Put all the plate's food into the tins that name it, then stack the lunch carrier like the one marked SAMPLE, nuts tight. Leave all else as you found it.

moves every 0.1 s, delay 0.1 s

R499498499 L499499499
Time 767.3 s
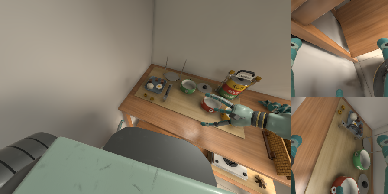C552 R580607315444558560552469579142t500418647i571541647m429541647e641568216 L463673308519568570595506468142t500582647i571459647m429459647e404623215

R499496499 L499497499
R499490499e500492500 L499491499e500492500
R499481500e500483501 L499482500e500483501
R499472500e500475501 L499473500e500474501
R499466499e500470501 L499466500e499470501
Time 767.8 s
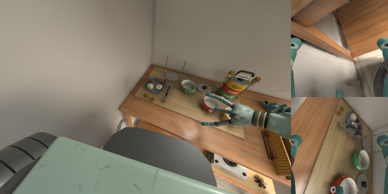C552 R580606315444558560552469579142t500418647i571541647m429541647e641567216 L463672308519568570595506468142t500582647i571459647m429459647e404622215

R498466499e500470500 L499466499e499470501
R498468499e500471500 L499468499e499471501
R499471499e500472501 L499471499e500472500
R499472499e500473500 L499472500e500473500
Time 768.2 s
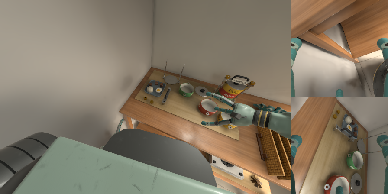C552 R580605315444558560552469579142t500418647i571541647m429541647e641567216 L463671308519568570595506468142t500582647i571459647m429459647e403622216

R499472499e500473500 L499473500e500473500
R499475499e500475500 L499476500e501473500
R498481499e499478501 L499482499e502476499
hold
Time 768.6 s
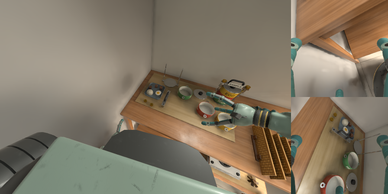C552 R580605315444558560552469579142t500418647i571541647m429541647e641567215 L463671308519568570595506468142t500582647i571459647m429459647e404622216

hold
hold
hold
hold
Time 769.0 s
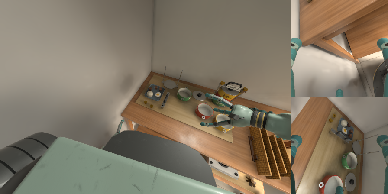C552 R580607315444558560552469579142t500418647i571541647m429541647e641569216 L463673308519568570595506468142t500582647i571459647m429459647e404623215

hold
hold
L499498501
L500495504502500499500
L502489511506499498500
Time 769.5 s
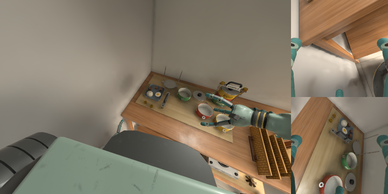C552 R580607315444558560552469579142t500418647i571541647m429541647e641568216 L463672308519568571595506468142t500582647i571459647m429459647e404623216

L504482518510499497500e502504505
L506474525514499495500e502505509
L509466531518500494500e501506513
L511458536521501492500e503508514
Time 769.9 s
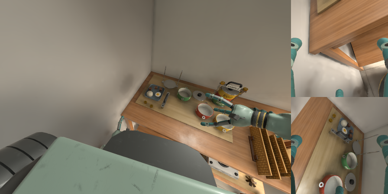C552 R580607315444558560552469579142t500418647i571541647m429541647e641568216 L465663317522554581595506470142t500582647i571459647m429459647e405625218

L515449538525502490500e505509516
L519440538527504489500e506511519
L524433535530507488500e506511521
L529427530531510487500e507512523
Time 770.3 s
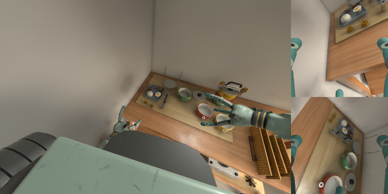C552 R580607315444558560552469579142t500418647i571541647m429541647e641568216 L471646329530528591595504468142t500582647i571459647m429459647e406628224

L534423523532514487500e508512526
L538422514531518488500e509512528
L542425505531522491500e509512530
L544431498529525494500e510511532
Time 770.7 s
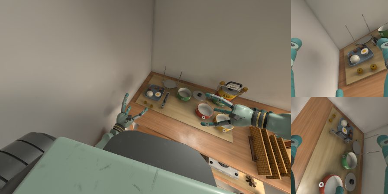C552 R580607315444558560552469579142t500418647i571541647m429541647e640568216 L484619336547490587588506453142t500582647i571459647m429459647e408632233

L546441491526527498500e510510534
R496498503 L546453487523529503500e511509536
L545467485519529508500e511509537
L496502502500500500500 B500500500
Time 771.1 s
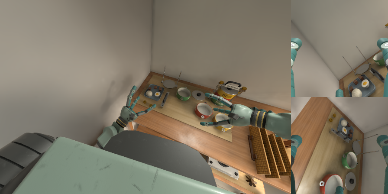C552 R579607315444558560552469579142t500418647i571541647m429541647e639569217 L493607334561474575579513440142t500582647i571459647m429459647e409634239

L498500500
hold
hold
hold
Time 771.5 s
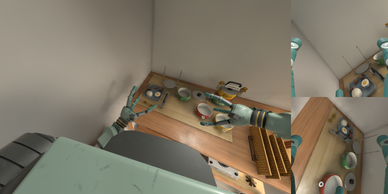C552 R579607315444558560552469579142t500418647i571541647m429541647e640569217 L493607334561474575579514440142t500582647i571459647m429459647e410634239

L497500500 B501499498
B503492490
B507482476
R501500500 B512470461
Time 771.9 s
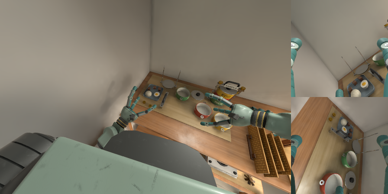C552 R581606315445558560552468579142t500418647i571541647m429541647e642569218 L495608334561474575579513440142t500582647i571459647m429459647e412634237

B516460447
B519451437
B521445430
B521442427
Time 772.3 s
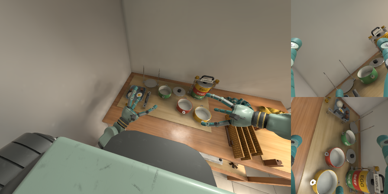C552 R581607314445558559552469579142t500418647i571541647m429541647e642568214 L495608333561474575579514440142t500582647i571459647m429459647e412634238

B520443426
B519446429
B518452436
B516460447
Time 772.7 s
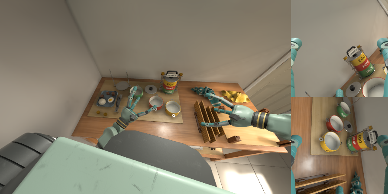C552 R579607314444558560552469579142t500418647i571541647m429541647e638568217 L493607333561474575579514440142t500582647i571459647m429459647e407634235

B512469459
B508480474
B504492489
hold
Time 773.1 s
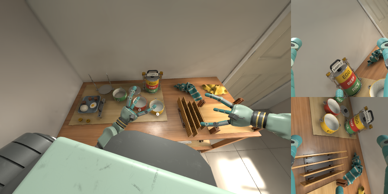C552 R578607314444558560552469579142t500418647i571541647m429541647e638568215 L493607333561474575579514440142t500582647i571459647m429459647e409634237

hold
hold
hold
hold
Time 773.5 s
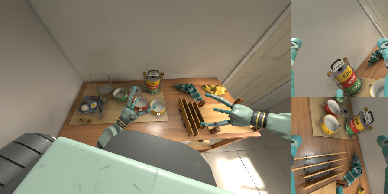C552 R580607314445558560552469579142t500418647i571541647m429541647e642568215 L495608333561474575579514440142t500582647i571459647m429459647e412634238

hold
hold
hold
hold
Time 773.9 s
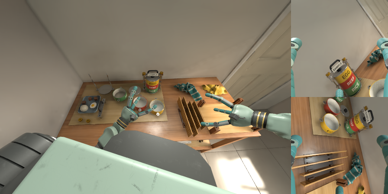C552 R580607314444558560552469579142t500418647i571541647m429541647e641568215 L494608333561474575579514440142t500582647i571459647m429459647e411634238

L497499504504504505500t500492500i493504500m507504500
L496500509508508511500t500488500i489506500m510506500
L494500514512511517500t500489500i490506500m510506500
L490500517514512520500t500492500i491505500m509505500
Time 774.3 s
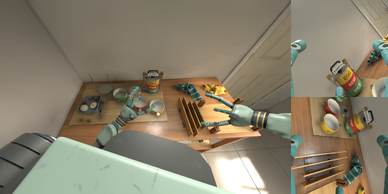C552 R580607315444558560552469579142t500418647i571541647m429541647e641568216 L494608335569475568573526436125t500571647i561465647m439465647e406632244

L486498519515513522500t500494500i490506500m510505500
L482497521516514524500t500495500i490506500m509505500
L478496523516514526500t500495500i491505500m509506500
L475496525517513528500t500493500i490506500m509506500e457461551
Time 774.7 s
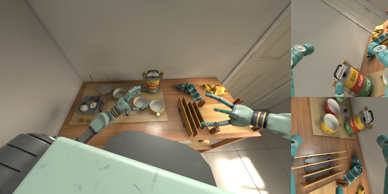C552 R580607314444558560552469579142t500418647i571541647m429541647e641568215 L489608343585487551548558434100t500562647i548472647m451472647e395625258

L470494527518513530500t500492500i490506500m510506500e457455551
L466494528518512531500t500491500i490506500m510505500
L461493529517512532500t500491500i491505500m510506500
L458494528517511533500t500492500i496502500m504502500
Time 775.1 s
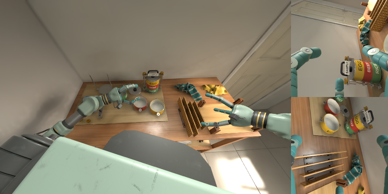C552 R580607314444558560552469579142t500418647i571541647m429541647e641568215 L478607352592511538513582444075t500551647i537479647m463479647e381610273

L454496527516510534500t500492500i496502500m505503500
L451499526515509534500t500493500i499501500m501501500
L447504525514509534500t500493499i488507497m512507497
L445508523513509534500t500497500i499501500m501501500
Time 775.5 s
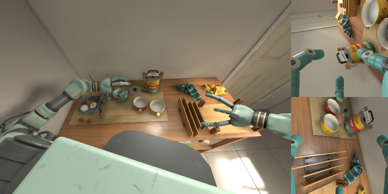C552 R580607314444558560552469579142t500418647i571541647m429541647e641568215 L464608360587536532479588458063t500543647i533481646m467481646e372592283

L442515521511509534500t500494499i495503499m506503499
R500499499 L441520518509509534500t500497500i504497501m496497501
L440526514506509534500
L440531510504509533500
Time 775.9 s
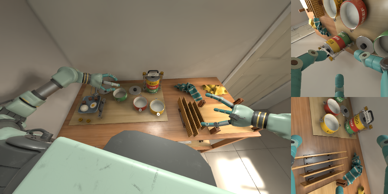C552 R580607314444558560552469579142t500418647i571541647m429541647e641568215 L444615366571564529442577472059t500539646i532481647m468481647e369580287

L440536506502510532500i502499500m498499500
L441540502500510531500
L442541498498511530500
L444542495496512529500
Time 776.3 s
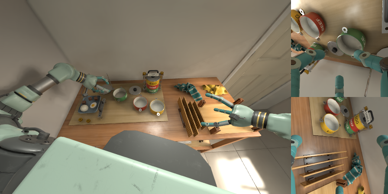C552 R580607314444558560552469579142t500418647i571541647m429541647e642568215 L423629368547585523416551482062t500539646i534480647m466480647e368577289

L447540492494512527500
L451538489493512526500
L454534488492512524500
L457531487492512522500
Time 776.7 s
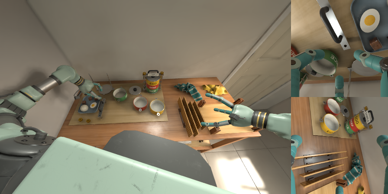C552 R580607314444558560552469579142t500418647i571541647m429541647e642568215 L406643365522597511403523492062t500539646i534480647m466480647e370578292

L461526487492511520500
L466522487492510517500
L477514491494507512500
hold
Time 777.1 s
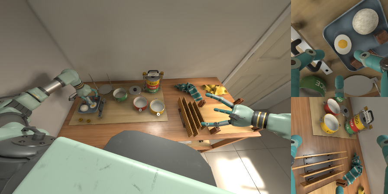C552 R580607314444558560552469579142t500418647i571541647m429541647e642568215 L393651361502600500400502503062t500539646i534480647m466480647e372580293

L496501497
hold
hold
hold
hold
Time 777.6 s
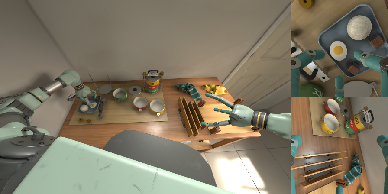C552 R580607314444558560552469579142t500418647i571541647m429541647e642568215 L392651360500600500400500504062t500539646i534480647m466480647e372581294

hold
L500498498
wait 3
L501503498
L501510498501499500500
L501519497
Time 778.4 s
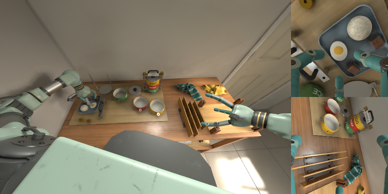C552 R580607314444558560552469579142t500418647i571541647m429541647e642568215 L392652360501600500400501503062t500539646i534480647m466480647e372581293

L500526497
L501528497500499500500
L500526498
L500519499
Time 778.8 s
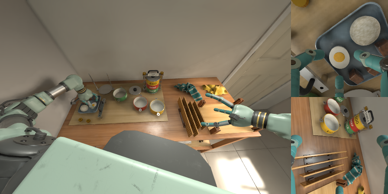C552 R580607314444558560552469579142t500418647i571541647m429541647e642568215 L392662359501600500400501502062t500539646i534480647m466480647e374586293

L500512499
hold
hold
L500500499
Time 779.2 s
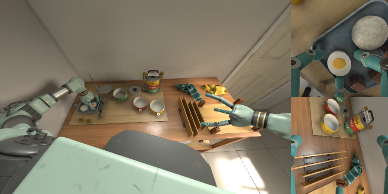C552 R580607314444558560552469579142t500418647i571541647m429541647e642568215 L392665359500600500400500502062t500539646i534480647m466480647e375588293

hold
hold
hold
Lt500495500i496503500m504503500
hold
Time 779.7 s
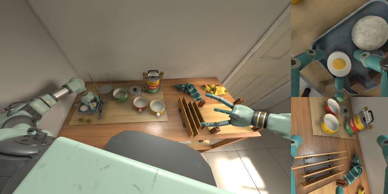C552 R580607314444558560552469579142t500418647i571541647m429541647e642568215 L392665359500600500400500502060t500537647i533481647m467481647e375588293

Lt500495500i496503500m504503500
Lt500495500i496502500m504502500
Lt500495500i496502500m504502500
Lt500495500i496502500m504502500
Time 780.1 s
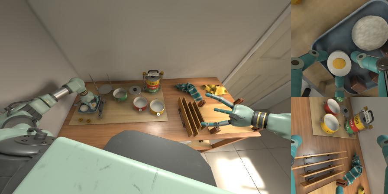C552 R580607314444558560552469579142t500418647i571541647m429541647e642568215 L392665359500600500400500502046t500530646i528484647m472484647e375588293

Lt500495500i496502500m504502500
Lt500499500i499500500m501500500
Lt500497499i495503498m505503498
Li494504498m506504498
L500495499t500495498i493504498m507504498
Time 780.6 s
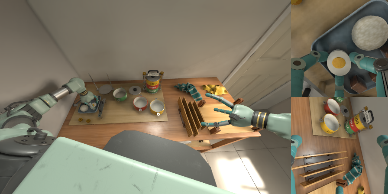C552 R580607314444558560552469579142t500418647i571541647m429541647e642568215 L392665359500600500400500502043t500528647i526485647m474485647e375588293

L500489499
L505476498i494503498
L514462498
L526451498
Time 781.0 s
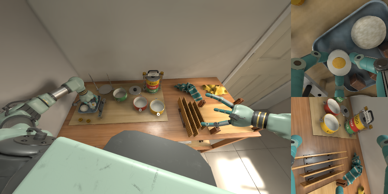C552 R580607314444558560552469579142t500418647i571541647m429541647e642568215 L393661359500600500400500502042t500528646i526485646m474485646e374585293

L536447497
L545451497
L553458497
L560469497
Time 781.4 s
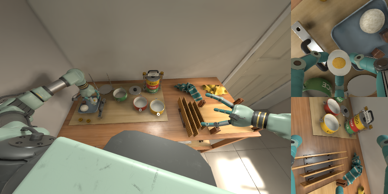C552 R580607314444558560552469579142t500418647i571541647m429541647e642568215 L405645359500600500400500502042t500528646i526485646m474485646e374579297

L566479496e525513528
L570487496
L573493496
L574497496
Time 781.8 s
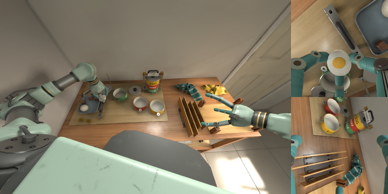C552 R580607314444558560552469579142t500418647i571541647m429541647e641568215 L427638358500600500400500502042t500528646i526485646m474485646e382583306

L575499496
L575501496
L575503496e554516533
L575506496e558517530
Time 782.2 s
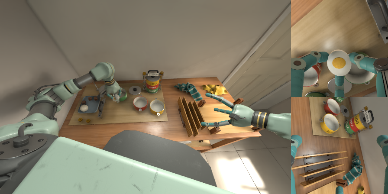C552 R580607314444558560552469579142t500418647i571541647m429541647e641568215 L455638357500600500400500502042t500528646i526485646m474485646e397588318

L574508496e561517527
L574510496e563516523
L574511496e565514520
L573511496e567513516
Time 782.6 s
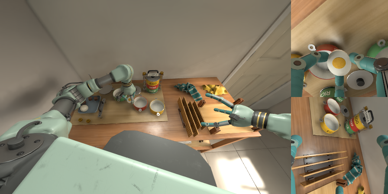C552 R580607314444558560552469579142t500418647i571541647m429541647e641568214 L477642356500600500400500502042t500528646i526485646m474485646e417593326

L573511496e569512512
L573511496i495504498m506504498e570511508
L573511495e572509504
L566510496e566507500
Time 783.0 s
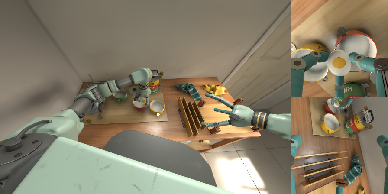C552 R580607314444558560552469579142t500418647i571541647m429541647e641568214 L502646355500600500400500502042t500528646i526485646m474485646e440597329

L553508496e555505497
L535505497
L518502498
hold
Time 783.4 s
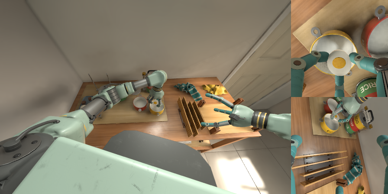C552 R579607314444558560552469579142t500418647i571541647m429541647e640568214 L519649354500600500400500502042t500528646i526485646m474485646e454598329

hold
hold
hold
hold
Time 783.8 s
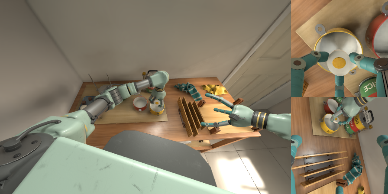C552 R579607314444558560552469579142t500418647i571541647m429541647e641568214 L520649354500600500400500502042t500528646i526485646m474485646e455598328

hold
L498498499
L497498499
hold
hold
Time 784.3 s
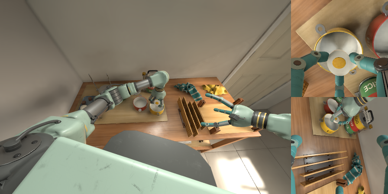C552 R580607314444558560552469579142t500418647i571541647m429541647e641568214 L520649354500600500400500502042t500528646i526485646m474485646e454598328

hold
hold
L498503499
L497509499
L496518498
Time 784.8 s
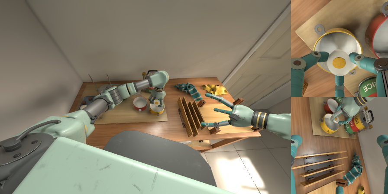C552 R580607314444558560552469579142t500418647i571541647m429541647e641568214 L519650354500600500400500502042t500528646i526485646m474485646e454599328

L497524498
L498526499
L498525499
L498518500
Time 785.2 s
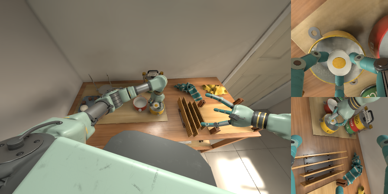C552 R580607314444558560552469579142t500418647i571541647m429541647e641568214 L519659354500600500400500502042t500528646i526485646m474485646e454603325

L498512499
L499505499
hold
hold
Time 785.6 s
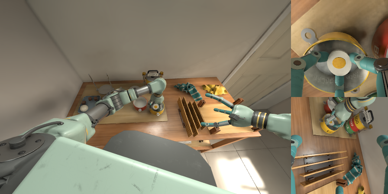C552 R580607314444558560552469579142t500418647i571541647m429541647e641568214 L519662354500600500400500502042t500528646i526485646m474485646e455605324

L499499499
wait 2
Lt500498499i497502499m503502499
Lt500499500i499500500m501500500
Lt500501500i501499500m499499500
Lt500503500i502499500m497499500
Lt500504500i503498500m497498500
hold
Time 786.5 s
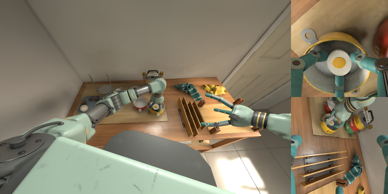C552 R580607314444558560552469579142t500418647i571541647m429541647e641568215 L519663354500600500400500502048t500531646i528484647m472484647e455605324

hold
Lt500502500m498499500
L498496499i502499500
L498493499t500502500
L496484500501501500500t500502500m498499500
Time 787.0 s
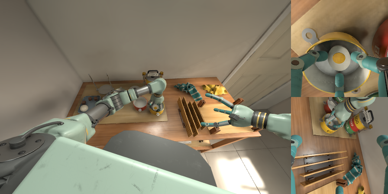C552 R580607314444558560552469579142t500418647i571541647m429541647e641568215 L519661354500600500400500502052t500533646i530483646m470483646e455605324

L491474502503502499500t500501500
L479470507508505497500i499500500
L462474513514509494500i499500500m501500500e452502499
L447481517519513492500e434510489
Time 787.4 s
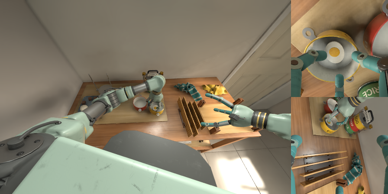C552 R579607314444558560552469579142t500418647i571541647m429541647e640568214 L511653357505599510400504509053t500534646i530483646m470483646e446603326

L438486520522515491500
L433489522524516490500
L432490524525517490500
L432491524525517490500
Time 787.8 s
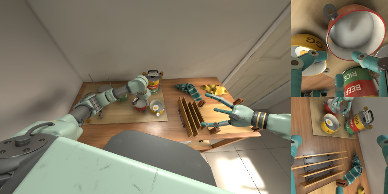C552 R580607314444558560552469579142t500418647i571541647m429541647e641568214 L493650365518593531404509526052t500534646i530483646m471483646e419606318

L432491524525517490500
L432491524525517491500
L432491524524518492500
L432491522521517496500
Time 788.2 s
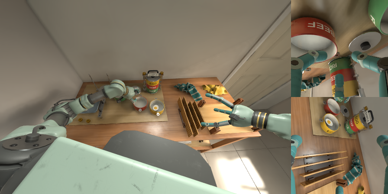C552 R580607314444558560552469579142t500418647i571541647m429541647e641568215 L469647375537577552414508550052t500534646i530483646m471483646e393602304

L431492521518516500500
L432493518514515506500
L431495516509514511500
L431496514506513517500e477465494
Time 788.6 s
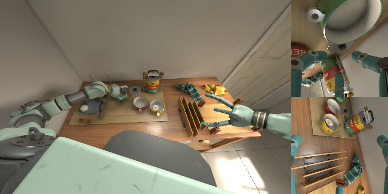C552 R580607314444558560552469579142t500418647i571541647m429541647e642568215 L449645380541572556422496563052t500534646i530483646m471483646e378589296

L431496513503511521500
L432497510501511523500
L432498507500511525500
L433500502497511526500
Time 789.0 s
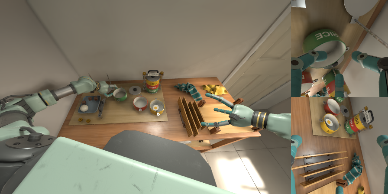C552 R580607314444558560552469579142t500418647i571541647m429541647e641568215 L422645385528580553437474573052t500534646i530483646m471483646e372579295

L435502496495511528500
L438505488491511529500
L441508480488511531500
L448509476487510529500
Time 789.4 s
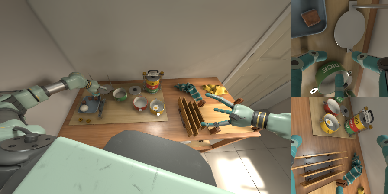C552 R580607314444558560552469579142t500418647i571541647m429541647e642568215 L404647382508590543455464582052t500534646i530483646m471483646e370573295

L459508477488508524500
L473505483491505517500
L486502490
L495500495498501504500
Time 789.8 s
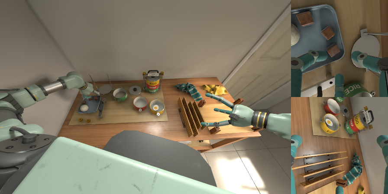C552 R580607314444558560552469579142t500418647i571541647m429541647e642568215 L392650375490594533469466589052t500534646i530483646m471483646e370572295

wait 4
L501499499
L502499499
hold
hold
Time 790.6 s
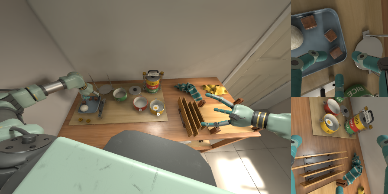C552 R580607314444558560552469579142t500418647i571541647m429541647e642568215 L392650375489594532470466589052t500534646i530483646m471483646e370572295

hold
L500504499t500496500i497502500m503502500
L500510500i496502500m504503500
L499520501t500496500i496502500
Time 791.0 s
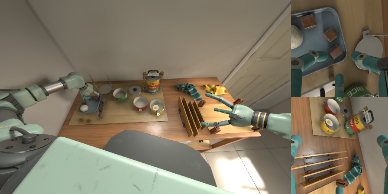C552 R580607314444558560552469579142t500418647i571541647m429541647e641568215 L392651375489594533470466589047t500531646i527484646m473484646e370573295

L498526502500501501500t500496500i496502500m504502500
L498529503i497502499m504502499
L498527503i498501500m502501500
L499520502t500498499i497502499m503502499
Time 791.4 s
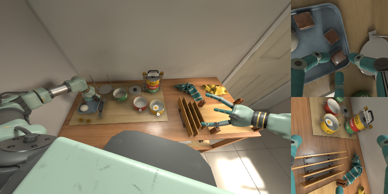C552 R580607314444558560552469579142t500418647i571541647m429541647e642568215 L391662376489594532471466589038t500527646i523486646m477487646e373578297

L500512501t500500501i500500501m500500501
L500505500t500497499i497502499m503502499
Lt500501501i501500501m499499501
Lt500501500
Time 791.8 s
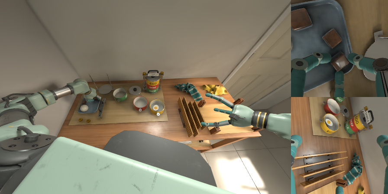C552 R580607314444558560552469579142t500418647i571541647m429541647e641568215 L391664377489594533471466589037t500527647i523487647m477487647e374580297

hold
Lm499500500
hold
Lt500495500i495503500m505503500
hold
Lt500495500i495503500
Lt500495500i499500499m501501499
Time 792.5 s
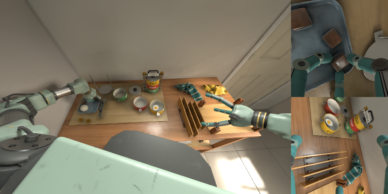C552 R580607314444558560552469579142t500418647i571541647m429541647e641568215 L391664377489594533471466589029t500523647i520489647m480489647e374580297

Lt500498499i495502498m504502498
Lt500495498i491505496m509505496
hold
Lt500496498
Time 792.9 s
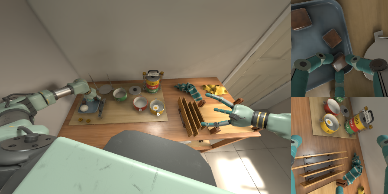C552 R580607314444558560552469579142t500418647i571541647m429541647e641568215 L391664377489594533471466589025t500520646i519491646m481491646e374580297

L500496499
L500490499
L507481498500500499500
L520472496500500498500
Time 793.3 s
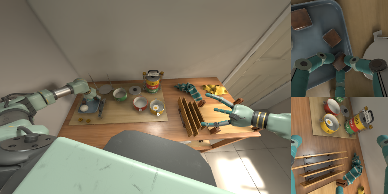C552 R580607314444558560552469579142t500418647i571541647m429541647e642568215 L392662377489594533471466589023t500518645i519491646m481491646e374579297

L536468494500500497500
L550468493501501496500
L560472492501501495500
L567478491501501495500
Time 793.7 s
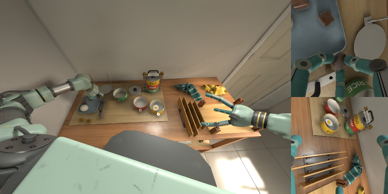C552 R580607314444558560552469579142t500418647i571541647m429541647e641568215 L409651375494594533470466589023t500518645i519491646m481491646e374577298

L570484490500501495500
L571489490500501495500
L572492490500501495500
L573496490501501494500
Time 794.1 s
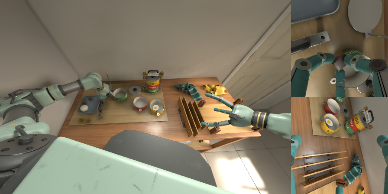C552 R580607314444558560552469579142t500418647i571541647m429541647e641568215 L430648372499594534469468589023t500518645i519491646m481491646e380582304

L573497490501501494500
L573498490501501494500
L573498489500501495500
L573499490500501495500
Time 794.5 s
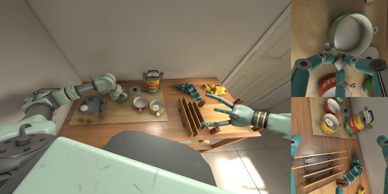C552 R580607314444558560552469579142t500418647i571541647m429541647e641568215 L454647369505594534468469589023t500518645i519491646m481491646e391589312

L573499490500501495500
L573499490501501494500
L566498490501501495500
L553498492501501496500
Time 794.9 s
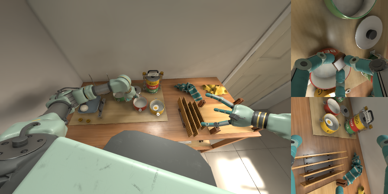C552 R580607314444558560552469579142t500418647i571541647m429541647e641568214 L479648366511593535467470590023t500518645i519491646m481491646e407595320

L535498494
L518499496
L506499498500500499500
hold
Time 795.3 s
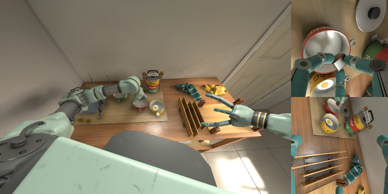C552 R580607314444558560552469579142t500418647i571541647m429541647e641568214 L488647365513593535467471590023t500518645i519491646m481491646e413597322

hold
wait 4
L498499500
hold
hold
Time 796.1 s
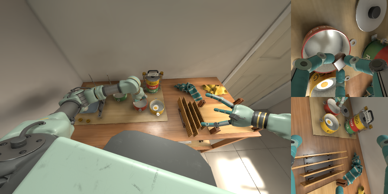C552 R580607314444558560552469579142t500418647i571541647m429541647e641568214 L488648365513593535467471590023t500518645i519491646m481491646e413597322

hold
L498504499
L498510500
L499519502
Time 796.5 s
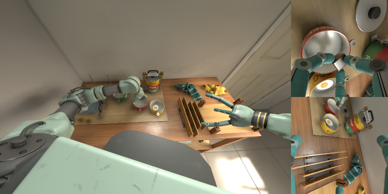C552 R580607314444558560552469579142t500418647i571541647m429541647e641568215 L487650365513593535467471590023t500518645i519491646m481491646e413598322

L500525504
L501528505
L501527506e509516492
L501521504
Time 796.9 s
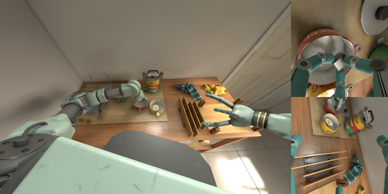C552 R580607314444558560552469579142t500418647i571541647m429541647e641568214 L488658367513593535467471590023t500518645i519491646m481491646e415602320

L500514503
L500507501
hold
hold
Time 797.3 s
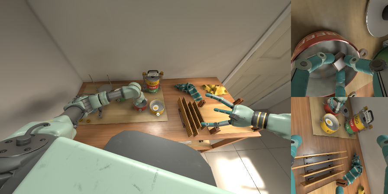C552 R580607314444558560552469579142t500418647i571541647m429541647e641568214 L488662368513593535467471590023t500518645i519491646m481491646e416605318

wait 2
Lt500501500i495501498m505500498
Lt500506502i500497500m499497500
Lt500508502i504495500m496495500
Li504495500m496496500
Lt500504500i504497500m496497500
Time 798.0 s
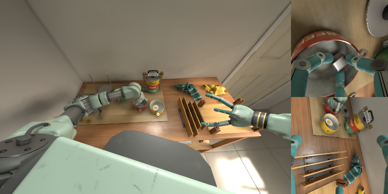C552 R580607314444558560552469579142t500418647i571541647m429541647e641568214 L489662368513593535467471590032t500524646i521488646m479488646e416605318

L498498499i502499500m498499500
L498495498t500501500
L497489497
L495476496500499498500
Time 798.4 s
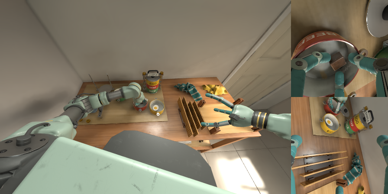C552 R580607314444558560552469579142t500418647i571541647m429541647e641568215 L488661368513593535467471590038t500527646i523486646m476486646e416604318

L491464497500497495500
L482459507498491487500
L473461518497484479500
L463466526496478473500
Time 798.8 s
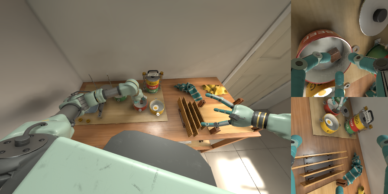C552 R580607314444558560552469579142t500418647i571541647m429541647e641568215 L484649370521591535456477587038t500527646i523486646m476486646e408599318

L456471528497475471500
L448477525498473471500
L443483520499471472500
L437489513500470474500
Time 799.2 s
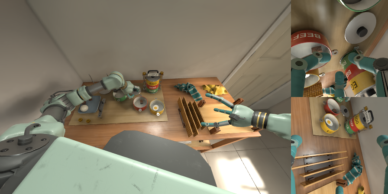C552 R580607314444558560552469579142t500418647i571541647m429541647e641568214 L469641378538582541428499569038t500527646i523486646m476486646e392594309

L433493507501469477500
L430496502501468479500e458489454
L429498500501467480500
L429501497498467482500
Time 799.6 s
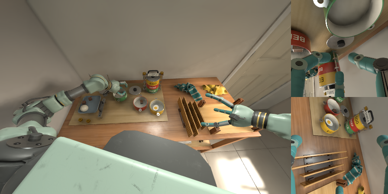C552 R580607314444558560552469579142t500418647i571541647m429541647e641568215 L449639381541573555411517543038t500527646i523486646m476486646e377590294

L430502496495467485500
L432504493489466489500
L434505491485466492500
L436507489480466494500
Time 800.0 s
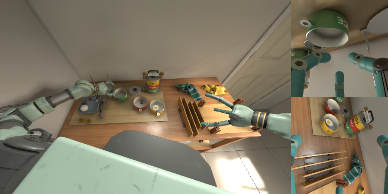C552 R580607314444558560552469579142t500418647i571541647m429541647e642568215 L426641380529571563406534505038t500527646i523486646m476486646e369583285

L436508488476466496500
L437509486473466497500
L436509486472466497500
L437509486471467497500
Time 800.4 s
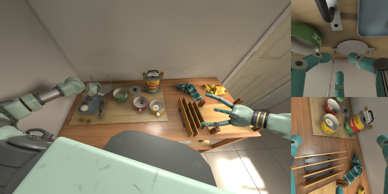C552 R580607314444558560552469579142t500418647i571541647m429541647e641568215 L401645375509588547418533454038t500527646i523486646m476486646e366576286

L436509486471467497500
L437510486471467497500
L439510487472468497500
L450508488477473498500
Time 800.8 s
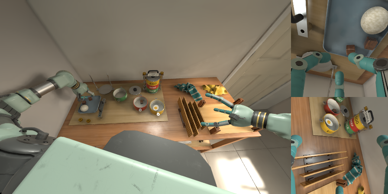C552 R580607314444558560552469579142t500418647i571541647m429541647e642568215 L382648371500598521440517422038t500527646i523486646m476486646e370577292

L462506490482480498500
L478503493489488500500
L489500496495494500500
hold
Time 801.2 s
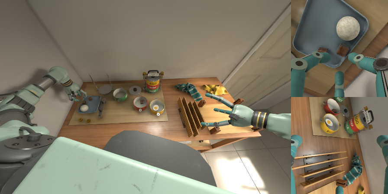C552 R580607314444558560552469579142t500418647i571541647m429541647e642568214 L369651367501600500460500408038t500527646i523486646m476486646e374579298

L499498498
hold
hold
hold
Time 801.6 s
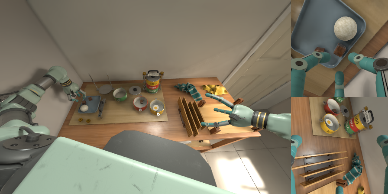C552 R580607314444558560552469579142t500418647i571541647m429541647e642568215 L369651367500600500460500408038t500527646i523486646m476486646e374579298

hold
L501498499
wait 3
L501504499
L502510499
L502520499
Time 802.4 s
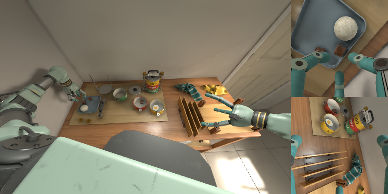C552 R580607314444558560552469579142t500418647i571541647m429541647e642568215 L369653368500600500460500408038t500527646i523486646m476486646e375580298

L502526499
L501529498
L501527498
L500520499
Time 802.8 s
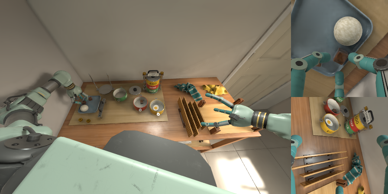C552 R580607314444558560552469579142t500418647i571541647m429541647e642568215 L370661367500600500460500408038t500527646i523486646m476486646e378585299

L500513499
hold
hold
hold
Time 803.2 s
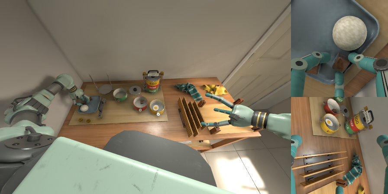C552 R580607314444558560552469579142t500418647i571541647m429541647e642568215 L370665367500600500460500408038t500527646i523486646m476486646e379587300

hold
Lt500495500i496502500m503502500
hold
Lt500495500i496502500m503502500
Lt500501500i496502500m499500500
Lt500501500i496502500
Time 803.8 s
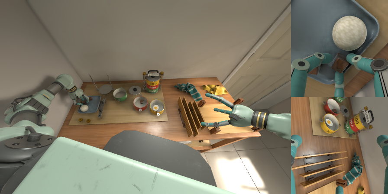C552 R580607314444558560552469579142t500418647i571541647m429541647e642568215 L370665367500600500460500408032t500523647i520488646m478487647e379587300

Li496503500
Li496503500
Li496503500
Li496503500
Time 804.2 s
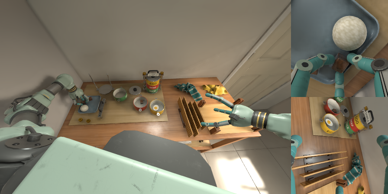C552 R580607314444558560552469579142t500418647i571541647m429541647e642568215 L370665367500600500460500408030t500525647i515491647m477487646e379587300

Li495503500
Li495503500
Lt500496499i497501498m503502499
Li497501497m505502498
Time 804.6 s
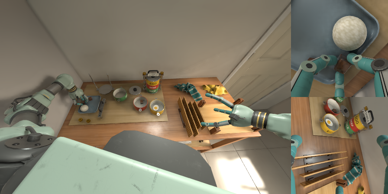C552 R580607314444558560552469579142t500418647i571541647m429541647e642568215 L370665367500600500460500408025t500524647i510494647m477487646e379587300

Lm504502499
Lt500496499i497502499m505503499
Li496502499
L501495499t500496498
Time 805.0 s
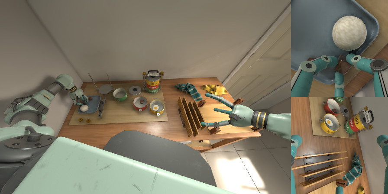C552 R580607314444558560552469579142t500418647i571541647m429541647e642568215 L370665367500600500460500408023t500522647i510494646m478487646e379587300

L501490499m505503498
L507481499499499500500m505504498
L519471498499498500500t500496499i496503498
L534465497498497499500
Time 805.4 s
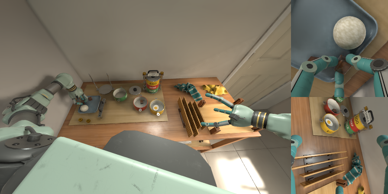C552 R580607314444558560552469579142t500418647i571541647m429541647e642568215 L371662367500600500461500408023t500522646i510494646m478487646e378585299

L548463496498495498500m506504498
L558466496497495498500t500495498
L564469496497494498500i495503497m507504497
L567475496497494498500t500494498
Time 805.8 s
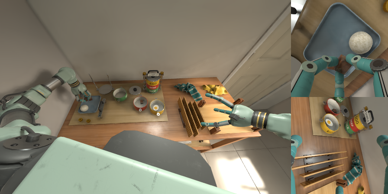C552 R580607314444558560552469579142t500418647i571541647m429541647e642568215 L386650367502600498465498406022t500522646i510495646m479488646e376580300

L569480495497494498500
L570486495496494498500
L571490495496494498500
L572494496496494498500
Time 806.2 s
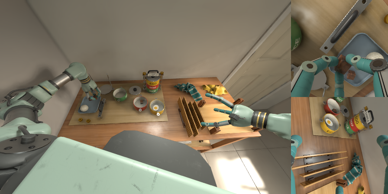C552 R580607314444558560552469579142t500418647i571541647m429541647e641568215 L412644365504600494473495404022t500522646i510495646m479487646e380581305

L572497496497494498500e531515525
L572498496497494498500
L573499496497494498500
L573499495497494498500
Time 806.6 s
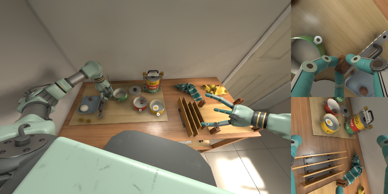C552 R580607314444558560552469579142t500418647i571541647m429541647e641568215 L434644364506599491478492403022t500522646i510495646m479487646e391586313

L573501495497494498500
L572502496497494498500
L572504496496494498500e550514524
L571506496496494498500
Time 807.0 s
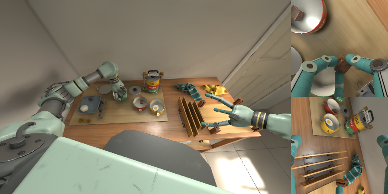C552 R580607314444558560552469579142t500418647i571541647m429541647e641568214 L461645363509599487486488402022t500522646i510495646m479487646e405589322

L571509495497494498500
L564508496498494498500
L552507496498495499500
L535504497
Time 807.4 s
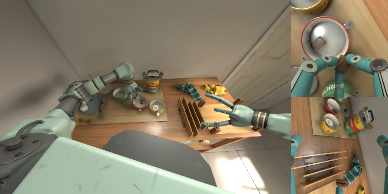C552 R580607314444558560552469579142t500418647i571541647m429541647e641568214 L481647362511598484491485401022t500522646i510495646m479487646e420593327

hold
L506500499
Li496502498m507505497
L498499499500500499500
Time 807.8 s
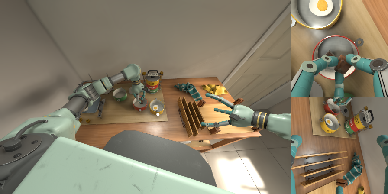C552 R580607314444558560552469579142t500418647i571541647m429541647e641568214 L488649362512598483493484401022t500522646i510495646m479487646e424593329

hold
hold
hold
hold
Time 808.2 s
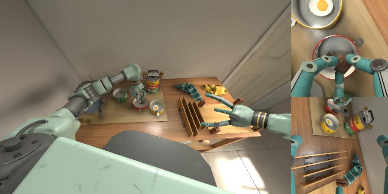C552 R580607314444558560552469579142t500418647i571541647m429541647e641568214 L488649362513598483493484402022t500522646i510494646m479487646e424593328

hold
L498499500
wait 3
L500503497502499498500
L501508496504499497500
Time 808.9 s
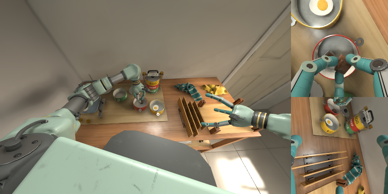C552 R580607314444558560552469579142t500418647i571541647m429541647e641568214 L488649362513598484493485401022t500522646i510494646m479487646e424594328

L502517495506499495500
L503524495506500496500e499524485
L503528495504500497500e503524485
L503528496
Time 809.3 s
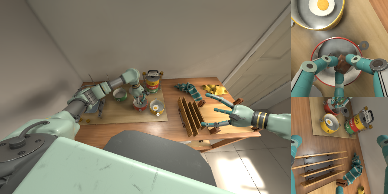C552 R580607314444558560552469579142t500418647i571541647m429541647e641568214 L489656361517598490493491401022t500522646i510494646m479487646e423600324

L502522497
L501516498
L501508498
hold
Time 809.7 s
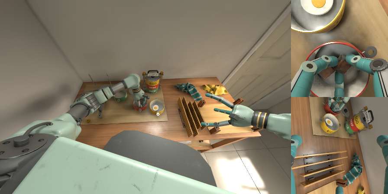C552 R580607314444558560552469579142t500418647i571541647m429541647e641568214 L490663360518598490493491401022t500522646i510494646m479487646e424604321

hold
hold
Lt500496498i497501498m505504497
Lt500499499i499500499m502501499
Lt500501500i501500500m499500500
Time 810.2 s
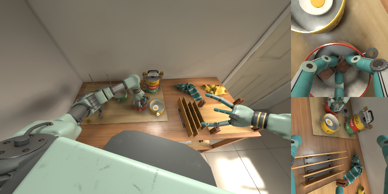C552 R580607314444558560552469579142t500418647i571541647m429541647e641568214 L490663360518598490493491401023t500522646i510494646m479487646e424604321

Lt500502500i502499500m498499500
Lt500503500i503498500m497499500
Lt500503500i503498500m497499500
Lm498499500
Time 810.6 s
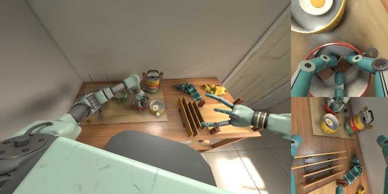C552 R580607314444558560552469579142t500418647i571541647m429541647e641568214 L490663360518598490493491401031t500526646i513492646m475486646e424604321

Li502499500m501500500
Lm503501500
L498495500m503502500
L497489500
L493476502502500499500t500499500i504498500
L486467505505500498500i507496501
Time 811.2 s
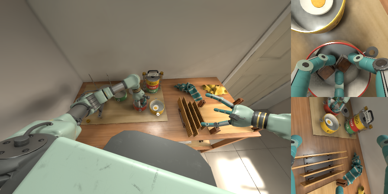C552 R580607314444558560552469579142t500418647i571541647m429541647e641568214 L489660360518598491493492401030t500526646i515491646m478487646e423603322

L471467511514502495500i507496501
L456474517524503493500
L443482522532504491500m499500500e436507459
L437487525536505490500
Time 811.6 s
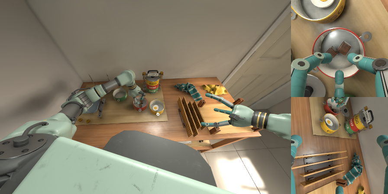C552 R580607314444558560552469579142t500418647i571541647m429541647e641568214 L480652365523597507491509401034t500525646i522488647m478487646e407601316

L434489526538505489500
L433491527538506490500
L432491525536506494500
L431492523532506498500
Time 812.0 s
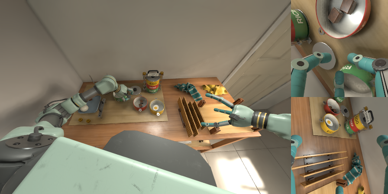C552 R580607314444558560552469579142t500418647i571541647m429541647e641568215 L459648375536582544490550414035t500525646i522487647m478487646e386601297

L431494519526505502500
L430496514520505507500
L430498508511504512500
L430499503504504517500
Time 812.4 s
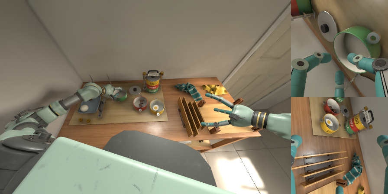C552 R580607314444558560552469579142t500418647i571541647m429541647e641568215 L436647382537568563482572433035t500525646i522487647m478487646e374593287

L430501497496503521500
L430503493490503524500
L430504490485503526500
L431504488482504527500
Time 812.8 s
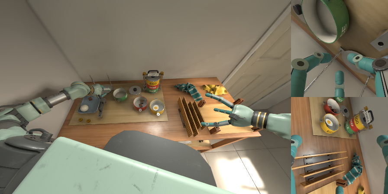C552 R580607314444558560552469579142t500418647i571541647m429541647e642568215 L412648382522578559463562431035t500525646i522487647m478487646e368580287

L432504486480504527500
L434504486480503527500
L444504488483503523500
L458503491487502518500
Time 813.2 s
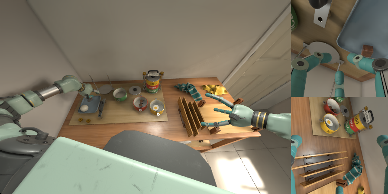C552 R580607314444558560552469579142t500418647i571541647m429541647e642568215 L389650377497592540445532423035t500525646i522487647m478487646e368576290

L475501494492501511500
hold
hold
hold
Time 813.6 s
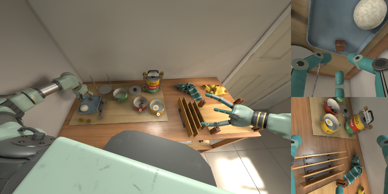C552 R580607314444558560552469579142t500418647i571541647m429541647e642568215 L380651375486594531441517421035t500525646i522487647m478487646e369576291

L500499499
hold
L500500499502500501500t500505500i504498500m497498500
L500502498505500502500
L501506497509499504500
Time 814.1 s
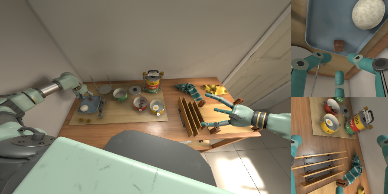C552 R580607314444558560552469579142t500418647i571541647m429541647e642568215 L380651375485594532441517421039t500528646i524486647m476486646e369576291

L502510496514499507500t500501500
L503515497516499507500
L502519499515500507500
L501522501512500505500
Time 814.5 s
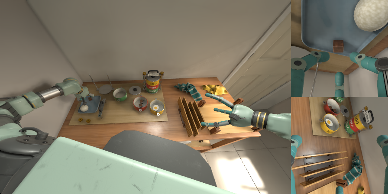C552 R580607314444558560552469579142t500418647i571541647m429541647e642568215 L380655375478587545440524424044t500530646i526485647m475485646e368578287

L499524503
L498522504
L498516504
L499510502
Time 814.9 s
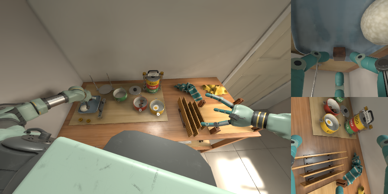C552 R580607314444558560552469579142t500418647i571541647m429541647e642568215 L379663376476582552439529426044t500530646i526485647m475485646e370584287

hold
hold
hold
hold
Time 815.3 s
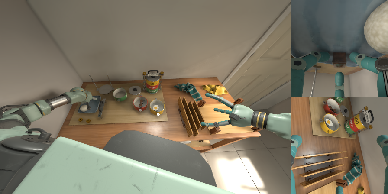C552 R580607314444558560552469579142t500418647i571541647m429541647e642568215 L379665377475582552439528426043t500530646i526485647m475485646e371585287

hold
hold
L501499499
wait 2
Lt500496500i495502500m504502500
hold
Lt500496500i495503500
L500498499t500496500i495503500m504502500
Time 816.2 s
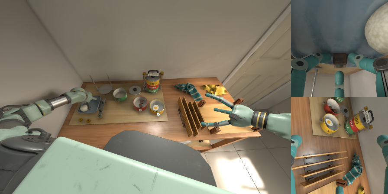C552 R580607314444558560552469579142t500418647i571541647m429541647e642568215 L379665377475582552439528426035t500526646i522487647m478487646e371585287

Lt500496500i495503500
Lt500496500i495503500m504502500
Lt500501500i500500499m504502500
Lm504502500
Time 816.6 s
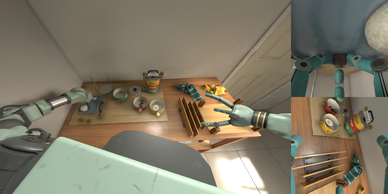C552 R580607314444558560552469579142t500418647i571541647m429541647e642568215 L379665377476582552439528426029t500524647i519488647m482489646e371585287

Lm504502500
Li500501500m504503500
Lt500497499i498502499m502501499
Lt500496499i496503499m503502498
Li496503498
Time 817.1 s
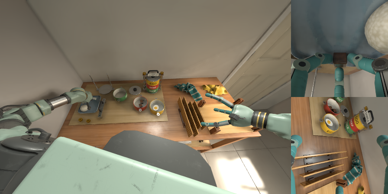C552 R580607314444558560552469579142t500418647i571541647m429541647e641568215 L379665377475582552439529426027t500525647i519489646m485491646e371585287

Lt500496499i495503498m503502498
L500496499i495503498m504502498
L500491499
L507483498m503502499
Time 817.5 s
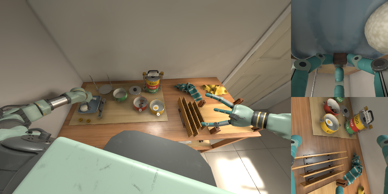C552 R580607314444558560552469579142t500418647i571541647m429541647e642568215 L379664377476582552439528426024t500523646i518488646m487492645e371585287

L519476497498501500500t500496498i496504498m500501500
L534474495496503499500
L549476494495505499500
L559480492493506498500
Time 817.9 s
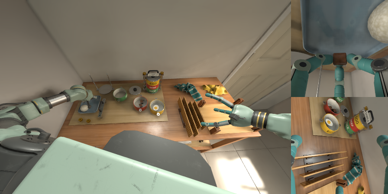C552 R580607314444558560552469579142t500418647i571541647m429541647e642568215 L389657376477584549437526427023t500523646i517488646m487493645e370582289

L566483492493506498500
L568484491492506498500i497505498m501500500
L569486491492506499500
L569486491492506499500
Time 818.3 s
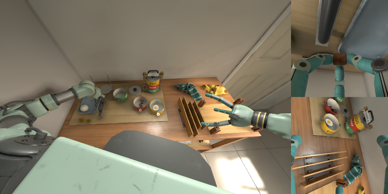C552 R580607314444558560552469579142t500418647i571541647m429541647e641568215 L408653373482588544434522429023t500523646i518489646m487492645e376588295

L569487492492507498500
L570489492492507498500
L570491491493507498500t500496499i496506498m500499500
L570494491493507498500
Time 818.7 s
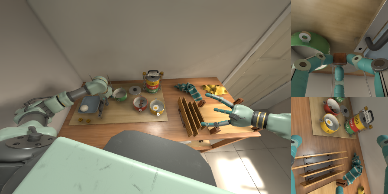C552 R580607314444558560552469579142t500418647i571541647m429541647e641568215 L431649371487592537429517432023t500523646i518489646m487492645e387594304

L569495491493507498500
L569497491493507497500i496505498m501502499
L570498491493507497500t500497499i497504499m500501500
L570498491493506497500e554513526
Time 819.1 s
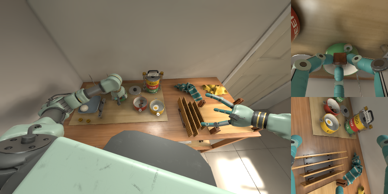C552 R580607314444558560552469579142t500418647i571541647m429541647e641568215 L455648368492595530424514437023t500523646i518489646m488492645e402599314

L569498492493506497500i497504498e556511524
L562498492493506497500
L550498493495505498500
L533498495497504499500
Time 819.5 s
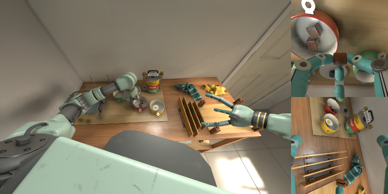C552 R580607314444558560552469579142t500418647i571541647m429541647e641568214 L477648365497597523420511441023t500524646i518489646m487492645e418602321

hold
L505499498499501499500
hold
hold
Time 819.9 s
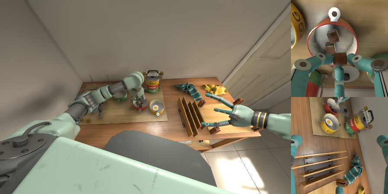C552 R580607314444558560552469579142t500418647i571541647m429541647e641568214 L484648364498598521418510443023t500524646i518489646m487492645e422602322

hold
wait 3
L498499499
hold
hold
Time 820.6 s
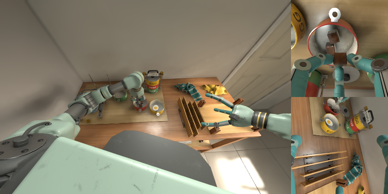C552 R580607314444558560552469579142t500418647i571541647m429541647e641568214 L484648364498598521418510443023t500524646i518489646m487492645e422602322

hold
L498500499501497502500
L498502499503494505500
L499504498505490508500
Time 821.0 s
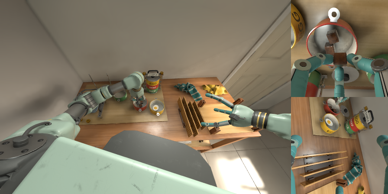C552 R580607314444558560552469579142t500418647i571541647m429541647e641568214 L483649364494597522420509440023t500524646i518489646m487492645e422602322

L499506498506487511500
L499508498507486512500
L499511499507487511500
L497516501505490508500
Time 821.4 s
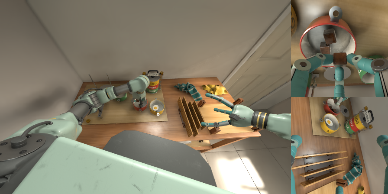C552 R580607314444558560552469579142t500418647i571541647m429541647e641568214 L483652364480594527428504430023t500524646i518489646m487492645e428602324

L496520502
L495519502
L496514501
L497507501
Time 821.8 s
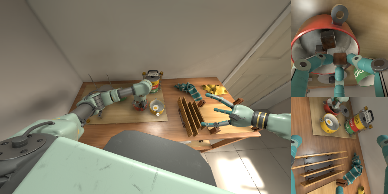C552 R580607314444558560552469579142t500418647i571541647m429541647e641568214 L482658365475593527432503427023t500524646i518489646m487492645e431605323

L498502500501500500500
hold
hold
hold
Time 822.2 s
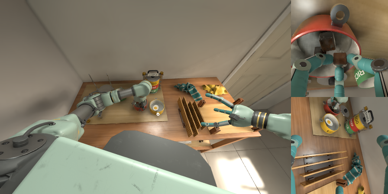C552 R580607314444558560552469579142t500418647i571541647m429541647e641568214 L481659365475593528432504427023t500524646i518489646m487492645e431605322

Lt500498499i499502499
Lt500501500i499500500
Lt500502500i501499500m499499500
Lt500503500i503499500m497498500
Lt500503500i504499500m496498500
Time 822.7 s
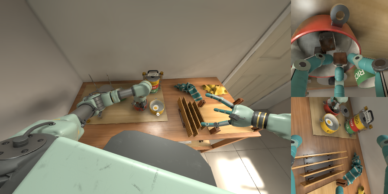C552 R580607314444558560552469579142t500418647i571541647m429541647e641568214 L481659365475593528432504427027t500526646i519488646m486492645e431605322

Li503499500m496498500
Lt500499500i502499500m493496501
Lt500499500
L500495499i501499500m495497501
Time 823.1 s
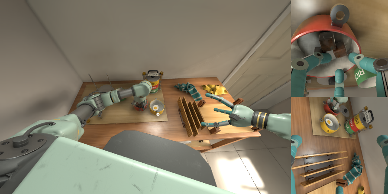C552 R580607314444558560552469579142t500418647i571541647m429541647e641568214 L481659365475593528432504427035t500527646i522487646m480488646e431605322

L501490497
L502482496
L503475494
L503476495e503491507
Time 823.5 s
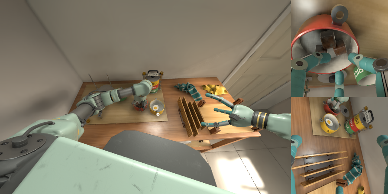C552 R580607314444558560552469579142t500418647i571541647m429541647e641568214 L482653364475593528432504427037t500527646i523486646m478487646e431603324

L501484496
hold
hold
hold
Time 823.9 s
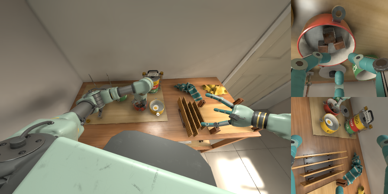C552 R580607314444558560552469579142t500418647i571541647m429541647e641568215 L483651363475593528432504427037t500527646i523486646m477487646e431602325

L488496502499501494500t500505500i504498500m495498500
L475493505499502487500t500513500i511494500m488493500
L457489509500503477500
L444486512500504470500
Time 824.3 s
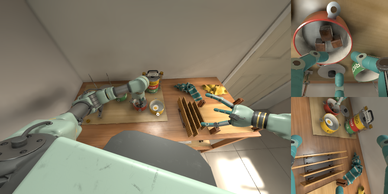C552 R579607314444558560552469579142t500418647i571541647m429541647e640568214 L477650365486595527432511428057t500537647i531482647m468482646e420602321

L434484514501505466500
L430482516501505464500e413487447
L429482516502505464500e424483445
L430482515503505466500e437481448
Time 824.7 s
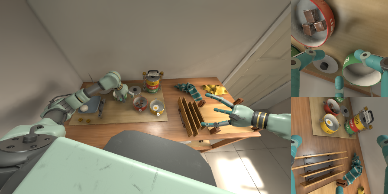C552 R580607314444558560552469579142t500418647i571541647m429541647e642568215 L457645369526593526438537431063t500540646i534480646m466480646e391599305

L430484513505504471500e450480455
L430486510506502478500e462481462
L430490504506501486500e470482468
L431494498504500494500
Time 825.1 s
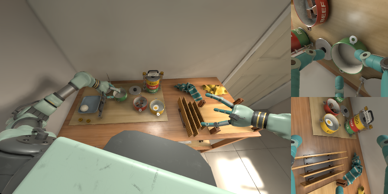C552 R580607314444558560552469579142t500418647i571541647m429541647e641568215 L434641373552580529449556435063t500540646i534480646m466480646e376592291

L432500491501499503500
L434505486498499510500
L436508481494499516500
L438511478490499520500
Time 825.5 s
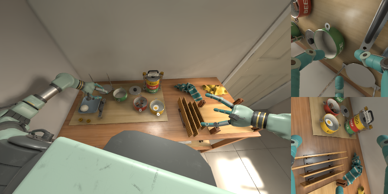C552 R580607314444558560552469579142t500418647i571541647m429541647e642568215 L411642370546584529446552434063t500540646i534480646m466480646e369583284

L439513475486500523500
L439515474484500524500
L439515473484500525500
L442515474484500524500
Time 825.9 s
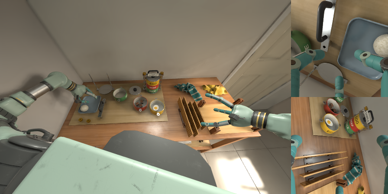C552 R580607314444558560552469579142t500418647i571541647m429541647e642568215 L390648362521597514436525428063t500540646i534480646m466480646e366576285

L451513477486500521500
L463509482489500516500
L479505489494500510500
L490501494
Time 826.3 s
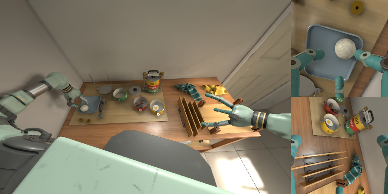C552 R580607314444558560552469579142t500418647i571541647m429541647e642568215 L375652355501600500433501426063t500540646i534480646m466480646e367575286

hold
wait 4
L501498499
L502498499
hold
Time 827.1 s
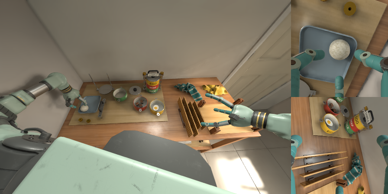C552 R580607314444558560552469579142t500418647i571541647m429541647e642568215 L375652354500600500433500426063t500540646i534480646m466480646e367575286

hold
hold
L501505499500499500500
L500512499
L500522499
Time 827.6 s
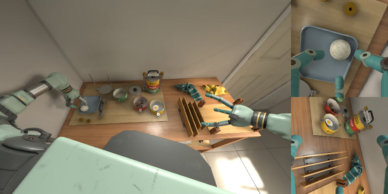C552 R580607314444558560552469579142t500418647i571541647m429541647e642568215 L375653355500600500433500425063t500540646i534480646m466480646e367576287

L500529499
L501531498
L500529498
L500522498
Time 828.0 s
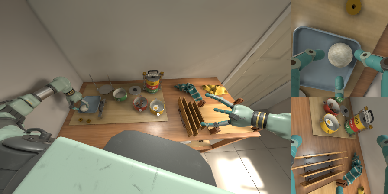C552 R580607314444558560552469579142t500418647i571541647m429541647e642568215 L375662355500600500434500425063t500540646i534480646m466480646e370583287

L500514499
L500507499
hold
hold
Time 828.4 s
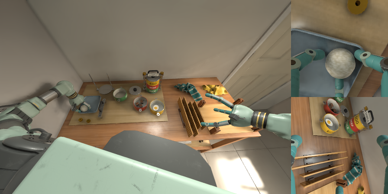C552 R580607314444558560552469579142t500418647i571541647m429541647e642568215 L375667354500600500433500425063t500540646i534480646m466480646e371586288

hold
Lt500495500i496502500m504502500
hold
Lt500495500i496502500m504502500
Lt500495500i496502500m503502500
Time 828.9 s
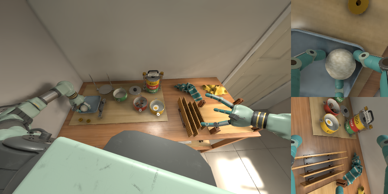C552 R580607314444558560552469579142t500418647i571541647m429541647e642568215 L375667355500600500433500425054t500535647i530482646m469482646e371586288

Lt500495500i496502500m503502500
Lt500499500i500501500m500501500
Lt500497499i496503499m505503499
Lt500495498i493505498m507505498
L500495499
L501489499t500494498m507504498
L507479502
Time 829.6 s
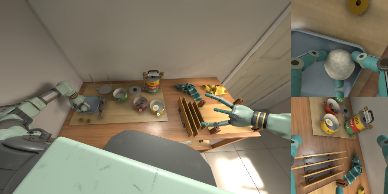C552 R580607314444558560552469579142t500418647i571541647m429541647e642568215 L375667354500600500434500425051t500533646i529483646m470482646e371585288

L520470508
L535464515
L548462521
L557465526
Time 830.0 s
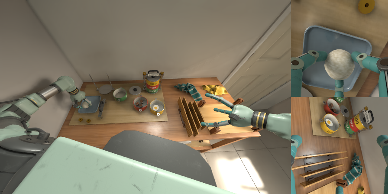C552 R580607314445558560552469579142t500418647i571541647m429541647e642568215 L384656359500600500434500425051t500533646i529483646m470482646e372582291

L562470528
L565476529
L566483530e539519540
L567490531
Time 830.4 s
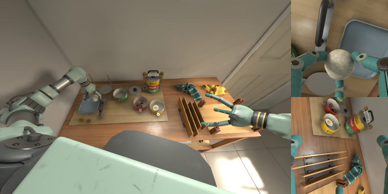C552 R580607314444558560552469579142t500418647i571541647m429541647e641568215 L405648369500600500434500425051t500533646i529483646m470482646e381586302

L568498531
L568503531
L569507531
L563508528
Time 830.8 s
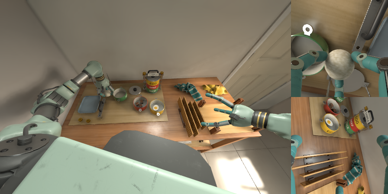C552 R580607314444558560552469579142t500418647i571541647m429541647e641568214 L431649381500600500434500425051t500533646i529483646m470482646e398592316

L551506522
L534504514
L518501507
hold
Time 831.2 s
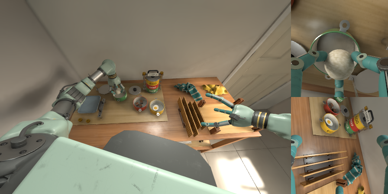C552 R580607314444558560552469579142t500418647i571541647m429541647e641568214 L441651385500600500434499425051t500533646i529483646m470482646e410594322

hold
hold
hold
hold
hold
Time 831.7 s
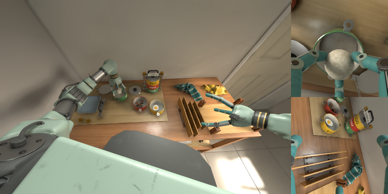C552 R580607314444558560552469579142t500418647i571541647m429541647e641568214 L442651386500600500434500425051t500533646i529483646m470482646e410594323

hold
hold
L498499499
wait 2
Lt500495499i493503498m507505498
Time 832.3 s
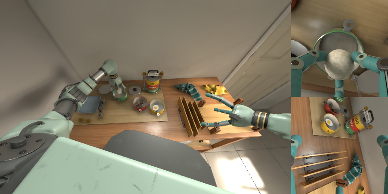C552 R580607314444558560552469579142t500418647i571541647m429541647e641568214 L442651386500600500433500425051t500533646i529483646m470482646e410594323

hold
L500499498
L499504498
L499510497
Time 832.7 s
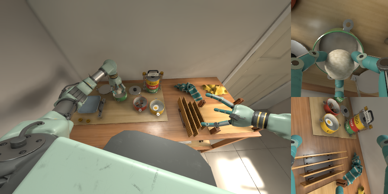C552 R580607314444558560552469579142t500418647i571541647m429541647e641568214 L442651386500600500434500425051t500533646i528483646m470483646e410594322

L499518497
L499523497
L499521497
L499515498
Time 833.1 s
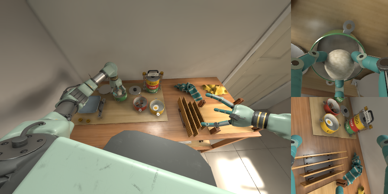C552 R580607314444558560552469579142t500418647i571541647m429541647e641568214 L442659385500600500434500425051t500533646i528483646m470483646e412597321

L499507499
hold
hold
hold
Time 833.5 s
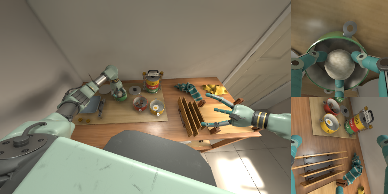C552 R580607314444558560552469579142t500418647i571541647m429541647e641568214 L442661385500600500434500425052t500533647i529483647m470482646e412598321

Lt500496499i495503499m505503499
Lt500499500i498501500m502501500
Lt500501500i501500500m499500500
Lt500502500i502499500m498499500
Lt500503500i503498500m497498500
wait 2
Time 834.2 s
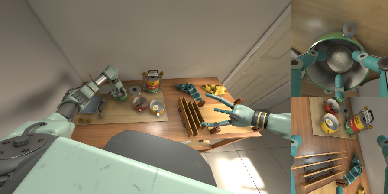C552 R580607314444558560552469579142t500418647i571541647m429541647e641568214 L442661385500600500434500425056t500536647i531482647m468481647e412598321

hold
Lt500501500m498499500
L499495499i502499500
L499489499
L499477499t500501500
L500466498t500501500i501500500m500501500
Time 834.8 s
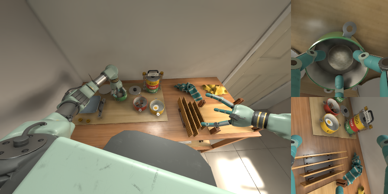C552 R580607314444558560552469579142t500418647i571541647m429541647e641568214 L441659385500600500433500425060t500537647i532480647m466480646e411597321

L499462499
L499465499
L499477499m501500500
hold
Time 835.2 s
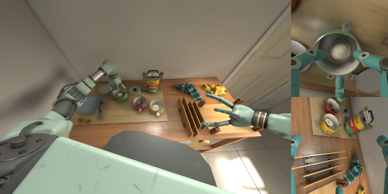C552 R580607314444558560552469579142t500418647i571541647m429541647e641568214 L441647385500600500433500425060t500538647i533481647m466481646e408592323

hold
L500498499
hold
hold
B499502496
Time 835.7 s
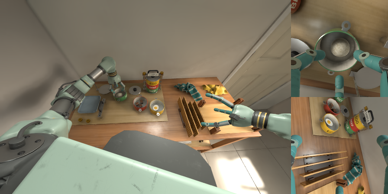C552 R580607314444558560552469579142t500418647i571541647m429541647e641568214 L442646385500600500434500425060t500538647i533481647m467481646e408591323

B497507483
B493516466
B490524450
B488529439
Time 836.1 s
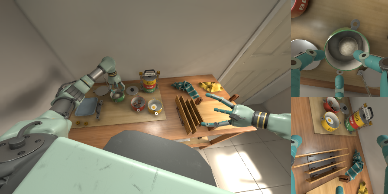C552 R579607314444558559552469579142t500418647i571541647m429541647e639567214 L441646385499600500434500425060t500538647i533481647m467481646e406591322

B487532433
B487532433
B488529438
B490524448
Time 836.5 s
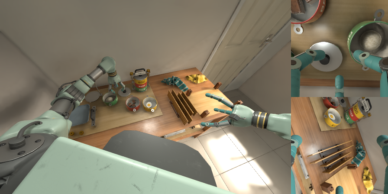C552 R580606314445558560552468579142t500418647i571541647m429541647e642568215 L442646386500600500433500425060t500538647i533481647m467481646e410591324

B493517463
B497508481
B502498506
B504495512
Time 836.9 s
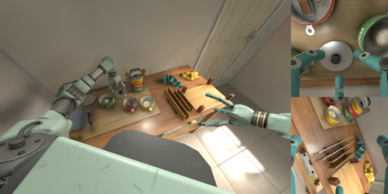C552 R580607315444558560552469579142t500418647i571541647m429541647e641568214 L442646386500600500433500425060t500538647i533481647m467481646e409591324

B504494514
hold
hold
hold
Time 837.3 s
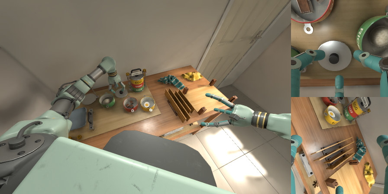C552 R580607314444558560552469579142t500418647i571541647m429541647e641567214 L441646385500600500434500425060t500538647i533481647m467481646e408591323

hold
hold
hold
L501499500
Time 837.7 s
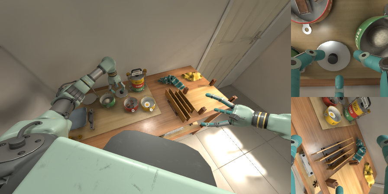C552 R580607314444558560552469579142t500418647i571541647m429541647e641568214 L442646385500600500433500425060t500538647i533481647m467481646e409591323

hold
hold
hold
hold
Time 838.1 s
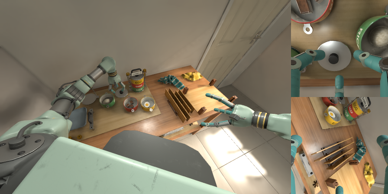C552 R580607314444558560552469579142t500418647i571541647m429541647e641568214 L442646385500600500433500425060t500538647i533481647m467481646e408591323

hold
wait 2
L487499491500492500500t500504500i504498500m496498500
L474500481500482500500t500513500i511494500m489494500
L456502470500471500500t500520500i518490500m482490500
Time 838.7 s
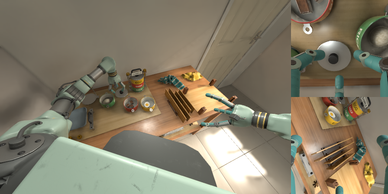C552 R580607314444558560552469579142t500418647i571541647m429541647e641568214 L438646383500600500439500420069t500543647i537478647m463479647e405591321

L446503463500464499500t500525500i522488500m478488500
L447503464500465499500t500519500i517490500m483490500
L457502470500471499500
L474501481500482500500
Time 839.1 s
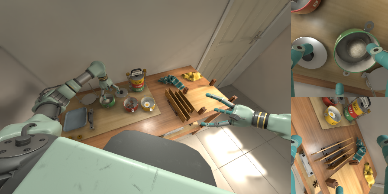C552 R580606314444558560552468579142t500418647i571541647m429541647e642568214 L424647373500600500470500405117t500567647i558467647m442467647e389588310

hold
hold
hold
hold
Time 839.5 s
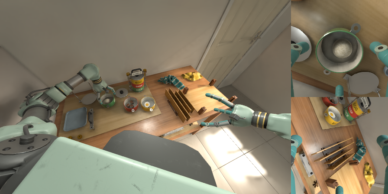C552 R580607314444558560552469579142t500418647i571541647m429541647e641568215 L419648370500600500481500402122t500569647i559465647m441466647e386587308

hold
L499504499
L499510499
L499519500
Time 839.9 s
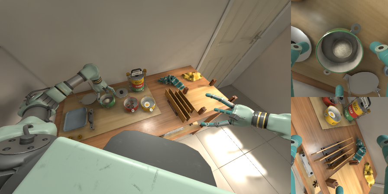C552 R580606314444558560552469579142t500418647i571541647m429541647e641568215 L419649370500600500481500402122t500569647i559465647m441466647e386588308

L499525500
L499527500
L499525499500501500500
L499519498
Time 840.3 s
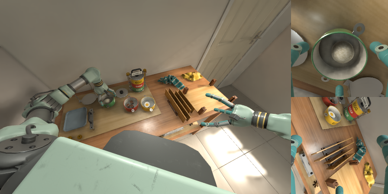C552 R580607314444558560552469579142t500418647i571541647m429541647e641568214 L419657371500600500481500402122t500569647i559465647m441466647e388592307

L499512498
L500505499500500500500
hold
hold
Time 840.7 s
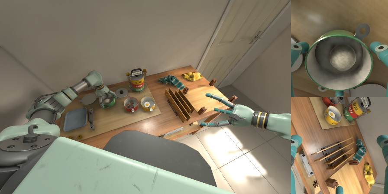C552 R580607314444558560552469579142t500418647i571541647m429541647e641568214 L419661370500600500480500402122t500569647i559465647m441466647e389594307

L500499499
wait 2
Lt500494500i497502500m504502500
hold
Li497502500
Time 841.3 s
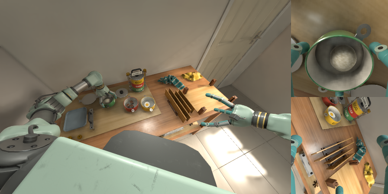C552 R580607314444558560552469579142t500418647i571541647m429541647e641568214 L419661370500600500481500402114t500564647i557467647m444467647e389594307

Lt500500499i497502500m504502500
Lt500503500i497502500m504502500
Lt500502500i499501500m501501500
Lt500494501i491505501m509505501
Lt500485501i482510501m518510501
Lt500481500i476513499m524513499
hold
L500495499t500483500
L500489499
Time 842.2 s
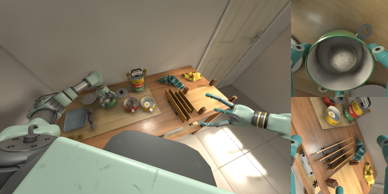C552 R580607314444558560552469579142t500418647i571541647m429541647e641568214 L419661370500600500481500402109t500563647i554469647m447469647e389594307

L498477500500505500500
L495461500500512500500
L491448500500520500500
L489440500500526500500e488474504
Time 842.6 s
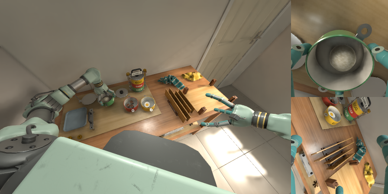C552 R580607314444558560552469579142t500418647i571541647m429541647e641568214 L417651371500600500470500405109t500563647i554469647m447469647e386589307

L487437501500529500500e490474505
L487436502500531500500
L486436502500532500500
L486437502500533500500
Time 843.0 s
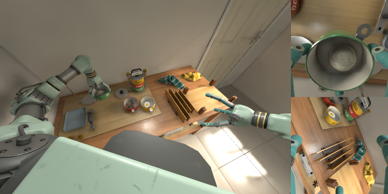C552 R580607314444558560552469579142t500418647i571541647m429541647e642568214 L413631372500600500439500421109t500563647i554469647m447469647e382579308

L484440501500533500500
L480445502500533500500
L473453503500533500500
L466463505500532500500
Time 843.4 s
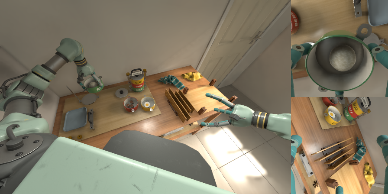C552 R580607314444558560552469579142t500418647i571541647m429541647e641568214 L407613373500600500414500450109t500563647i554469647m447469647e380570309

L458474507500532500500e501496502
L451486508500532500500e501498502
L445497509500533500500e502502501
L442504509500533501500
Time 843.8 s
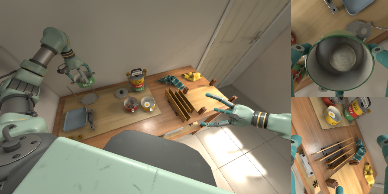C552 R580606314444558560552469579142t500418647i571541647m429541647e642568214 L389607376501600500401501489109t500563647i554469647m447469647e379569309

L447508508500530501500
L458510506500524501500
L472509503500517501500
L486505501
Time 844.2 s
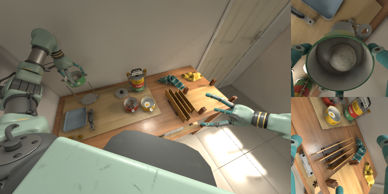C552 R580606314444558560552469579142t500418647i571541647m429541647e642568214 L376610378501600499401501515109t500563647i554469647m447469647e382571311

hold
hold
hold
hold
hold
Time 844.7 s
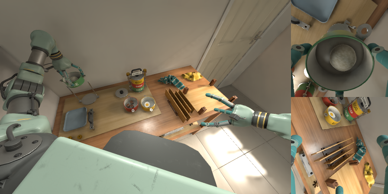C552 R580606314444558560552469579142t500418647i571541647m429541647e642568214 L375611379500600500402500518109t500563647i554469647m447469647e382571311

hold
L501497497
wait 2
L501497498
hold
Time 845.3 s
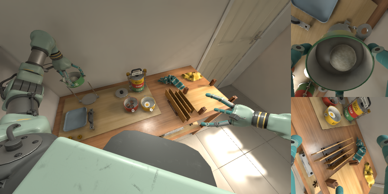C552 R580606314444558560552469579142t500418647i571541647m429541647e642568214 L375611378500600500402500518109t500563647i554469647m447469647e382571311

hold
L501504498
L502512499
L502522499501499500500
L502527499
L501526498
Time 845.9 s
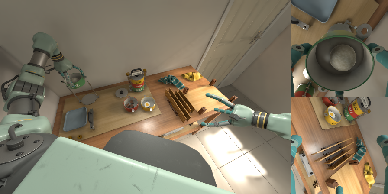C552 R580606314444558560552469579142t500418647i571541647m429541647e642568214 L375616379500600500401500517109t500563647i554469647m447469647e382575310

L501524498500500500500
L501529498
L501537498
L500548498
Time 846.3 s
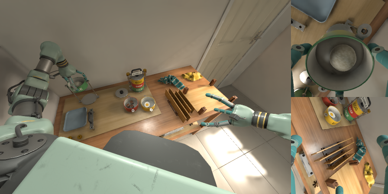C552 R580606314444558560552469579142t500418647i571541647m429541647e642568214 L375628378500600500401500517109t500563647i554469647m447469647e383580309

L501554499
L500558499
L501558499
L500552498
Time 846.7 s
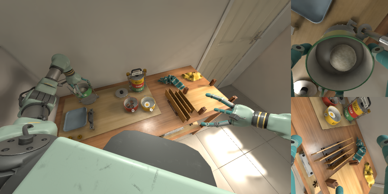C552 R580606314444558560552469579142t500418647i571541647m429541647e642568214 L375644379500600500401500517109t500563647i554469647m447469647e388588309

L501542498
L500528498
L501515498
hold
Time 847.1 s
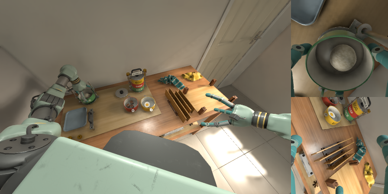C552 R580606314444558560552469579142t500418647i571541647m429541647e642568214 L375659378500600500401500517109t500563647i554469647m447469647e391592310

hold
L500498499
hold
hold
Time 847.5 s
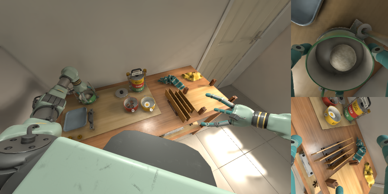C552 R580606314444558560552469579142t500418647i571541647m429541647e642568214 L375660379500600500401500517109t500563647i554468647m447469647e391592310

hold
Lt500492501i489507501m511507501
L501496498t500499500i500500501m500500501
L501490498t500501500i501499500m499499500
L500480498t500502500i502499500m498499500
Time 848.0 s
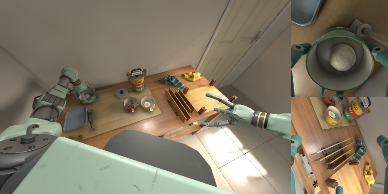C552 R580606314444558560552469579142t500418647i571541647m429541647e642568214 L375659378500600500401500517113t500565647i556467647m445468647e391592310

L500461499t500504500i503499500m497499500
L500444498t500505500i504498500m496498500
L501431498
L500426498t500501500
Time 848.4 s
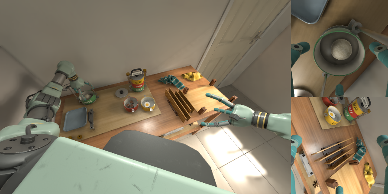C552 R580606314444558560552469579142t500418647i571541647m429541647e642568214 L375644379500600500401500517122t500570647i560466647m441466647e386587309

L502426500502500499500m499499499
L506430503505499498500
L518444511514497495500e490488495
L531459519523495492500m499500500
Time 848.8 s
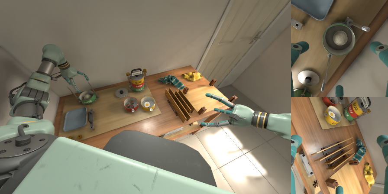C552 R580607314444558560552469579142t500418647i571541647m429541647e642568214 L377621380501600506401500516123t500570647i560465647m441465647e381578308

L543474521530494489500
L552482518532493486500
L559488510530493484500e496537469
L564492502527494482500e503544470
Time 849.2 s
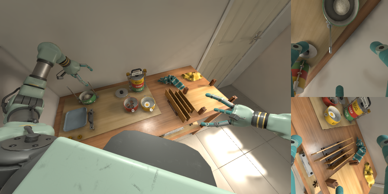C552 R580607314444558560552469579142t500418647i571541647m429541647e642568215 L396614388515589544401512509123t500570647i560465647m440465647e378585299

L568497493523494481500e510548472
L569501487518494482500e516548475
L569507482511494485500e520543483
L567514479503494489500e523535493
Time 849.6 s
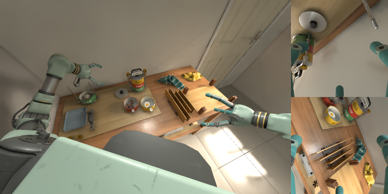C552 R580606314444558560552469579142t500418647i571541647m429541647e642568215 L417614386526576560404527507123t500569647i560465647m440465647e382601291

L564520477494493495500e522521506
L561527475486493500500e523511519
L559534474479492505500e526503532
L557537474474492507500e531498540
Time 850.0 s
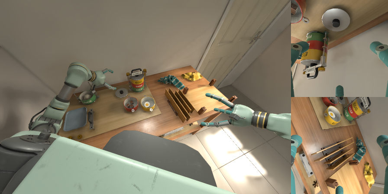C552 R580606314444558560552469579142t500418647i571541647m429541647e641568215 L438623378523582553405530495123t500569647i560465647m440465647e389606295

L556539473472492509500e537495545
L555540473471492510500e543496545
L555540473471492510500e548496544
L553538474471492510500e551495541
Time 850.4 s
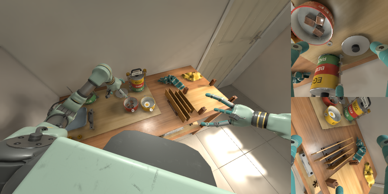C552 R580607314444558560552469579142t500418647i571541647m429541647e641568215 L458639367508597521404513477123t500569647i560465647m440465647e402605309

L544533477476493508500e546496532
L534525482481494507500e538497523
L519514489
L509506494
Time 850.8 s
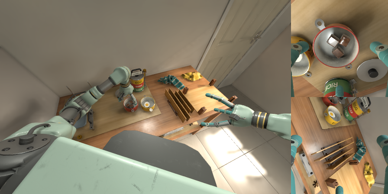C552 R580607314444558560552469579142t500418647i571541647m429541647e641568214 L469647361500600501405500469123t500569647i560465647m440465647e415604318

L501501497498500500500
hold
hold
hold
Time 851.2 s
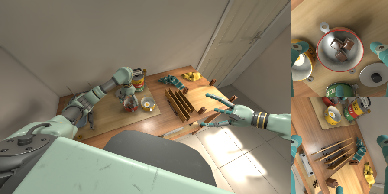C552 R580607314444558560552469579142t500418647i571541647m429541647e641568214 L469648361500600500405500470123t500569647i560465647m440465647e416604318

L499504499
L499511499
L499520498
L499526498
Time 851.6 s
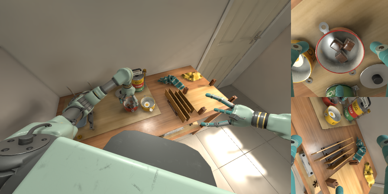C552 R580607314444558560552469579142t500418647i571541647m429541647e641568214 L469651361500600500405500470123t500569647i560465647m440465647e416606317

L499527499
L498526499
L499519500e509514491
L499512499
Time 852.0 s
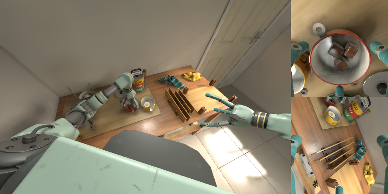C552 R580607314444558560552469579142t500418647i571541647m429541647e641568214 L469660361500600500405500470123t500569647i560465647m440465647e418611313

L499505499
hold
hold
hold
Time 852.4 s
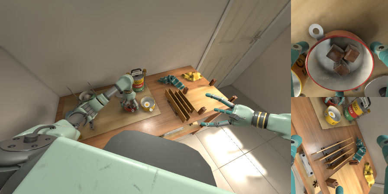C552 R580607314444558560552469579142t500418647i571541647m429541647e641568214 L469661361500600500405500470123t500569647i560465647m440465647e419613312

hold
hold
L499499500
L498499500
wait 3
Lt500496500i498501500m504502500
Lt500495500i497502500
Lm504502500
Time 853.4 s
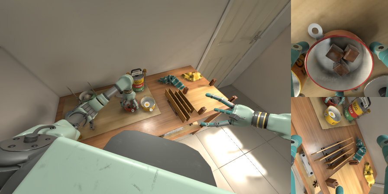C552 R580607314444558560552469579142t500418647i571541647m429541647e641568214 L469661361500600500405500470114t500565647i557467647m444468647e419613312

Lt500498500i497502500m504502500
Lt500503500i497502500m504502500
Li497502500m504502500
Lt500500499i499500500m502501500
Lt500491501i491505501m510506501
Lt500484501i482510501m519511501
Lt500481501i476513500m524514499
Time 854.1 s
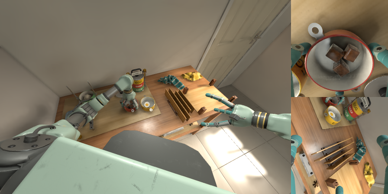C552 R580607314444558560552469579142t500418647i571541647m429541647e641568214 L469661361500600500405500470109t500564647i555469647m447470647e419613312

L499498499
L498492499
L496484500500498500500t500483500i477513499
L485469502500492500500m524512498
L472457504500485500500
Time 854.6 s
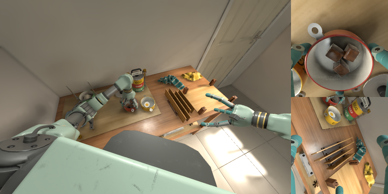C552 R580607314444558560552469579142t500418647i571541647m429541647e641568214 L468658361500600500406500467109t500564647i555469647m447470647e417610313

L460447507500478500500
L453444507500474500500e459458510
L449442508500472499500
L448442508500471499500
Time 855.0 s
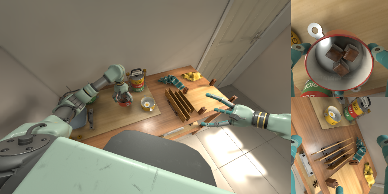C552 R580606314444558560552469579142t500418647i571541647m429541647e641567214 L452638364500600500420500439109t500564647i555469647m447470647e403597317

L447442509500470500500
L447443508499470500500
L446445509499470500500e469454496
L445447509500470500500e473458494
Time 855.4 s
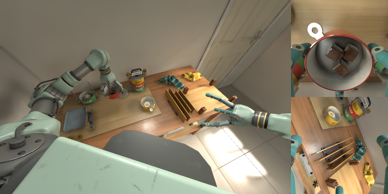C552 R580606314444558560552469579142t500418647i571541647m429541647e641568214 L436621367500600500442500418109t500564647i555469647m447470647e390579316

L443454509500470500500
L440461510500470500500
L435472510500470500500
L432481511500470500500
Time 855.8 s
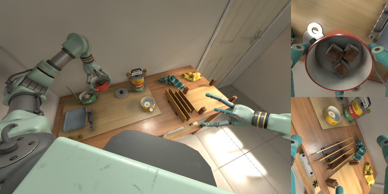C552 R580606314444558560552469579142t500418647i571541647m429541647e641568214 L414607371500600500478500402109t500564647i555469647m447470647e382568312

L428490512500470500500e488491489
L427497512500470501500
L426503512500470501500
L429507511500471501500
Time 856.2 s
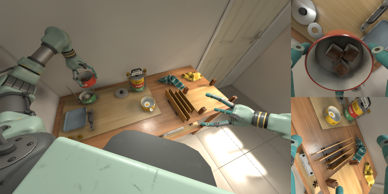C552 R580606314444558560552469579142t500418647i571541647m429541647e642568214 L393607375501600499509499400109t500564647i555469647m447470647e378565309

L440510509501475501500
L455511507501481501500
L474508503501489501500
hold
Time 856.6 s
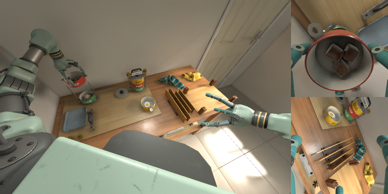C552 R580606314444558560552469579142t500418647i571541647m429541647e642568214 L375611378500600500533500406109t500564647i555469647m447470647e379565309

hold
Li476512499m524512499
L501497499
hold
L501497499500500500500
hold
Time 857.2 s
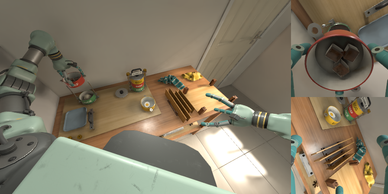C552 R580606314444558560552469579142t500418647i571541647m429541647e642568214 L374611379500600500534500406109t500563647i555468647m447469647e379565309

hold
L501505498
L501512498
L501521497500501500500
L500526498
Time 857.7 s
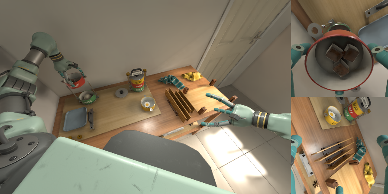C552 R580606314444558560552469579142t500418647i571541647m429541647e642568214 L375615379500600500534500406109t500563647i555468647m447469647e379567309

L500526498
L500524498
L501527498
L501535498
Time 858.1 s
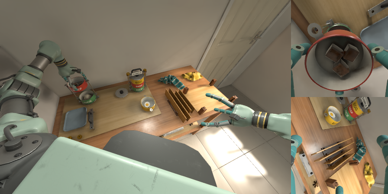C552 R580606314444558560552469579142t500418647i571541647m429541647e642568214 L374624378500600500533500406109t500563647i555468647m447469647e379571308

L501546499
L501551499
L500548499
L500540498
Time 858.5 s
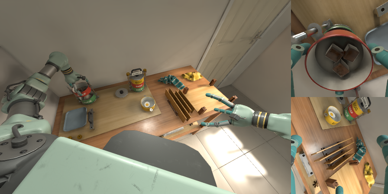C552 R580606314444558560552469579142t500418647i571541647m429541647e642568214 L375641378500600500533500406109t500563647i555468647m447469647e382578308

L500526498
L501515498
hold
hold
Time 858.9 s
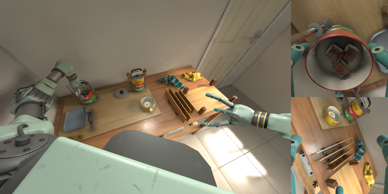C552 R580606314444558560552469579142t500418647i571541647m429541647e642568214 L374648378500600500533500406109t500563647i555468647m447469647e384581309

hold
Lt500484500i476513499m525511498
hold
L501499499t500492501i488507501m513506501
Lt500501500i499500500m500501500
L501494499t500502500i501499500m499500500
L500487499t500502500i502499500m498499500
L500471499t500503500i503498500m497498500
L500452498t500505500i504498500m495497500
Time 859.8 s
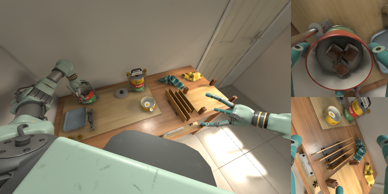C552 R580606314444558560552469579142t500418647i571541647m429541647e642568214 L375645378500600500533500406116t500567647i558466647m444468647e383580309

L501438498t500504500i503499500
L503431498501501499500t500501500i501500500
L513439500506504498500
L530456502515509497500
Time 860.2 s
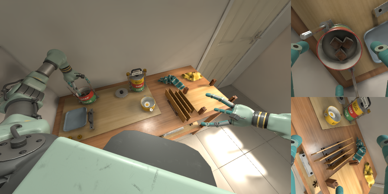C552 R580606314444558560552469579142t500418647i571541647m429541647e642568214 L375627379500600501533501406123t500570647i560466647m440466647e378571307

L548474504523514496500e478499470
L561487505529518495500
L568494505532521494500
L572497506534523494500
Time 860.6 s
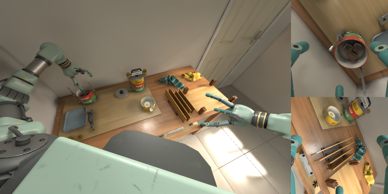C552 R580607314444558560552469579142t500418647i571541647m429541647e642568214 L391619381506596526518524405122t500569647i560466647m440466647e371571296

L574499507534523494500
L574499507533523494500
L575500505530523494500
L574499502526523495500e513539497
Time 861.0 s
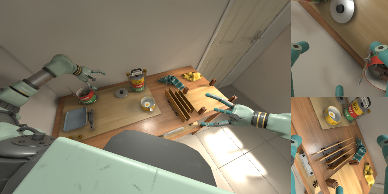C552 R580607314444558560552469579142t500418647i571541647m429541647e642568215 L415618385523580556497558418122t500569647i560466647m440466647e368576290

L573500499519522498500
L572501495513522501500
L571505491506522505500
L570509487500522509500
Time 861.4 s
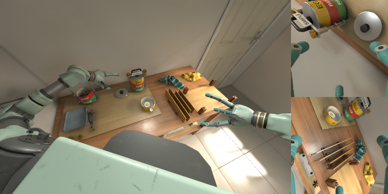C552 R580607314444558560552469579142t500418647i571541647m429541647e642568215 L440618385540566563479574436122t500569647i560466647m440466647e376589293

L568514484494522513500
L566520481490522518500
L564525479487522521500
L562529477485523524500
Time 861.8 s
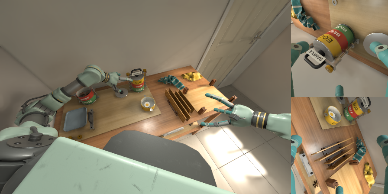C552 R580607314444558560552469579142t500418647i571541647m429541647e641568215 L463625380543577548453564440122t500569647i560466647m440466647e389594307

L562531476484523525500e568506551
L561532475484523526500e576503549
L562532475483522526500e583501544
L561532475484522527500
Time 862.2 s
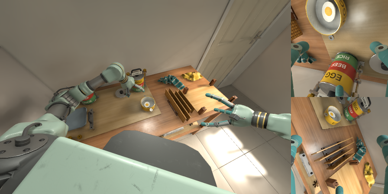C552 R580607314444558560552469579142t500418647i571541647m429541647e641568214 L483636371528593522423535447122t500569647i560466647m440466647e412595323

L555530477485520524500
L544524481488517520500
L529515487492511513500
L515507492496506507500
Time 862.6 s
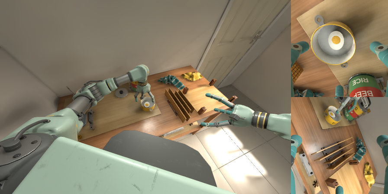C552 R580607314444558560552469579142t500418647i571541647m429541647e641568214 L500646363504600502407505463122t500569647i560466647m440466647e436593331

hold
hold
hold
hold
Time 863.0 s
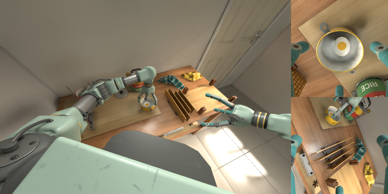C552 R580607314444558560552469579142t500418647i571541647m429541647e641568214 L503647362500600500406500466122t500569647i560466647m440466647e439593332

L499504500
L499511500
L498520499
L498526499
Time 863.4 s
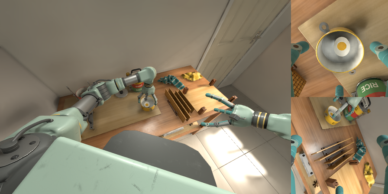C552 R580607314444558560552469579142t500418647i571541647m429541647e641568214 L503650362500600500406500466122t500569647i560466647m440466647e440595331

L498528499
L499525499
L499519499
L499512499
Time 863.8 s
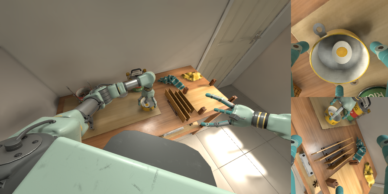C552 R580607314444558560552469579142t500418647i571541647m429541647e641568214 L503659362500600500406500466122t500569647i560466647m440466647e441600328

hold
hold
hold
hold
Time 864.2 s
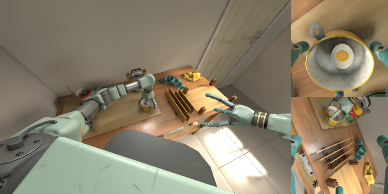C552 R580607314444558560552469579142t500418647i571541647m429541647e641568214 L503661362500600500406500466120t500568647i559466647m441466647e441600327

Lt500494500i497501500m504502500
hold
Li497502500m504502500
Lt500503500i497502500m504502500
Li497502500m504502500
Li497502500m499500500
Lt500496500i496502501m505503501
Lt500488501i487507501m514508501
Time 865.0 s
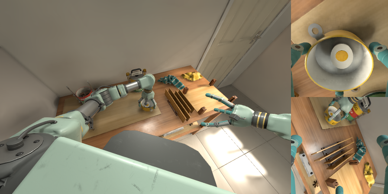C552 R580607314444558560552469579142t500418647i571541647m429541647e641568214 L503661362500600500406500466114t500567647i556468647m444468647e441600327

Lt500482500i478512500m523513499
Lt500482500i477513499m524514499
L499496500
L498490500i477512499
L491480500500497500500
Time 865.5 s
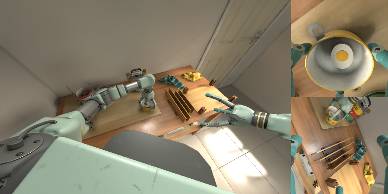C552 R580607314444558560552469579142t500418647i571541647m429541647e641568214 L503661362500600500406500466109t500564647i554469647m446469647e441600327

L479468501500492500500m524513499
L465459503500487500500
L454454505500483500500
L447453506500480500500e454472505
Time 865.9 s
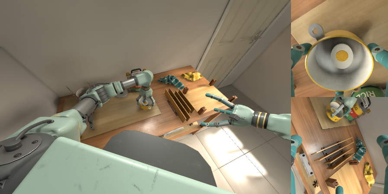C552 R579607314444558560552469579142t500418647i571541647m429541647e641568214 L496651363500600500410500457109t500564647i554469647m446469647e431593330

L444453506500479500500
L443454506499478500500
L442453506500478500500
L442454506499478500500
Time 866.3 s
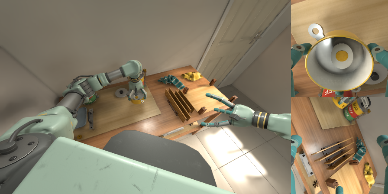C552 R580606314444558560552469579142t500418647i571541647m429541647e641567214 L478636366500600500423500436109t500564647i554469647m446469647e415582330

L442454506500478500500
L442454506500477500500
L442454506500477500500
L441457506500477500500e466472485
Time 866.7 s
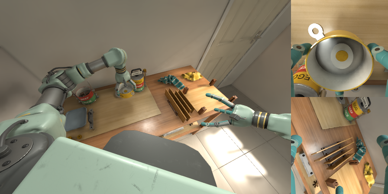C552 R580606314444558560552469579142t500418647i571541647m429541647e641567214 L459621368500600501442501419109t500564647i554469647m446469647e399569326

L440461507499478500500e468474483
L437468507499478500500e470480481
L435475507500478500500e471481480
L433483507500478500500e473486479
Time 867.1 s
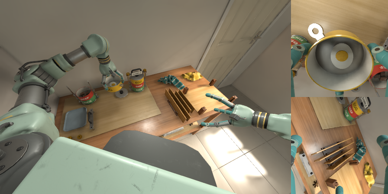C552 R580607314444558560552469579142t500418647i571541647m429541647e641568214 L436608371501600500468500405109t500564647i554469647m446469647e388562320

L431489507500478500500e475491478
L429493508500478500500
L428497508500478501500
L428500508500478501500
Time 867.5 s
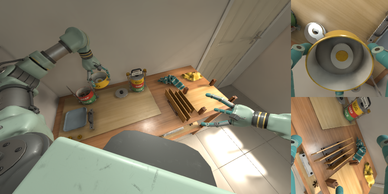C552 R580606314444558560552469579142t500418647i571541647m429541647e641568214 L416606374501600500490500401109t500564647i554469647m446469647e380559312

L428502508500478501500
L429504507501478500500
L430507507501478500500
L437509506501480500500
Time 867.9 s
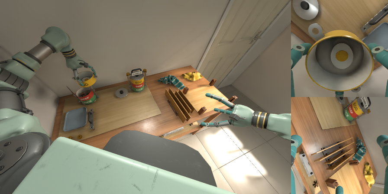C552 R580607314444558560552469579142t500418647i571541647m429541647e642568214 L392607377501600500515500401109t500564647i554469647m446469647e376558308

L450509504500484501500
L467507502500489501500
L483503501
hold
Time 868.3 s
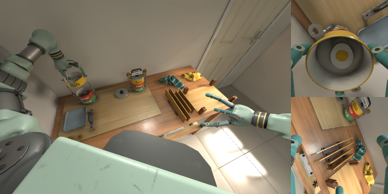C552 R580606314444558560552469579142t500418647i571541647m429541647e642568214 L375611379501600500533500406109t500564647i554469647m446469647e377559308

L500498499m524512499
hold
hold
hold
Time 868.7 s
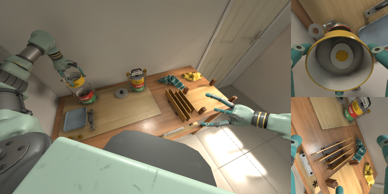C552 R580606314444558560552469579142t500418647i571541647m429541647e642568214 L375611379500600500534500406109t500563647i554469647m447469647e377559308

hold
hold
L502497498
hold
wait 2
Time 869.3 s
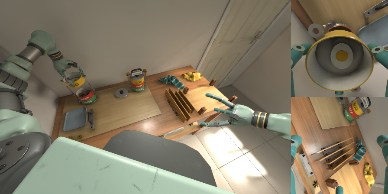C552 R580606314444558560552469579142t500418647i571541647m429541647e642568214 L375611379500600500534500406109t500563647i554469647m447469647e377559308

L500504498
L500511498
L500521498i476511499
L501526498
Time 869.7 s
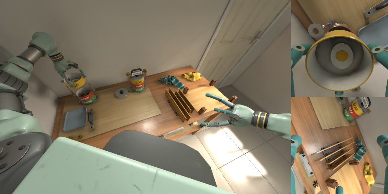C552 R580606314444558560552469579142t500418647i571541647m429541647e642568214 L375615379500600500534500406109t500563647i554469647m446469647e377560308

L501525498
L501523498
L501526499
L501532499
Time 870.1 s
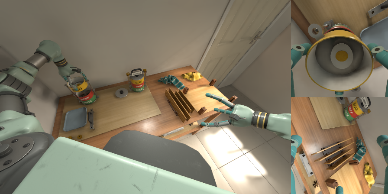C552 R580606314444558560552469579142t500418647i571541647m429541647e642568214 L375624378500600500534500406109t500563647i554469647m446469647e377564308

L501535499
L501532498
L501523498
L500513498
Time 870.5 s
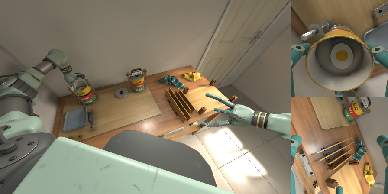C552 R580606314444558560552469579142t500418647i571541647m429541647e642568214 L375635378500600500534500406109t500563647i554469647m446469647e378568308

hold
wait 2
Lt500488500i482509500m519509500
L500497499t500496501i494503501m506503501
L500491499t500501500i501500500m499500500
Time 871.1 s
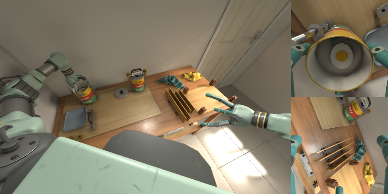C552 R580607314444558560552469579142t500418647i571541647m429541647e642568214 L375637378500600500534500406111t500564647i555468647m446468647e379569308

L501482499t500502500i502499500m498499500
L501465498t500503500i502498500m498499500
L501453498t500504500i503498500m497498500
L500452498t500504500i503498500m496498500
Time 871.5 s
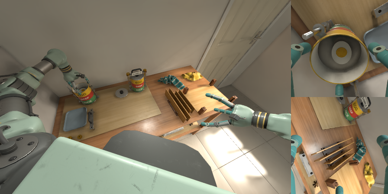C552 R580606314444558560552469579142t500418647i571541647m429541647e642568214 L375626378500600500534500406119t500568647i558466647m442467647e377565308

L500460498
L500475498
L500487499i501500499
hold
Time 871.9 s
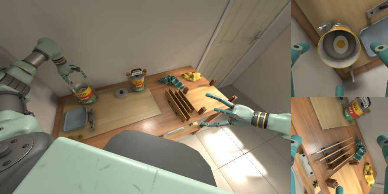C552 R580607314444558560552469579142t500418647i571541647m429541647e642568215 L375618379500600500534500406123t500570647i559466647m440465647e376562308

hold
hold
L510496500508501499500t500495499i496502500m503502499
L522493502516502497500t500487499i489506500m509505499
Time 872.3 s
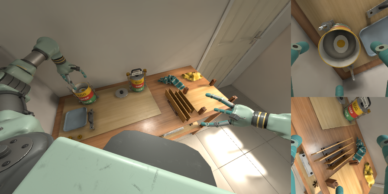C552 R580607314444558560552469579142t500418647i571541647m429541647e642568214 L375618379500600502534501406121t500569647i559466646m441466647e376562307

L537489505525504495500i489506500m510506500
L550488508531505492500t500492500i489506500m511506500
L560488510533507490500t500496500i489506500m511506500
L566490512533508489500t500496500i489506500m511506500
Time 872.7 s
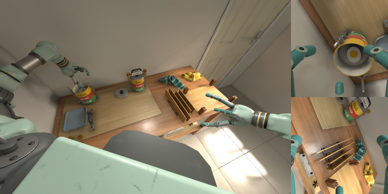C552 R580606314444558560552469579142t500418647i571541647m429541647e642568215 L390615383508594532530529409092t500556646i545474646m454473646e368560295

L570493513530508488500t500494500i490506500m511506500
L570498514526508487500t500492500i490506500m510506500
L568506514519509489500t500492500i490506500m510506500
L564514513511509493500t500488500i490506500m510506500
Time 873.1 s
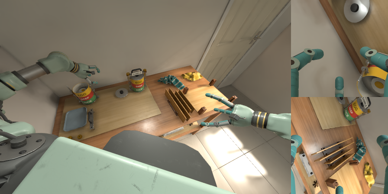C552 R580607314444558560552469579142t500418647i571541647m429541647e642568215 L413614389523578558528552419067t500548646i533481647m466480646e366561292

L557525513500509499500t500488500i491506500m510506500
L550536512490508505500t500488500i496503500m504503500e535531544
L542548512479507512500t500488500i496502500m504502500
L537555511472507517500t500499500i497502499m503502499
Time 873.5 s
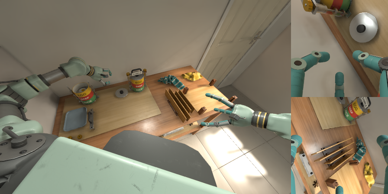C552 R580606314444558560552469579142t500418647i571541647m429541647e642568215 L430625393526583550518546413044t500532646i525486647m474485647e376571305

L533557510468507519500t500495498i489506496m511506496
L530556509468507519500t500499500i499500500m501501500
L526548507471506518500t500492498i494503498m506503498
L521540505476505515500t500499501i505497502m496498502
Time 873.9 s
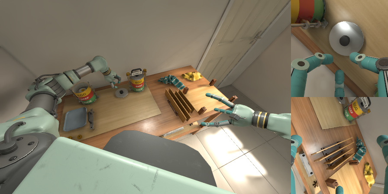C552 R580606314444558560552469579142t500418647i571541647m429541647e641568214 L441647395507599511503511401031t500527645i519489645m481489645e401578325

L514526502484503511500t500499500i499501500m502501500
L507514500t500501502i504497502m496498502
Lt500500501i503498501m497498501
L498500498499500501500
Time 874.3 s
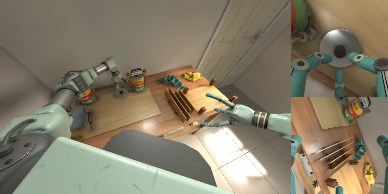C552 R580606314444558560552469579142t500418647i571541647m429541647e641567214 L444652396500600500501500400036t500528647i522487646m478488646e415580331

hold
hold
L500499499
L500499499
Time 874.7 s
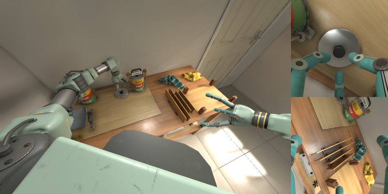C552 R580606314444558560552469579142t500418647i571541647m429541647e641567214 L443652396500600500501500400038t500527647i523486646m477487646e416580331

L498499498 B501499500
L495498498 B502497500
L492498497 B503494500
L491498497 B504492500
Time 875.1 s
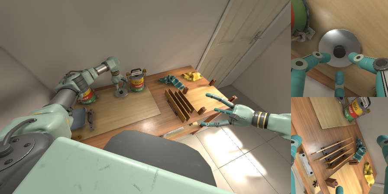C552 R580606314445558560552468579142t500418647i571541647m429541647e642567214 L443652396500600500501500400038t500527647i523486646m477487646e416580331

L489498496 B504491500
L487498495 B505489500
L483498495 B506488500
L482499495 B507488500
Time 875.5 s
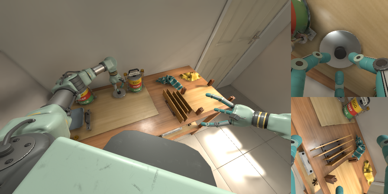C552 R580606314444558560552469579142t500418647i571541647m429541647e641567214 L438652394500600500501500400038t500527647i523486646m477487646e412580330

L481499495 B507487500
L481499495 B507487500
L481498494 B506487500
L481498494 B506488500
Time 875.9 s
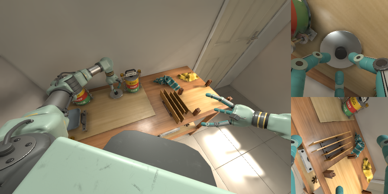C552 R580606314444558560552469579142t500418647i571541647m429541647e640567214 L431652393500600500501500400038t500527647i523486646m477487646e407580327

L482499494 B506489500
L484499495 B505490500
L486499497 B504491500
L488498497 B503493500
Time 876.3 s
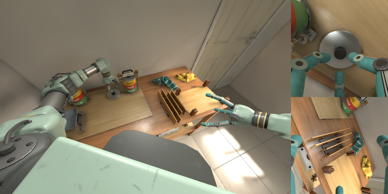C552 R580606314444558560552469579142t500418647i571541647m429541647e641567214 L426652392500600500501500400038t500527647i523486646m477487646e403580326

L491498497 B503495500
hold
hold
hold
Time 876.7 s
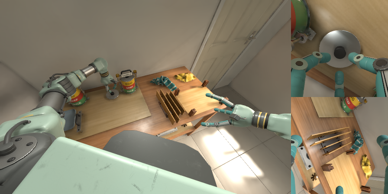C552 R580606314444558560552469579142t500418647i571541647m429541647e641567214 L424652391500600500501500400038t500527647i523486646m477487646e402579325

L498499499
hold
hold
hold
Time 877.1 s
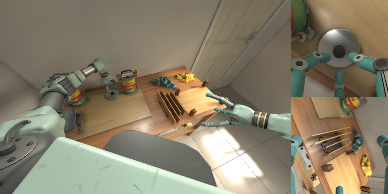C552 R580606314444558560552469579142t500418647i571541647m429541647e641567214 L424652392500600500501500400038t500527647i523486646m477487646e403579325

L500504499
L499510499
L498519499
L499525499
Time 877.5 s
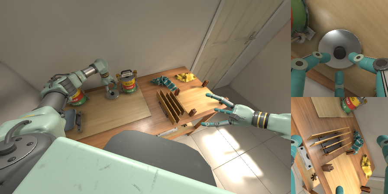C552 R580606314444558560552469579142t500418647i571541647m429541647e641567214 L424655392500600500501500400038t500527647i523486646m477487646e404581326

L499527499
L500525499
L500519499
L499512499
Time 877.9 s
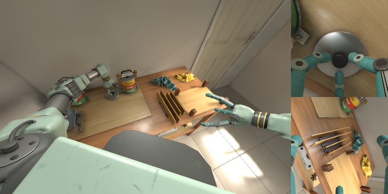C552 R580606314444558560552469579142t500418647i571541647m429541647e641567214 L424664392500600500501500400038t500527647i523486646m477487646e408585326

hold
hold
hold
hold
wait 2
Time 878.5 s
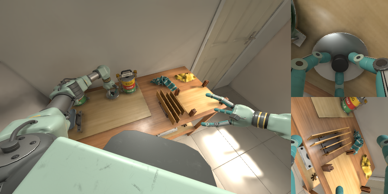C552 R580606314444558560552469579142t500418647i571541647m429541647e641567214 L424666392500600500501500400038t500527647i523486646m477487646e409586326

L499499498
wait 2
Lt500495500i496503500m504502500
hold
Lt500495500i496503500m504503500
Lt500495500i496502500m504503500
Lt500495500i496502500m502501500
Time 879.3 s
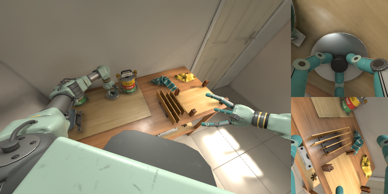C552 R580606314444558560552469579142t500418647i571541647m429541647e641567214 L424666392500600500501500400029t500522647i520489647m480489647e409586326

Lt500496498i495503498m505503498
Lt500491495i488507493m513508493
Lt500485492i481512488m520512488
L499495499t500484492i480511488m520512488
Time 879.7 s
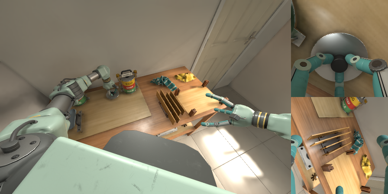C552 R580606314444558560552469579142t500418647i571541647m429541647e641567214 L424666392500600500501500400025t500520646i518490646m482490646e409586326

L499489499t500485493i481511489m520511489
L494477498
L486463495
L476451492
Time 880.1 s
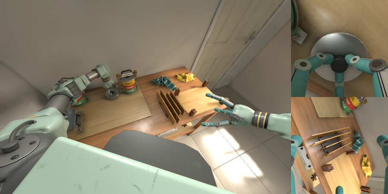C552 R580606314444558560552469579142t500418647i571541647m429541647e641567214 L422660391500600500501500400025t500520646i518490646m482490646e405584325

L468443490
L463440489
L460439489
L459439489
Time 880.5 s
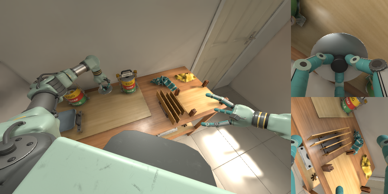C552 R580606314444558560552469579142t500418647i571541647m429541647e642567214 L411642388500600500501500400025t500520646i518490646m482489646e393574320

L460439488
L459441488
L457445487
L453452486
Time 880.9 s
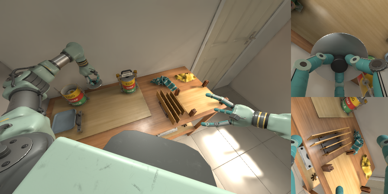C552 R580606314444558560552469579142t500418647i571541647m429541647e641568214 L397622385500600500501500400025t500520646i518490646m482489646e384564315

L449460485
L444471484
L440482484
L436493482
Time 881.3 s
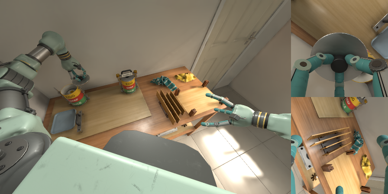C552 R580606314444558560552469579142t500418647i571541647m429541647e642568214 L379612380500600500501500400025t500520646i518490646m482489646e378559310

L434501482
L441507483
L453511486
L470509490
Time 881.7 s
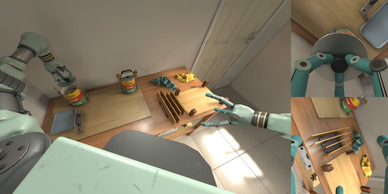C552 R580606314444558560552469579142t500418647i571541647m429541647e642568214 L359614375500600500501500400025t500520646i518490646m482489646e376559307

L485505494
L495501497
hold
hold
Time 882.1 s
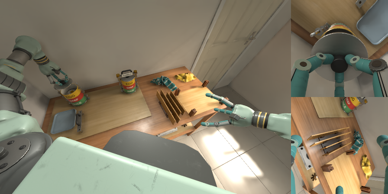C552 R580606314444558560552469579142t500418647i571541647m429541647e642568214 L355615374500600500501500400025t500520646i518490646m482489646e376559307

hold
hold
hold
L502498498
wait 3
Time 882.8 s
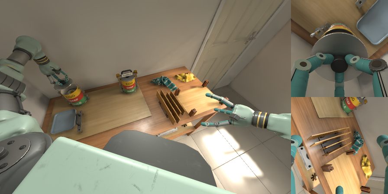C552 R580606314444558560552469579142t500418647i571541647m429541647e642568214 L355615374500600500501500400025t500520646i518490646m482489646e375559307

L501503498
L502510498
L502520498
L502527498
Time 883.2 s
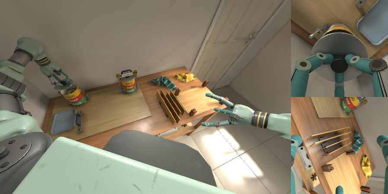C552 R580606314444558560552469579142t500418647i571541647m429541647e642568214 L355619374500600500501500400025t500520646i518490646m482489646e375560306

L501529498
L501526498
L501518499
L501511499
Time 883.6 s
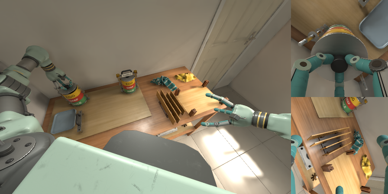C552 R580606314444558560552469579142t500418647i571541647m429541647e642568214 L356629374500600500501500400025t500520646i518490646m482489646e376564307

hold
hold
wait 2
Lt500492497i490505496m510505496
L501496498t500499500i499500500m501500500
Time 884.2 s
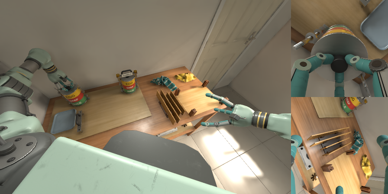C552 R580606314444558560552469579142t500418647i571541647m429541647e642568214 L356630374500600500501500400025t500520646i518490646m482489646e377565307

L501490498t500502500i501499500m499499500
L501483497501501500500t500503500i502499500m498499500
L503473493505503501500t500503499i503499499m497499499
L506469486509507501500t500503500
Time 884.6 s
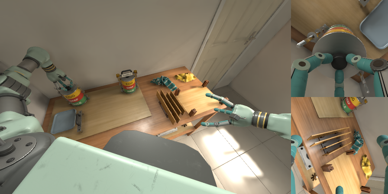C552 R580606314444558560552469579142t500418647i571541647m429541647e642568214 L356626374500600501500501400031t500524646i520488646m479488646e375563305

L512474476512513502500t500503500i503498500m497499500
L516482467514518504500
L521491460514523505500t500502501m499499501
L526499452514529505500t500501500
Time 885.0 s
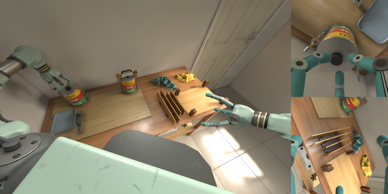C552 R580606314444558560552468579142t500418647i571541647m429541647e642568215 L360619366497599517482516403037t500527646i523487646m477487646e363554285

L530506447511534505500t500501500m499499500e482460441
L532513444505537505500
L532520444499538505500
L530528446493539505500
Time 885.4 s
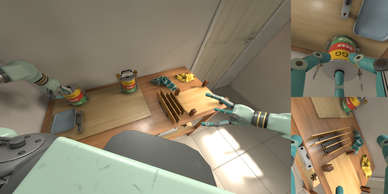C552 R580606314444558560552469579142t500418647i571541647m429541647e642568215 L369622349499597526444521420038t500527646i523487646m476486646e358542268

L528534449488539505500
L526538452484538505500
L524537457483535504500
L520531465485529504500
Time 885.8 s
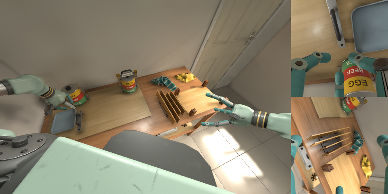C552 R580606314444558560552469579142t500418647i571541647m429541647e642568215 L379635332501599510414506449039t500527646i523487646m476486646e358542268

L514522474489521503500
L508511485
L503504492497505501500
hold
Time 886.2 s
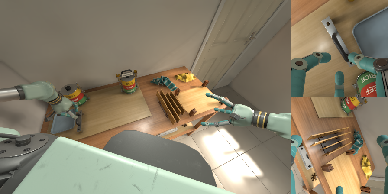C552 R580606314444558560552469579142t500418647i571541647m429541647e642568215 L382641325500600500406500466039t500527646i523487646m476486646e358544270

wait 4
L500499500
hold
L500499500
hold
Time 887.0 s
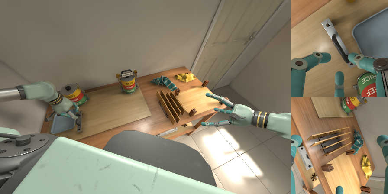C552 R580606314444558560552469579142t500418647i571541647m429541647e642568215 L382641326500600500406500466039t500527646i523487646m476486646e358544271

hold
L500505499t500499500m501500500
L500512499t500495498i494503498m506504498
L500522499t500498500i499501500m502501500
L500528499t500496499i495503498m505503498
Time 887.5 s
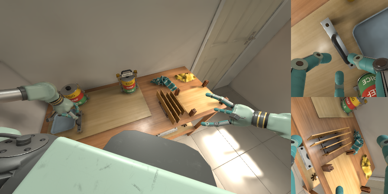C552 R580606314444558560552469579142t500418647i571541647m429541647e642568215 L382644326500600500406500466032t500524646i520488645m479488645e358546272

L500530500t500501501i501499501m499499501
L500529499t500496499i495503499m505503499
L500522499t500501501i502499502m498499502
L500514499m498499501
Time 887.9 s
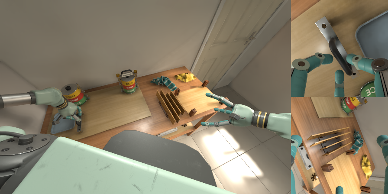C552 R580606314444558560552469579142t500418647i571541647m429541647e642568215 L382655326500600500406500466029t500523646i519489646m480489646e359550276

L500506499
hold
Lt500501500
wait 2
Lt500495500i495503500m504503500
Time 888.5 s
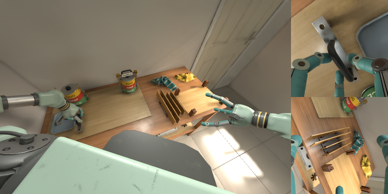C552 R580606314444558560552469579142t500418647i571541647m429541647e642568215 L382656326500600500406500466033t500525647i521488647m479488647e360552277

hold
Lt500495500i495503500m504503500
Lt500495500i495503500m505502500
Lt500495500i495503500m505502500
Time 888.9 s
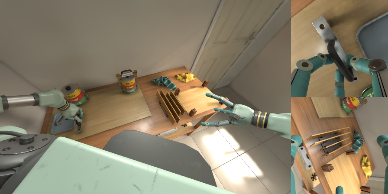C552 R580606314444558560552469579142t500418647i571541647m429541647e642568215 L382656326500600500406500466019t500518647i515492647m484491647e360552277

Lt500495500i495503500m505502500
Lt500495500i495503500m505503500
Lt500495500i495503500m505503500
Lt500495500i494503499m505503500
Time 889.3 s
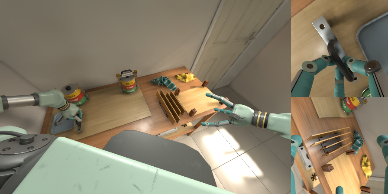C552 R580606314444558560552469579142t500418647i571541647m429541647e642568215 L382656326500600500406500466006t500511647i509495647m490494647e360551277

Lt500495500i494503499m505503500
Lt500495500m505503500
Li499501499m503502499
L500496499t500495497i493504495m507504495
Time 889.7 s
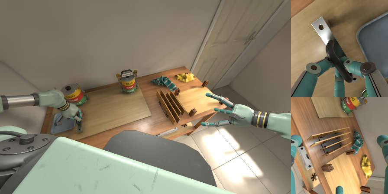C552 R580606314444558560552469579142t500418647i571541647m429541647e642568215 L382656326500600500406500466000t500508648i506496647m493496648e360551277

L500490499t500491494i487508491m513507491
L499478502500496500500t500487492i483510488m516510488
L496464507500490500500
L492454514500482500500m516509489
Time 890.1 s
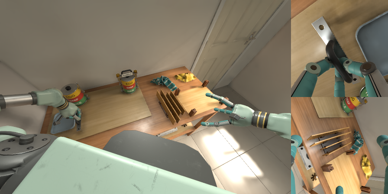C552 R580606314444558560552469579142t500418647i571541647m429541647e642568215 L382651327500600500407500462000t500507646i505497646m494497646e359549275

L488449520500475500500
L487448524500471499500
L485448526500468499500
L485448527500467500500
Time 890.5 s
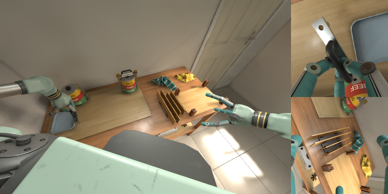C552 R580606314444558560552469579142t500418647i571541647m429541647e642568215 L377634334500600500423500436000t500507646i505497646m494497646e359545273

L485448528500467500500
L485450528500467500500
L485451529500467500500
L483456530500466500500
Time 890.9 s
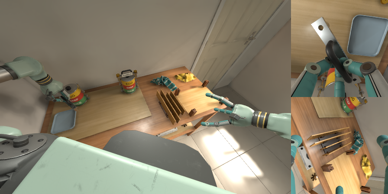C552 R580606314444558560552469579142t500418647i571541647m429541647e642568215 L372618344500600500453500412000t500507646i505497646m494497646e360546276

L482462534500466500500
L479471538500466501500
L477480542500467501500e518523545
L475488545500467501500
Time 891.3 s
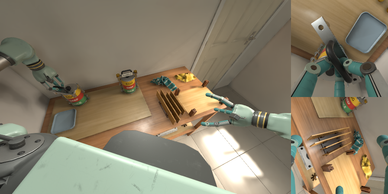C552 R580606314444558560552469579142t500418647i571541647m429541647e642568215 L364607359501600500495500400000t500507646i505497646m494497646e363554287

L474493548500467501500
L476497545500470501500
L481498537500475501500
L487498524500483501500
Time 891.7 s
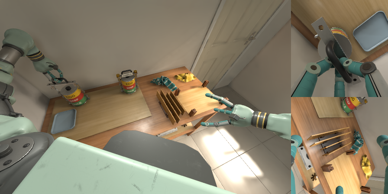C552 R580607314445558560552469579142t500418647i571541647m429541647e642568214 L357607372501600499525499403000t500507646i505497646m494497646e374558305

hold
hold
L499497498501499501500
hold
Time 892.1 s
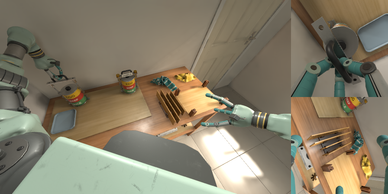C552 R580607314444558560552468579142t500418647i571541647m429541647e642568214 L355607375501600500533499406000t500507646i505497646m494497646e378558310

hold
hold
L502498499
L502499499
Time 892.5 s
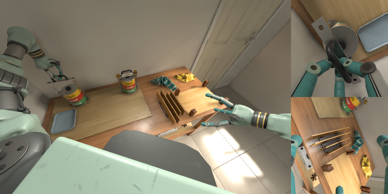C552 R580607314444558560552469579142t500418647i571541647m429541647e642568214 L355607375500600500533500406000t500507646i505497646m494497646e378558309

L501502498
L501504497
L501506497
L501506498
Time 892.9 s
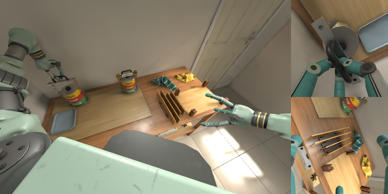C552 R580607314444558560552469579142t500418647i571541647m429541647e642568214 L355609375500600500533500406000t500507646i505497646m494497646e377559309

L501506498
L501505498
hold
hold
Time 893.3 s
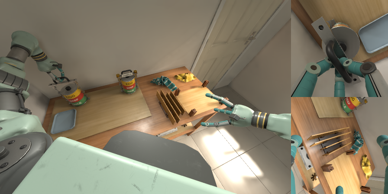C552 R580607314444558560552469579142t500418647i571541647m429541647e642568214 L355611375500600500533500406000t500507646i505497646m494497646e377560309

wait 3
L501497498
hold
L502497497
hold
L501497497
hold
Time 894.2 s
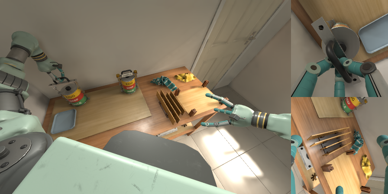C552 R580607314444558560552469579142t500418647i571541647m429541647e642568214 L355611375500600500533500406000t500507646i505497646m494497646e377560308

hold
L501502499
L501507499
L501515498
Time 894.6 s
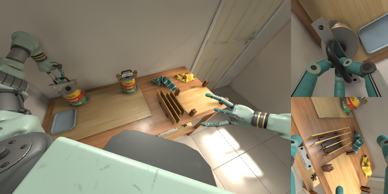C552 R580607314444558560552469579142t500418647i571541647m429541647e642568214 L355613375500600500533500406000t500507646i505497646m494497646e377560308

L501520498
L501521498
L501519498
L501514498
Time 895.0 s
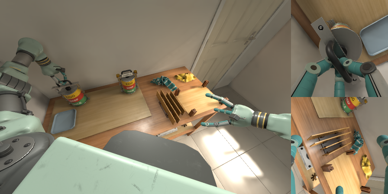C552 R580607314444558560552469579142t500418647i571541647m429541647e642568214 L355620375501600500533500406000t500507646i505497646m494497646e377563308

L501508498
L501503498
hold
hold
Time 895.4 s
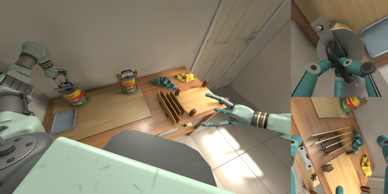C552 R580607314444558560552469579142t500418647i571541647m429541647e642568214 L355622375500600500533500406000t500507646i505497646m494497646e377564308

hold
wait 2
Lt500491494i487508491m513507491
Lt500501497i498501496m502501496
Lt500513500i512493500m489493500
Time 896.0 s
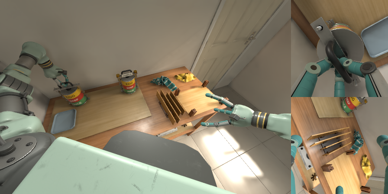C552 R580607314444558560552469579142t500418647i571541647m429541647e642568214 L355622375500600500533500406000t500508645i506497645m494497645e377564308

Lt500517501i516490501m485490501
hold
hold
hold
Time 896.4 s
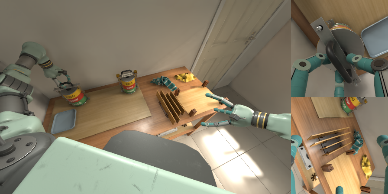C552 R580607314444558560552469579142t500418647i571541647m429541647e642568214 L355622375500600500533500406032t500525646i520488646m480488646e377564308

hold
L501495498
L501488498
L500478497503500500500
L500469495508500500500
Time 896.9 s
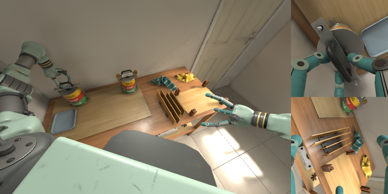C552 R580607314444558560552469579142t500418647i571541647m429541647e642568214 L355620375500600500533500406034t500525646i521487646m479487646e377563307

L501469487512501501500
L504477473514502502500
L507486460514503503500
L511493447514505503500
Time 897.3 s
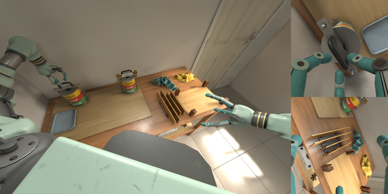C552 R580607314444558560552469579142t500418647i571541647m429541647e642568214 L355612370498599513532513406034t500525646i522487646m479487646e365556289

L513497438512506503500e474441420
L515500431510507503500
L515505428507507503500
L515513429504507502500
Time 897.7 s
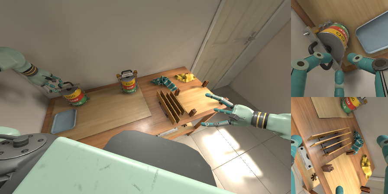C552 R580607314444558560552469579142t500418647i571541647m429541647e642568215 L359611352495596527525527407034t500525646i522487646m479487646e358537264

L513520432500507501500
L512529438497507500500
L510537442493507500500
L510545446491507499500e500501490
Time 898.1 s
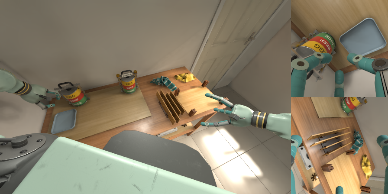C552 R580607314444558560552469579142t500418647i571541647m429541647e642568215 L363619330495596528517528406034t500525646i522487646m479487646e359528252

L509549448488507499500
L509551450488507499500
L509552450487507499500
L509552450487507499500
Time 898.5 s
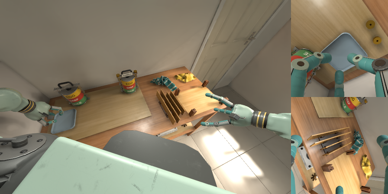C552 R580606314444558560552469579142t500418647i571541647m429541647e642568215 L367637311498599514508514401034t500525646i522487646m479487646e358530252

L508549452488506499500
L507541460490505499500e497517513
L505530470493504499500
L503517483
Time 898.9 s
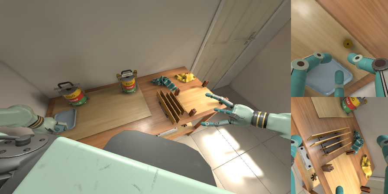C552 R580607314444558560552469579142t500418647i571541647m429541647e642568215 L369652296500600502502502400034t500525646i522487646m479487646e357536257

L502507492498501500500
hold
hold
hold
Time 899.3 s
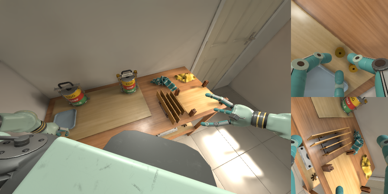C552 R580607314444558560552469579142t500418647i571541647m429541647e642568215 L369655295500600500501500400034t500525646i522487646m479487646e357537258

hold
hold
L499499500
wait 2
L500499500
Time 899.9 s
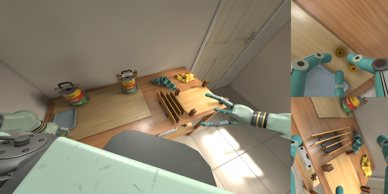C552 R580607314444558560552469579142t500418647i571541647m429541647e642568215 L369655295500600500501500400034t500525646i522487646m479487646e357537258

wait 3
L500504499
L499510498
L499519498
L498525498
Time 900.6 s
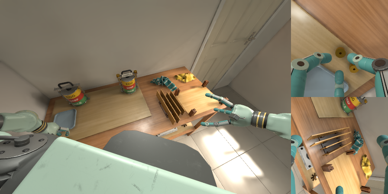C552 R580607314444558560552469579142t500418647i571541647m429541647e642568215 L369657295500600500501500400034t500525646i522487646m479487646e357539260

L499527499
L499525499
L500519499
L500512499
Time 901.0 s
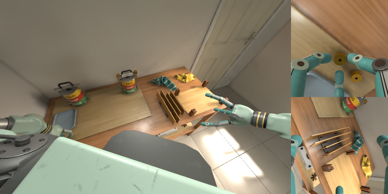C552 R580607314444558560552469579142t500418647i571541647m429541647e642568215 L369666295500600500501500400034t500525646i522487646m479487646e357545265

hold
hold
hold
L500499499
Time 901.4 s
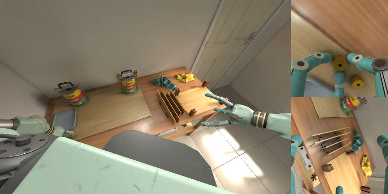C552 R580607314444558560552469579142t500418647i571541647m429541647e642568215 L369668295500600500501500400034t500525646i522487646m479487646e357546266

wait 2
Lt500495500i496503500m504503500
hold
Lt500495500i496503500m504503500
Lt500495500i496502500m504502500
Lt500495500i496502500m504502500
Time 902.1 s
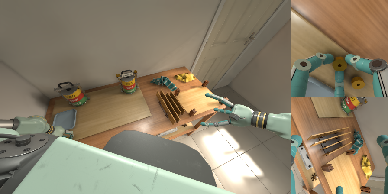C552 R580607314444558560552469579142t500418647i571541647m429541647e642568215 L369668295500600500501500400024t500520647i518490647m482490647e357546267

Lt500499499i498501499m501501499
Lt500496497i493504496m506504496
Lt500491496i488507494m512507494
Lt500489495i487508493m514508493
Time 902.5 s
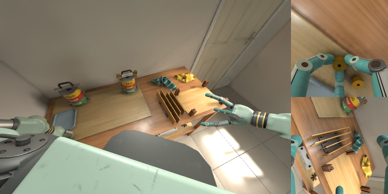C552 R580607314444558560552469579142t500418647i571541647m429541647e642568215 L369668295500600500501500400021t500519646i516491646m484491646e357546267

hold
L500496499
L500490499
L500480503500501500500
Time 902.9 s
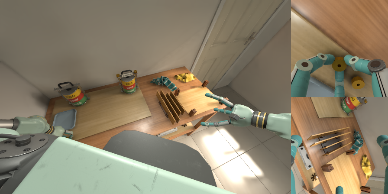C552 R580607314444558560552469579142t500418647i571541647m429541647e642568215 L369667295500600500501500400020t500518646i516491646m484491646e357545266

L501467511
L502456523500502500500
L502449533500503500500e500484485
L503447540500504500500
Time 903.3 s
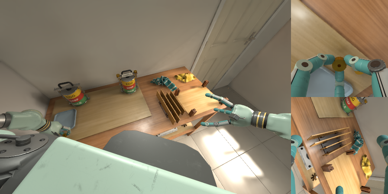C552 R580607314444558560552469579142t500418647i571541647m429541647e642568215 L369655301500600500499500400020t500518646i516491646m484491646e357539262

L502446544500504500500
L503446546500504500500
L502446547500503500500
L502447548500504499500
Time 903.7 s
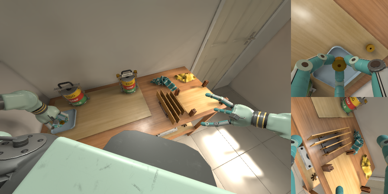C552 R580607314444558560552469579142t500418647i571541647m429541647e642568215 L370637317500600500495500400020t500518646i516491646m484491646e357537261

L502449548500504500500
L503453550500504500500
L503458552501504500500
L503466556
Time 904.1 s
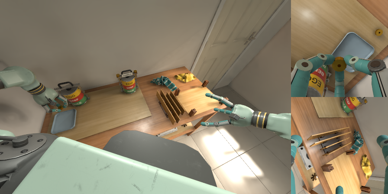C552 R580607314444558560552469579142t500418647i571541647m429541647e642568215 L370621334500600500490500400020t500518646i516491646m484491646e358540268

L503475559500503500500
L503483563500504500500
L503491566500504501500i487508493m513506494
L503495568501504501500
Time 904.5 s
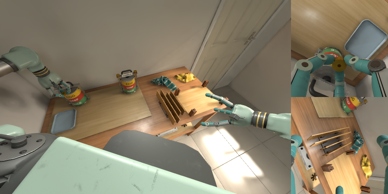C552 R580607314444558560552469579142t500418647i571541647m429541647e642568215 L371615355501600500486500401020t500518646i516491646m484491646e362553285

L503498569501504501500e539533568
L503498562
L503497549500503501500
L502497532
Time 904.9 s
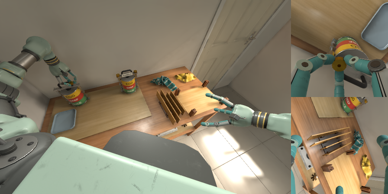C552 R580606314445558560552469579142t500418647i571541647m429541647e642568214 L372615377501600500482500402020t500518646i516491646m485491646e375562305

L501498515
L500498505
hold
hold
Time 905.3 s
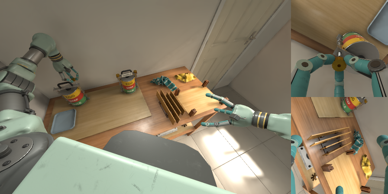C552 R580606314444558560552468579142t500418647i571541647m429541647e642567214 L372614380500600500481500402020t500518646i516491646m485491646e379562310

hold
L501499499
L501501499
L501503498
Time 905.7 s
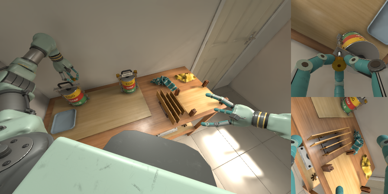C552 R580606314444558560552469579142t500418647i571541647m429541647e642568214 L372615380500600500481500402020t500518646i516491646m485491646e379563310

L500505498500500499500
L500505498
L500506498500499499500
L500506498
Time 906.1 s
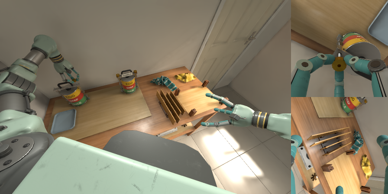C552 R580606314444558560552469579142t500418647i571541647m429541647e642568214 L372617380501600500482500402020t500518646i516491646m485491646e379563310

L500506498
L500505499
L500505499
L500505499i486507493m512507494
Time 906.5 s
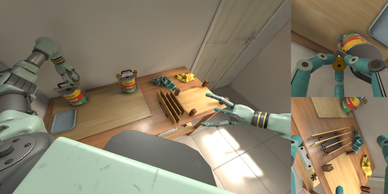C552 R580606314444558560552469579142t500418647i571541647m429541647e642568214 L372619380501600500482500402020t500518646i516491646m485491646e379564310

L501505498
L501505498
L501505498
L500506498
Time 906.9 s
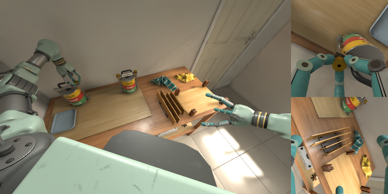C552 R580606314444558560552469579142t500418647i571541647m429541647e642568214 L372622380501600500482500402020t500518646i516491646m484491646e379565310

L500506499
L501505499
L501505498
L500498499
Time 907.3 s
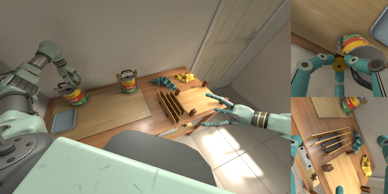C552 R580606314444558560552469579142t500418647i571541647m429541647e641568215 L372623380501600500482500402020t500518646i516490646m484491646e379566310

L500498499
hold
hold
hold
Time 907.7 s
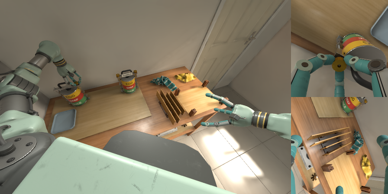C552 R580606314444558560552469579142t500418647i571541647m429541647e642568215 L372623380501600500482500402021t500518646i516491646m484491646e380566310

hold
L500498498t500494497i491506495m509505496
L500496498t500498499i497502499m503501499
L501489498t500501500i501500500m499500500
L501481498t500502500i502499500m498499500
L501472499t500502500
L501471498500500501500
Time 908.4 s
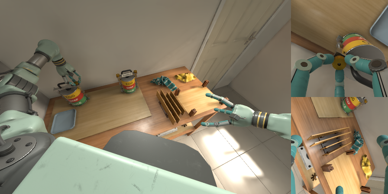C552 R580606314444558560552469579142t500418647i571541647m429541647e642568214 L372620380501600500482500402024t500520646i518490646m482490646e379564310

L501478499t500502500i501499500m499499500
Li501499500m498499500
Li501499500
hold
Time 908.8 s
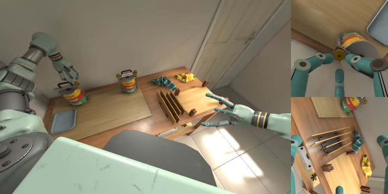C552 R580606314444558560552469579142t500418647i571541647m429541647e642568215 L372613380500600500482500402028t500522646i519489646m481489646e379562311

Li501500500
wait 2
L501498498
L501497497
hold
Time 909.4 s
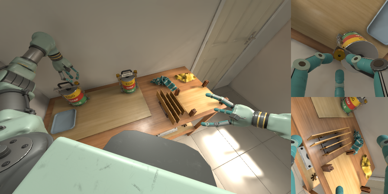C552 R580606314444558560552469579142t500418647i571541647m429541647e642568214 L372613380500600500482500402029t500522646i520489646m480489646e379562311

hold
hold
L501499499500480500500t500497500i497502500m503501500
L501499499500461500500i496502500m504502500
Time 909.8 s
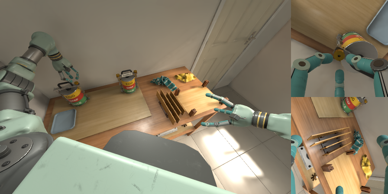C552 R580606314444558560552469579142t500418647i571541647m429541647e642568214 L372613380500600499486500401028t500522646i519489646m481489646e379562310

L501498499500445500500t500496500
L500498498500440500500t500496500i496502500m504502500
L500498498500439500500i496502500m504502500
L500499498500439500500t500496500i496502500m504502500
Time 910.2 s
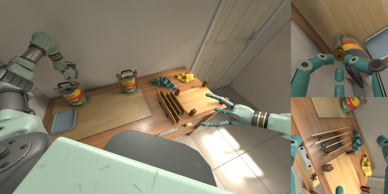C552 R580606314444558560552469579142t500418647i571541647m429541647e642568214 L372613380500600500541499409019t500517646i515491646m485491646e378561310

L500500499500439500500t500496501i496502500m504502500
L500503499500439500500i496502500m504502500
L500505499500438500500t500496500i496502500m504502500
L501508499500438500500t500495500i496503500m504503500
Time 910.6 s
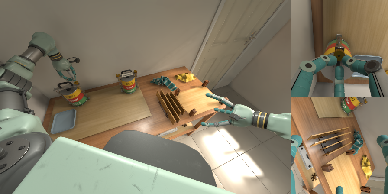C552 R580606314444558560552469579142t500418647i571541647m429541647e642568214 L372614380501600500590499457009t500513647i511494647m489493647e378560310

L500509499500438500500t500495500i496503500m504503500
L501509499500442500500t500495500i496503500m504503500
L500506498500458500500t500495500i496502500m505503500
Lt500496498i495503497m505503497
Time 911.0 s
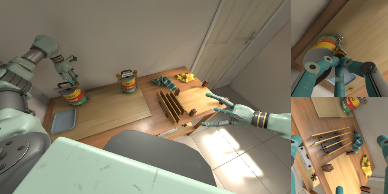C552 R580606314444558560552469579142t500418647i571541647m429541647e642568214 L372617380501600500597499525000t500508647i507496647m493496647e378560310

Lt500494497i493504496m506504496
L501499499m507504496
Lm506504497
hold
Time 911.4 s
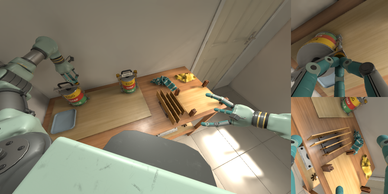C552 R580606314444558560552469579142t500418647i571541647m429541647e642568214 L372618380501600500593499537000t500507647i506496647m494496647e378560310

L501501499500513500500
L500506498500537500500
L500509498500559500500
L500506498500572500500
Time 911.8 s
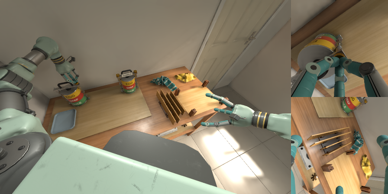C552 R580606314444558560552469579142t500418647i571541647m429541647e642568215 L372619380501600500599499515000t500507647i506496647m493497647e378561310

L500506498500577501500t500491496i489507494m511506494
L500506499500578500500t500487493i484510490m516509490
L500506499500579500500
L500506499500579500500
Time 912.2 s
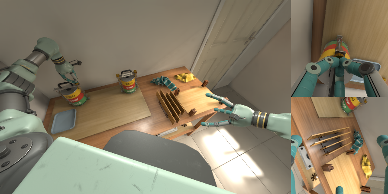C552 R580606314444558560552469579142t500418647i571541647m429541647e641568215 L372619381500600500575500434000t500506647i505496647m494497647e378563311

L500506499500579500500
L500506499500579500500
L500506499499579500500
L500506500500579500500
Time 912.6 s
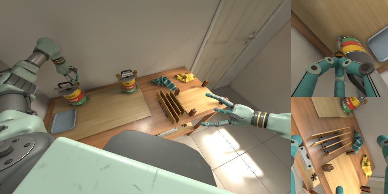C552 R580606314444558560552469579142t500418647i571541647m429541647e641568215 L372619381500600500495500400000t500506647i505496647m494497647e379565311

L500506500500578500500
L501506499500578500500
L501506499500578500500
L501506499500579500500e502505502
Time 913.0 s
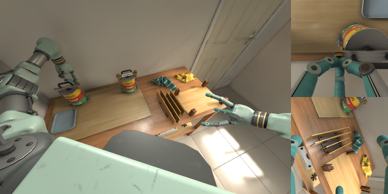C552 R580606314444558560552469579142t500418647i571541647m429541647e641568215 L372619381500600500419500441000t500506647i505496647m494497647e379566311

L501506499499579500500e503504502
L501506499499579500500
L501506499499579500500
L501506499500579500500
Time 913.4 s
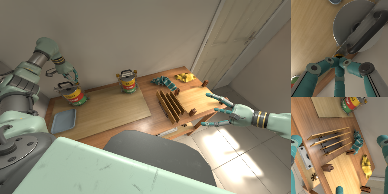C552 R580606314444558560552469579142t500418647i571541647m429541647e641568215 L372619381500600500403500526000t500506647i505497647m494497647e380567311

L501506499500579500500
L501506498500579500500
L501504498499579500500
L501501498499579500500
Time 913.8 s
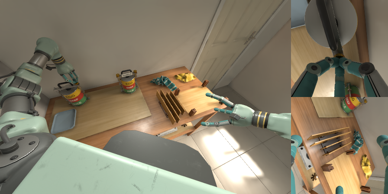C552 R580606314444558560552469579142t500418647i571541647m429541647e641568215 L372619381500600501471499596000t500506647i505497647m494497647e380569311

L501499498499552500500
L501497498499504499500
L501496498500459500500
L500496498500433500500
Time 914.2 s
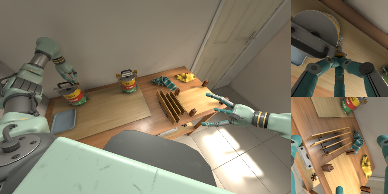C552 R580606314444558560552469579142t500418647i571541647m429541647e642568214 L372619380500600499504501600000t500506647i506497647m494497647e381569311

L500496498500425500500
L500497498500423500500
L500498498500422500500
L501499499500422500500
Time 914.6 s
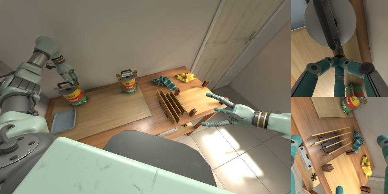C552 R580606314444558560552469579142t500418647i571541647m429541647e642567214 L372618380500600500428500570000t500506647i506497647m494497647e380567311

L501499499500422500500
L501498499500422500500t500490495i488507493m512507493
L500498498500422500500t500496498i495503497m505503497
L500498498500422500500
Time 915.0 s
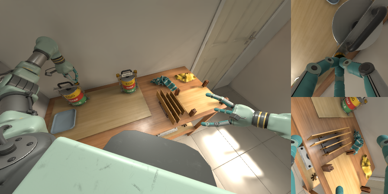C552 R580606314444558560552469579142t500418647i571541647m429541647e642568214 L372618380500600500401500487000t500506647i506496647m494497647e379565310

L500498498500422500500i495503497m505502497
L500498498500422500500
L501499499500422500500
L501499499500422500500
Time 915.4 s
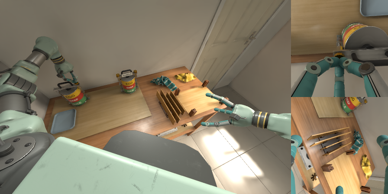C552 R580606314444558560552469579142t500418647i571541647m429541647e642568214 L372618380500600500448500415000t500507647i506496647m493496647e379564310

L501499499500422500500
L500498498500422500500
L500498499500421500500i495503497
L500498498500421500500
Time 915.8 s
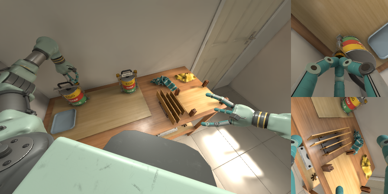C552 R580606314444558560552469579142t500418647i571541647m429541647e642568214 L372618380500600500534500406000t500507647i506496647m493496647e379562310

L500498498500422500500
L500498498500422500500
L501499498500435500500
L500498499500459500500
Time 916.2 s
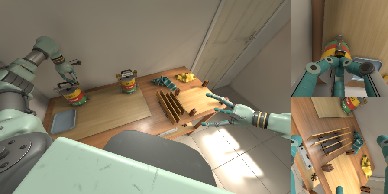C552 R580606314444558560552469579142t500418647i571541647m429541647e642568214 L372618380500600499595500468000t500507647i506496647m493496647e378561310

Lt500496498
hold
L501499498
hold
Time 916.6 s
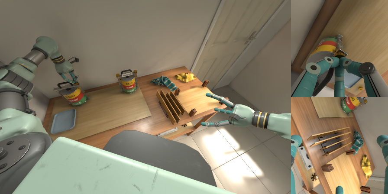C552 R580606314444558560552469579142t500418647i571541647m429541647e642568214 L372618380500600499600500492000t500507647i506496647m493496647e379561310

hold
L500500498500475500500
L500502499500458500500
L500505499500480500500i495502497
L501506499501522500500
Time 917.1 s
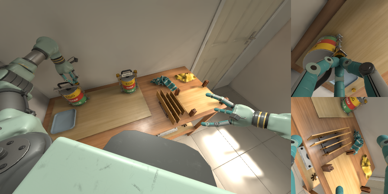C552 R580606314444558560552469579142t500418647i571541647m429541647e642568214 L372619380500600499598500522000t500507647i506496647m493496647e378561310

L501506499501557500500t500494497i493504496m508504496e502504502
L501506499500573500500t500490494i488508492m513507492e503504502
L500506499500578500500t500488493i485510490m515509490
L500506499500580500500
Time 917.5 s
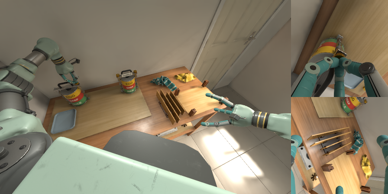C552 R580606314444558560552468579142t500418647i571541647m429541647e641568215 L372619381500600500593500464000t500506646i506495647m494496646e378562311

L501506499500580500500m515509491
L501506499499580500500t500488494i485510491
L501506499499580500500
L501506499499580500500
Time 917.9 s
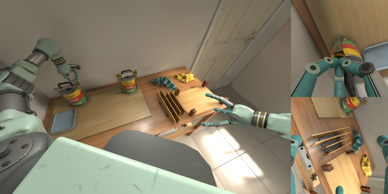C552 R580607314444558560552469579142t500418647i571541647m429541647e641568215 L372619381500600500530500405000t500506646i505495646m494496646e379563311

L501506498500580500500
L501506498500580500500
L501506498500580500500
L500506498500580500500
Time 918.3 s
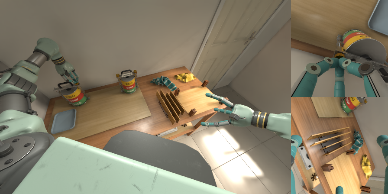C552 R580606314444558560552469579142t500418647i571541647m429541647e641568215 L372619381500600500435501424000t500506647i505495647m494497647e379565311

L500506499500580500500
L500506499500580501500
L500506499500580501500
L500506499499580500500
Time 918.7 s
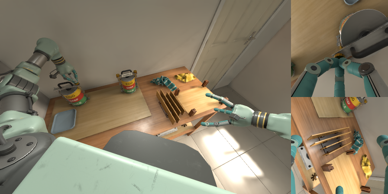C552 R580606314444558560552469579142t500418647i571541647m429541647e641568215 L372619381500600501400500504000t500506647i505496647m494497647e379567311

L500506499499580500500
L500506499499579500500
L500506499500579500500
L500505499500580500500
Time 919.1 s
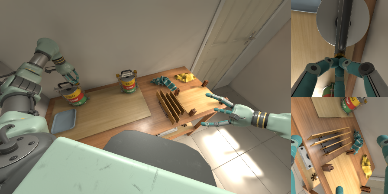C552 R580606314444558560552469579142t500418647i571541647m429541647e641568215 L372619381500600500432500573000t500506647i505496647m494497647e381568312

L500503499500580500500
L501500499500572500500
L501497499500530500500
L501496499500482500500m516509490
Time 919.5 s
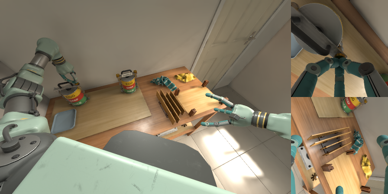C552 R580606314444558560552469579142t500418647i571541647m429541647e641568215 L372619381500600500509500600000t500506647i505496647m494496647e381570312

L500496499500445500500
L500496498500429500500i485510490
L500497497500423500500e498492501
L500498497500422500500
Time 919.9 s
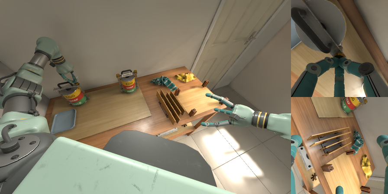C552 R580606314444558560552469579142t500418647i571541647m429541647e642568214 L372619380500600499455501589000t500506647i505496647m494496647e381568311

L500498498500422500500
L501498499500422500500
L501498499500422500500t500490495i488508493m512507493
L500499499500422500500t500496498i495503497m505503497
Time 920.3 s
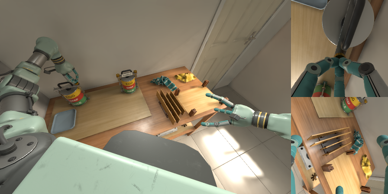C552 R580606314444558560552469579142t500418647i571541647m429541647e642568214 L372619380500600500402500521000t500506647i505496647m494496647e380566310

L500499498500422500500
L500498498500422500500
L501498498500422500500m506503497
L501498499500422500500t500496498
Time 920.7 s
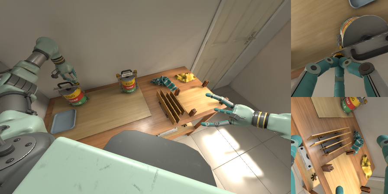C552 R580606314444558560552469579142t500418647i571541647m429541647e642568214 L372619380500600500423500437000t500507647i506495647m493496647e379564310

L501498499500422500500
L500499499500422500500
L500499498500422500500
L500498498500422500500
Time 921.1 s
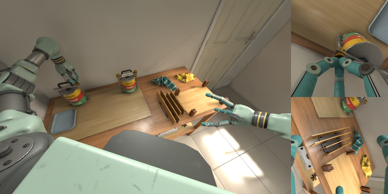C552 R580606314444558560552469579142t500418647i571541647m429541647e642568214 L372619380500600500501500400000t500507647i506495647m493496647e379563310

L500498498500422500500
L501498499500422500500i495503497
L501498499500421500500
L501499499500426500500
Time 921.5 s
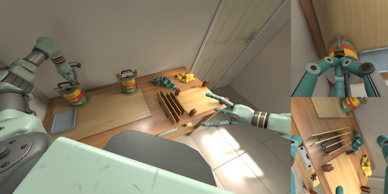C552 R580606314444558560552469579142t500418647i571541647m429541647e642568214 L372619380500600500579500439000t500507647i506495647m493496647e379561310

L500498498500446500500
hold
Lm506502497
hold
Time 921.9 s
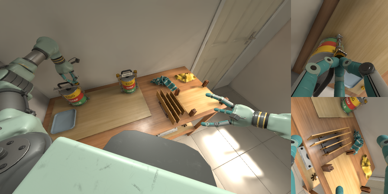C552 R580606314444558560552469579142t500418647i571541647m429541647e642568214 L372618380500600499600500492000t500507647i506495647m493496647e378561310

hold
hold
L501500499500475500500m505503497
L501502499500458500500
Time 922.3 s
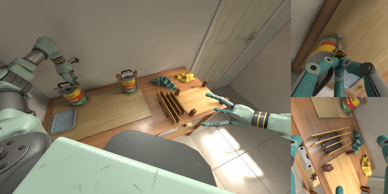C552 R580606314444558560552469579142t500418647i571541647m429541647e642568214 L372619380500600500600500498000t500507647i506495647m493496647e378561310

L501505499500480500500e502497501
L500507498500522500500e502500502
L500507498500557500500t500494497i493505496m508504496e503505502
L500506498500573500500t500490494i488508492m513507492e503508502
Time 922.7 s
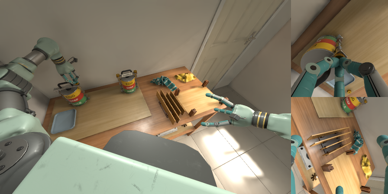C552 R580606314444558560552469579142t500418647i571541647m429541647e641568215 L372619381500600500600500495000t500506647i506495647m493496647e378560310

L500506499500578500500t500488493i485510490m516509490
L500506499500580500500
L500506499500580500500
L500506498499580500500t500488494i485510491m516509491
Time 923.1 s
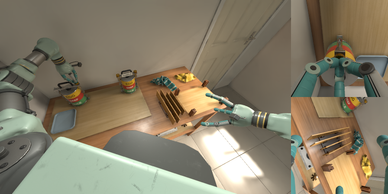C552 R580606314444558560552469579142t500418647i571541647m429541647e641568215 L372619381500600501550500414000t500506646i505495646m494496646e378562311

L500506499499580500500
L500506499499580500500
L500506499500580500500
L500506498500580500500
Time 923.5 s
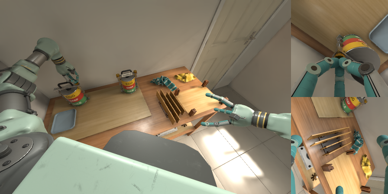C552 R580606314444558560552469579142t500418647i571541647m429541647e641568215 L372619381500600500474500403000t500506647i505496647m494497647e379564311

L500506498500580500500
L500506499500580500500
L500506499500580500500
L500506499500580500500
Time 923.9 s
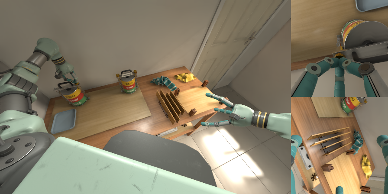C552 R580606314444558560552469579142t500418647i571541647m429541647e641568215 L372619381501600500404501470000t500506647i505496647m494497647e379565311

L500506499500580501500
L500506499500579501500
L501506499500579500500
L500506499499580500500e504505501
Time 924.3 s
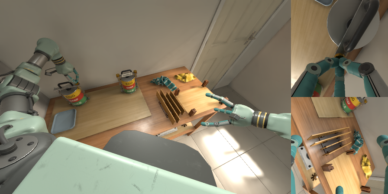C552 R580606314444558560552469579142t500418647i571541647m429541647e641568215 L372619381500600500411500546000t500506647i505496647m494497647e380567311

L500506499499580500500
L501506499500580500500
L501503499500580500500
L501500499500572500500
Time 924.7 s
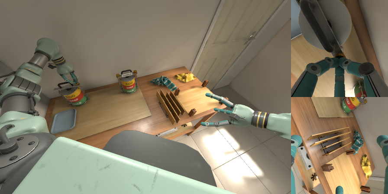C552 R580606314444558560552469579142t500418647i571541647m429541647e641568215 L372620381500600500492500600000t500506647i505496647m494497647e380568311

L501498499500530500500
L500496498500482500500i485510490
L500496498500445500500
L500496498500429500500
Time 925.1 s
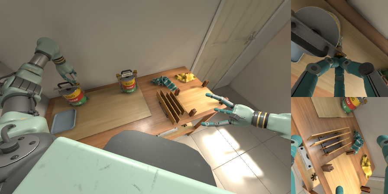C552 R580606314444558560552469579142t500418647i571541647m429541647e642568214 L372619380500600500476500597000t500506647i505496647m494497647e380568310

L500497498500423500500
L500498498500422500500
L500499498500422500500
L501499499500422500500
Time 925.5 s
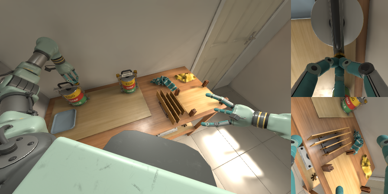C552 R580606314444558560552469579142t500418647i571541647m429541647e642568214 L372619380500600500409500542000t500506647i505496647m494497647e380566310

L500499499499422500500t500494497i492505495m508505495
L500498499500422500500t500496498i495504497m506503497
L500498498500422500500m506502497
L500498498500422500500i495504497
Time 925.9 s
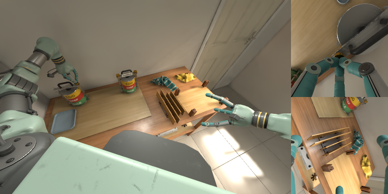C552 R580606314444558560552469579142t500418647i571541647m429541647e642568214 L372619380500600500406500466000t500507647i506496647m493496648e379565310

L501498498500422500500m506503497
L501498499500422500500
L501499498500422500500
L501499499500421500500m506502497
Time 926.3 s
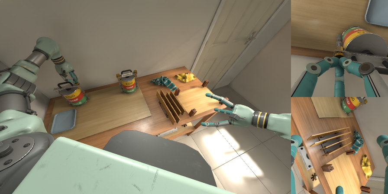C552 R580606314444558560552469579142t500418647i571541647m429541647e642568214 L372619380500600500468500405000t500507647i506496647m493496648e379563310

L500498498500421500500t500496498i495503497
L500498498500422500500
L500498498500422500500e500491501
L501498499500422500500
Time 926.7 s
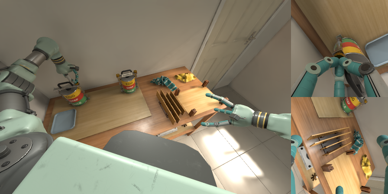C552 R580606314444558560552469579142t500418647i571541647m429541647e642568214 L372619380500600500554500416000t500507647i506495647m493496648e378562310

L500498499500422500500
L500499499500426500500
L500499498500447500500m505502497
L500498498500471500500
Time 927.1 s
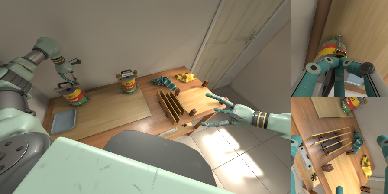C552 R580606314444558560552469579142t500418647i571541647m429541647e642568214 L372619380500600499599500483000t500507647i506495647m493496648e378559310

hold
L501498499
hold
hold
hold
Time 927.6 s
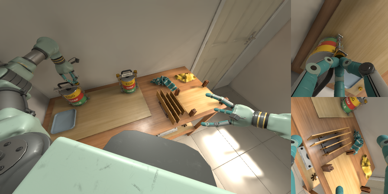C552 R580606314444558560552469579142t500418647i571541647m429541647e642568214 L372619380500600499600500492000t500507647i506495647m493496647e378559310

L500500498500475500500
L500502498500458500500
L500505498500480500500
L501507498501522500500
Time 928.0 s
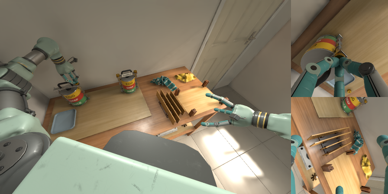C552 R580606314444558560552469579142t500418647i571541647m429541647e642568215 L372619380500600500598500519000t500507647i506496647m493496647e378559310

L501507498500557500500t500494497i493505496m508504496
L501507499500573500500t500490494i488508492m513507492
L500507499500578500500t500488493i485510490m515509490
L500506499500580500500
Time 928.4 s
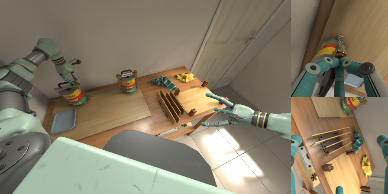C552 R580606314444558560552469579142t500418647i571541647m429541647e641568215 L372620381500600500589500454000t500506646i505495647m494496647e378561311

L500506498499580500500
L500506498499580500500t500488494m516509491
L500506498499580500500
L500506498500580500500
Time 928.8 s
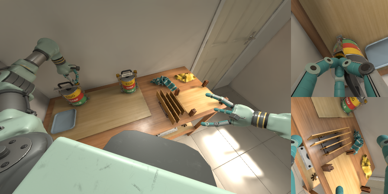C552 R580606314444558560552469579142t500418647i571541647m429541647e641568215 L372620381500600500519500402000t500505647i505495647m494496647e378563311

L501506498500580500500
L501506498500580500500
L500506499499580500500
L500506499499580500500
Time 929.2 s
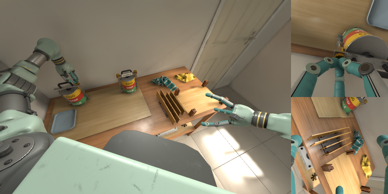C552 R580606314444558560552469579142t500418647i571541647m429541647e641568215 L372620381500600501435501424000t500505647i505495647m494497647e379564311

L500506499499580500500
L500506499500579500500e502504500
L500506498500579500500
L500506498500580500500
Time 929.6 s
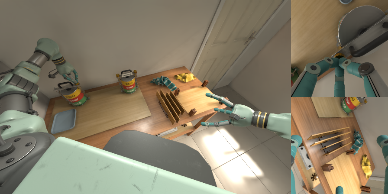C552 R580606314444558560552469579142t500418647i571541647m429541647e641568215 L372620381500600500401500514000t500506647i505496647m494497647e379565311

L500506499500580500500
L500506499500580500500
L501506499500580500500
L501506499500580500500
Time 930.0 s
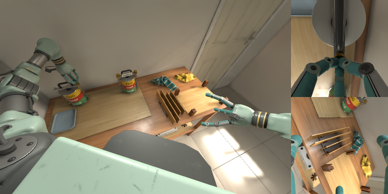C552 R580606314444558560552469579142t500418647i571541647m429541647e641568215 L372620381501600501440500580000t500506647i505496647m494497647e380567311

L500503499500580501500
L500500499500571501500
L500498498499530500500i485510490
L500496498499482500500
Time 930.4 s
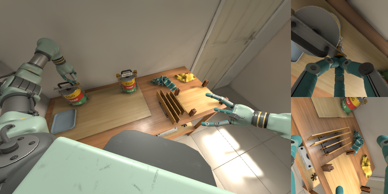C552 R580606314444558560552469579142t500418647i571541647m429541647e641568215 L372619380500600500509500600000t500506647i505496647m494497647e380568311

L500496498500445500500
L500496498500429500500
L500497498500423500500
L501498498500422500500
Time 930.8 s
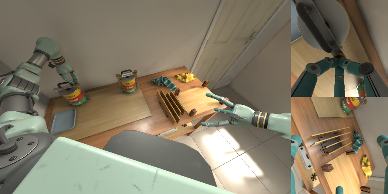C552 R580606314444558560552468579142t500418647i571541647m429541647e642568214 L372619380500600500445500584000t500506647i505496647m494497647e380567310

L501498498500422500500
L501499499500422500500
L500499499500422500500t500490495i488508493m512507492
L500498499500422500500t500496498i495504497m505503497
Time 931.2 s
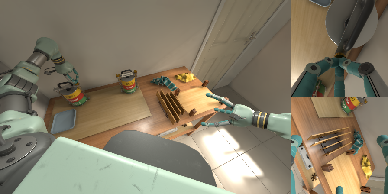C552 R580606314444558560552469579142t500418647i571541647m429541647e642568214 L372619380500600500400500510000t500506647i506496647m494496647e379565310

L500498498500422500500
L501498498499422500500i495504497m506502497
L501498498500422500500
L501499499500422500500t500496498
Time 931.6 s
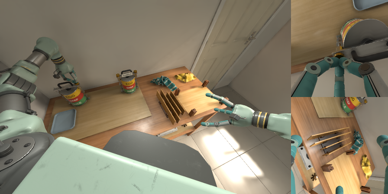C552 R580606314444558560552469579142t500418647i571541647m429541647e642568214 L372619380500600500439500421000t500507647i506495647m493496648e379564310

L500499499500422500500m506503497
L500498499500422500500
L500498498500421500500e500491502
L500498498500421500500
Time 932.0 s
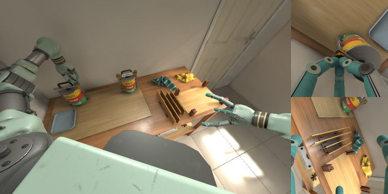C552 R580606314444558560552469579142t500418647i571541647m429541647e642568214 L372619380500600500524500403000t500507647i506496647m493496648e379562310

L500498498500422500500
L500499498500422500500
L501499498500422500500m505502497
L501499499500426500500t500496497
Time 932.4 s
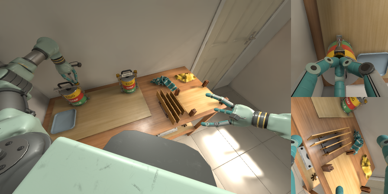C552 R580606314444558560552469579142t500418647i571541647m429541647e642568214 L372619380500600499591500458000t500507647i506496647m493496647e378560310

L501498499500447500500
L500498499500471500500
hold
Lt500496498
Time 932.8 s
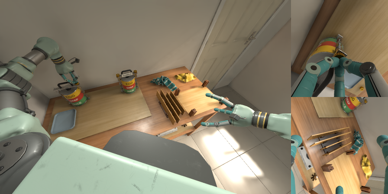C552 R580606314444558560552469579142t500418647i571541647m429541647e642568214 L372619380500600499600500492000t500507647i506496647m493496647e378559310

hold
hold
L501500498500475500500
L501502498500458500500
L501504498500480500500
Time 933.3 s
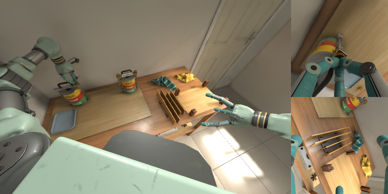C552 R580606314444558560552469579142t500418647i571541647m429541647e642568214 L372619380500600499600500505000t500507647i506496647m493496647e378559310

L500506499501522500500i495503497
L500507499500558500500
L500506499500573500500
L500506499500578500500t500494497i493505496m507503496
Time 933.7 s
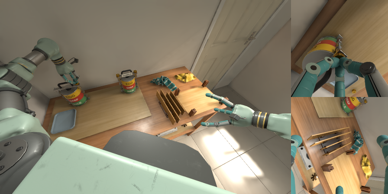C552 R580606314444558560552468579142t500418647i571541647m429541647e641568215 L372620381500600500599500485000t500507647i506496647m493497647e378560311

L500506499500579500500t500490495i488508493m513506493
L500506499500580500500t500488494i486510491m516508491
L500506499500580500500t500488494i486510491
L500506499499580500500
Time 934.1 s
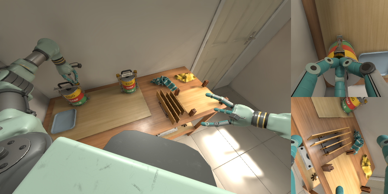C552 R580606314444558560552469579142t500418647i571541647m429541647e641568215 L372620381500600500550500414000t500506646i505496646m493497646e378562310

L501506499499580500500t500488494
L501506499499580500500i486510491m516509491
L501506499500580500500
L501506499500580500500e502505501
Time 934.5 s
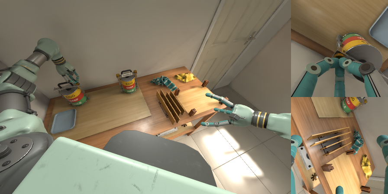C552 R580606314444558560552469579142t500418647i571541647m429541647e641568215 L372620381500600500464500407000t500506647i505496647m493497647e379564311

L501506498500580500500m516508490e501504500
L500506498500580500500
L500506498499580500500
L500506499499580500500
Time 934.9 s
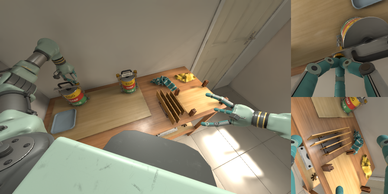C552 R580606314444558560552469579142t500418647i571541647m429541647e641568215 L372620381500600501404500470000t500506647i505496647m493497647e379564311

L500506499499579500500
L500506499500579500500
L500506499500580500500
L500506499500580500500
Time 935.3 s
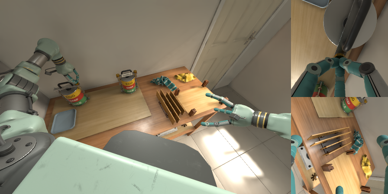C552 R580606314444558560552469579142t500418647i571541647m429541647e641568215 L372620381500600500424500565000t500506647i505496647m494497647e379566311

L500506499500580500500
L500503499500580500500
L500500499500572500500
L500498499499530500500
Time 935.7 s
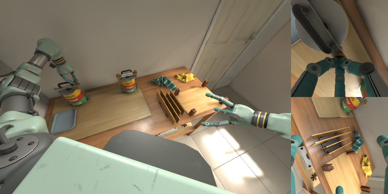C552 R580606314444558560552469579142t500418647i571541647m429541647e641568215 L372620381500600500502500600000t500506647i505496647m494497647e380568311

L500496498499482500500
L500496498500444500500
L500496498500428500500t500487493i485509490
L501497498500423500500
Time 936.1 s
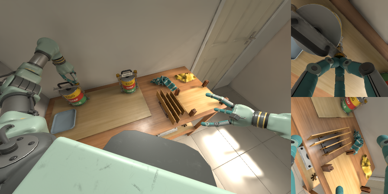C552 R580606314444558560552469579142t500418647i571541647m429541647e642568214 L372619380500600499475501597000t500506647i505496647m494497647e380567310

L501497498500422500500
L500498498500422500500
L500499499500422500500
L500499499500422500500
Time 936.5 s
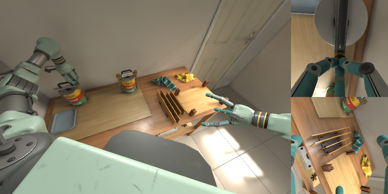C552 R580606314444558560552469579142t500418647i571541647m429541647e642568214 L372619380500600500409500542000t500506647i505496647m494497647e379565310

L500498499500422500500t500493497i493505496m508504496e500492502
L501498498500422500500t500496498i496504497m506502497
L501498498500422500500m506502497
L501499498499422500500
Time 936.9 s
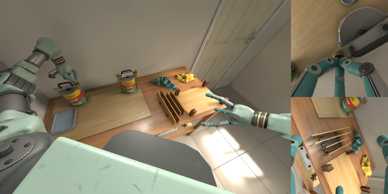C552 R580606314444558560552469579142t500418647i571541647m429541647e642568214 L372619380500600500416500445000t500507647i506496647m493496647e379563310

L500498499499422500500
L500499499500422500500i495504497
L501499499500422500500
L500499498500422500500
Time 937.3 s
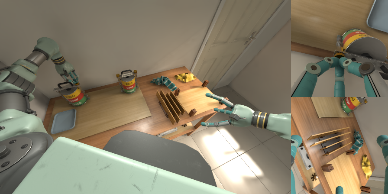C552 R580606314444558560552469579142t500418647i571541647m429541647e642568214 L372619380500600500479500402000t500507647i506496647m493496647e379562310

L500498498500422500500m506502497
L500499498500422500500
L500501498500430500500
L501505498500471500500t500496498
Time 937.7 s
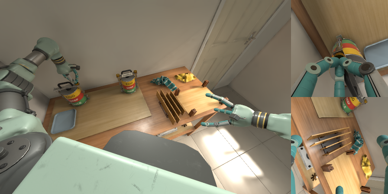C552 R580606314444558560552469579142t500418647i571541647m429541647e642568214 L372619380500600500563500422000t500507647i506496647m493496647e378561310

L501507499500515500500
L501507499500532500500m505502497
Lt500492496i491506494m510505494
L500506499500511500500t500488493i486510490m515508490
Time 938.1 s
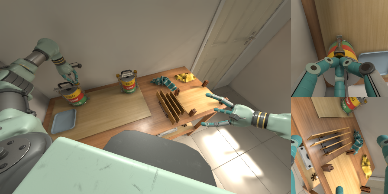C552 R580607314444558560552468579142t500418647i571541647m429541647e641568215 L372620381500600500561500421000t500507647i505495647m493496647e378561311

L500506499i486510490m516508490
hold
Li486510491m516508491
L500506499499514500500t500488494m516509491
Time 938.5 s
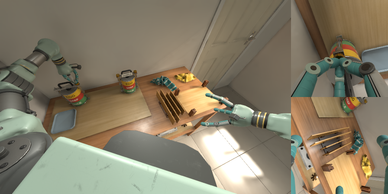C552 R580607314444558560552469579142t500418647i571541647m429541647e641568215 L372620381500600500557500418000t500506646i505496646m493497646e378562311

L500506499499538500500
L500506499499561500500
L500506499500574500500
L500506499500578500500e502505502
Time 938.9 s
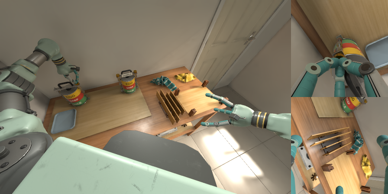C552 R580607314444558560552469579142t500418647i571541647m429541647e641568215 L372620381500600500518500402000t500506647i505496647m493497647e378563311

L500506499500579500500e502505502
L500506499500579500500e502504502
L501506499500580500500
L501506499500580500500
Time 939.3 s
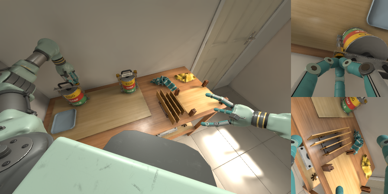C552 R580606314444558560552469579142t500418647i571541647m429541647e641568215 L372620381500600500435500424000t500506647i505496647m494497647e378563311

L501506499499580500500
L501506499499580500500
L501506499499580500500
L501506499500580500500
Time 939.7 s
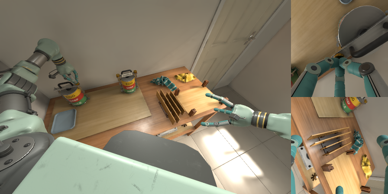C552 R580607314444558560552469579142t500418647i571541647m429541647e641568215 L372620381500600500400500503000t500506647i505496647m494497647e379565311

L501506499500580500500
L501506498500580500500
L501506498500580500500
L501504498500580500500
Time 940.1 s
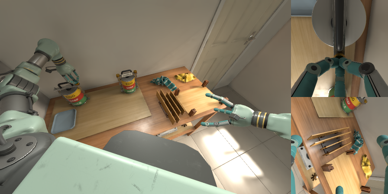C552 R580607314444558560552469579142t500418647i571541647m429541647e641568215 L372620381500600500440500580000t500506647i505496647m493498647e379567311

L500501499499580500500
L500497499499553500500
L500492498499505500500
L499490498500474500500
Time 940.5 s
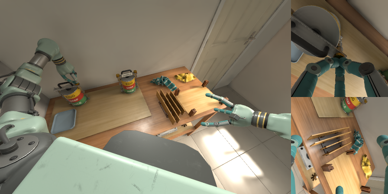C552 R580607314444558560552469579142t500418647i571541647m429541647e641568215 L372620381500600499512501599000t500506647i505496647m494497647e380568311

L500491498500472500500i485510490
hold
hold
hold
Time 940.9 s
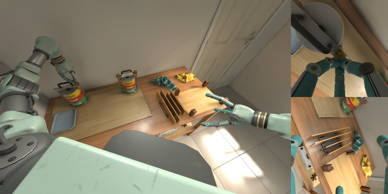C552 R580606314444558560552468579142t500418647i571541647m429541647e642568215 L372618380501600499485501599000t500506647i505496647m494497647e380566311

hold
Lt500490495i489508493m513507493
L500499498t500496498i495503497m506502497
L500495496501499500500t500498498i497502497m504501497
L499489492502497500500t500507499i505498499m496496499
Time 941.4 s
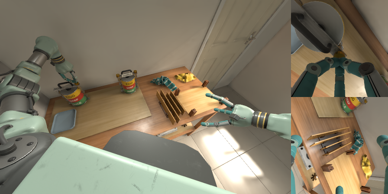C552 R580606314444558560552469579142t500418647i571541647m429541647e642568214 L372618380501600499485501599000t500507647i506496647m493497648e380566311

L496486480505491500500t500516500i514493500m487492500
L491487462508483499500t500518500i516491500m485490500
L487490444510475498500t500512500
L486493431510470498500m494496500
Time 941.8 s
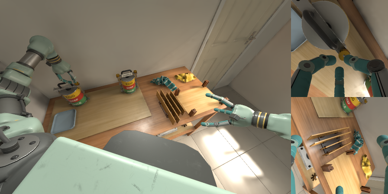C552 R580607314444558559552469579142t500418647i571541647m429541647e641567214 L370615373500600506473495596028t500523647i518489646m481489647e368562295

L486495426509468497500i502499500m498499500e463431418
L488499425508467497500e477428424
L488505427506466496500e489436435
L488513430503465496500t500499500
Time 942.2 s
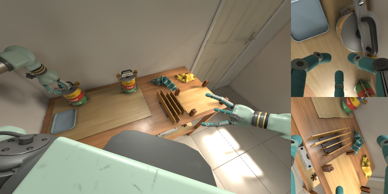C552 R580606314444558560552468579142t500418647i571541647m429541647e642568215 L366614351498599516440486579036t500526646i522487646m478487647e359539270

L487522433500465496500
L487529436498466496500
L487537439497466496500
L487543442495466495500
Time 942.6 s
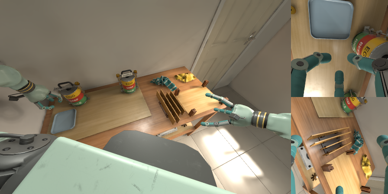C552 R580607314444558560552469579142t500418647i571541647m429541647e641568215 L361621329496599516414488549035t500525646i522487646m478487647e359527258

L488547444494466495500
L488548445494466495500
L488549445494466496500
L488548445494466496500
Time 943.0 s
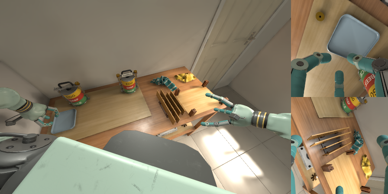C552 R580606314444558560552469579142t500418647i571541647m429541647e642568215 L357640308497600507400496507035t500525646i522487646m478487647e359527258

L490544450494470496500
L491535459495475497500
L494523472496483498500
L497512484
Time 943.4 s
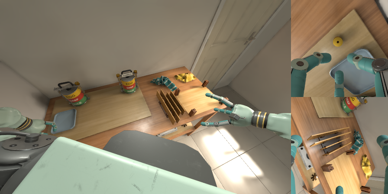C552 R580606314444558560552469579142t500418647i571541647m429541647e642568215 L354652295499600501402500479035t500525646i522487646m478487647e359531261

hold
hold
L500498499
hold
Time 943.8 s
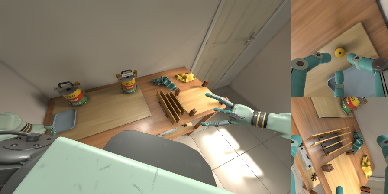C552 R580607314444558560552469579142t500418647i571541647m429541647e642568215 L353654292500600499404500474035t500525646i522487646m478487647e358532261

L500499499
L500504500
L501510500
L501519500
L501525500
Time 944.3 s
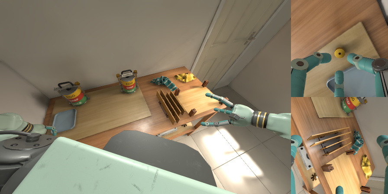C552 R580606314444558560552469579142t500418647i571541647m429541647e642568215 L353657292500600499404500474035t500525646i522487646m478487647e358534263

L500528499
L500525499501500500500
L500519499
L500511499
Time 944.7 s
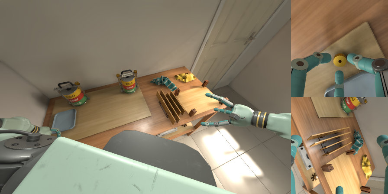C552 R580606314444558560552469579142t500418647i571541647m429541647e642568215 L354667292500600500403500474035t500525646i522487646m478487647e358541267

L501505499
L500501499
hold
hold
hold
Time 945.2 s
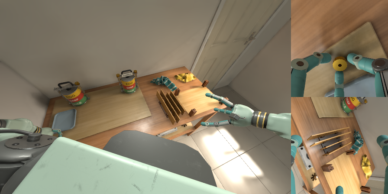C552 R580606314444558560552469579142t500418647i571541647m429541647e642568215 L353668293500600500403500474035t500525646i522487646m478487647e358543268

hold
hold
L500499500
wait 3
Lt500496500i497502500m504503500
Lt500495500i496503500
Lt500495500m505503500
Lt500495500i496503500m505503500
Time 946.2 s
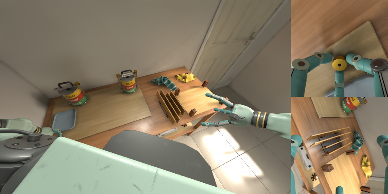C552 R580606314444558560552469579142t500418647i571541647m429541647e642568215 L353668293500600500403500474028t500521646i519489647m481489647e358543268

Lt500495500i496502500m505503500
Lt500501500i500500499m505503500
Lt500496498i495503497m505503497
Lt500492496i490506495m510506494
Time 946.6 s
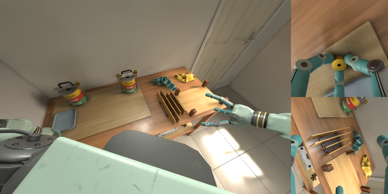C552 R580607314444558560552469579142t500418647i571541647m429541647e642568215 L353668293500600500403500474023t500520647i518490646m485491647e358543268

Lt500491496
L500493499
L500485501m508505496
L501470508500499500500e500482486
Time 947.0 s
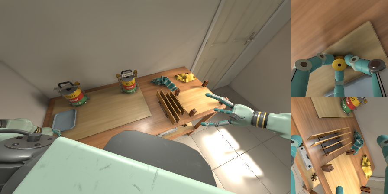C552 R580606314444558560552469579142t500418647i571541647m429541647e642568215 L353667293500600500403500474021t500519646i517490646m485491646e358542268

L502457517e500477481
L504446528
L504443536500499500500t500491496i491506496m508506495
L505443541t500490496i490507495m509507494
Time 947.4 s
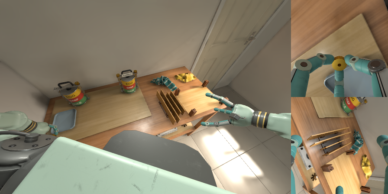C552 R580606314444558560552468579142t500418647i571541647m429541647e642568215 L354653299500600500404500473021t500519646i517490646m486491646e358534262

L505442544500498499500t500489495i488508494m511508493
L505442545
L505442546
L504442546500499500500i488508494m511508494
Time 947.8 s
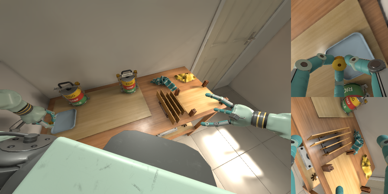C552 R580607314444558560552469579142t500418647i571541647m429541647e642568215 L355634314501600500404500471020t500518646i517490646m486491646e359529261

L505443546500498500500
L505449548
L506456552
L506465557500499500500
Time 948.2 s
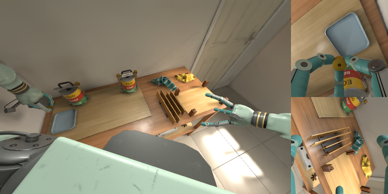C552 R580607314444558560552469579142t500418647i571541647m429541647e642568215 L357617330500600500405500470020t500519646i517490646m486491646e360531267

L507474561
L506484564501498500500
L505492565e522587566
L505497567501497501500e538578576
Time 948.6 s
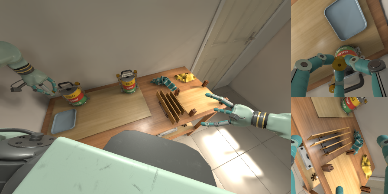C552 R580607314444558560552469579142t500418647i571541647m429541647e642568215 L359608351501600500405501468020t500519646i517490646m486491646e362553283

L507497569t500488495i489509494m510509494e551551585
L510496562e552524577
L509495548e545504561
L506495528e529497537
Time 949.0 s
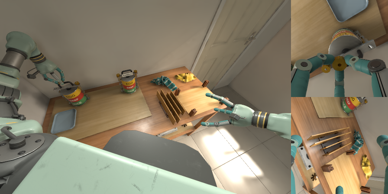C552 R580606314445558560552469579142t500418647i571541647m429541647e642568214 L361609374502600499406501466020t500519646i517491646m485492646e378565307

hold
L500496502501500501500t500490496i491507496m508507496
Lt500492496i493506496m506506497
Lt500491496
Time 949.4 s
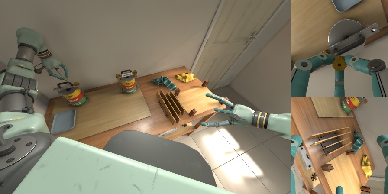C552 R580606314444558560552469579142t500418647i571541647m429541647e641567214 L361608378501600500406500466021t500519647i517491646m485492646e380564312

hold
B498503500
B491512500
B481524500
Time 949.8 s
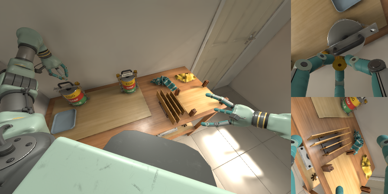C552 R579607314444558559552469579142t500418647i571541647m429541647e639567213 L361608378500600500406500466021t500519646i517491646m485492646e378564311

B474534500
B472537500
B475533501
B482524501
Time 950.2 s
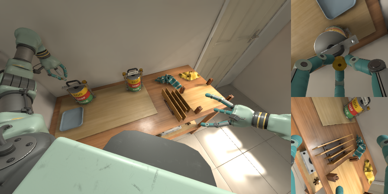C552 R579606313445558560552468579142t500418647i571541647m429541647e640567214 L361608377501600500406501466021t500519646i517491646m485492646e379564311

B492511500
hold
hold
L504497499
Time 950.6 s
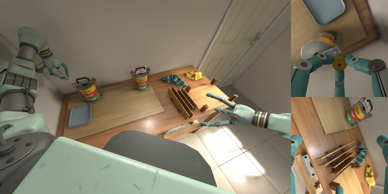C552 R582607314445558560552469579142t500418647i571541647m429541647e643567214 L364608379501600500406501466021t500519646i517491646m485492646e383565313

hold
hold
hold
hold
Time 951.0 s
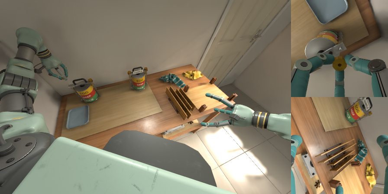C552 R580606314444558560552468579142t500418647i571541647m429541647e641567214 L361608378500600500406500466021t500519646i517491646m485492646e380564311

hold
hold
hold
Lt500490496i494507497m506506497
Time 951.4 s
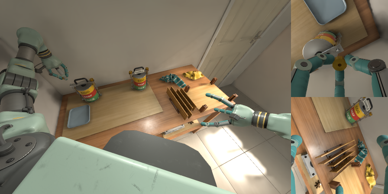C552 R580607314444558560552469579142t500418647i571541647m429541647e641568214 L362608378500600500406500466021t500519646i517491646m485492646e381564312

hold
L499499498
L500506498
L502513499
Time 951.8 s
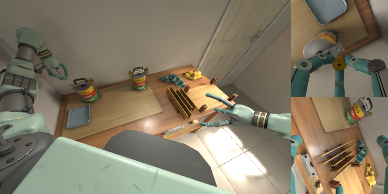C552 R580606314444558560552468579142t500418647i571541647m429541647e642568214 L361608378500600500406500466021t500519647i517491646m485492646e381565312

L502519499
L502520499499500501500
L501515498
hold
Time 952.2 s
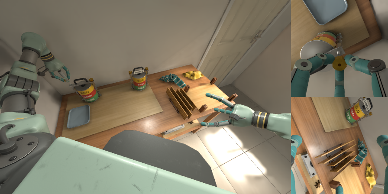C552 R580606314444558560552469579142t500418647i571541647m429541647e642568214 L362615378500600499406500466021t500519647i517491646m485492646e381568312

hold
hold
hold
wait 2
L502498498
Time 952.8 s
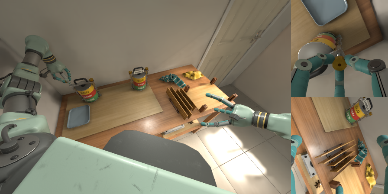C552 R580606314444558560552469579142t500418647i571541647m429541647e642568214 L362616378500600499406499466021t500519647i517491646m485492646e381568312

hold
hold
hold
hold
L501500498t501489495i493506497m505507497
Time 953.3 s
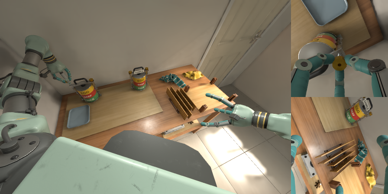C552 R580606314444558560552469579142t500418647i571541647m429541647e642568214 L362616378500600499406499466021t500519647i517491646m485492646e381568311

L501502498
L501504498501500499500
L501505499
L501506498
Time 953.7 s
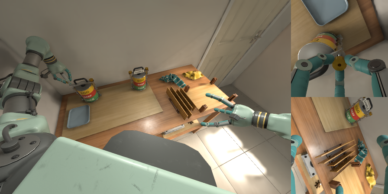C552 R580606314444558560552469579142t500418647i571541647m429541647e642568214 L362618378500600500406500466021t500519646i517490646m484492647e381569311

L501506499
L501506498
L501505498
L500505498
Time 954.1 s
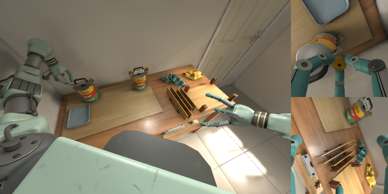C552 R580606314444558560552469579142t500418647i571541647m429541647e642568214 L362621378501600500406501466021t500519646i517490646m484492647e381570311

L500505498
L500506498
L501506498
L501505499
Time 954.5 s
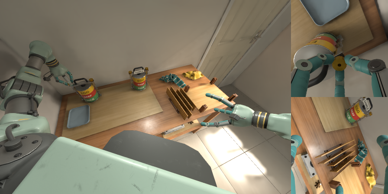C552 R580606314444558560552469579142t500418647i571541647m429541647e642568214 L362623378501600500406501466021t500518646i517490646m484492647e381571311

L501504498i493508496m506506496
L501505498i492509495m508507495
L500498499t501488494i490510494m510509494
L500498499
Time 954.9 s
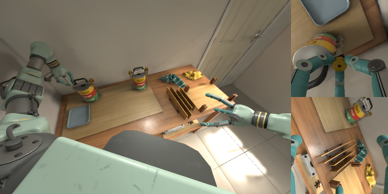C552 R580606314444558560552469579142t500418647i571541647m429541647e641568215 L362623378501600500406501466020t500518646i516491646m484492646e381571311

Lm510508495
hold
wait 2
L501498498t500493497i494506497m506505497
L501496498t500499500i499501500m501501500
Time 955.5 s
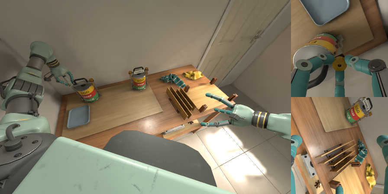C552 R580606314444558560552469579142t500418647i571541647m429541647e642568215 L362623378501600500406501466021t500519646i516491646m484492646e381571311

L501489498t500501500i501499500m499499500
L500481498t500502500i502499500m498499500
L501473497500500501500t500502499
L501471496m498499500
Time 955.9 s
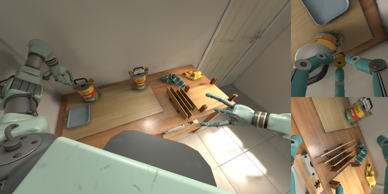C552 R580606314444558560552469579142t500418647i571541647m429541647e642568214 L362618378500600500406500466025t500521646i518489646m483491647e381569311

L501479497t500501500i501499500m498498500
L501488498m498498500
Lt500501501
Li501500500
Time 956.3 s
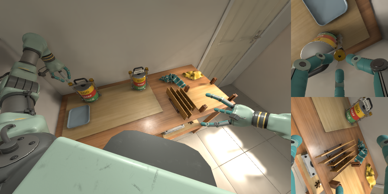C552 R580606314444558560552469579142t500418647i571541647m429541647e642568215 L362613378500600500406499466029t500522646i519489646m481489647e380567311

hold
L500498498
hold
hold
L500498498
hold
L500498498
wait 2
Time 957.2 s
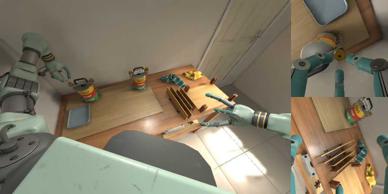C552 R580606314444558560552469579142t500418647i571541647m429541647e642568214 L362613378500600499406500466030t500523647i520489646m480489647e380567311

L500499498501478500500t500494500i496502500m505503500
L500499498501455500500
L500499498501437500500t500494500i496502500m505503500
L501498498500432500500t500494500i496502500m505503500
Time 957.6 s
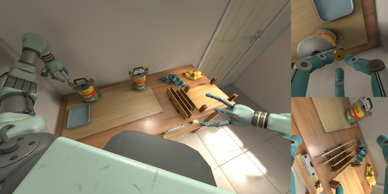C552 R580606314444558560552469579142t500418647i571541647m429541647e642568214 L362613378500600500433500426018t500516647i516491646m485492647e380566310

L501498498500430500500t500494500i496502500m505503500
L501498499500429500500t500494500i496502500m505503500
L501498498501429500500t500494500i496503500m505503500
L501498498501429500500t500494500i496503500m505503500
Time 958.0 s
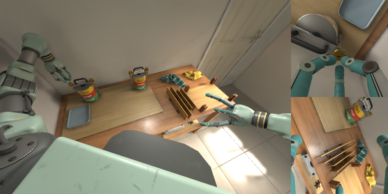C552 R580606314444558560552469579142t500418647i571541647m429541647e642568214 L362613378499600500497500400007t500510647i512493647m490494647e379565310

L500498498501430500500t500494500i496503500m505503500
L500499498501430499500i495502500m505503499
L501500499501429499500i495502500
L501502499500429499500i495503500
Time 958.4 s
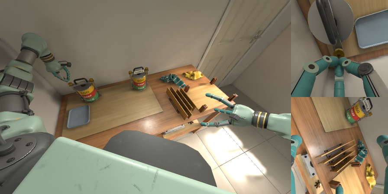C552 R580606314444558560552469579142t500418647i571541647m429541647e642568214 L362614378500600500577500437000t500506648i508495648m493495648e378564309

L501505499500429500500t500495497i496503497m506504496
L501508499500429500500t500496497m506504497
L501509498500429500500t500496497m506504497
L500509498501433500500t500494497i495503497m507505496
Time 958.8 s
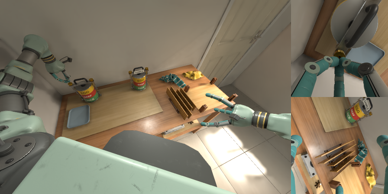C552 R580606314444558560552469579142t500418647i571541647m429541647e642568214 L362617378500600500599500513000t500506647i508496647m494496648e378564309

L500506498501452500500
Lm507505496
L501500498500491500500
Lt500495497m507504496
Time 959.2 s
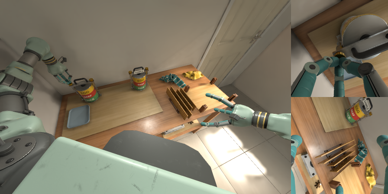C552 R580606314444558560552469579142t500418647i571541647m429541647e642568214 L362618378500600500590500543000t500506647i508496647m494496648e378564309

hold
hold
L500503499500525500500
L500508499500550500500t500496498m506504497
L500508499500569500500
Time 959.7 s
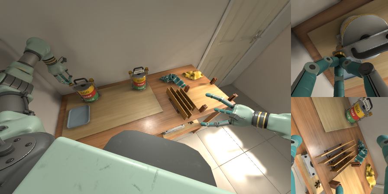C552 R580606314444558560552469579142t500418647i571541647m429541647e642568214 L362619378500600500595500532000t500506647i508496647m494496648e378564309

L501506499500576500500m506503497
L500506499500578500500t500492496i490505495m510506494
L500506499499579500500t500488493i485508491m515509490
L500506499499579501500
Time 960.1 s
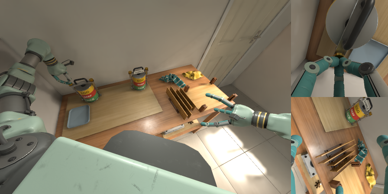C552 R580606314444558560552469579142t500418647i571541647m429541647e641568215 L361619378500600501586500450000t500506647i507496647m495496647e378566310

L500506499499579501500t500488493
L500506499500578500500
L500506499499578500500t500487494m516510490
L501506499499579500500
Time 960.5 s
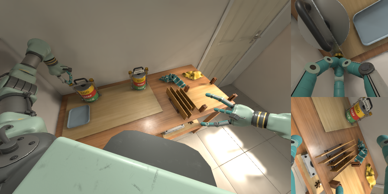C552 R580606314444558560552469579142t500418647i571541647m429541647e641568215 L361619378499600501515501401000t500505646i506496646m495496647e379567310

L501506499499579500500
L501506499499579500500
L501506499499579500500
L502506499499579500500
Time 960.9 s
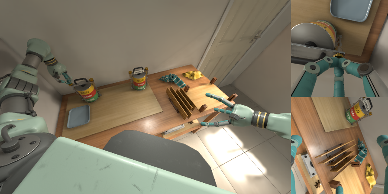C552 R580606314444558560552469579142t500418647i571541647m429541647e641568215 L361619378499600501424500435000t500505647i506496647m495496647e379568310

L502506499499579500500
L502506498499579500500
L501506498499579500500
L501506498499579500500t500486493
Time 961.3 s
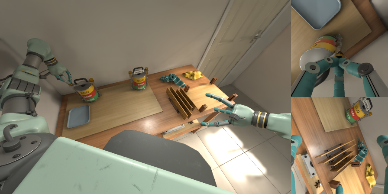C552 R580606314444558560552469579142t500418647i571541647m429541647e641568215 L361619378500600501400500508000t500505647i506496646m494496647e380570311

L501506498499579500500t500488493
L501506498499579500500
L501506498499579500500
L501503498499578501500
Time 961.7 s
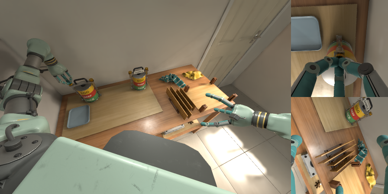C552 R580606314444558560552469579142t500418647i571541647m429541647e641568215 L361619378500600501444499583000t500505647i507496646m495496647e381571311

L501500498499570501500
L501497498500529500500
L500496497500481500500
L500496497500444500500
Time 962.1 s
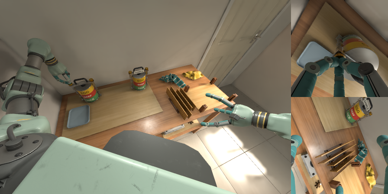C552 R580606314444558560552469579142t500418647i571541647m429541647e642568214 L362619378500600500503500600000t500505647i507496646m495496647e381571310

L500496497500428500500i486508491
L501497498500423499500
L501498499501422499500
L501498499501422500500
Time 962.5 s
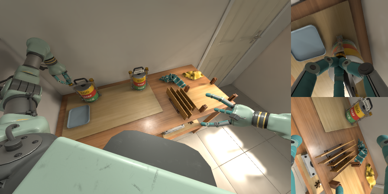C552 R580606314444558560552469579142t500418647i571541647m429541647e642568214 L362618378500600500423500564000t500505647i507496646m495496647e380570310

L501498499500422500500
L501498498500422500500t500490495i489506493m513509492
L500498498500422499500t500496498i496502498m506504497
L500498498500422500500
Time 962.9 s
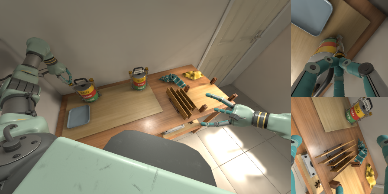C552 R580606314444558560552469579142t500418647i571541647m429541647e642568214 L362618378500600500400499491000t500506647i507496647m495496647e380569310

L500498498501422500500m506504497
L501499498500422500500
L501499498501422500500t500496497m506504496
L501499499501422499500
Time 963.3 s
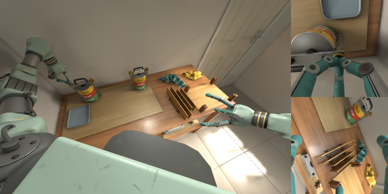C552 R580606314444558560552469579142t500418647i571541647m429541647e642568214 L362618378500600500455500411000t500506647i507496647m494495648e379567309

L501498499501422500500m506503496
L501498499500422499500
L501498498500422499500
L500498498500422499500t500496498m505503497
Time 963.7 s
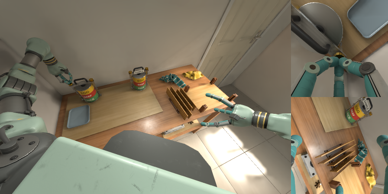C552 R580606314444558560552469579142t500418647i571541647m429541647e642568214 L362618378500600500531500405000t500507647i507496647m494495647e379566309

L500498498500422500500
L500498498500421500500
L501499498501426500500
L501499498501446500500
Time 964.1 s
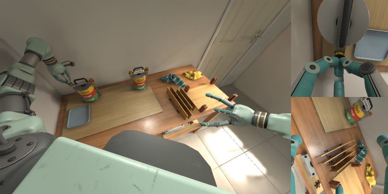C552 R580606314444558560552469579142t500418647i571541647m429541647e642568214 L362618378500600500594500465000t500507647i507496647m494495647e378565309

hold
L500498499500489500500
hold
hold
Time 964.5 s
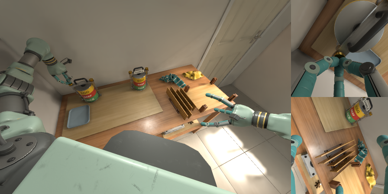C552 R580606314444558560552469579142t500418647i571541647m429541647e642568214 L362618378500600500600500501000t500507647i507496647m494495647e378564309

hold
L501500498500476500500t500497498
L501501498500459500500m505502497
L501504498500480500500
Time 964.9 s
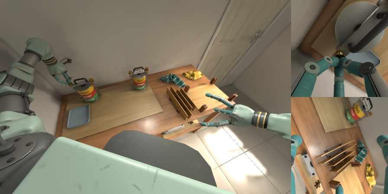C552 R580606314444558560552469579142t500418647i571541647m429541647e642568214 L362619378500600500599500513000t500507647i507496647m494496647e378564309

L500506498500522500500
L501506498500557500500
L501506499500573500500
L501506499500578501500t500492496i491505495m510505495
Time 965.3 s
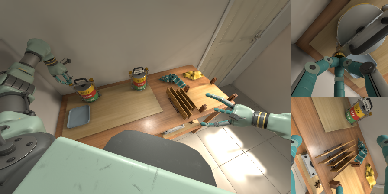C552 R580606314444558560552469579142t500418647i571541647m429541647e641568215 L362619378500600501600500493000t500507646i507495646m494496646e378565309

L500506499499580501500t500488494i486508491m515508491
L500506499499580501500t500488494m515509491
L500506499499580500500t500488494i486508491m515509491
L500505499499580500500
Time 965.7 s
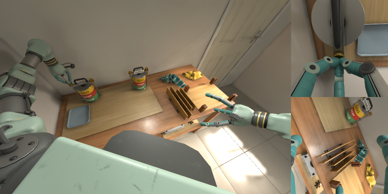C552 R580606314444558560552469579142t500418647i571541647m429541647e641568215 L362619378499600501557501418000t500506646i506496646m495496646e378567310

L501505499499580500500
L501505499499580500500t500488494
L501506499499579500500m516510490
L501506499499579500500
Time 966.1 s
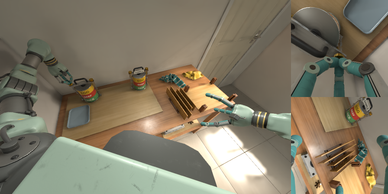C552 R580606314444558560552469579142t500418647i571541647m429541647e641568215 L362619378499600501471500404000t500505646i506496646m495496646e379568310

L501506499499580500500
L501506498499580500500m516510491
L501506498499580500500
L501506498499580500500
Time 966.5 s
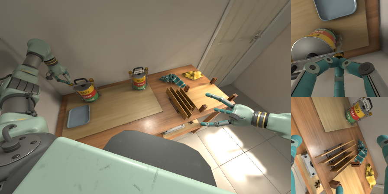C552 R580606314444558560552469579142t500418647i571541647m429541647e641568215 L361619378500600501407500463000t500506646i506496646m495496647e380569311

L501506498499580501500
L501506497499580501500
L501506497499580501500
L500506497499580500500m516509490
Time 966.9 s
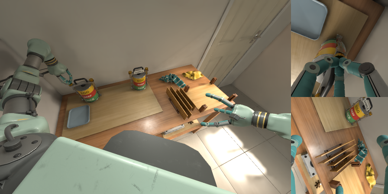C552 R580606314444558560552469579142t500418647i571541647m429541647e641568215 L362619378499600501413499549000t500506647i506496646m495497647e380570310

L500505497499580500500t500487493
L500503497499579500500
L500500497499571501500
L500497497499530501500
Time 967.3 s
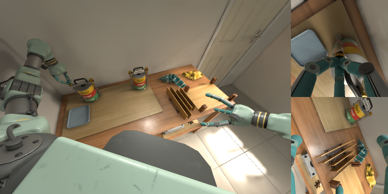C552 R580606314444558560552469579142t500418647i571541647m429541647e641568215 L362619378500600501484499599000t500506647i506496646m495497647e381571311

L500496497499482500500
L499496498500445500500
L500496498500429500500
L501497498500424500500
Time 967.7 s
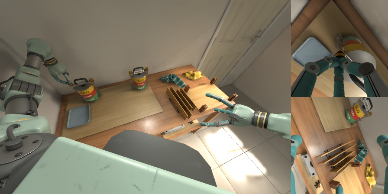C552 R580606314444558560552469579142t500418647i571541647m429541647e642568214 L362619378500600500468500595000t500506647i506496646m495496647e381570310

L501498498500422500500
L501499499501422500500
L501499499501422500500
L501498498501422500500t500493497i494504496m508506495
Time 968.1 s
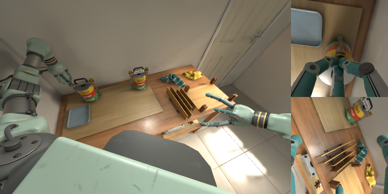C552 R580606314444558560552469579142t500418647i571541647m429541647e642568214 L362619378499600500403499524000t500506647i506496646m495496647e380569310

L500498498500421499500t500496498i496503498m506504497
L500498498500421499500i496503498
L501498498500422499500m506504497
L501498499500422500500
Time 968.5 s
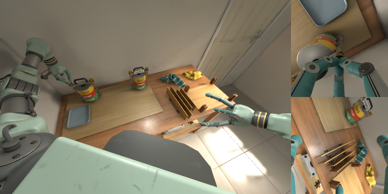C552 R580606314444558560552469579142t500418647i571541647m429541647e642568214 L362619378500600500415500448000t500506647i508496647m494496648e380568310

L501499499500422500500e500494500
L501499499501422500500m506503496
L500498498501422500500t500496497
L500498498501422500500
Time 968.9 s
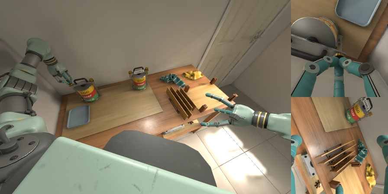C552 R580606314444558560552469579142t500418647i571541647m429541647e642568214 L362619378499600500498500400000t500506647i508496647m495495647e379566309

L500498498500422499500m505503497
L501498498500422499500t500496498
L501498498500422500500
L501499498500422500500
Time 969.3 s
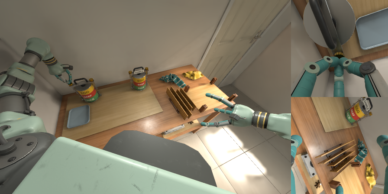C552 R580606314444558560552469579142t500418647i571541647m429541647e642568214 L362619378500600500577500436000t500507647i507496647m494496647e378565309

L501499499500426500500
L500498499501446500500
hold
hold
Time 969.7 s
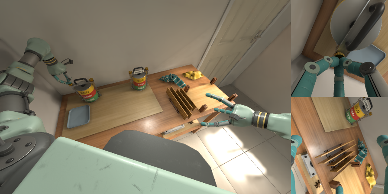C552 R580606314444558560552469579142t500418647i571541647m429541647e642568214 L362619378500600500600500498000t500507647i507496647m494496647e378564309

hold
Lt500496498
L501499498500500500500
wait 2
L500500498500475500500
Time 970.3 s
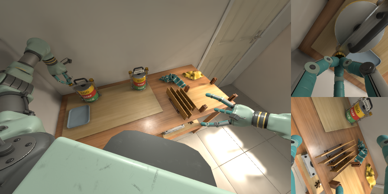C552 R580606314444558560552469579142t500418647i571541647m429541647e642568214 L362619378500600500600500501000t500507647i507496647m494496647e378564309

L500501498500458500500
L500504498500480500500m505502497
L501506499500522500500
L501506499500558500500
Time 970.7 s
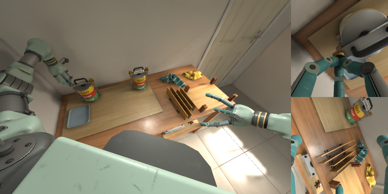C552 R580606314444558560552469579142t500418647i571541647m429541647e642568215 L362619378500600500598500521000t500507647i507496647m494496647e378564309

L501506499500573500500t500494497i493504496m507504496
L501506499499578500500t500490495i488507493m512507493
L501506499499579500500t500488494i486509491m515509491
L501506499499580500500
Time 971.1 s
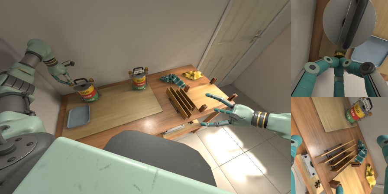C552 R580606314444558560552469579142t500418647i571541647m429541647e641568215 L361620378500600501581501441000t500506646i506496646m495496646e378565310

L501506499499580500500t500488494
L501506499500580500500m515510491
L501506499500580500500
L501506499499580500500t500488494
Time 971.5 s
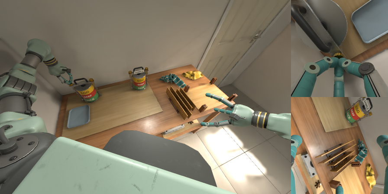C552 R580606314444558560552469579142t500418647i571541647m429541647e641568215 L361620378500600501505501400000t500505646i506496646m495496646e378567310

L501506499499580501500
L501506499499580501500m516510490
L501506499499580500500
L501506499499580500500
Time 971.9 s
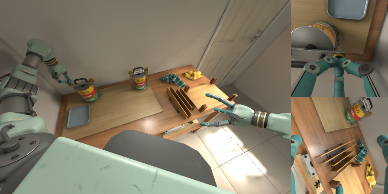C552 R580606314444558560552469579142t500418647i571541647m429541647e641568215 L361619378499600501425500434000t500505646i506496646m495496647e379568310

L501506498499580500500
L502506498499580500500
L501506498499580501500t500486493
L501506498499580501500
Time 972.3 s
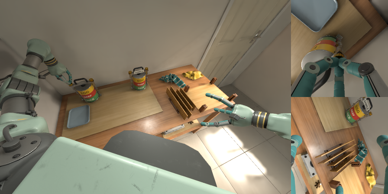C552 R580606314444558560552469579142t500418647i571541647m429541647e641568215 L361620378500600501402499518000t500505647i506496646m495496647e380569310

L501506497499580500500
L501506497499580500500t500486493
L501506497499580500500t500488493m516510490
L501503498499580501500
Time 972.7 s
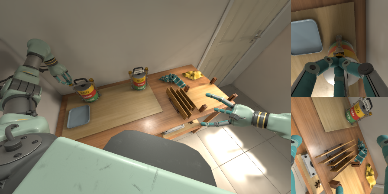C552 R580606314444558560552469579142t500418647i571541647m429541647e641568215 L362619378500600501453499588000t500505647i507496646m495496647e380570310

L501500498499572501500
L501498498499530500500
L500496497499482500500
L500496497500445500500
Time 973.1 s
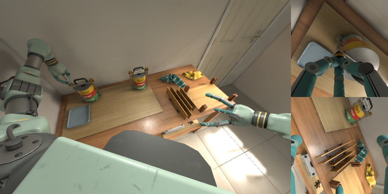C552 R580606314444558560552469579142t500418647i571541647m429541647e642568214 L362619378500600500496500600000t500505647i507496646m495496647e381571310

L500496498500429500500
L501497498501423500500e498494501
L501498499501422500500
L501498498500422500500
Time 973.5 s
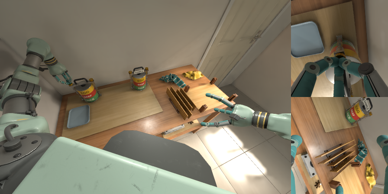C552 R580606314444558560552469579142t500418647i571541647m429541647e642568214 L362619378499600500423499564000t500505647i507496646m495496647e380569310

L501499498500422499500
L500498498500422499500t500490495i489506493m512509492
L500498499501422500500t500496498i496502498m505504497
L501498499500422500500
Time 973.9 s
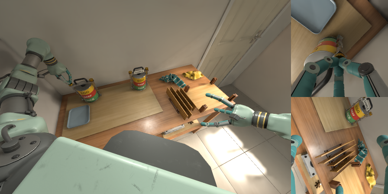C552 R580606314444558560552469579142t500418647i571541647m429541647e642568214 L362619378500600500405500469000t500506647i507495647m495495647e379568309

L501499498500422500500
L501499498500422500500m506504497
L500498498501421500500
L501498499501421500500t500496497
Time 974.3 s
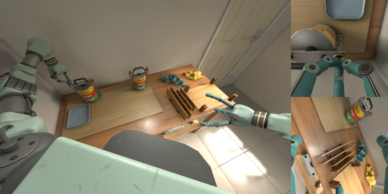C552 R580606314444558560552469579142t500418647i571541647m429541647e642568214 L362619378499600500455500411000t500506647i507495647m494495648e379566309

L500498498501422500500
L501498498500422499500
L500498498500422499500t500496498m505503497
L501498499501422499500
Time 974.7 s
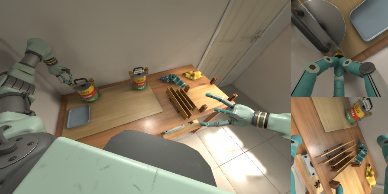C552 R580606314444558560552469579142t500418647i571541647m429541647e642568214 L362619378500600500542500409000t500507647i507496647m494495648e378565309

L501499499501422500500
L501499498500422500500
L500498498500426500500
L500498498500447500500
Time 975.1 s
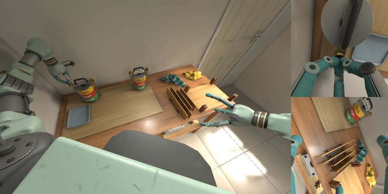C552 R580606314444558560552469579142t500418647i571541647m429541647e642568214 L362619378500600500597500475000t500507647i507496647m494495647e378564309

L500498498500471500500
Lt500496498
hold
hold
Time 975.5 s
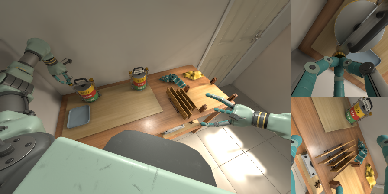C552 R580606314444558560552469579142t500418647i571541647m429541647e642568214 L362619378500600500600500500000t500507647i507496647m494495647e378564309

hold
L501500499501475500500
L501502499501458500500m505502497
L501505499500480500500
L501507498500522500500
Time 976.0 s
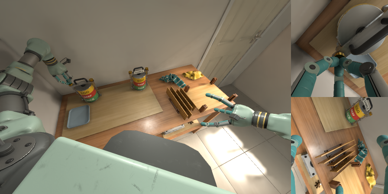C552 R580606314444558560552469579142t500418647i571541647m429541647e642568214 L362619378500600500596500527000t500507647i507496647m494495647e378564309

L501506499500558500500t500497498
L501506499500573501500t500493496i491505495m509505495
L500506499499578501500t500488494i486509491m514509491
L500506499499579501500m515509491
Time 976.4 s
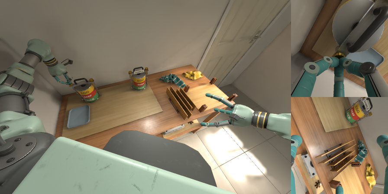C552 R580606314444558560552469579142t500418647i571541647m429541647e641568215 L362620378500600501596501471000t500506646i507496646m495496646e378565309

L500506499499580500500t500488494
L500506499499580500500m515509491
L500506499499580500500t500488494e503503502
L500506499499580500500
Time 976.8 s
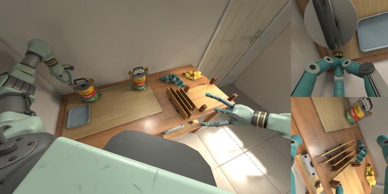C552 R580606314444558560552469579142t500418647i571541647m429541647e641568215 L362620378500600501537501407000t500505646i506496646m495496646e378566310

L500506499499580500500m516510490
L501506499499580500500t500488494
L501506499500580500500
L501506499500580500500
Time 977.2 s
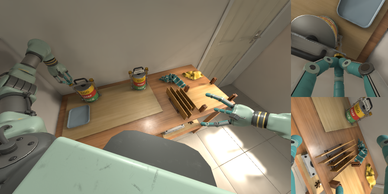C552 R580606314444558560552469579142t500418647i571541647m429541647e641568215 L361620378500600501441500419000t500505646i506496646m495496646e379567310

L501506499499580500500
L501506499499580501500m516510490
L501506498499580501500
L501506498499580501500
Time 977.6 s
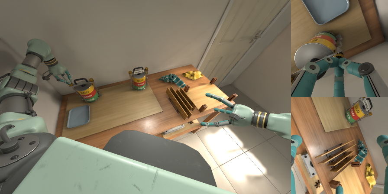C552 R580606314444558560552469579142t500418647i571541647m429541647e641568215 L361620378500600501401500484000t500505646i506496646m495496647e379568310

L501506498499580500500
L501506498499580500500
L501506498499580500500
L501506498499580501500
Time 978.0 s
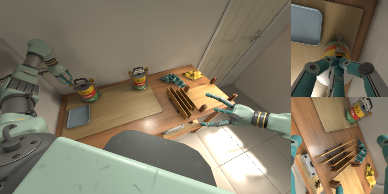C552 R580606314444558560552469579142t500418647i571541647m429541647e641568215 L361620378500600501426499568000t500505647i507496646m495496647e380569310

L501503497499579501500
L500500497499571501500
L500498497499530500500
L500496498499482500500i487508492m515510491
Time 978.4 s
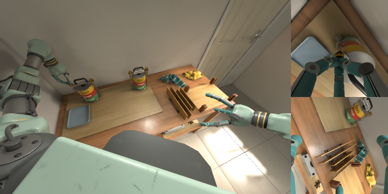C552 R580606314444558560552469579142t500418647i571541647m429541647e641568215 L362620378500600501501499600000t500506647i507496646m495496647e380570310

L500496498500445500500i486508491m516510490
L500496498500429500500
L501497498501424500500
L501498498501422499500
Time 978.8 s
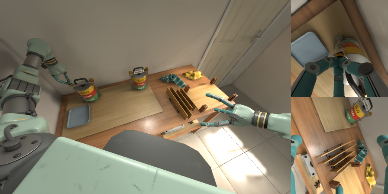C552 R580606314444558560552469579142t500418647i571541647m429541647e642568214 L362619378499600500448500586000t500506647i507496646m495496647e380569310

L501498498501422499500
L501499498500422499500
L501499499500422500500
L501499499500422500500t500493497i493504496m508506495
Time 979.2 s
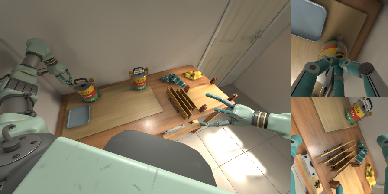C552 R580606314444558560552469579142t500418647i571541647m429541647e642568214 L362619378500600500401500513000t500506647i507496646m495496647e379568309

L500498499500421500500t500496498i496503498m505504497
L500498498500421500500
L500498498500422499500
L501498498501422500500
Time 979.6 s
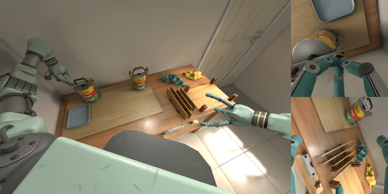C552 R580606314444558560552469579142t500418647i571541647m429541647e642568214 L362619378499600500428499430000t500506647i508496647m495495648e379567309

L501498498501422500500
L501498498501422500500t500496497
L501499498500422499500m505503496
L501499499500422499500
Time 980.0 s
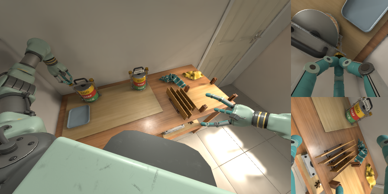C552 R580606314444558560552469579142t500418647i571541647m429541647e642568214 L362619378499600500509500400000t500507647i508496647m495496648e378565309

L501498499500422499500m505503497
L501498499500422500500
L500498498501422500500e498493501
L500498498501426500500
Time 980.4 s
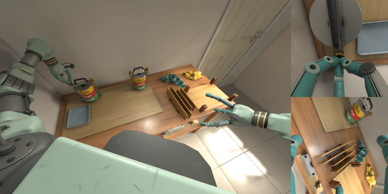C552 R580606314444558560552469579142t500418647i571541647m429541647e642568214 L362619378500600500589500455000t500507647i507496647m494495647e378564309

L500499498501447500500
L501499498500471500500t500496498
L501499498500489500500
Lm505503497
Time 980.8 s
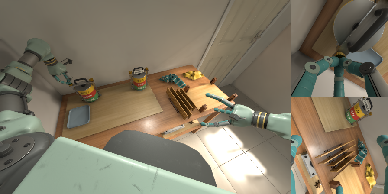C552 R580606314444558560552469579142t500418647i571541647m429541647e642568215 L362619378500600500600500499000t500507647i507496647m494495647e378563309

hold
hold
L500499499500475500500
L500501499500459500500
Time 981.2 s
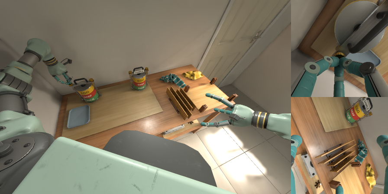C552 R580606314444558560552469579142t500418647i571541647m429541647e642568214 L362619378500600500600500506000t500507647i507496647m494495647e377563308

L501505499500481500500
L501507498500522500500
L501506498500557500500
L501506499500573500500t500494497i493504496m507504496
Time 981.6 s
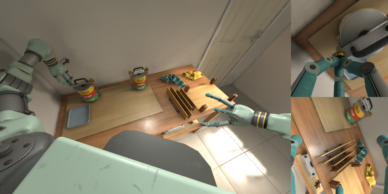C552 R580607314444558560552468579142t500418647i571541647m429541647e641568215 L362620378500600501600500503000t500507647i507495647m495496647e377563309

L501506499499578501500t500490495i488507493m512507493
L501506499499580501500t500488494i486509491m515509491
L500506499499580501500t500488494
L500506499499580500500
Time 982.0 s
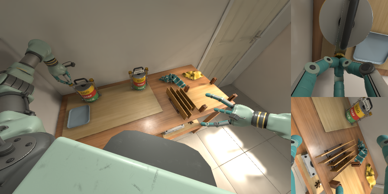C552 R580607314444558560552469579142t500418647i571541647m429541647e641568215 L362620378499600501574501433000t500506646i506496646m495496646e378565309

L500506499499580500500t500488494m515510491
L500506499499580500500
L500506499499580500500
L500506498499580500500m516510490
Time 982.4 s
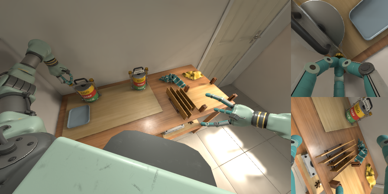C552 R580607314444558560552469579142t500418647i571541647m429541647e641568215 L362620378500600501482501402000t500505646i507496646m495496647e378566310

L500506498499580500500
L501506498499580500500
L501506498499580501500
L501506498499580501500
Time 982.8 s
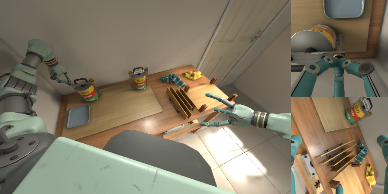C552 R580607314444558560552469579142t500418647i571541647m429541647e641568215 L362620378500600501412500453000t500505646i507496646m495496647e379567310

L501506498499580500500i486508491
L500506498499580500500
L500506498499580500500
L500506498499580501500
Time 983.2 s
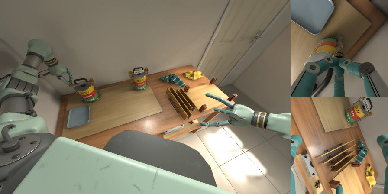C552 R580607314444558560552469579142t500418647i571541647m429541647e641568215 L362620378500600501404500529000t500505646i506496646m495496647e379569310

L500506497499579501500
L500506497499579501500
L500503497499580500500
L500500498499572500500
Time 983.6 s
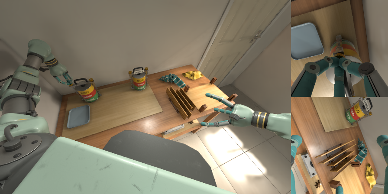C552 R580607314444558560552469579142t500418647i571541647m429541647e641568215 L362620378500600501463499593000t500506647i507496646m495496647e380570310

L499498498499530500500e501496503
L499496498499482500500
L499496497500445500500
L500496497500429500500t500487493
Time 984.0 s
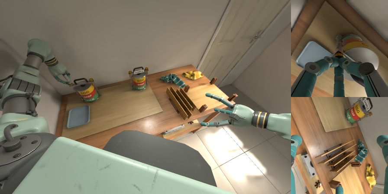C552 R580606314444558560552469579142t500418647i571541647m429541647e642568214 L362620378500600500488500599000t500506647i507496646m495496647e380568310

L501497498500423500500
L501498498500422500500
L501498498500422500500
L501498498500422500500
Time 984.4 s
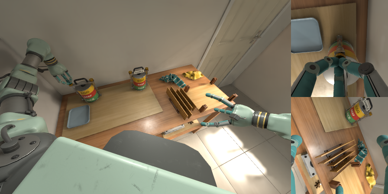C552 R580606314444558560552468579142t500418647i571541647m429541647e642568215 L362619378500600500416500555000t500505647i507496646m495496647e379567310

L501498499501422500500
L500498499501422500500t500493497i493504496m508506495
L500498498500422500500t500496498i496503498m505504497
L500499498500422499500i496503498
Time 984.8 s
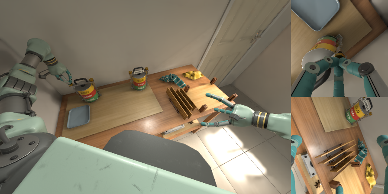C552 R580606314444558560552469579142t500418647i571541647m429541647e642568214 L362619378499600500405500469000t500506647i507496647m495495647e379566309

L501499498500421499500
L501499499501421500500
L501498499500422500500
L501498499500422500500t500496498
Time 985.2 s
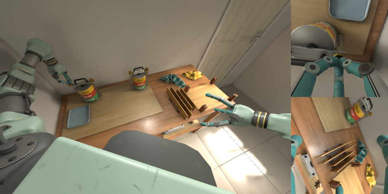C552 R580606314444558560552469579142t500418647i571541647m429541647e642568214 L362619378500600500466500406000t500506647i508496647m495495647e378565309

L500498498500422500500m505504497
L501499498501422500500m505503497
L500500498501422500500t500496497
L500502498501430500500
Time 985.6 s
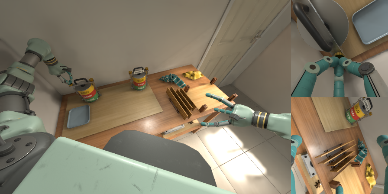C552 R580606314444558560552469579142t500418647i571541647m429541647e642568214 L362619378499600500552500414000t500507647i508496647m494495647e378564309

L500504498500471500500
L500506498500516500500t500496498
L501506498500532500500
L501506498500524500500
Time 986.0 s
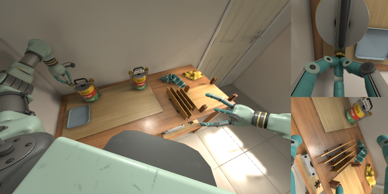C552 R580606314444558560552469579142t500418647i571541647m429541647e641568215 L362620378499600501573501432000t500507647i507496647m495496647e378564309

Lt500492496i491506494m510506494
L500506499499504500500t500488494i486509491m515509491
hold
Lt500488494m515510491
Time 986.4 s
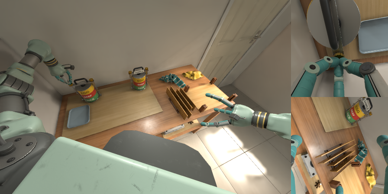C552 R580606314444558560552469579142t500418647i571541647m429541647e641568215 L362620378499600501564501423000t500506646i507496646m495495646e378565309

hold
L501506499t500488494
L501506499500509500500t500487494m515511490
L501506499499531500500i486508491
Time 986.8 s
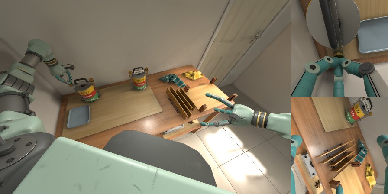C552 R580606314444558560552469579142t500418647i571541647m429541647e641568215 L362620378499600501562501422000t500505647i507496646m495495647e378565309

L500506499499554500500
L500506499499571500500
L500506499499577500500
L501506499499579500500
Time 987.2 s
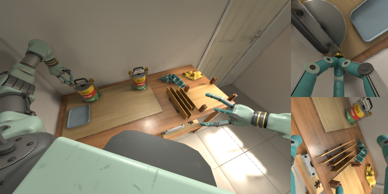C552 R580606314444558560552469579142t500418647i571541647m429541647e641568215 L361620378499600501489501401000t500505647i507496646m495495647e378566309

L501506499499580500500
L501506499499580500500
L501506499499580500500
L501506498499580500500
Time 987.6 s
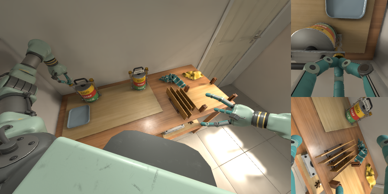C552 R580606314444558560552469579142t500418647i571541647m429541647e641568215 L362620378499600501422500438000t500505647i507496646m495496647e379567310

L501506498499580500500
L501506498499580500500e502502501
L501506498499580500500e503504501
L501506498499580500500e503504500
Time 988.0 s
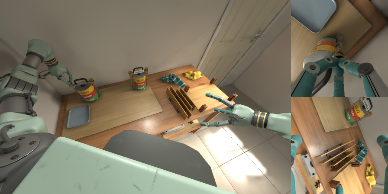C552 R580606314444558560552469579142t500418647i571541647m429541647e641568215 L362620378500600501403500522000t500505647i507496646m495496647e379567310

L500506498499580501500
L500506498499580501500
L500505498499580501500
L500502497499580500500
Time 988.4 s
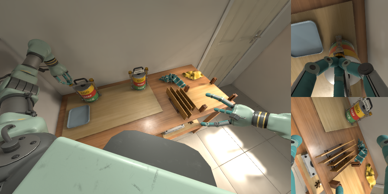C552 R580606314444558560552469579142t500418647i571541647m429541647e641568215 L362620378500600501457499590000t500505647i507496646m495496647e379568310

L500498498499565500500
L500494498499520500500
L500491498500480500500
L500491498500470500500
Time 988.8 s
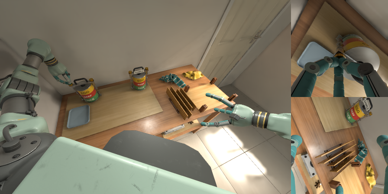C552 R580606314445558560552469579142t500418647i571541647m429541647e642568214 L362619378500600500488500599000t500505647i507496646m495495647e380568310

L501493498500480500500
L501496498500493500500
hold
hold
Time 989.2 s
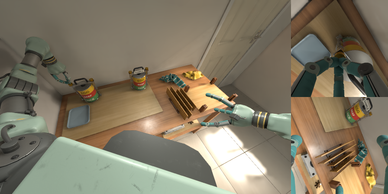C552 R580606314444558560552469579142t500418647i571541647m429541647e642568214 L362618378500600500477500597000t500505647i507496646m495495647e380568310

hold
Lt500492496i491506495m511508494
L501499498t500496498i496502498m505504497
hold
Lt500496497
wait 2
Lt500496498
Lm505504497
hold
L501497499500488500500t500499499i498501498m502502498
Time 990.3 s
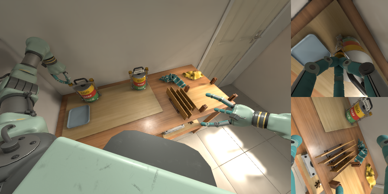C552 R580606314444558560552469579142t500418647i571541647m429541647e642568214 L362618378500600500477500597000t500507647i508495647m495495647e380568310

L501494499500472500500t500508499i505497499m494497499
L501491499500454500500t500516500i511493500m486492500
L501489498501442500500t500516500i512493500m486492500
L500489498501435500500t500510500
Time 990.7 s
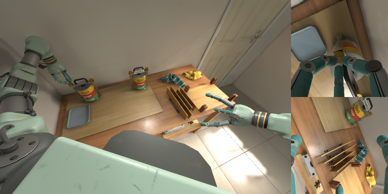C552 R580606314444558560552469579142t500418647i571541647m429541647e642568214 L362616378500600500432500573026t500522647i518490646m482489647e379566310

L500492498500432500500m495498500
L500495498500431500500
L501497498500431500500t500499500
L501497498501431500500t500499500
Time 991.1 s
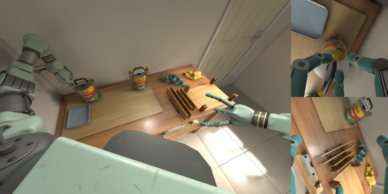C552 R580606314444558560552469579142t500418647i571541647m429541647e642568214 L362614378499600500401499513032t500524646i520488646m479488647e379565310

L501497499501431500500m501501500
L501497499501435499500
L501497499500440499500
L500498498500456499500
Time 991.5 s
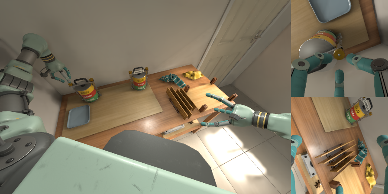C552 R580606314444558560552469579142t500418647i571541647m429541647e642568214 L362614378500600500419500441031t500523646i520488646m480488647e378563309

L500498498500475500500
hold
hold
hold
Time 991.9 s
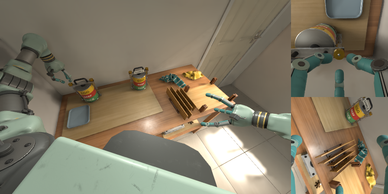C552 R580606314444558560552469579142t500418647i571541647m429541647e642568214 L362614378500600500434500425030t500523646i520488646m480488647e378563309

hold
L501509498
L501519498
L502525498
L501524498
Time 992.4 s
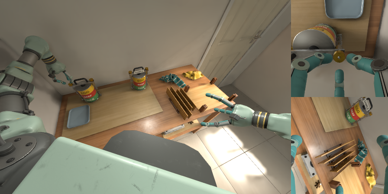C552 R580606314444558560552469579142t500418647i571541647m429541647e642568214 L362620378500600500434500425030t500523646i520488646m480488647e378565309

L501515499
hold
hold
L501499498
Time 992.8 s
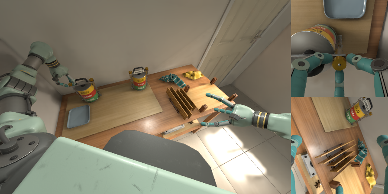C552 R580606314444558560552469579142t500418647i571541647m429541647e642568214 L362623378500600500434500425030t500523646i520488646m480488647e379567309

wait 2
Lt500495500i496502500m505503500
L500499499
Lt500495500i496502500m505503499
L501499498500503500500t500500501i496502500m500500499
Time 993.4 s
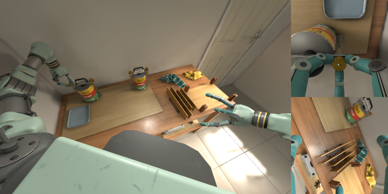C552 R580606314444558560552469579142t500418647i571541647m429541647e642568214 L362623378500600500434500425023t500519647i517490646m483490647e379567309

L501499498500515500500t500496498i496503498m506504497
L501499498500529500500t500489494i487508493m515509492
L500499499500539500500t500486493i485510491m520511490
L501498498500544500500
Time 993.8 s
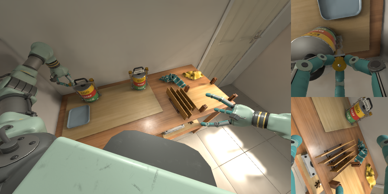C552 R580606314444558560552469579142t500418647i571541647m429541647e642568214 L362624378500600500413500450020t500518646i516490646m484492646e379567309

L501498498500545500500m518509490
L501498498500545500500i485509491
L501498498500545500500t500486493i483511490m521509489
L501498498500543500500t500487494i485509491m518508490
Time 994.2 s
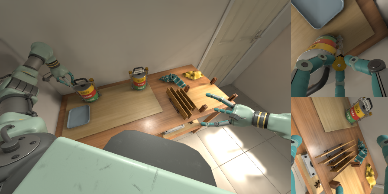C552 R580606314444558560552469579142t500418647i571541647m429541647e642568214 L362624378500600500400500493020t500518646i516491646m484492646e379568309

L500498498500531500500
L500498498500517501500
hold
hold
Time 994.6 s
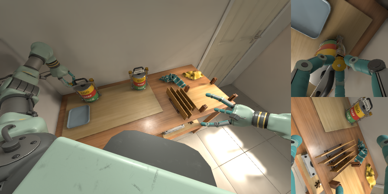C552 R580606314444558560552469579142t500418647i571541647m429541647e642568214 L362624378500600500402500520020t500518646i515490646m484492646e379569309

Lt500486493i483512490m521509489
Lt500484492i481513488m523510487
Lt500492497i490507495m512505495
L501497498t500501500i500499500m500500501
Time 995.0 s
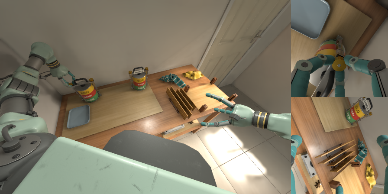C552 R580606314444558560552469579142t500418647i571541647m429541647e642568214 L362624378500600500402500520020t500518646i516490646m484492646e379569309

L501497498500490500500t500502500i501499500m499499500
L501497498500471500500t500503500i502499500m498499500
L501498498500454499500t500503500i503498500m497499499
L501498498500444500500
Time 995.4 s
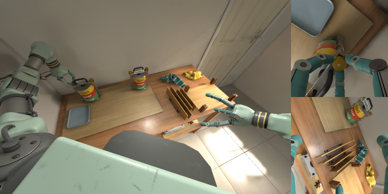C552 R580606314444558560552469579142t500418647i571541647m429541647e642568214 L362623378500600500400500495026t500522646i518489646m481490647e379568309

L501498498500441500500i502499500m497498500
L501498499500439500500t500501500i502500500m498498500e501495501
L501498499501449500500t500502500m499498500
L500499499501468500500
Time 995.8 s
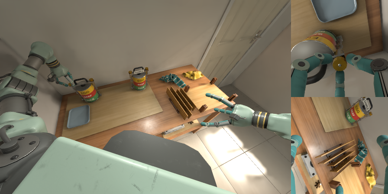C552 R580606314444558560552469579142t500418647i571541647m429541647e642568214 L362623378500600500425500434032t500523646i520488646m479489647e379567309

hold
L500499498
hold
L501498498
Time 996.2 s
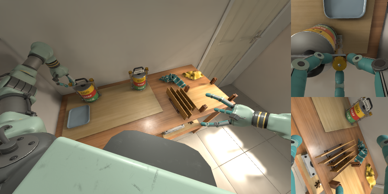C552 R580606314444558560552469579142t500418647i571541647m429541647e642568214 L362623378500600500434500425033t500525646i521488646m479488647e378567309

hold
Lt500496500i497502500m504502500
L501499498t500495500
Li496502500m505502500
Lt500495500i496502500m505503500
L501499499500502500500t500501500i496502500m502501500
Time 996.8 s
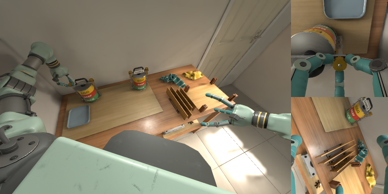C552 R580606314444558560552469579142t500418647i571541647m429541647e642568214 L362623378500600500433500425024t500520647i517490646m482490647e378567308

L501499499500514500500t500501500i496502500m500500499
L501499499500528500500t500492497i492505496m510506495
L500499499500539500500t500484493i485509491m518510490
L500499499500544500500i485510491m519509490
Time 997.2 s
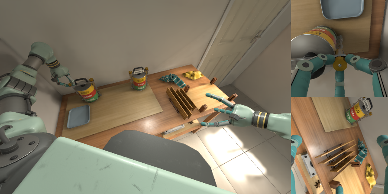C552 R580606314444558560552469579142t500418647i571541647m429541647e642568215 L362623378500600500421500439021t500519647i515491646m483492646e378567309

L501498499500545500500
L501498498500546500500i486511491
L501498498500546500500
L501498498500543500500m519507491
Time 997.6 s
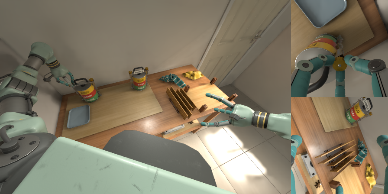C552 R580606314444558560552469579142t500418647i571541647m429541647e642568214 L362624378500600500401500486020t500518646i514490646m483492646e379568309

L501498498500531500500
Lt500485493i485512490m520507490
Lt500484492i483514488m523508488
Lt500482491i481515486m525509486
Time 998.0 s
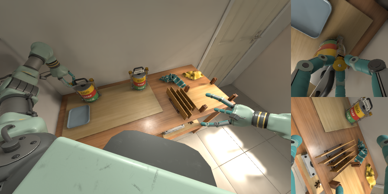C552 R580606314444558560552469579142t500418647i571541647m429541647e642568214 L362624378500600500402500519020t500518646i514490646m483493646e379568309

Lt500481490i480516485m526509485
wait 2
Lt500486493i485512490m520508490
L501497499500498500500t500495498i495504497m507502497
L501497499500481500500t500501500i501500500m499500500
L501497498500462500500t500502500i502499500m498499500
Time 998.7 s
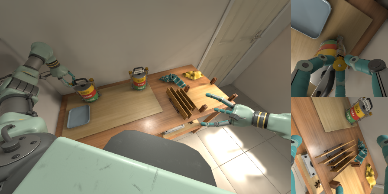C552 R580606314444558560552469579142t500418647i571541647m429541647e642568214 L362623378500600500401500515022t500519646i516490646m483492647e379568309

L501498498500448500500t500503500i502499500m497499500
L500498498500442500500t500503500i502498500m497498500
L500498498500440500500
L500498498500442500500i502499500m498498500
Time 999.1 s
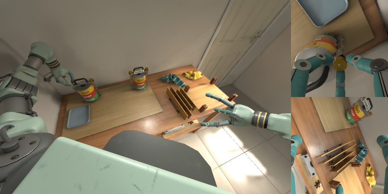C552 R580606314444558560552469579142t500418647i571541647m429541647e642568214 L362623378500600500411500454029t500523647i518489646m480490647e379567309

L501498499500459500500i502499500m499498500
L501498499500478500500t500501500i502499500
L501498499500492500500
Li501500500m500499500
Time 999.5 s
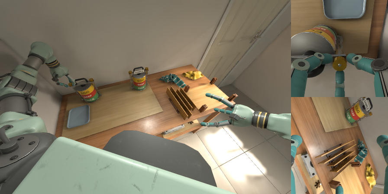C552 R580606314444558560552469579142t500418647i571541647m429541647e642568214 L362623378500600500433500425032t500524647i520487646m479489647e379567309

Li501500500
hold
L500499498t500495500i496503500m505502500
hold
L500500498t500495500m505502500
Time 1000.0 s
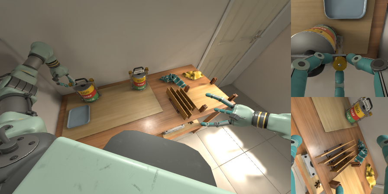C552 R580606314444558560552469579142t500418647i571541647m429541647e642568214 L362623378500600500434500425026t500521647i518489647m482489647e379567309

Lt500495500i496502500m505503500
L501499498500508500500t500500499i496502500m500501500
L501499499500522500500t500496498i495503498m505504497
L501499499500535500500t500488494i487508492m515509491
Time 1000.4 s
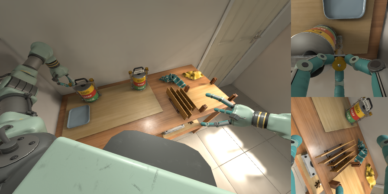C552 R580606314444558560552469579142t500418647i571541647m429541647e642568215 L362623378500600500428500431023t500520647i516490647m483491647e379567309

L501499499500542500500t500481491i480513486m524512485
L501498498501544500500t500481490i479514485m525511484
L501498498501545500500i481516486m526508485
L501498498501546500500t500482491
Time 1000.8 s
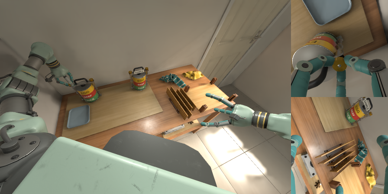C552 R580606314444558560552469579142t500418647i571541647m429541647e642568214 L362624378500600500404500473019t500517646i513489645m483494646e379568309

L501497498500546501500i482517486
L501497498500538501500m527507485
L501497498500524500500
hold
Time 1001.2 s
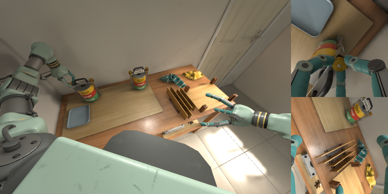C552 R580606314444558560552469579142t500418647i571541647m429541647e642568214 L362624377500600500402500519019t500517646i514489645m483494646e379569309

Li482518486m527506486
hold
hold
Lt500487494i485512491m519507490
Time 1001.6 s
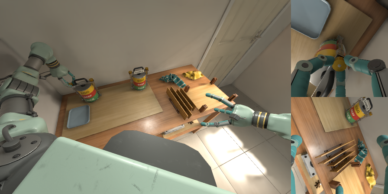C552 R580606314444558560552469579142t500418647i571541647m429541647e642568214 L362624377500600500402500520019t500518646i514490646m483493646e379569309

L501497498500497500500t500495498i495505497m507502497
L501497498500481500500t500501500i500499500m499500500e501496502
L501497498500462500500t500502500i502499500m498499500
L501497498500447500500t500503500i502498500m498499500
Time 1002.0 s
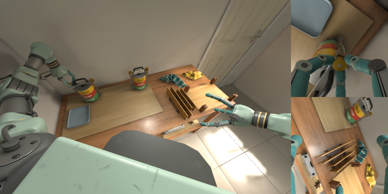C552 R580606314444558560552469579142t500418647i571541647m429541647e642568214 L362623378500600500400500495025t500521646i516489646m481492646e379568309

L501498498500441500500t500502499i502498499m497498499
L501498499500440500500
L501498499500442500500m499499500
L500498499500458500500t500501500i502500500
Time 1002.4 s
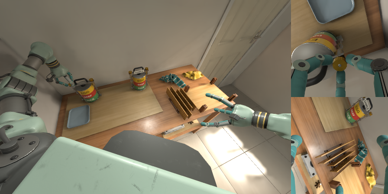C552 R580606314444558560552469579142t500418647i571541647m429541647e642568214 L362623378500600500421500439029t500522646i518487645m479491646e379567309

L500499498t500502501i502500501m500498501
Li503500501m500498501
Li502500501
L501498498m500498500
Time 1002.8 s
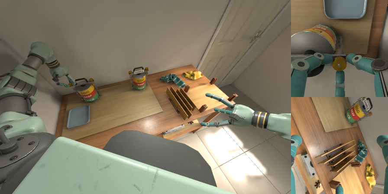C552 R580606314444558560552469579142t500418647i571541647m429541647e642568214 L362623378500600500434500425033t500524646i521487646m479488647e379567309

Lt500501500m500499500
hold
Lt500495500i496503500m505502500
L500499499t500495500
Lt500495500i496503500m505503500
Lt500495500i496503500m505503500
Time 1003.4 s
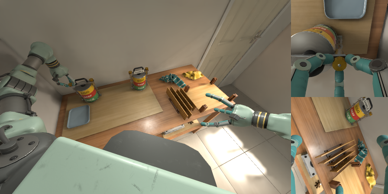C552 R580606314444558560552469579142t500418647i571541647m429541647e642568214 L362623378500600500434500425024t500520647i517490647m483490647e379567309

L501499498500506500500t500501500i498501500m500501500
L501499498500517500500t500493497i491505496m509506495
L501500498500528500500t500486493i483510490m518511489
L501499498500534500500t500480490i478514485m525513484
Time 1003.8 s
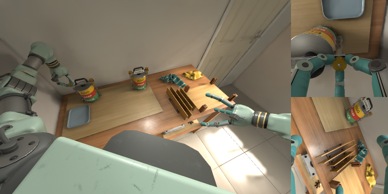C552 R580606314444558560552469579142t500418647i571541647m429541647e642568214 L362624378500600500424500436021t500519646i515490646m483492646e379567309

L501498498500536500500
L501498499500536500500t500483491m526509485
L501498499501536500500i482517487m527507485
L501498499501536500500i483519487m528505485
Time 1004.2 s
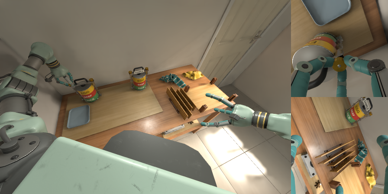C552 R580606314444558560552469579142t500418647i571541647m429541647e642568214 L362624378500600500404500472019t500517646i512488645m482496646e379568309

L501498498501536500500
L501498498500537500500i484520486m529504485
L501498498500531500500
Li484521486m529502485
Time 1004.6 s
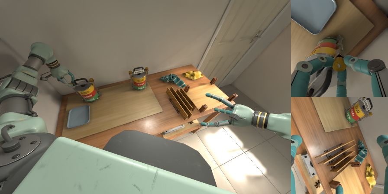C552 R580606314444558560552469579142t500418647i571541647m429541647e642568214 L362624378500600500401500512019t500517646i512488645m482496646e379568309

L501498498500509501500
Li485522486m530501485
hold
Lt499483491i485523486m530500485
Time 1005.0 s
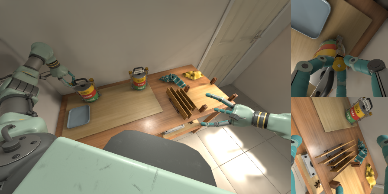C552 R580606314444558560552469579142t500418647i571541647m429541647e642568214 L362624378500600500402500519019t500517646i513488645m483495646e379568309

Lt499487494i485515490m523504489
L501497498t500496498i495506497m508501497
L501497498500497500500t500501500i500499500m499500500
L501497498500481500500t500502500i502499500m498499500
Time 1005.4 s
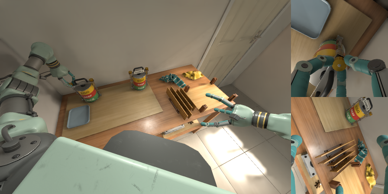C552 R580606314444558560552469579142t500418647i571541647m429541647e642568214 L362624378500600500402500518022t500519646i514488646m482495646e379568309

L501497498500462500500t500503500i503499500m498498500
L501497498500448500500t500503500i503499500m498498500
L501498498501442500500
L501498498501440500500
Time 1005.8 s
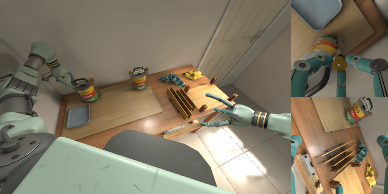C552 R580606314444558560552469579142t500418647i571541647m429541647e642568214 L362623378500600500405500469028t500522646i517486646m479493646e379568309

L500499498500443500500t500501500i502500500m499497500
L500499499500459499500t500502500i503501500m499496500
L501499499500477499500m500496500
L501498499i502501500
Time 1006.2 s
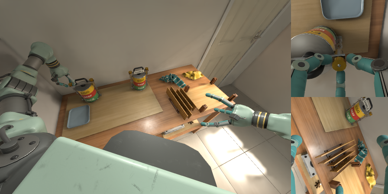C552 R580606314444558560552469579142t500418647i571541647m429541647e642568214 L362623378500600500434500425032t500524646i520487646m479489646e379567309

hold
Lm500499500
hold
Lt500496500i497502500m504502500
L501499498
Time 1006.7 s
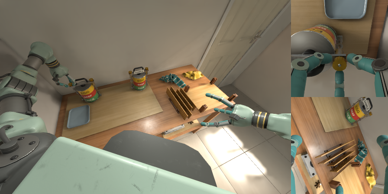C552 R580606314444558560552469579142t500418647i571541647m429541647e642568214 L362623378500600500435500424031t500523646i520488646m479488646e379567309

Lt500496500i497502500m504502500
Lt500496500i497502500m504502500
L501499499500505500500t500498500i497502500m500499500
L501499499500514500500t500501500i497502500m500500499
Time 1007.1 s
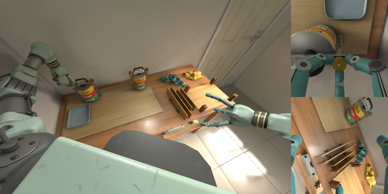C552 R580606314444558560552469579142t500418647i571541647m429541647e642568215 L362623378500600500432500426024t500520647i516490646m482489647e379567309

L501499499500522500500t500499500i500501500m502502499
L501499499500527500500t500491497i492505496m512507495
L500499498500529500500t500485493i485509491m519510490
L500498498500529500500i485510491
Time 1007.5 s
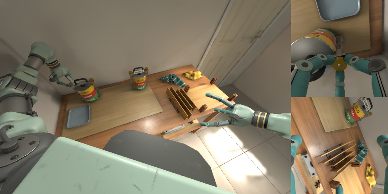C552 R580606314444558560552469579142t500418647i571541647m429541647e642568214 L362624378500600500416500446021t500518646i514490646m483492646e379568309

L500498498501529500500t500486493i485512491m519509490
L501498498501529501500t500484492i484514489m522509488e499498502
L500498499501524501500t500483491i484517487m525509486
L501498499500515500500t500482490i485519487m527508485
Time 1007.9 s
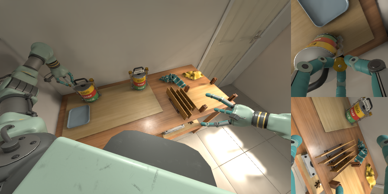C552 R580606314444558560552469579142t500418647i571541647m429541647e642568215 L362624378500600500403500475020t500518646i511487645m481495646e379568309

Li486520488m528506486
Lt500482491i487521488m528506485
hold
Li488522488m529505485
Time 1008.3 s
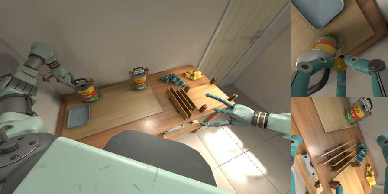C552 R580606314444558560552469579142t500418647i571541647m429541647e642568214 L362624378500600500402500481020t500518646i511487645m481494646e379567309

Lt500486493i488515491m521508490
L501497498t500495498i496506498m508502497
L500497498500498500500t500501500i500499500m499500500
L500497499500483500500t500502500i502499500m499499500
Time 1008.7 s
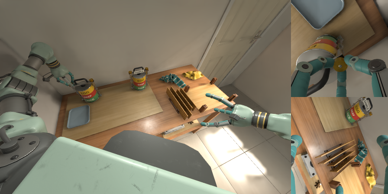C552 R580606314444558560552469579142t500418647i571541647m429541647e642568214 L362624378500600500402500480022t500519646i511487645m480494646e379567309

L500497500500465500500t500503500i503499500m498498500
L500498500500452500500i503499499
L500498499500450500500m498499500
L500498498500463500500t500501500i503499500m499499500
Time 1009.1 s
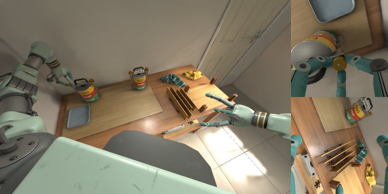C552 R580606314444558560552469579142t500418647i571541647m429541647e642568214 L362623378500600500420500440028t500522646i514485645m478492646e379567310

L500498498t500502500i504501501m500497500
Li505502502m501497500
Lt500502500i504502501m501497500
Li503501501
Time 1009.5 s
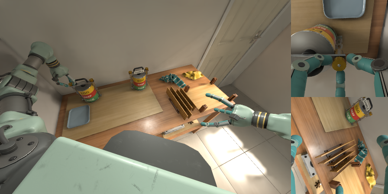C552 R580606314444558560552469579142t500418647i571541647m429541647e642568214 L362623378500600500432500426031t500524646i519487646m479489647e379567310

hold
Lt500496500i497503500m505502500
L501499499
Lt500496500i496503500
Lt500496500i496502500m505502500
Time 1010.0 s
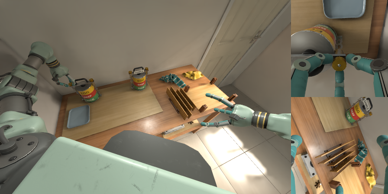C552 R580606314444558560552469579142t500418647i571541647m429541647e642568214 L362624378500600500432500427025t500521646i517490646m482490647e379567310

L501499498500505500500t500498500i496502500m501500500
L501499498500514500500t500497499i495503498m505503498
L501499498500522500500t500490495i487508492m515508492
L500499498500527500500t500483491i479513486m523512485
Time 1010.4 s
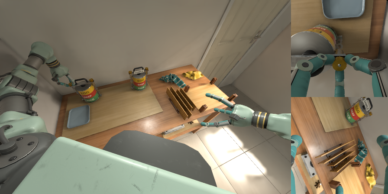C552 R580606314444558560552469579142t500418647i571541647m429541647e642568215 L362624378500600500424500435021t500519646i515490646m483492647e379567310

L500499498500528500500t500482490i479514485m525512484
L500498498500529500500t500483491i480515486m525510485
L500498498501529500500t500484492m526508486
L501498498501529500500i482518486m527506485
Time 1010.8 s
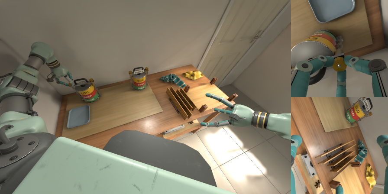C552 R580606314444558560552469579142t500418647i571541647m429541647e642568214 L362624378500600500407500463019t500517645i512488645m482496646e379567310

L501498498501524500500i484519486m528504485
L501497499500516501500i485521486m529502485
hold
Li485522487m529501485
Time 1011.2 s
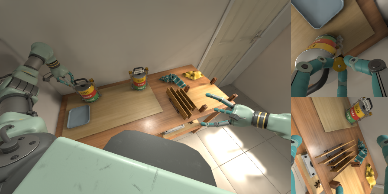C552 R580606314444558560552469579142t500418647i571541647m429541647e642568214 L362624378500600500401500484019t500517645i512488645m482496645e380568310

hold
Li484522486m529501485
L501498497
hold
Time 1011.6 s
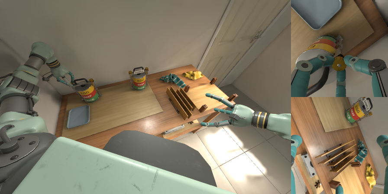C552 R580606314444558560552469579142t500418647i571541647m429541647e642568214 L362624378500600500401500485019t500517645i515490646m484494645e380568309

Lm527502486
hold
hold
Lt499485492i480517486m524505487
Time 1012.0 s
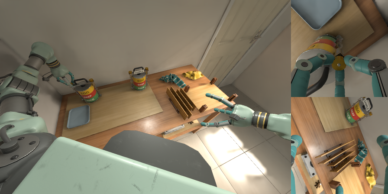C552 R580606314444558560552469579142t500418647i571541647m429541647e642568214 L362624378500600500401500485019t500518645i516491646m485493645e380568309

L501497497t500493497i490509495m511503495
L501495497t500501500i500501500m500499500
L501486498t500502500i501500500m499499500
L503477498t500502500i503499500m499498500
L513468502500504500500t500502499m499498499
L527467507500508500500t500502500i502499500m497497500
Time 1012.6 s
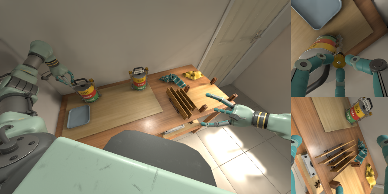C552 R580606314444558560552469579142t500418647i571541647m429541647e642568214 L363619378500600500401500485024t500520646i519490646m483492646e379566310

L544474513500514500500t500502501i502499500m496497501
L556484518500517500500t500502501
L564495520500520500500t500502501i501499500
L565501520500520500500m499499500
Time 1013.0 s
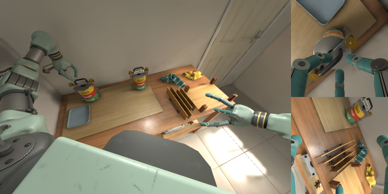C552 R580606314444558560552469579142t500418647i571541647m429541647e642568215 L379612384499600500400499503031t500523646i521489646m480489646e383565315

L556504516500518499500
L543504512500513499500
L525502506500508499500
hold
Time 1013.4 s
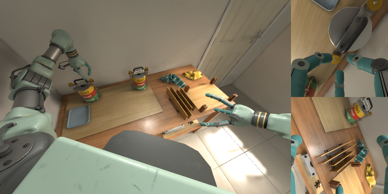C552 R580607314444558560552469579142t500418647i571541647m429541647e641568214 L394614389500600500402500519032t500524647i521488646m479488646e389567320

hold
hold
hold
hold
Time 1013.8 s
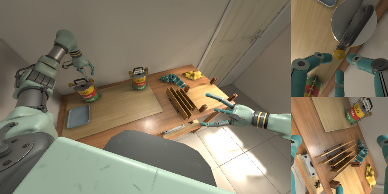C552 R580606314444558560552469579142t500418647i571541647m429541647e642568214 L396614389500600500402500522032t500524647i521488646m479488646e390568320

L500510498
L500520497
L500526497
L499524498
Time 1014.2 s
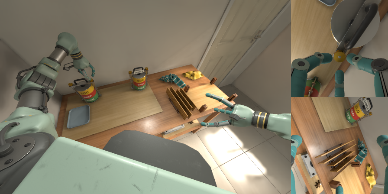C552 R580606314444558560552469579142t500418647i571541647m429541647e641568214 L396619389500600500402500522032t500524647i521488646m479488646e390570319

L499516498
hold
hold
hold
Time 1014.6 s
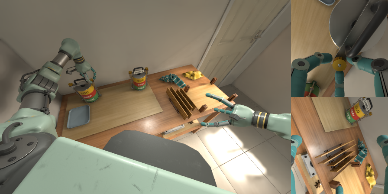C552 R580606314444558560552469579142t500418647i571541647m429541647e641568214 L396623389500600500402500522032t500524647i521488646m479488646e390572319

hold
L501499499t500495500i496502500m504502500
hold
Lt500495500i496502500m504502500
L500499499500503501500t500495500i496502500m504502500
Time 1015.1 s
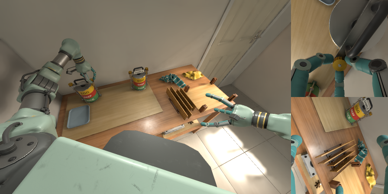C552 R580606314444558560552469579142t500418647i571541647m429541647e641568214 L396624389500600500402500522024t500519647i517490647m482490647e390572319

L500499498501515501500t500501500i496502500m502501500
L500499498500529500500t500493497i492505496m508505496
L500499498500539500500t500486493i483510490m517510490
L500499499500544500500t500485493i485511490m518509490
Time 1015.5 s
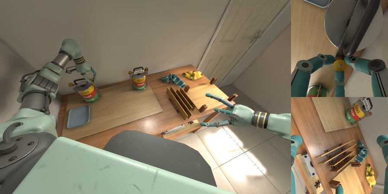C552 R580606314444558560552469579142t500418647i571541647m429541647e641568214 L396624389500600500411500546021t500518647i514489646m483492646e390573319

L501498499500545500500t500485493i486512491m519508490
L501498500500546500500t500484492i486514490m523508488
L502498499500546500500t500482491i485517489m526507486
L501498498500543500500t500482490i484519487m526504486
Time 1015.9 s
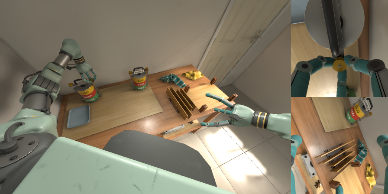C552 R580606314444558560552469579142t500418647i571541647m429541647e642568214 L396624389500600500451500587019t500517646i511486645m483498645e391574319

L500498498500531500500i485522487m526501487
Li486525486m526499487
L500497498501507500500
Li488527486m527497487
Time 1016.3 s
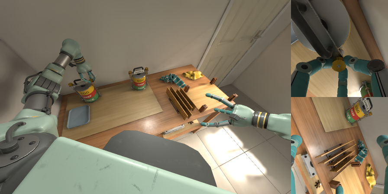C552 R580606314444558560552469579142t500418647i571541647m429541647e641567214 L396624389500600500469500595019t500516645i511485645m483498645e392575319

hold
Lt499483491i488529486m528495487
Lt500491496i490512494m515499495
Lt500500499i499500500m500501500
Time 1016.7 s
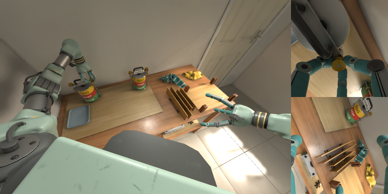C552 R580606314444558560552469579142t500418647i571541647m429541647e641567214 L396624389500600500470500595019t500517646i512485645m483498645e391575319

L499492498t500501500i500499500m499500500
L500483498t500502500i502499500m498499500
L502471498501500499500t500503500i504499500m498498500
L507460498502500498500t500508500i508498500m494493500
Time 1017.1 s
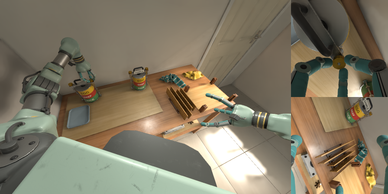C552 R580606314444558560552469579142t500418647i571541647m429541647e642567214 L396620389500600501470499596025t500520646i513483646m480497646e391573319

L519457498507500494500t500516501i517496501m488487501
L536461497515500489500t500520501i520495501m484485501
L551469496521500485500t500515500i516496500m488488500
L561475495525500481500i509498500m493493500
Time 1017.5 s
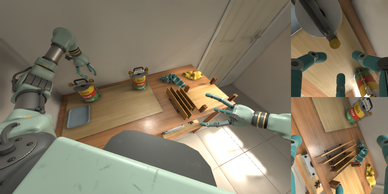C552 R580606314444558560552469579142t500418647i571541647m429541647e641568214 L408606389512598518469487594065t500541647i534479647m465481647e385570315

L560479495525500481500
L551483496521500483500t500501500i502500500
L536488497515501488500
hold
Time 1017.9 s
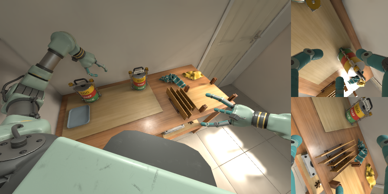C552 R580606314444558560552469579142t500418647i571541647m429541647e641568215 L425601389528588539466471589069t500543646i537478647m463479647e380576308

L508496499
L502498499501500499500m500499500
hold
hold
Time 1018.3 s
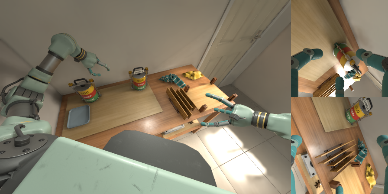C552 R580606314444558560552469579142t500418647i571541647m429541647e641568214 L426600389529587540466470589069t500543646i537478647m463479647e380576307

hold
hold
hold
hold
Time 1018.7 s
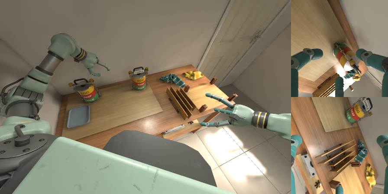C552 R580606314444558560552469579142t500418647i571541647m429541647e641568215 L426600389529587541466470589069t500543646i537478647m463479647e380576307

hold
hold
hold
hold
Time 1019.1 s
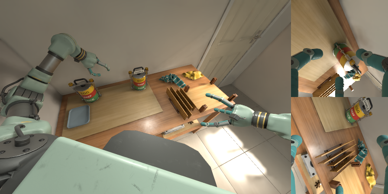C552 R580607314444558560552469579142t500418647i571541647m429541647e641568214 L426600389529587540466470589069t500543646i537478647m463479647e380576307

done
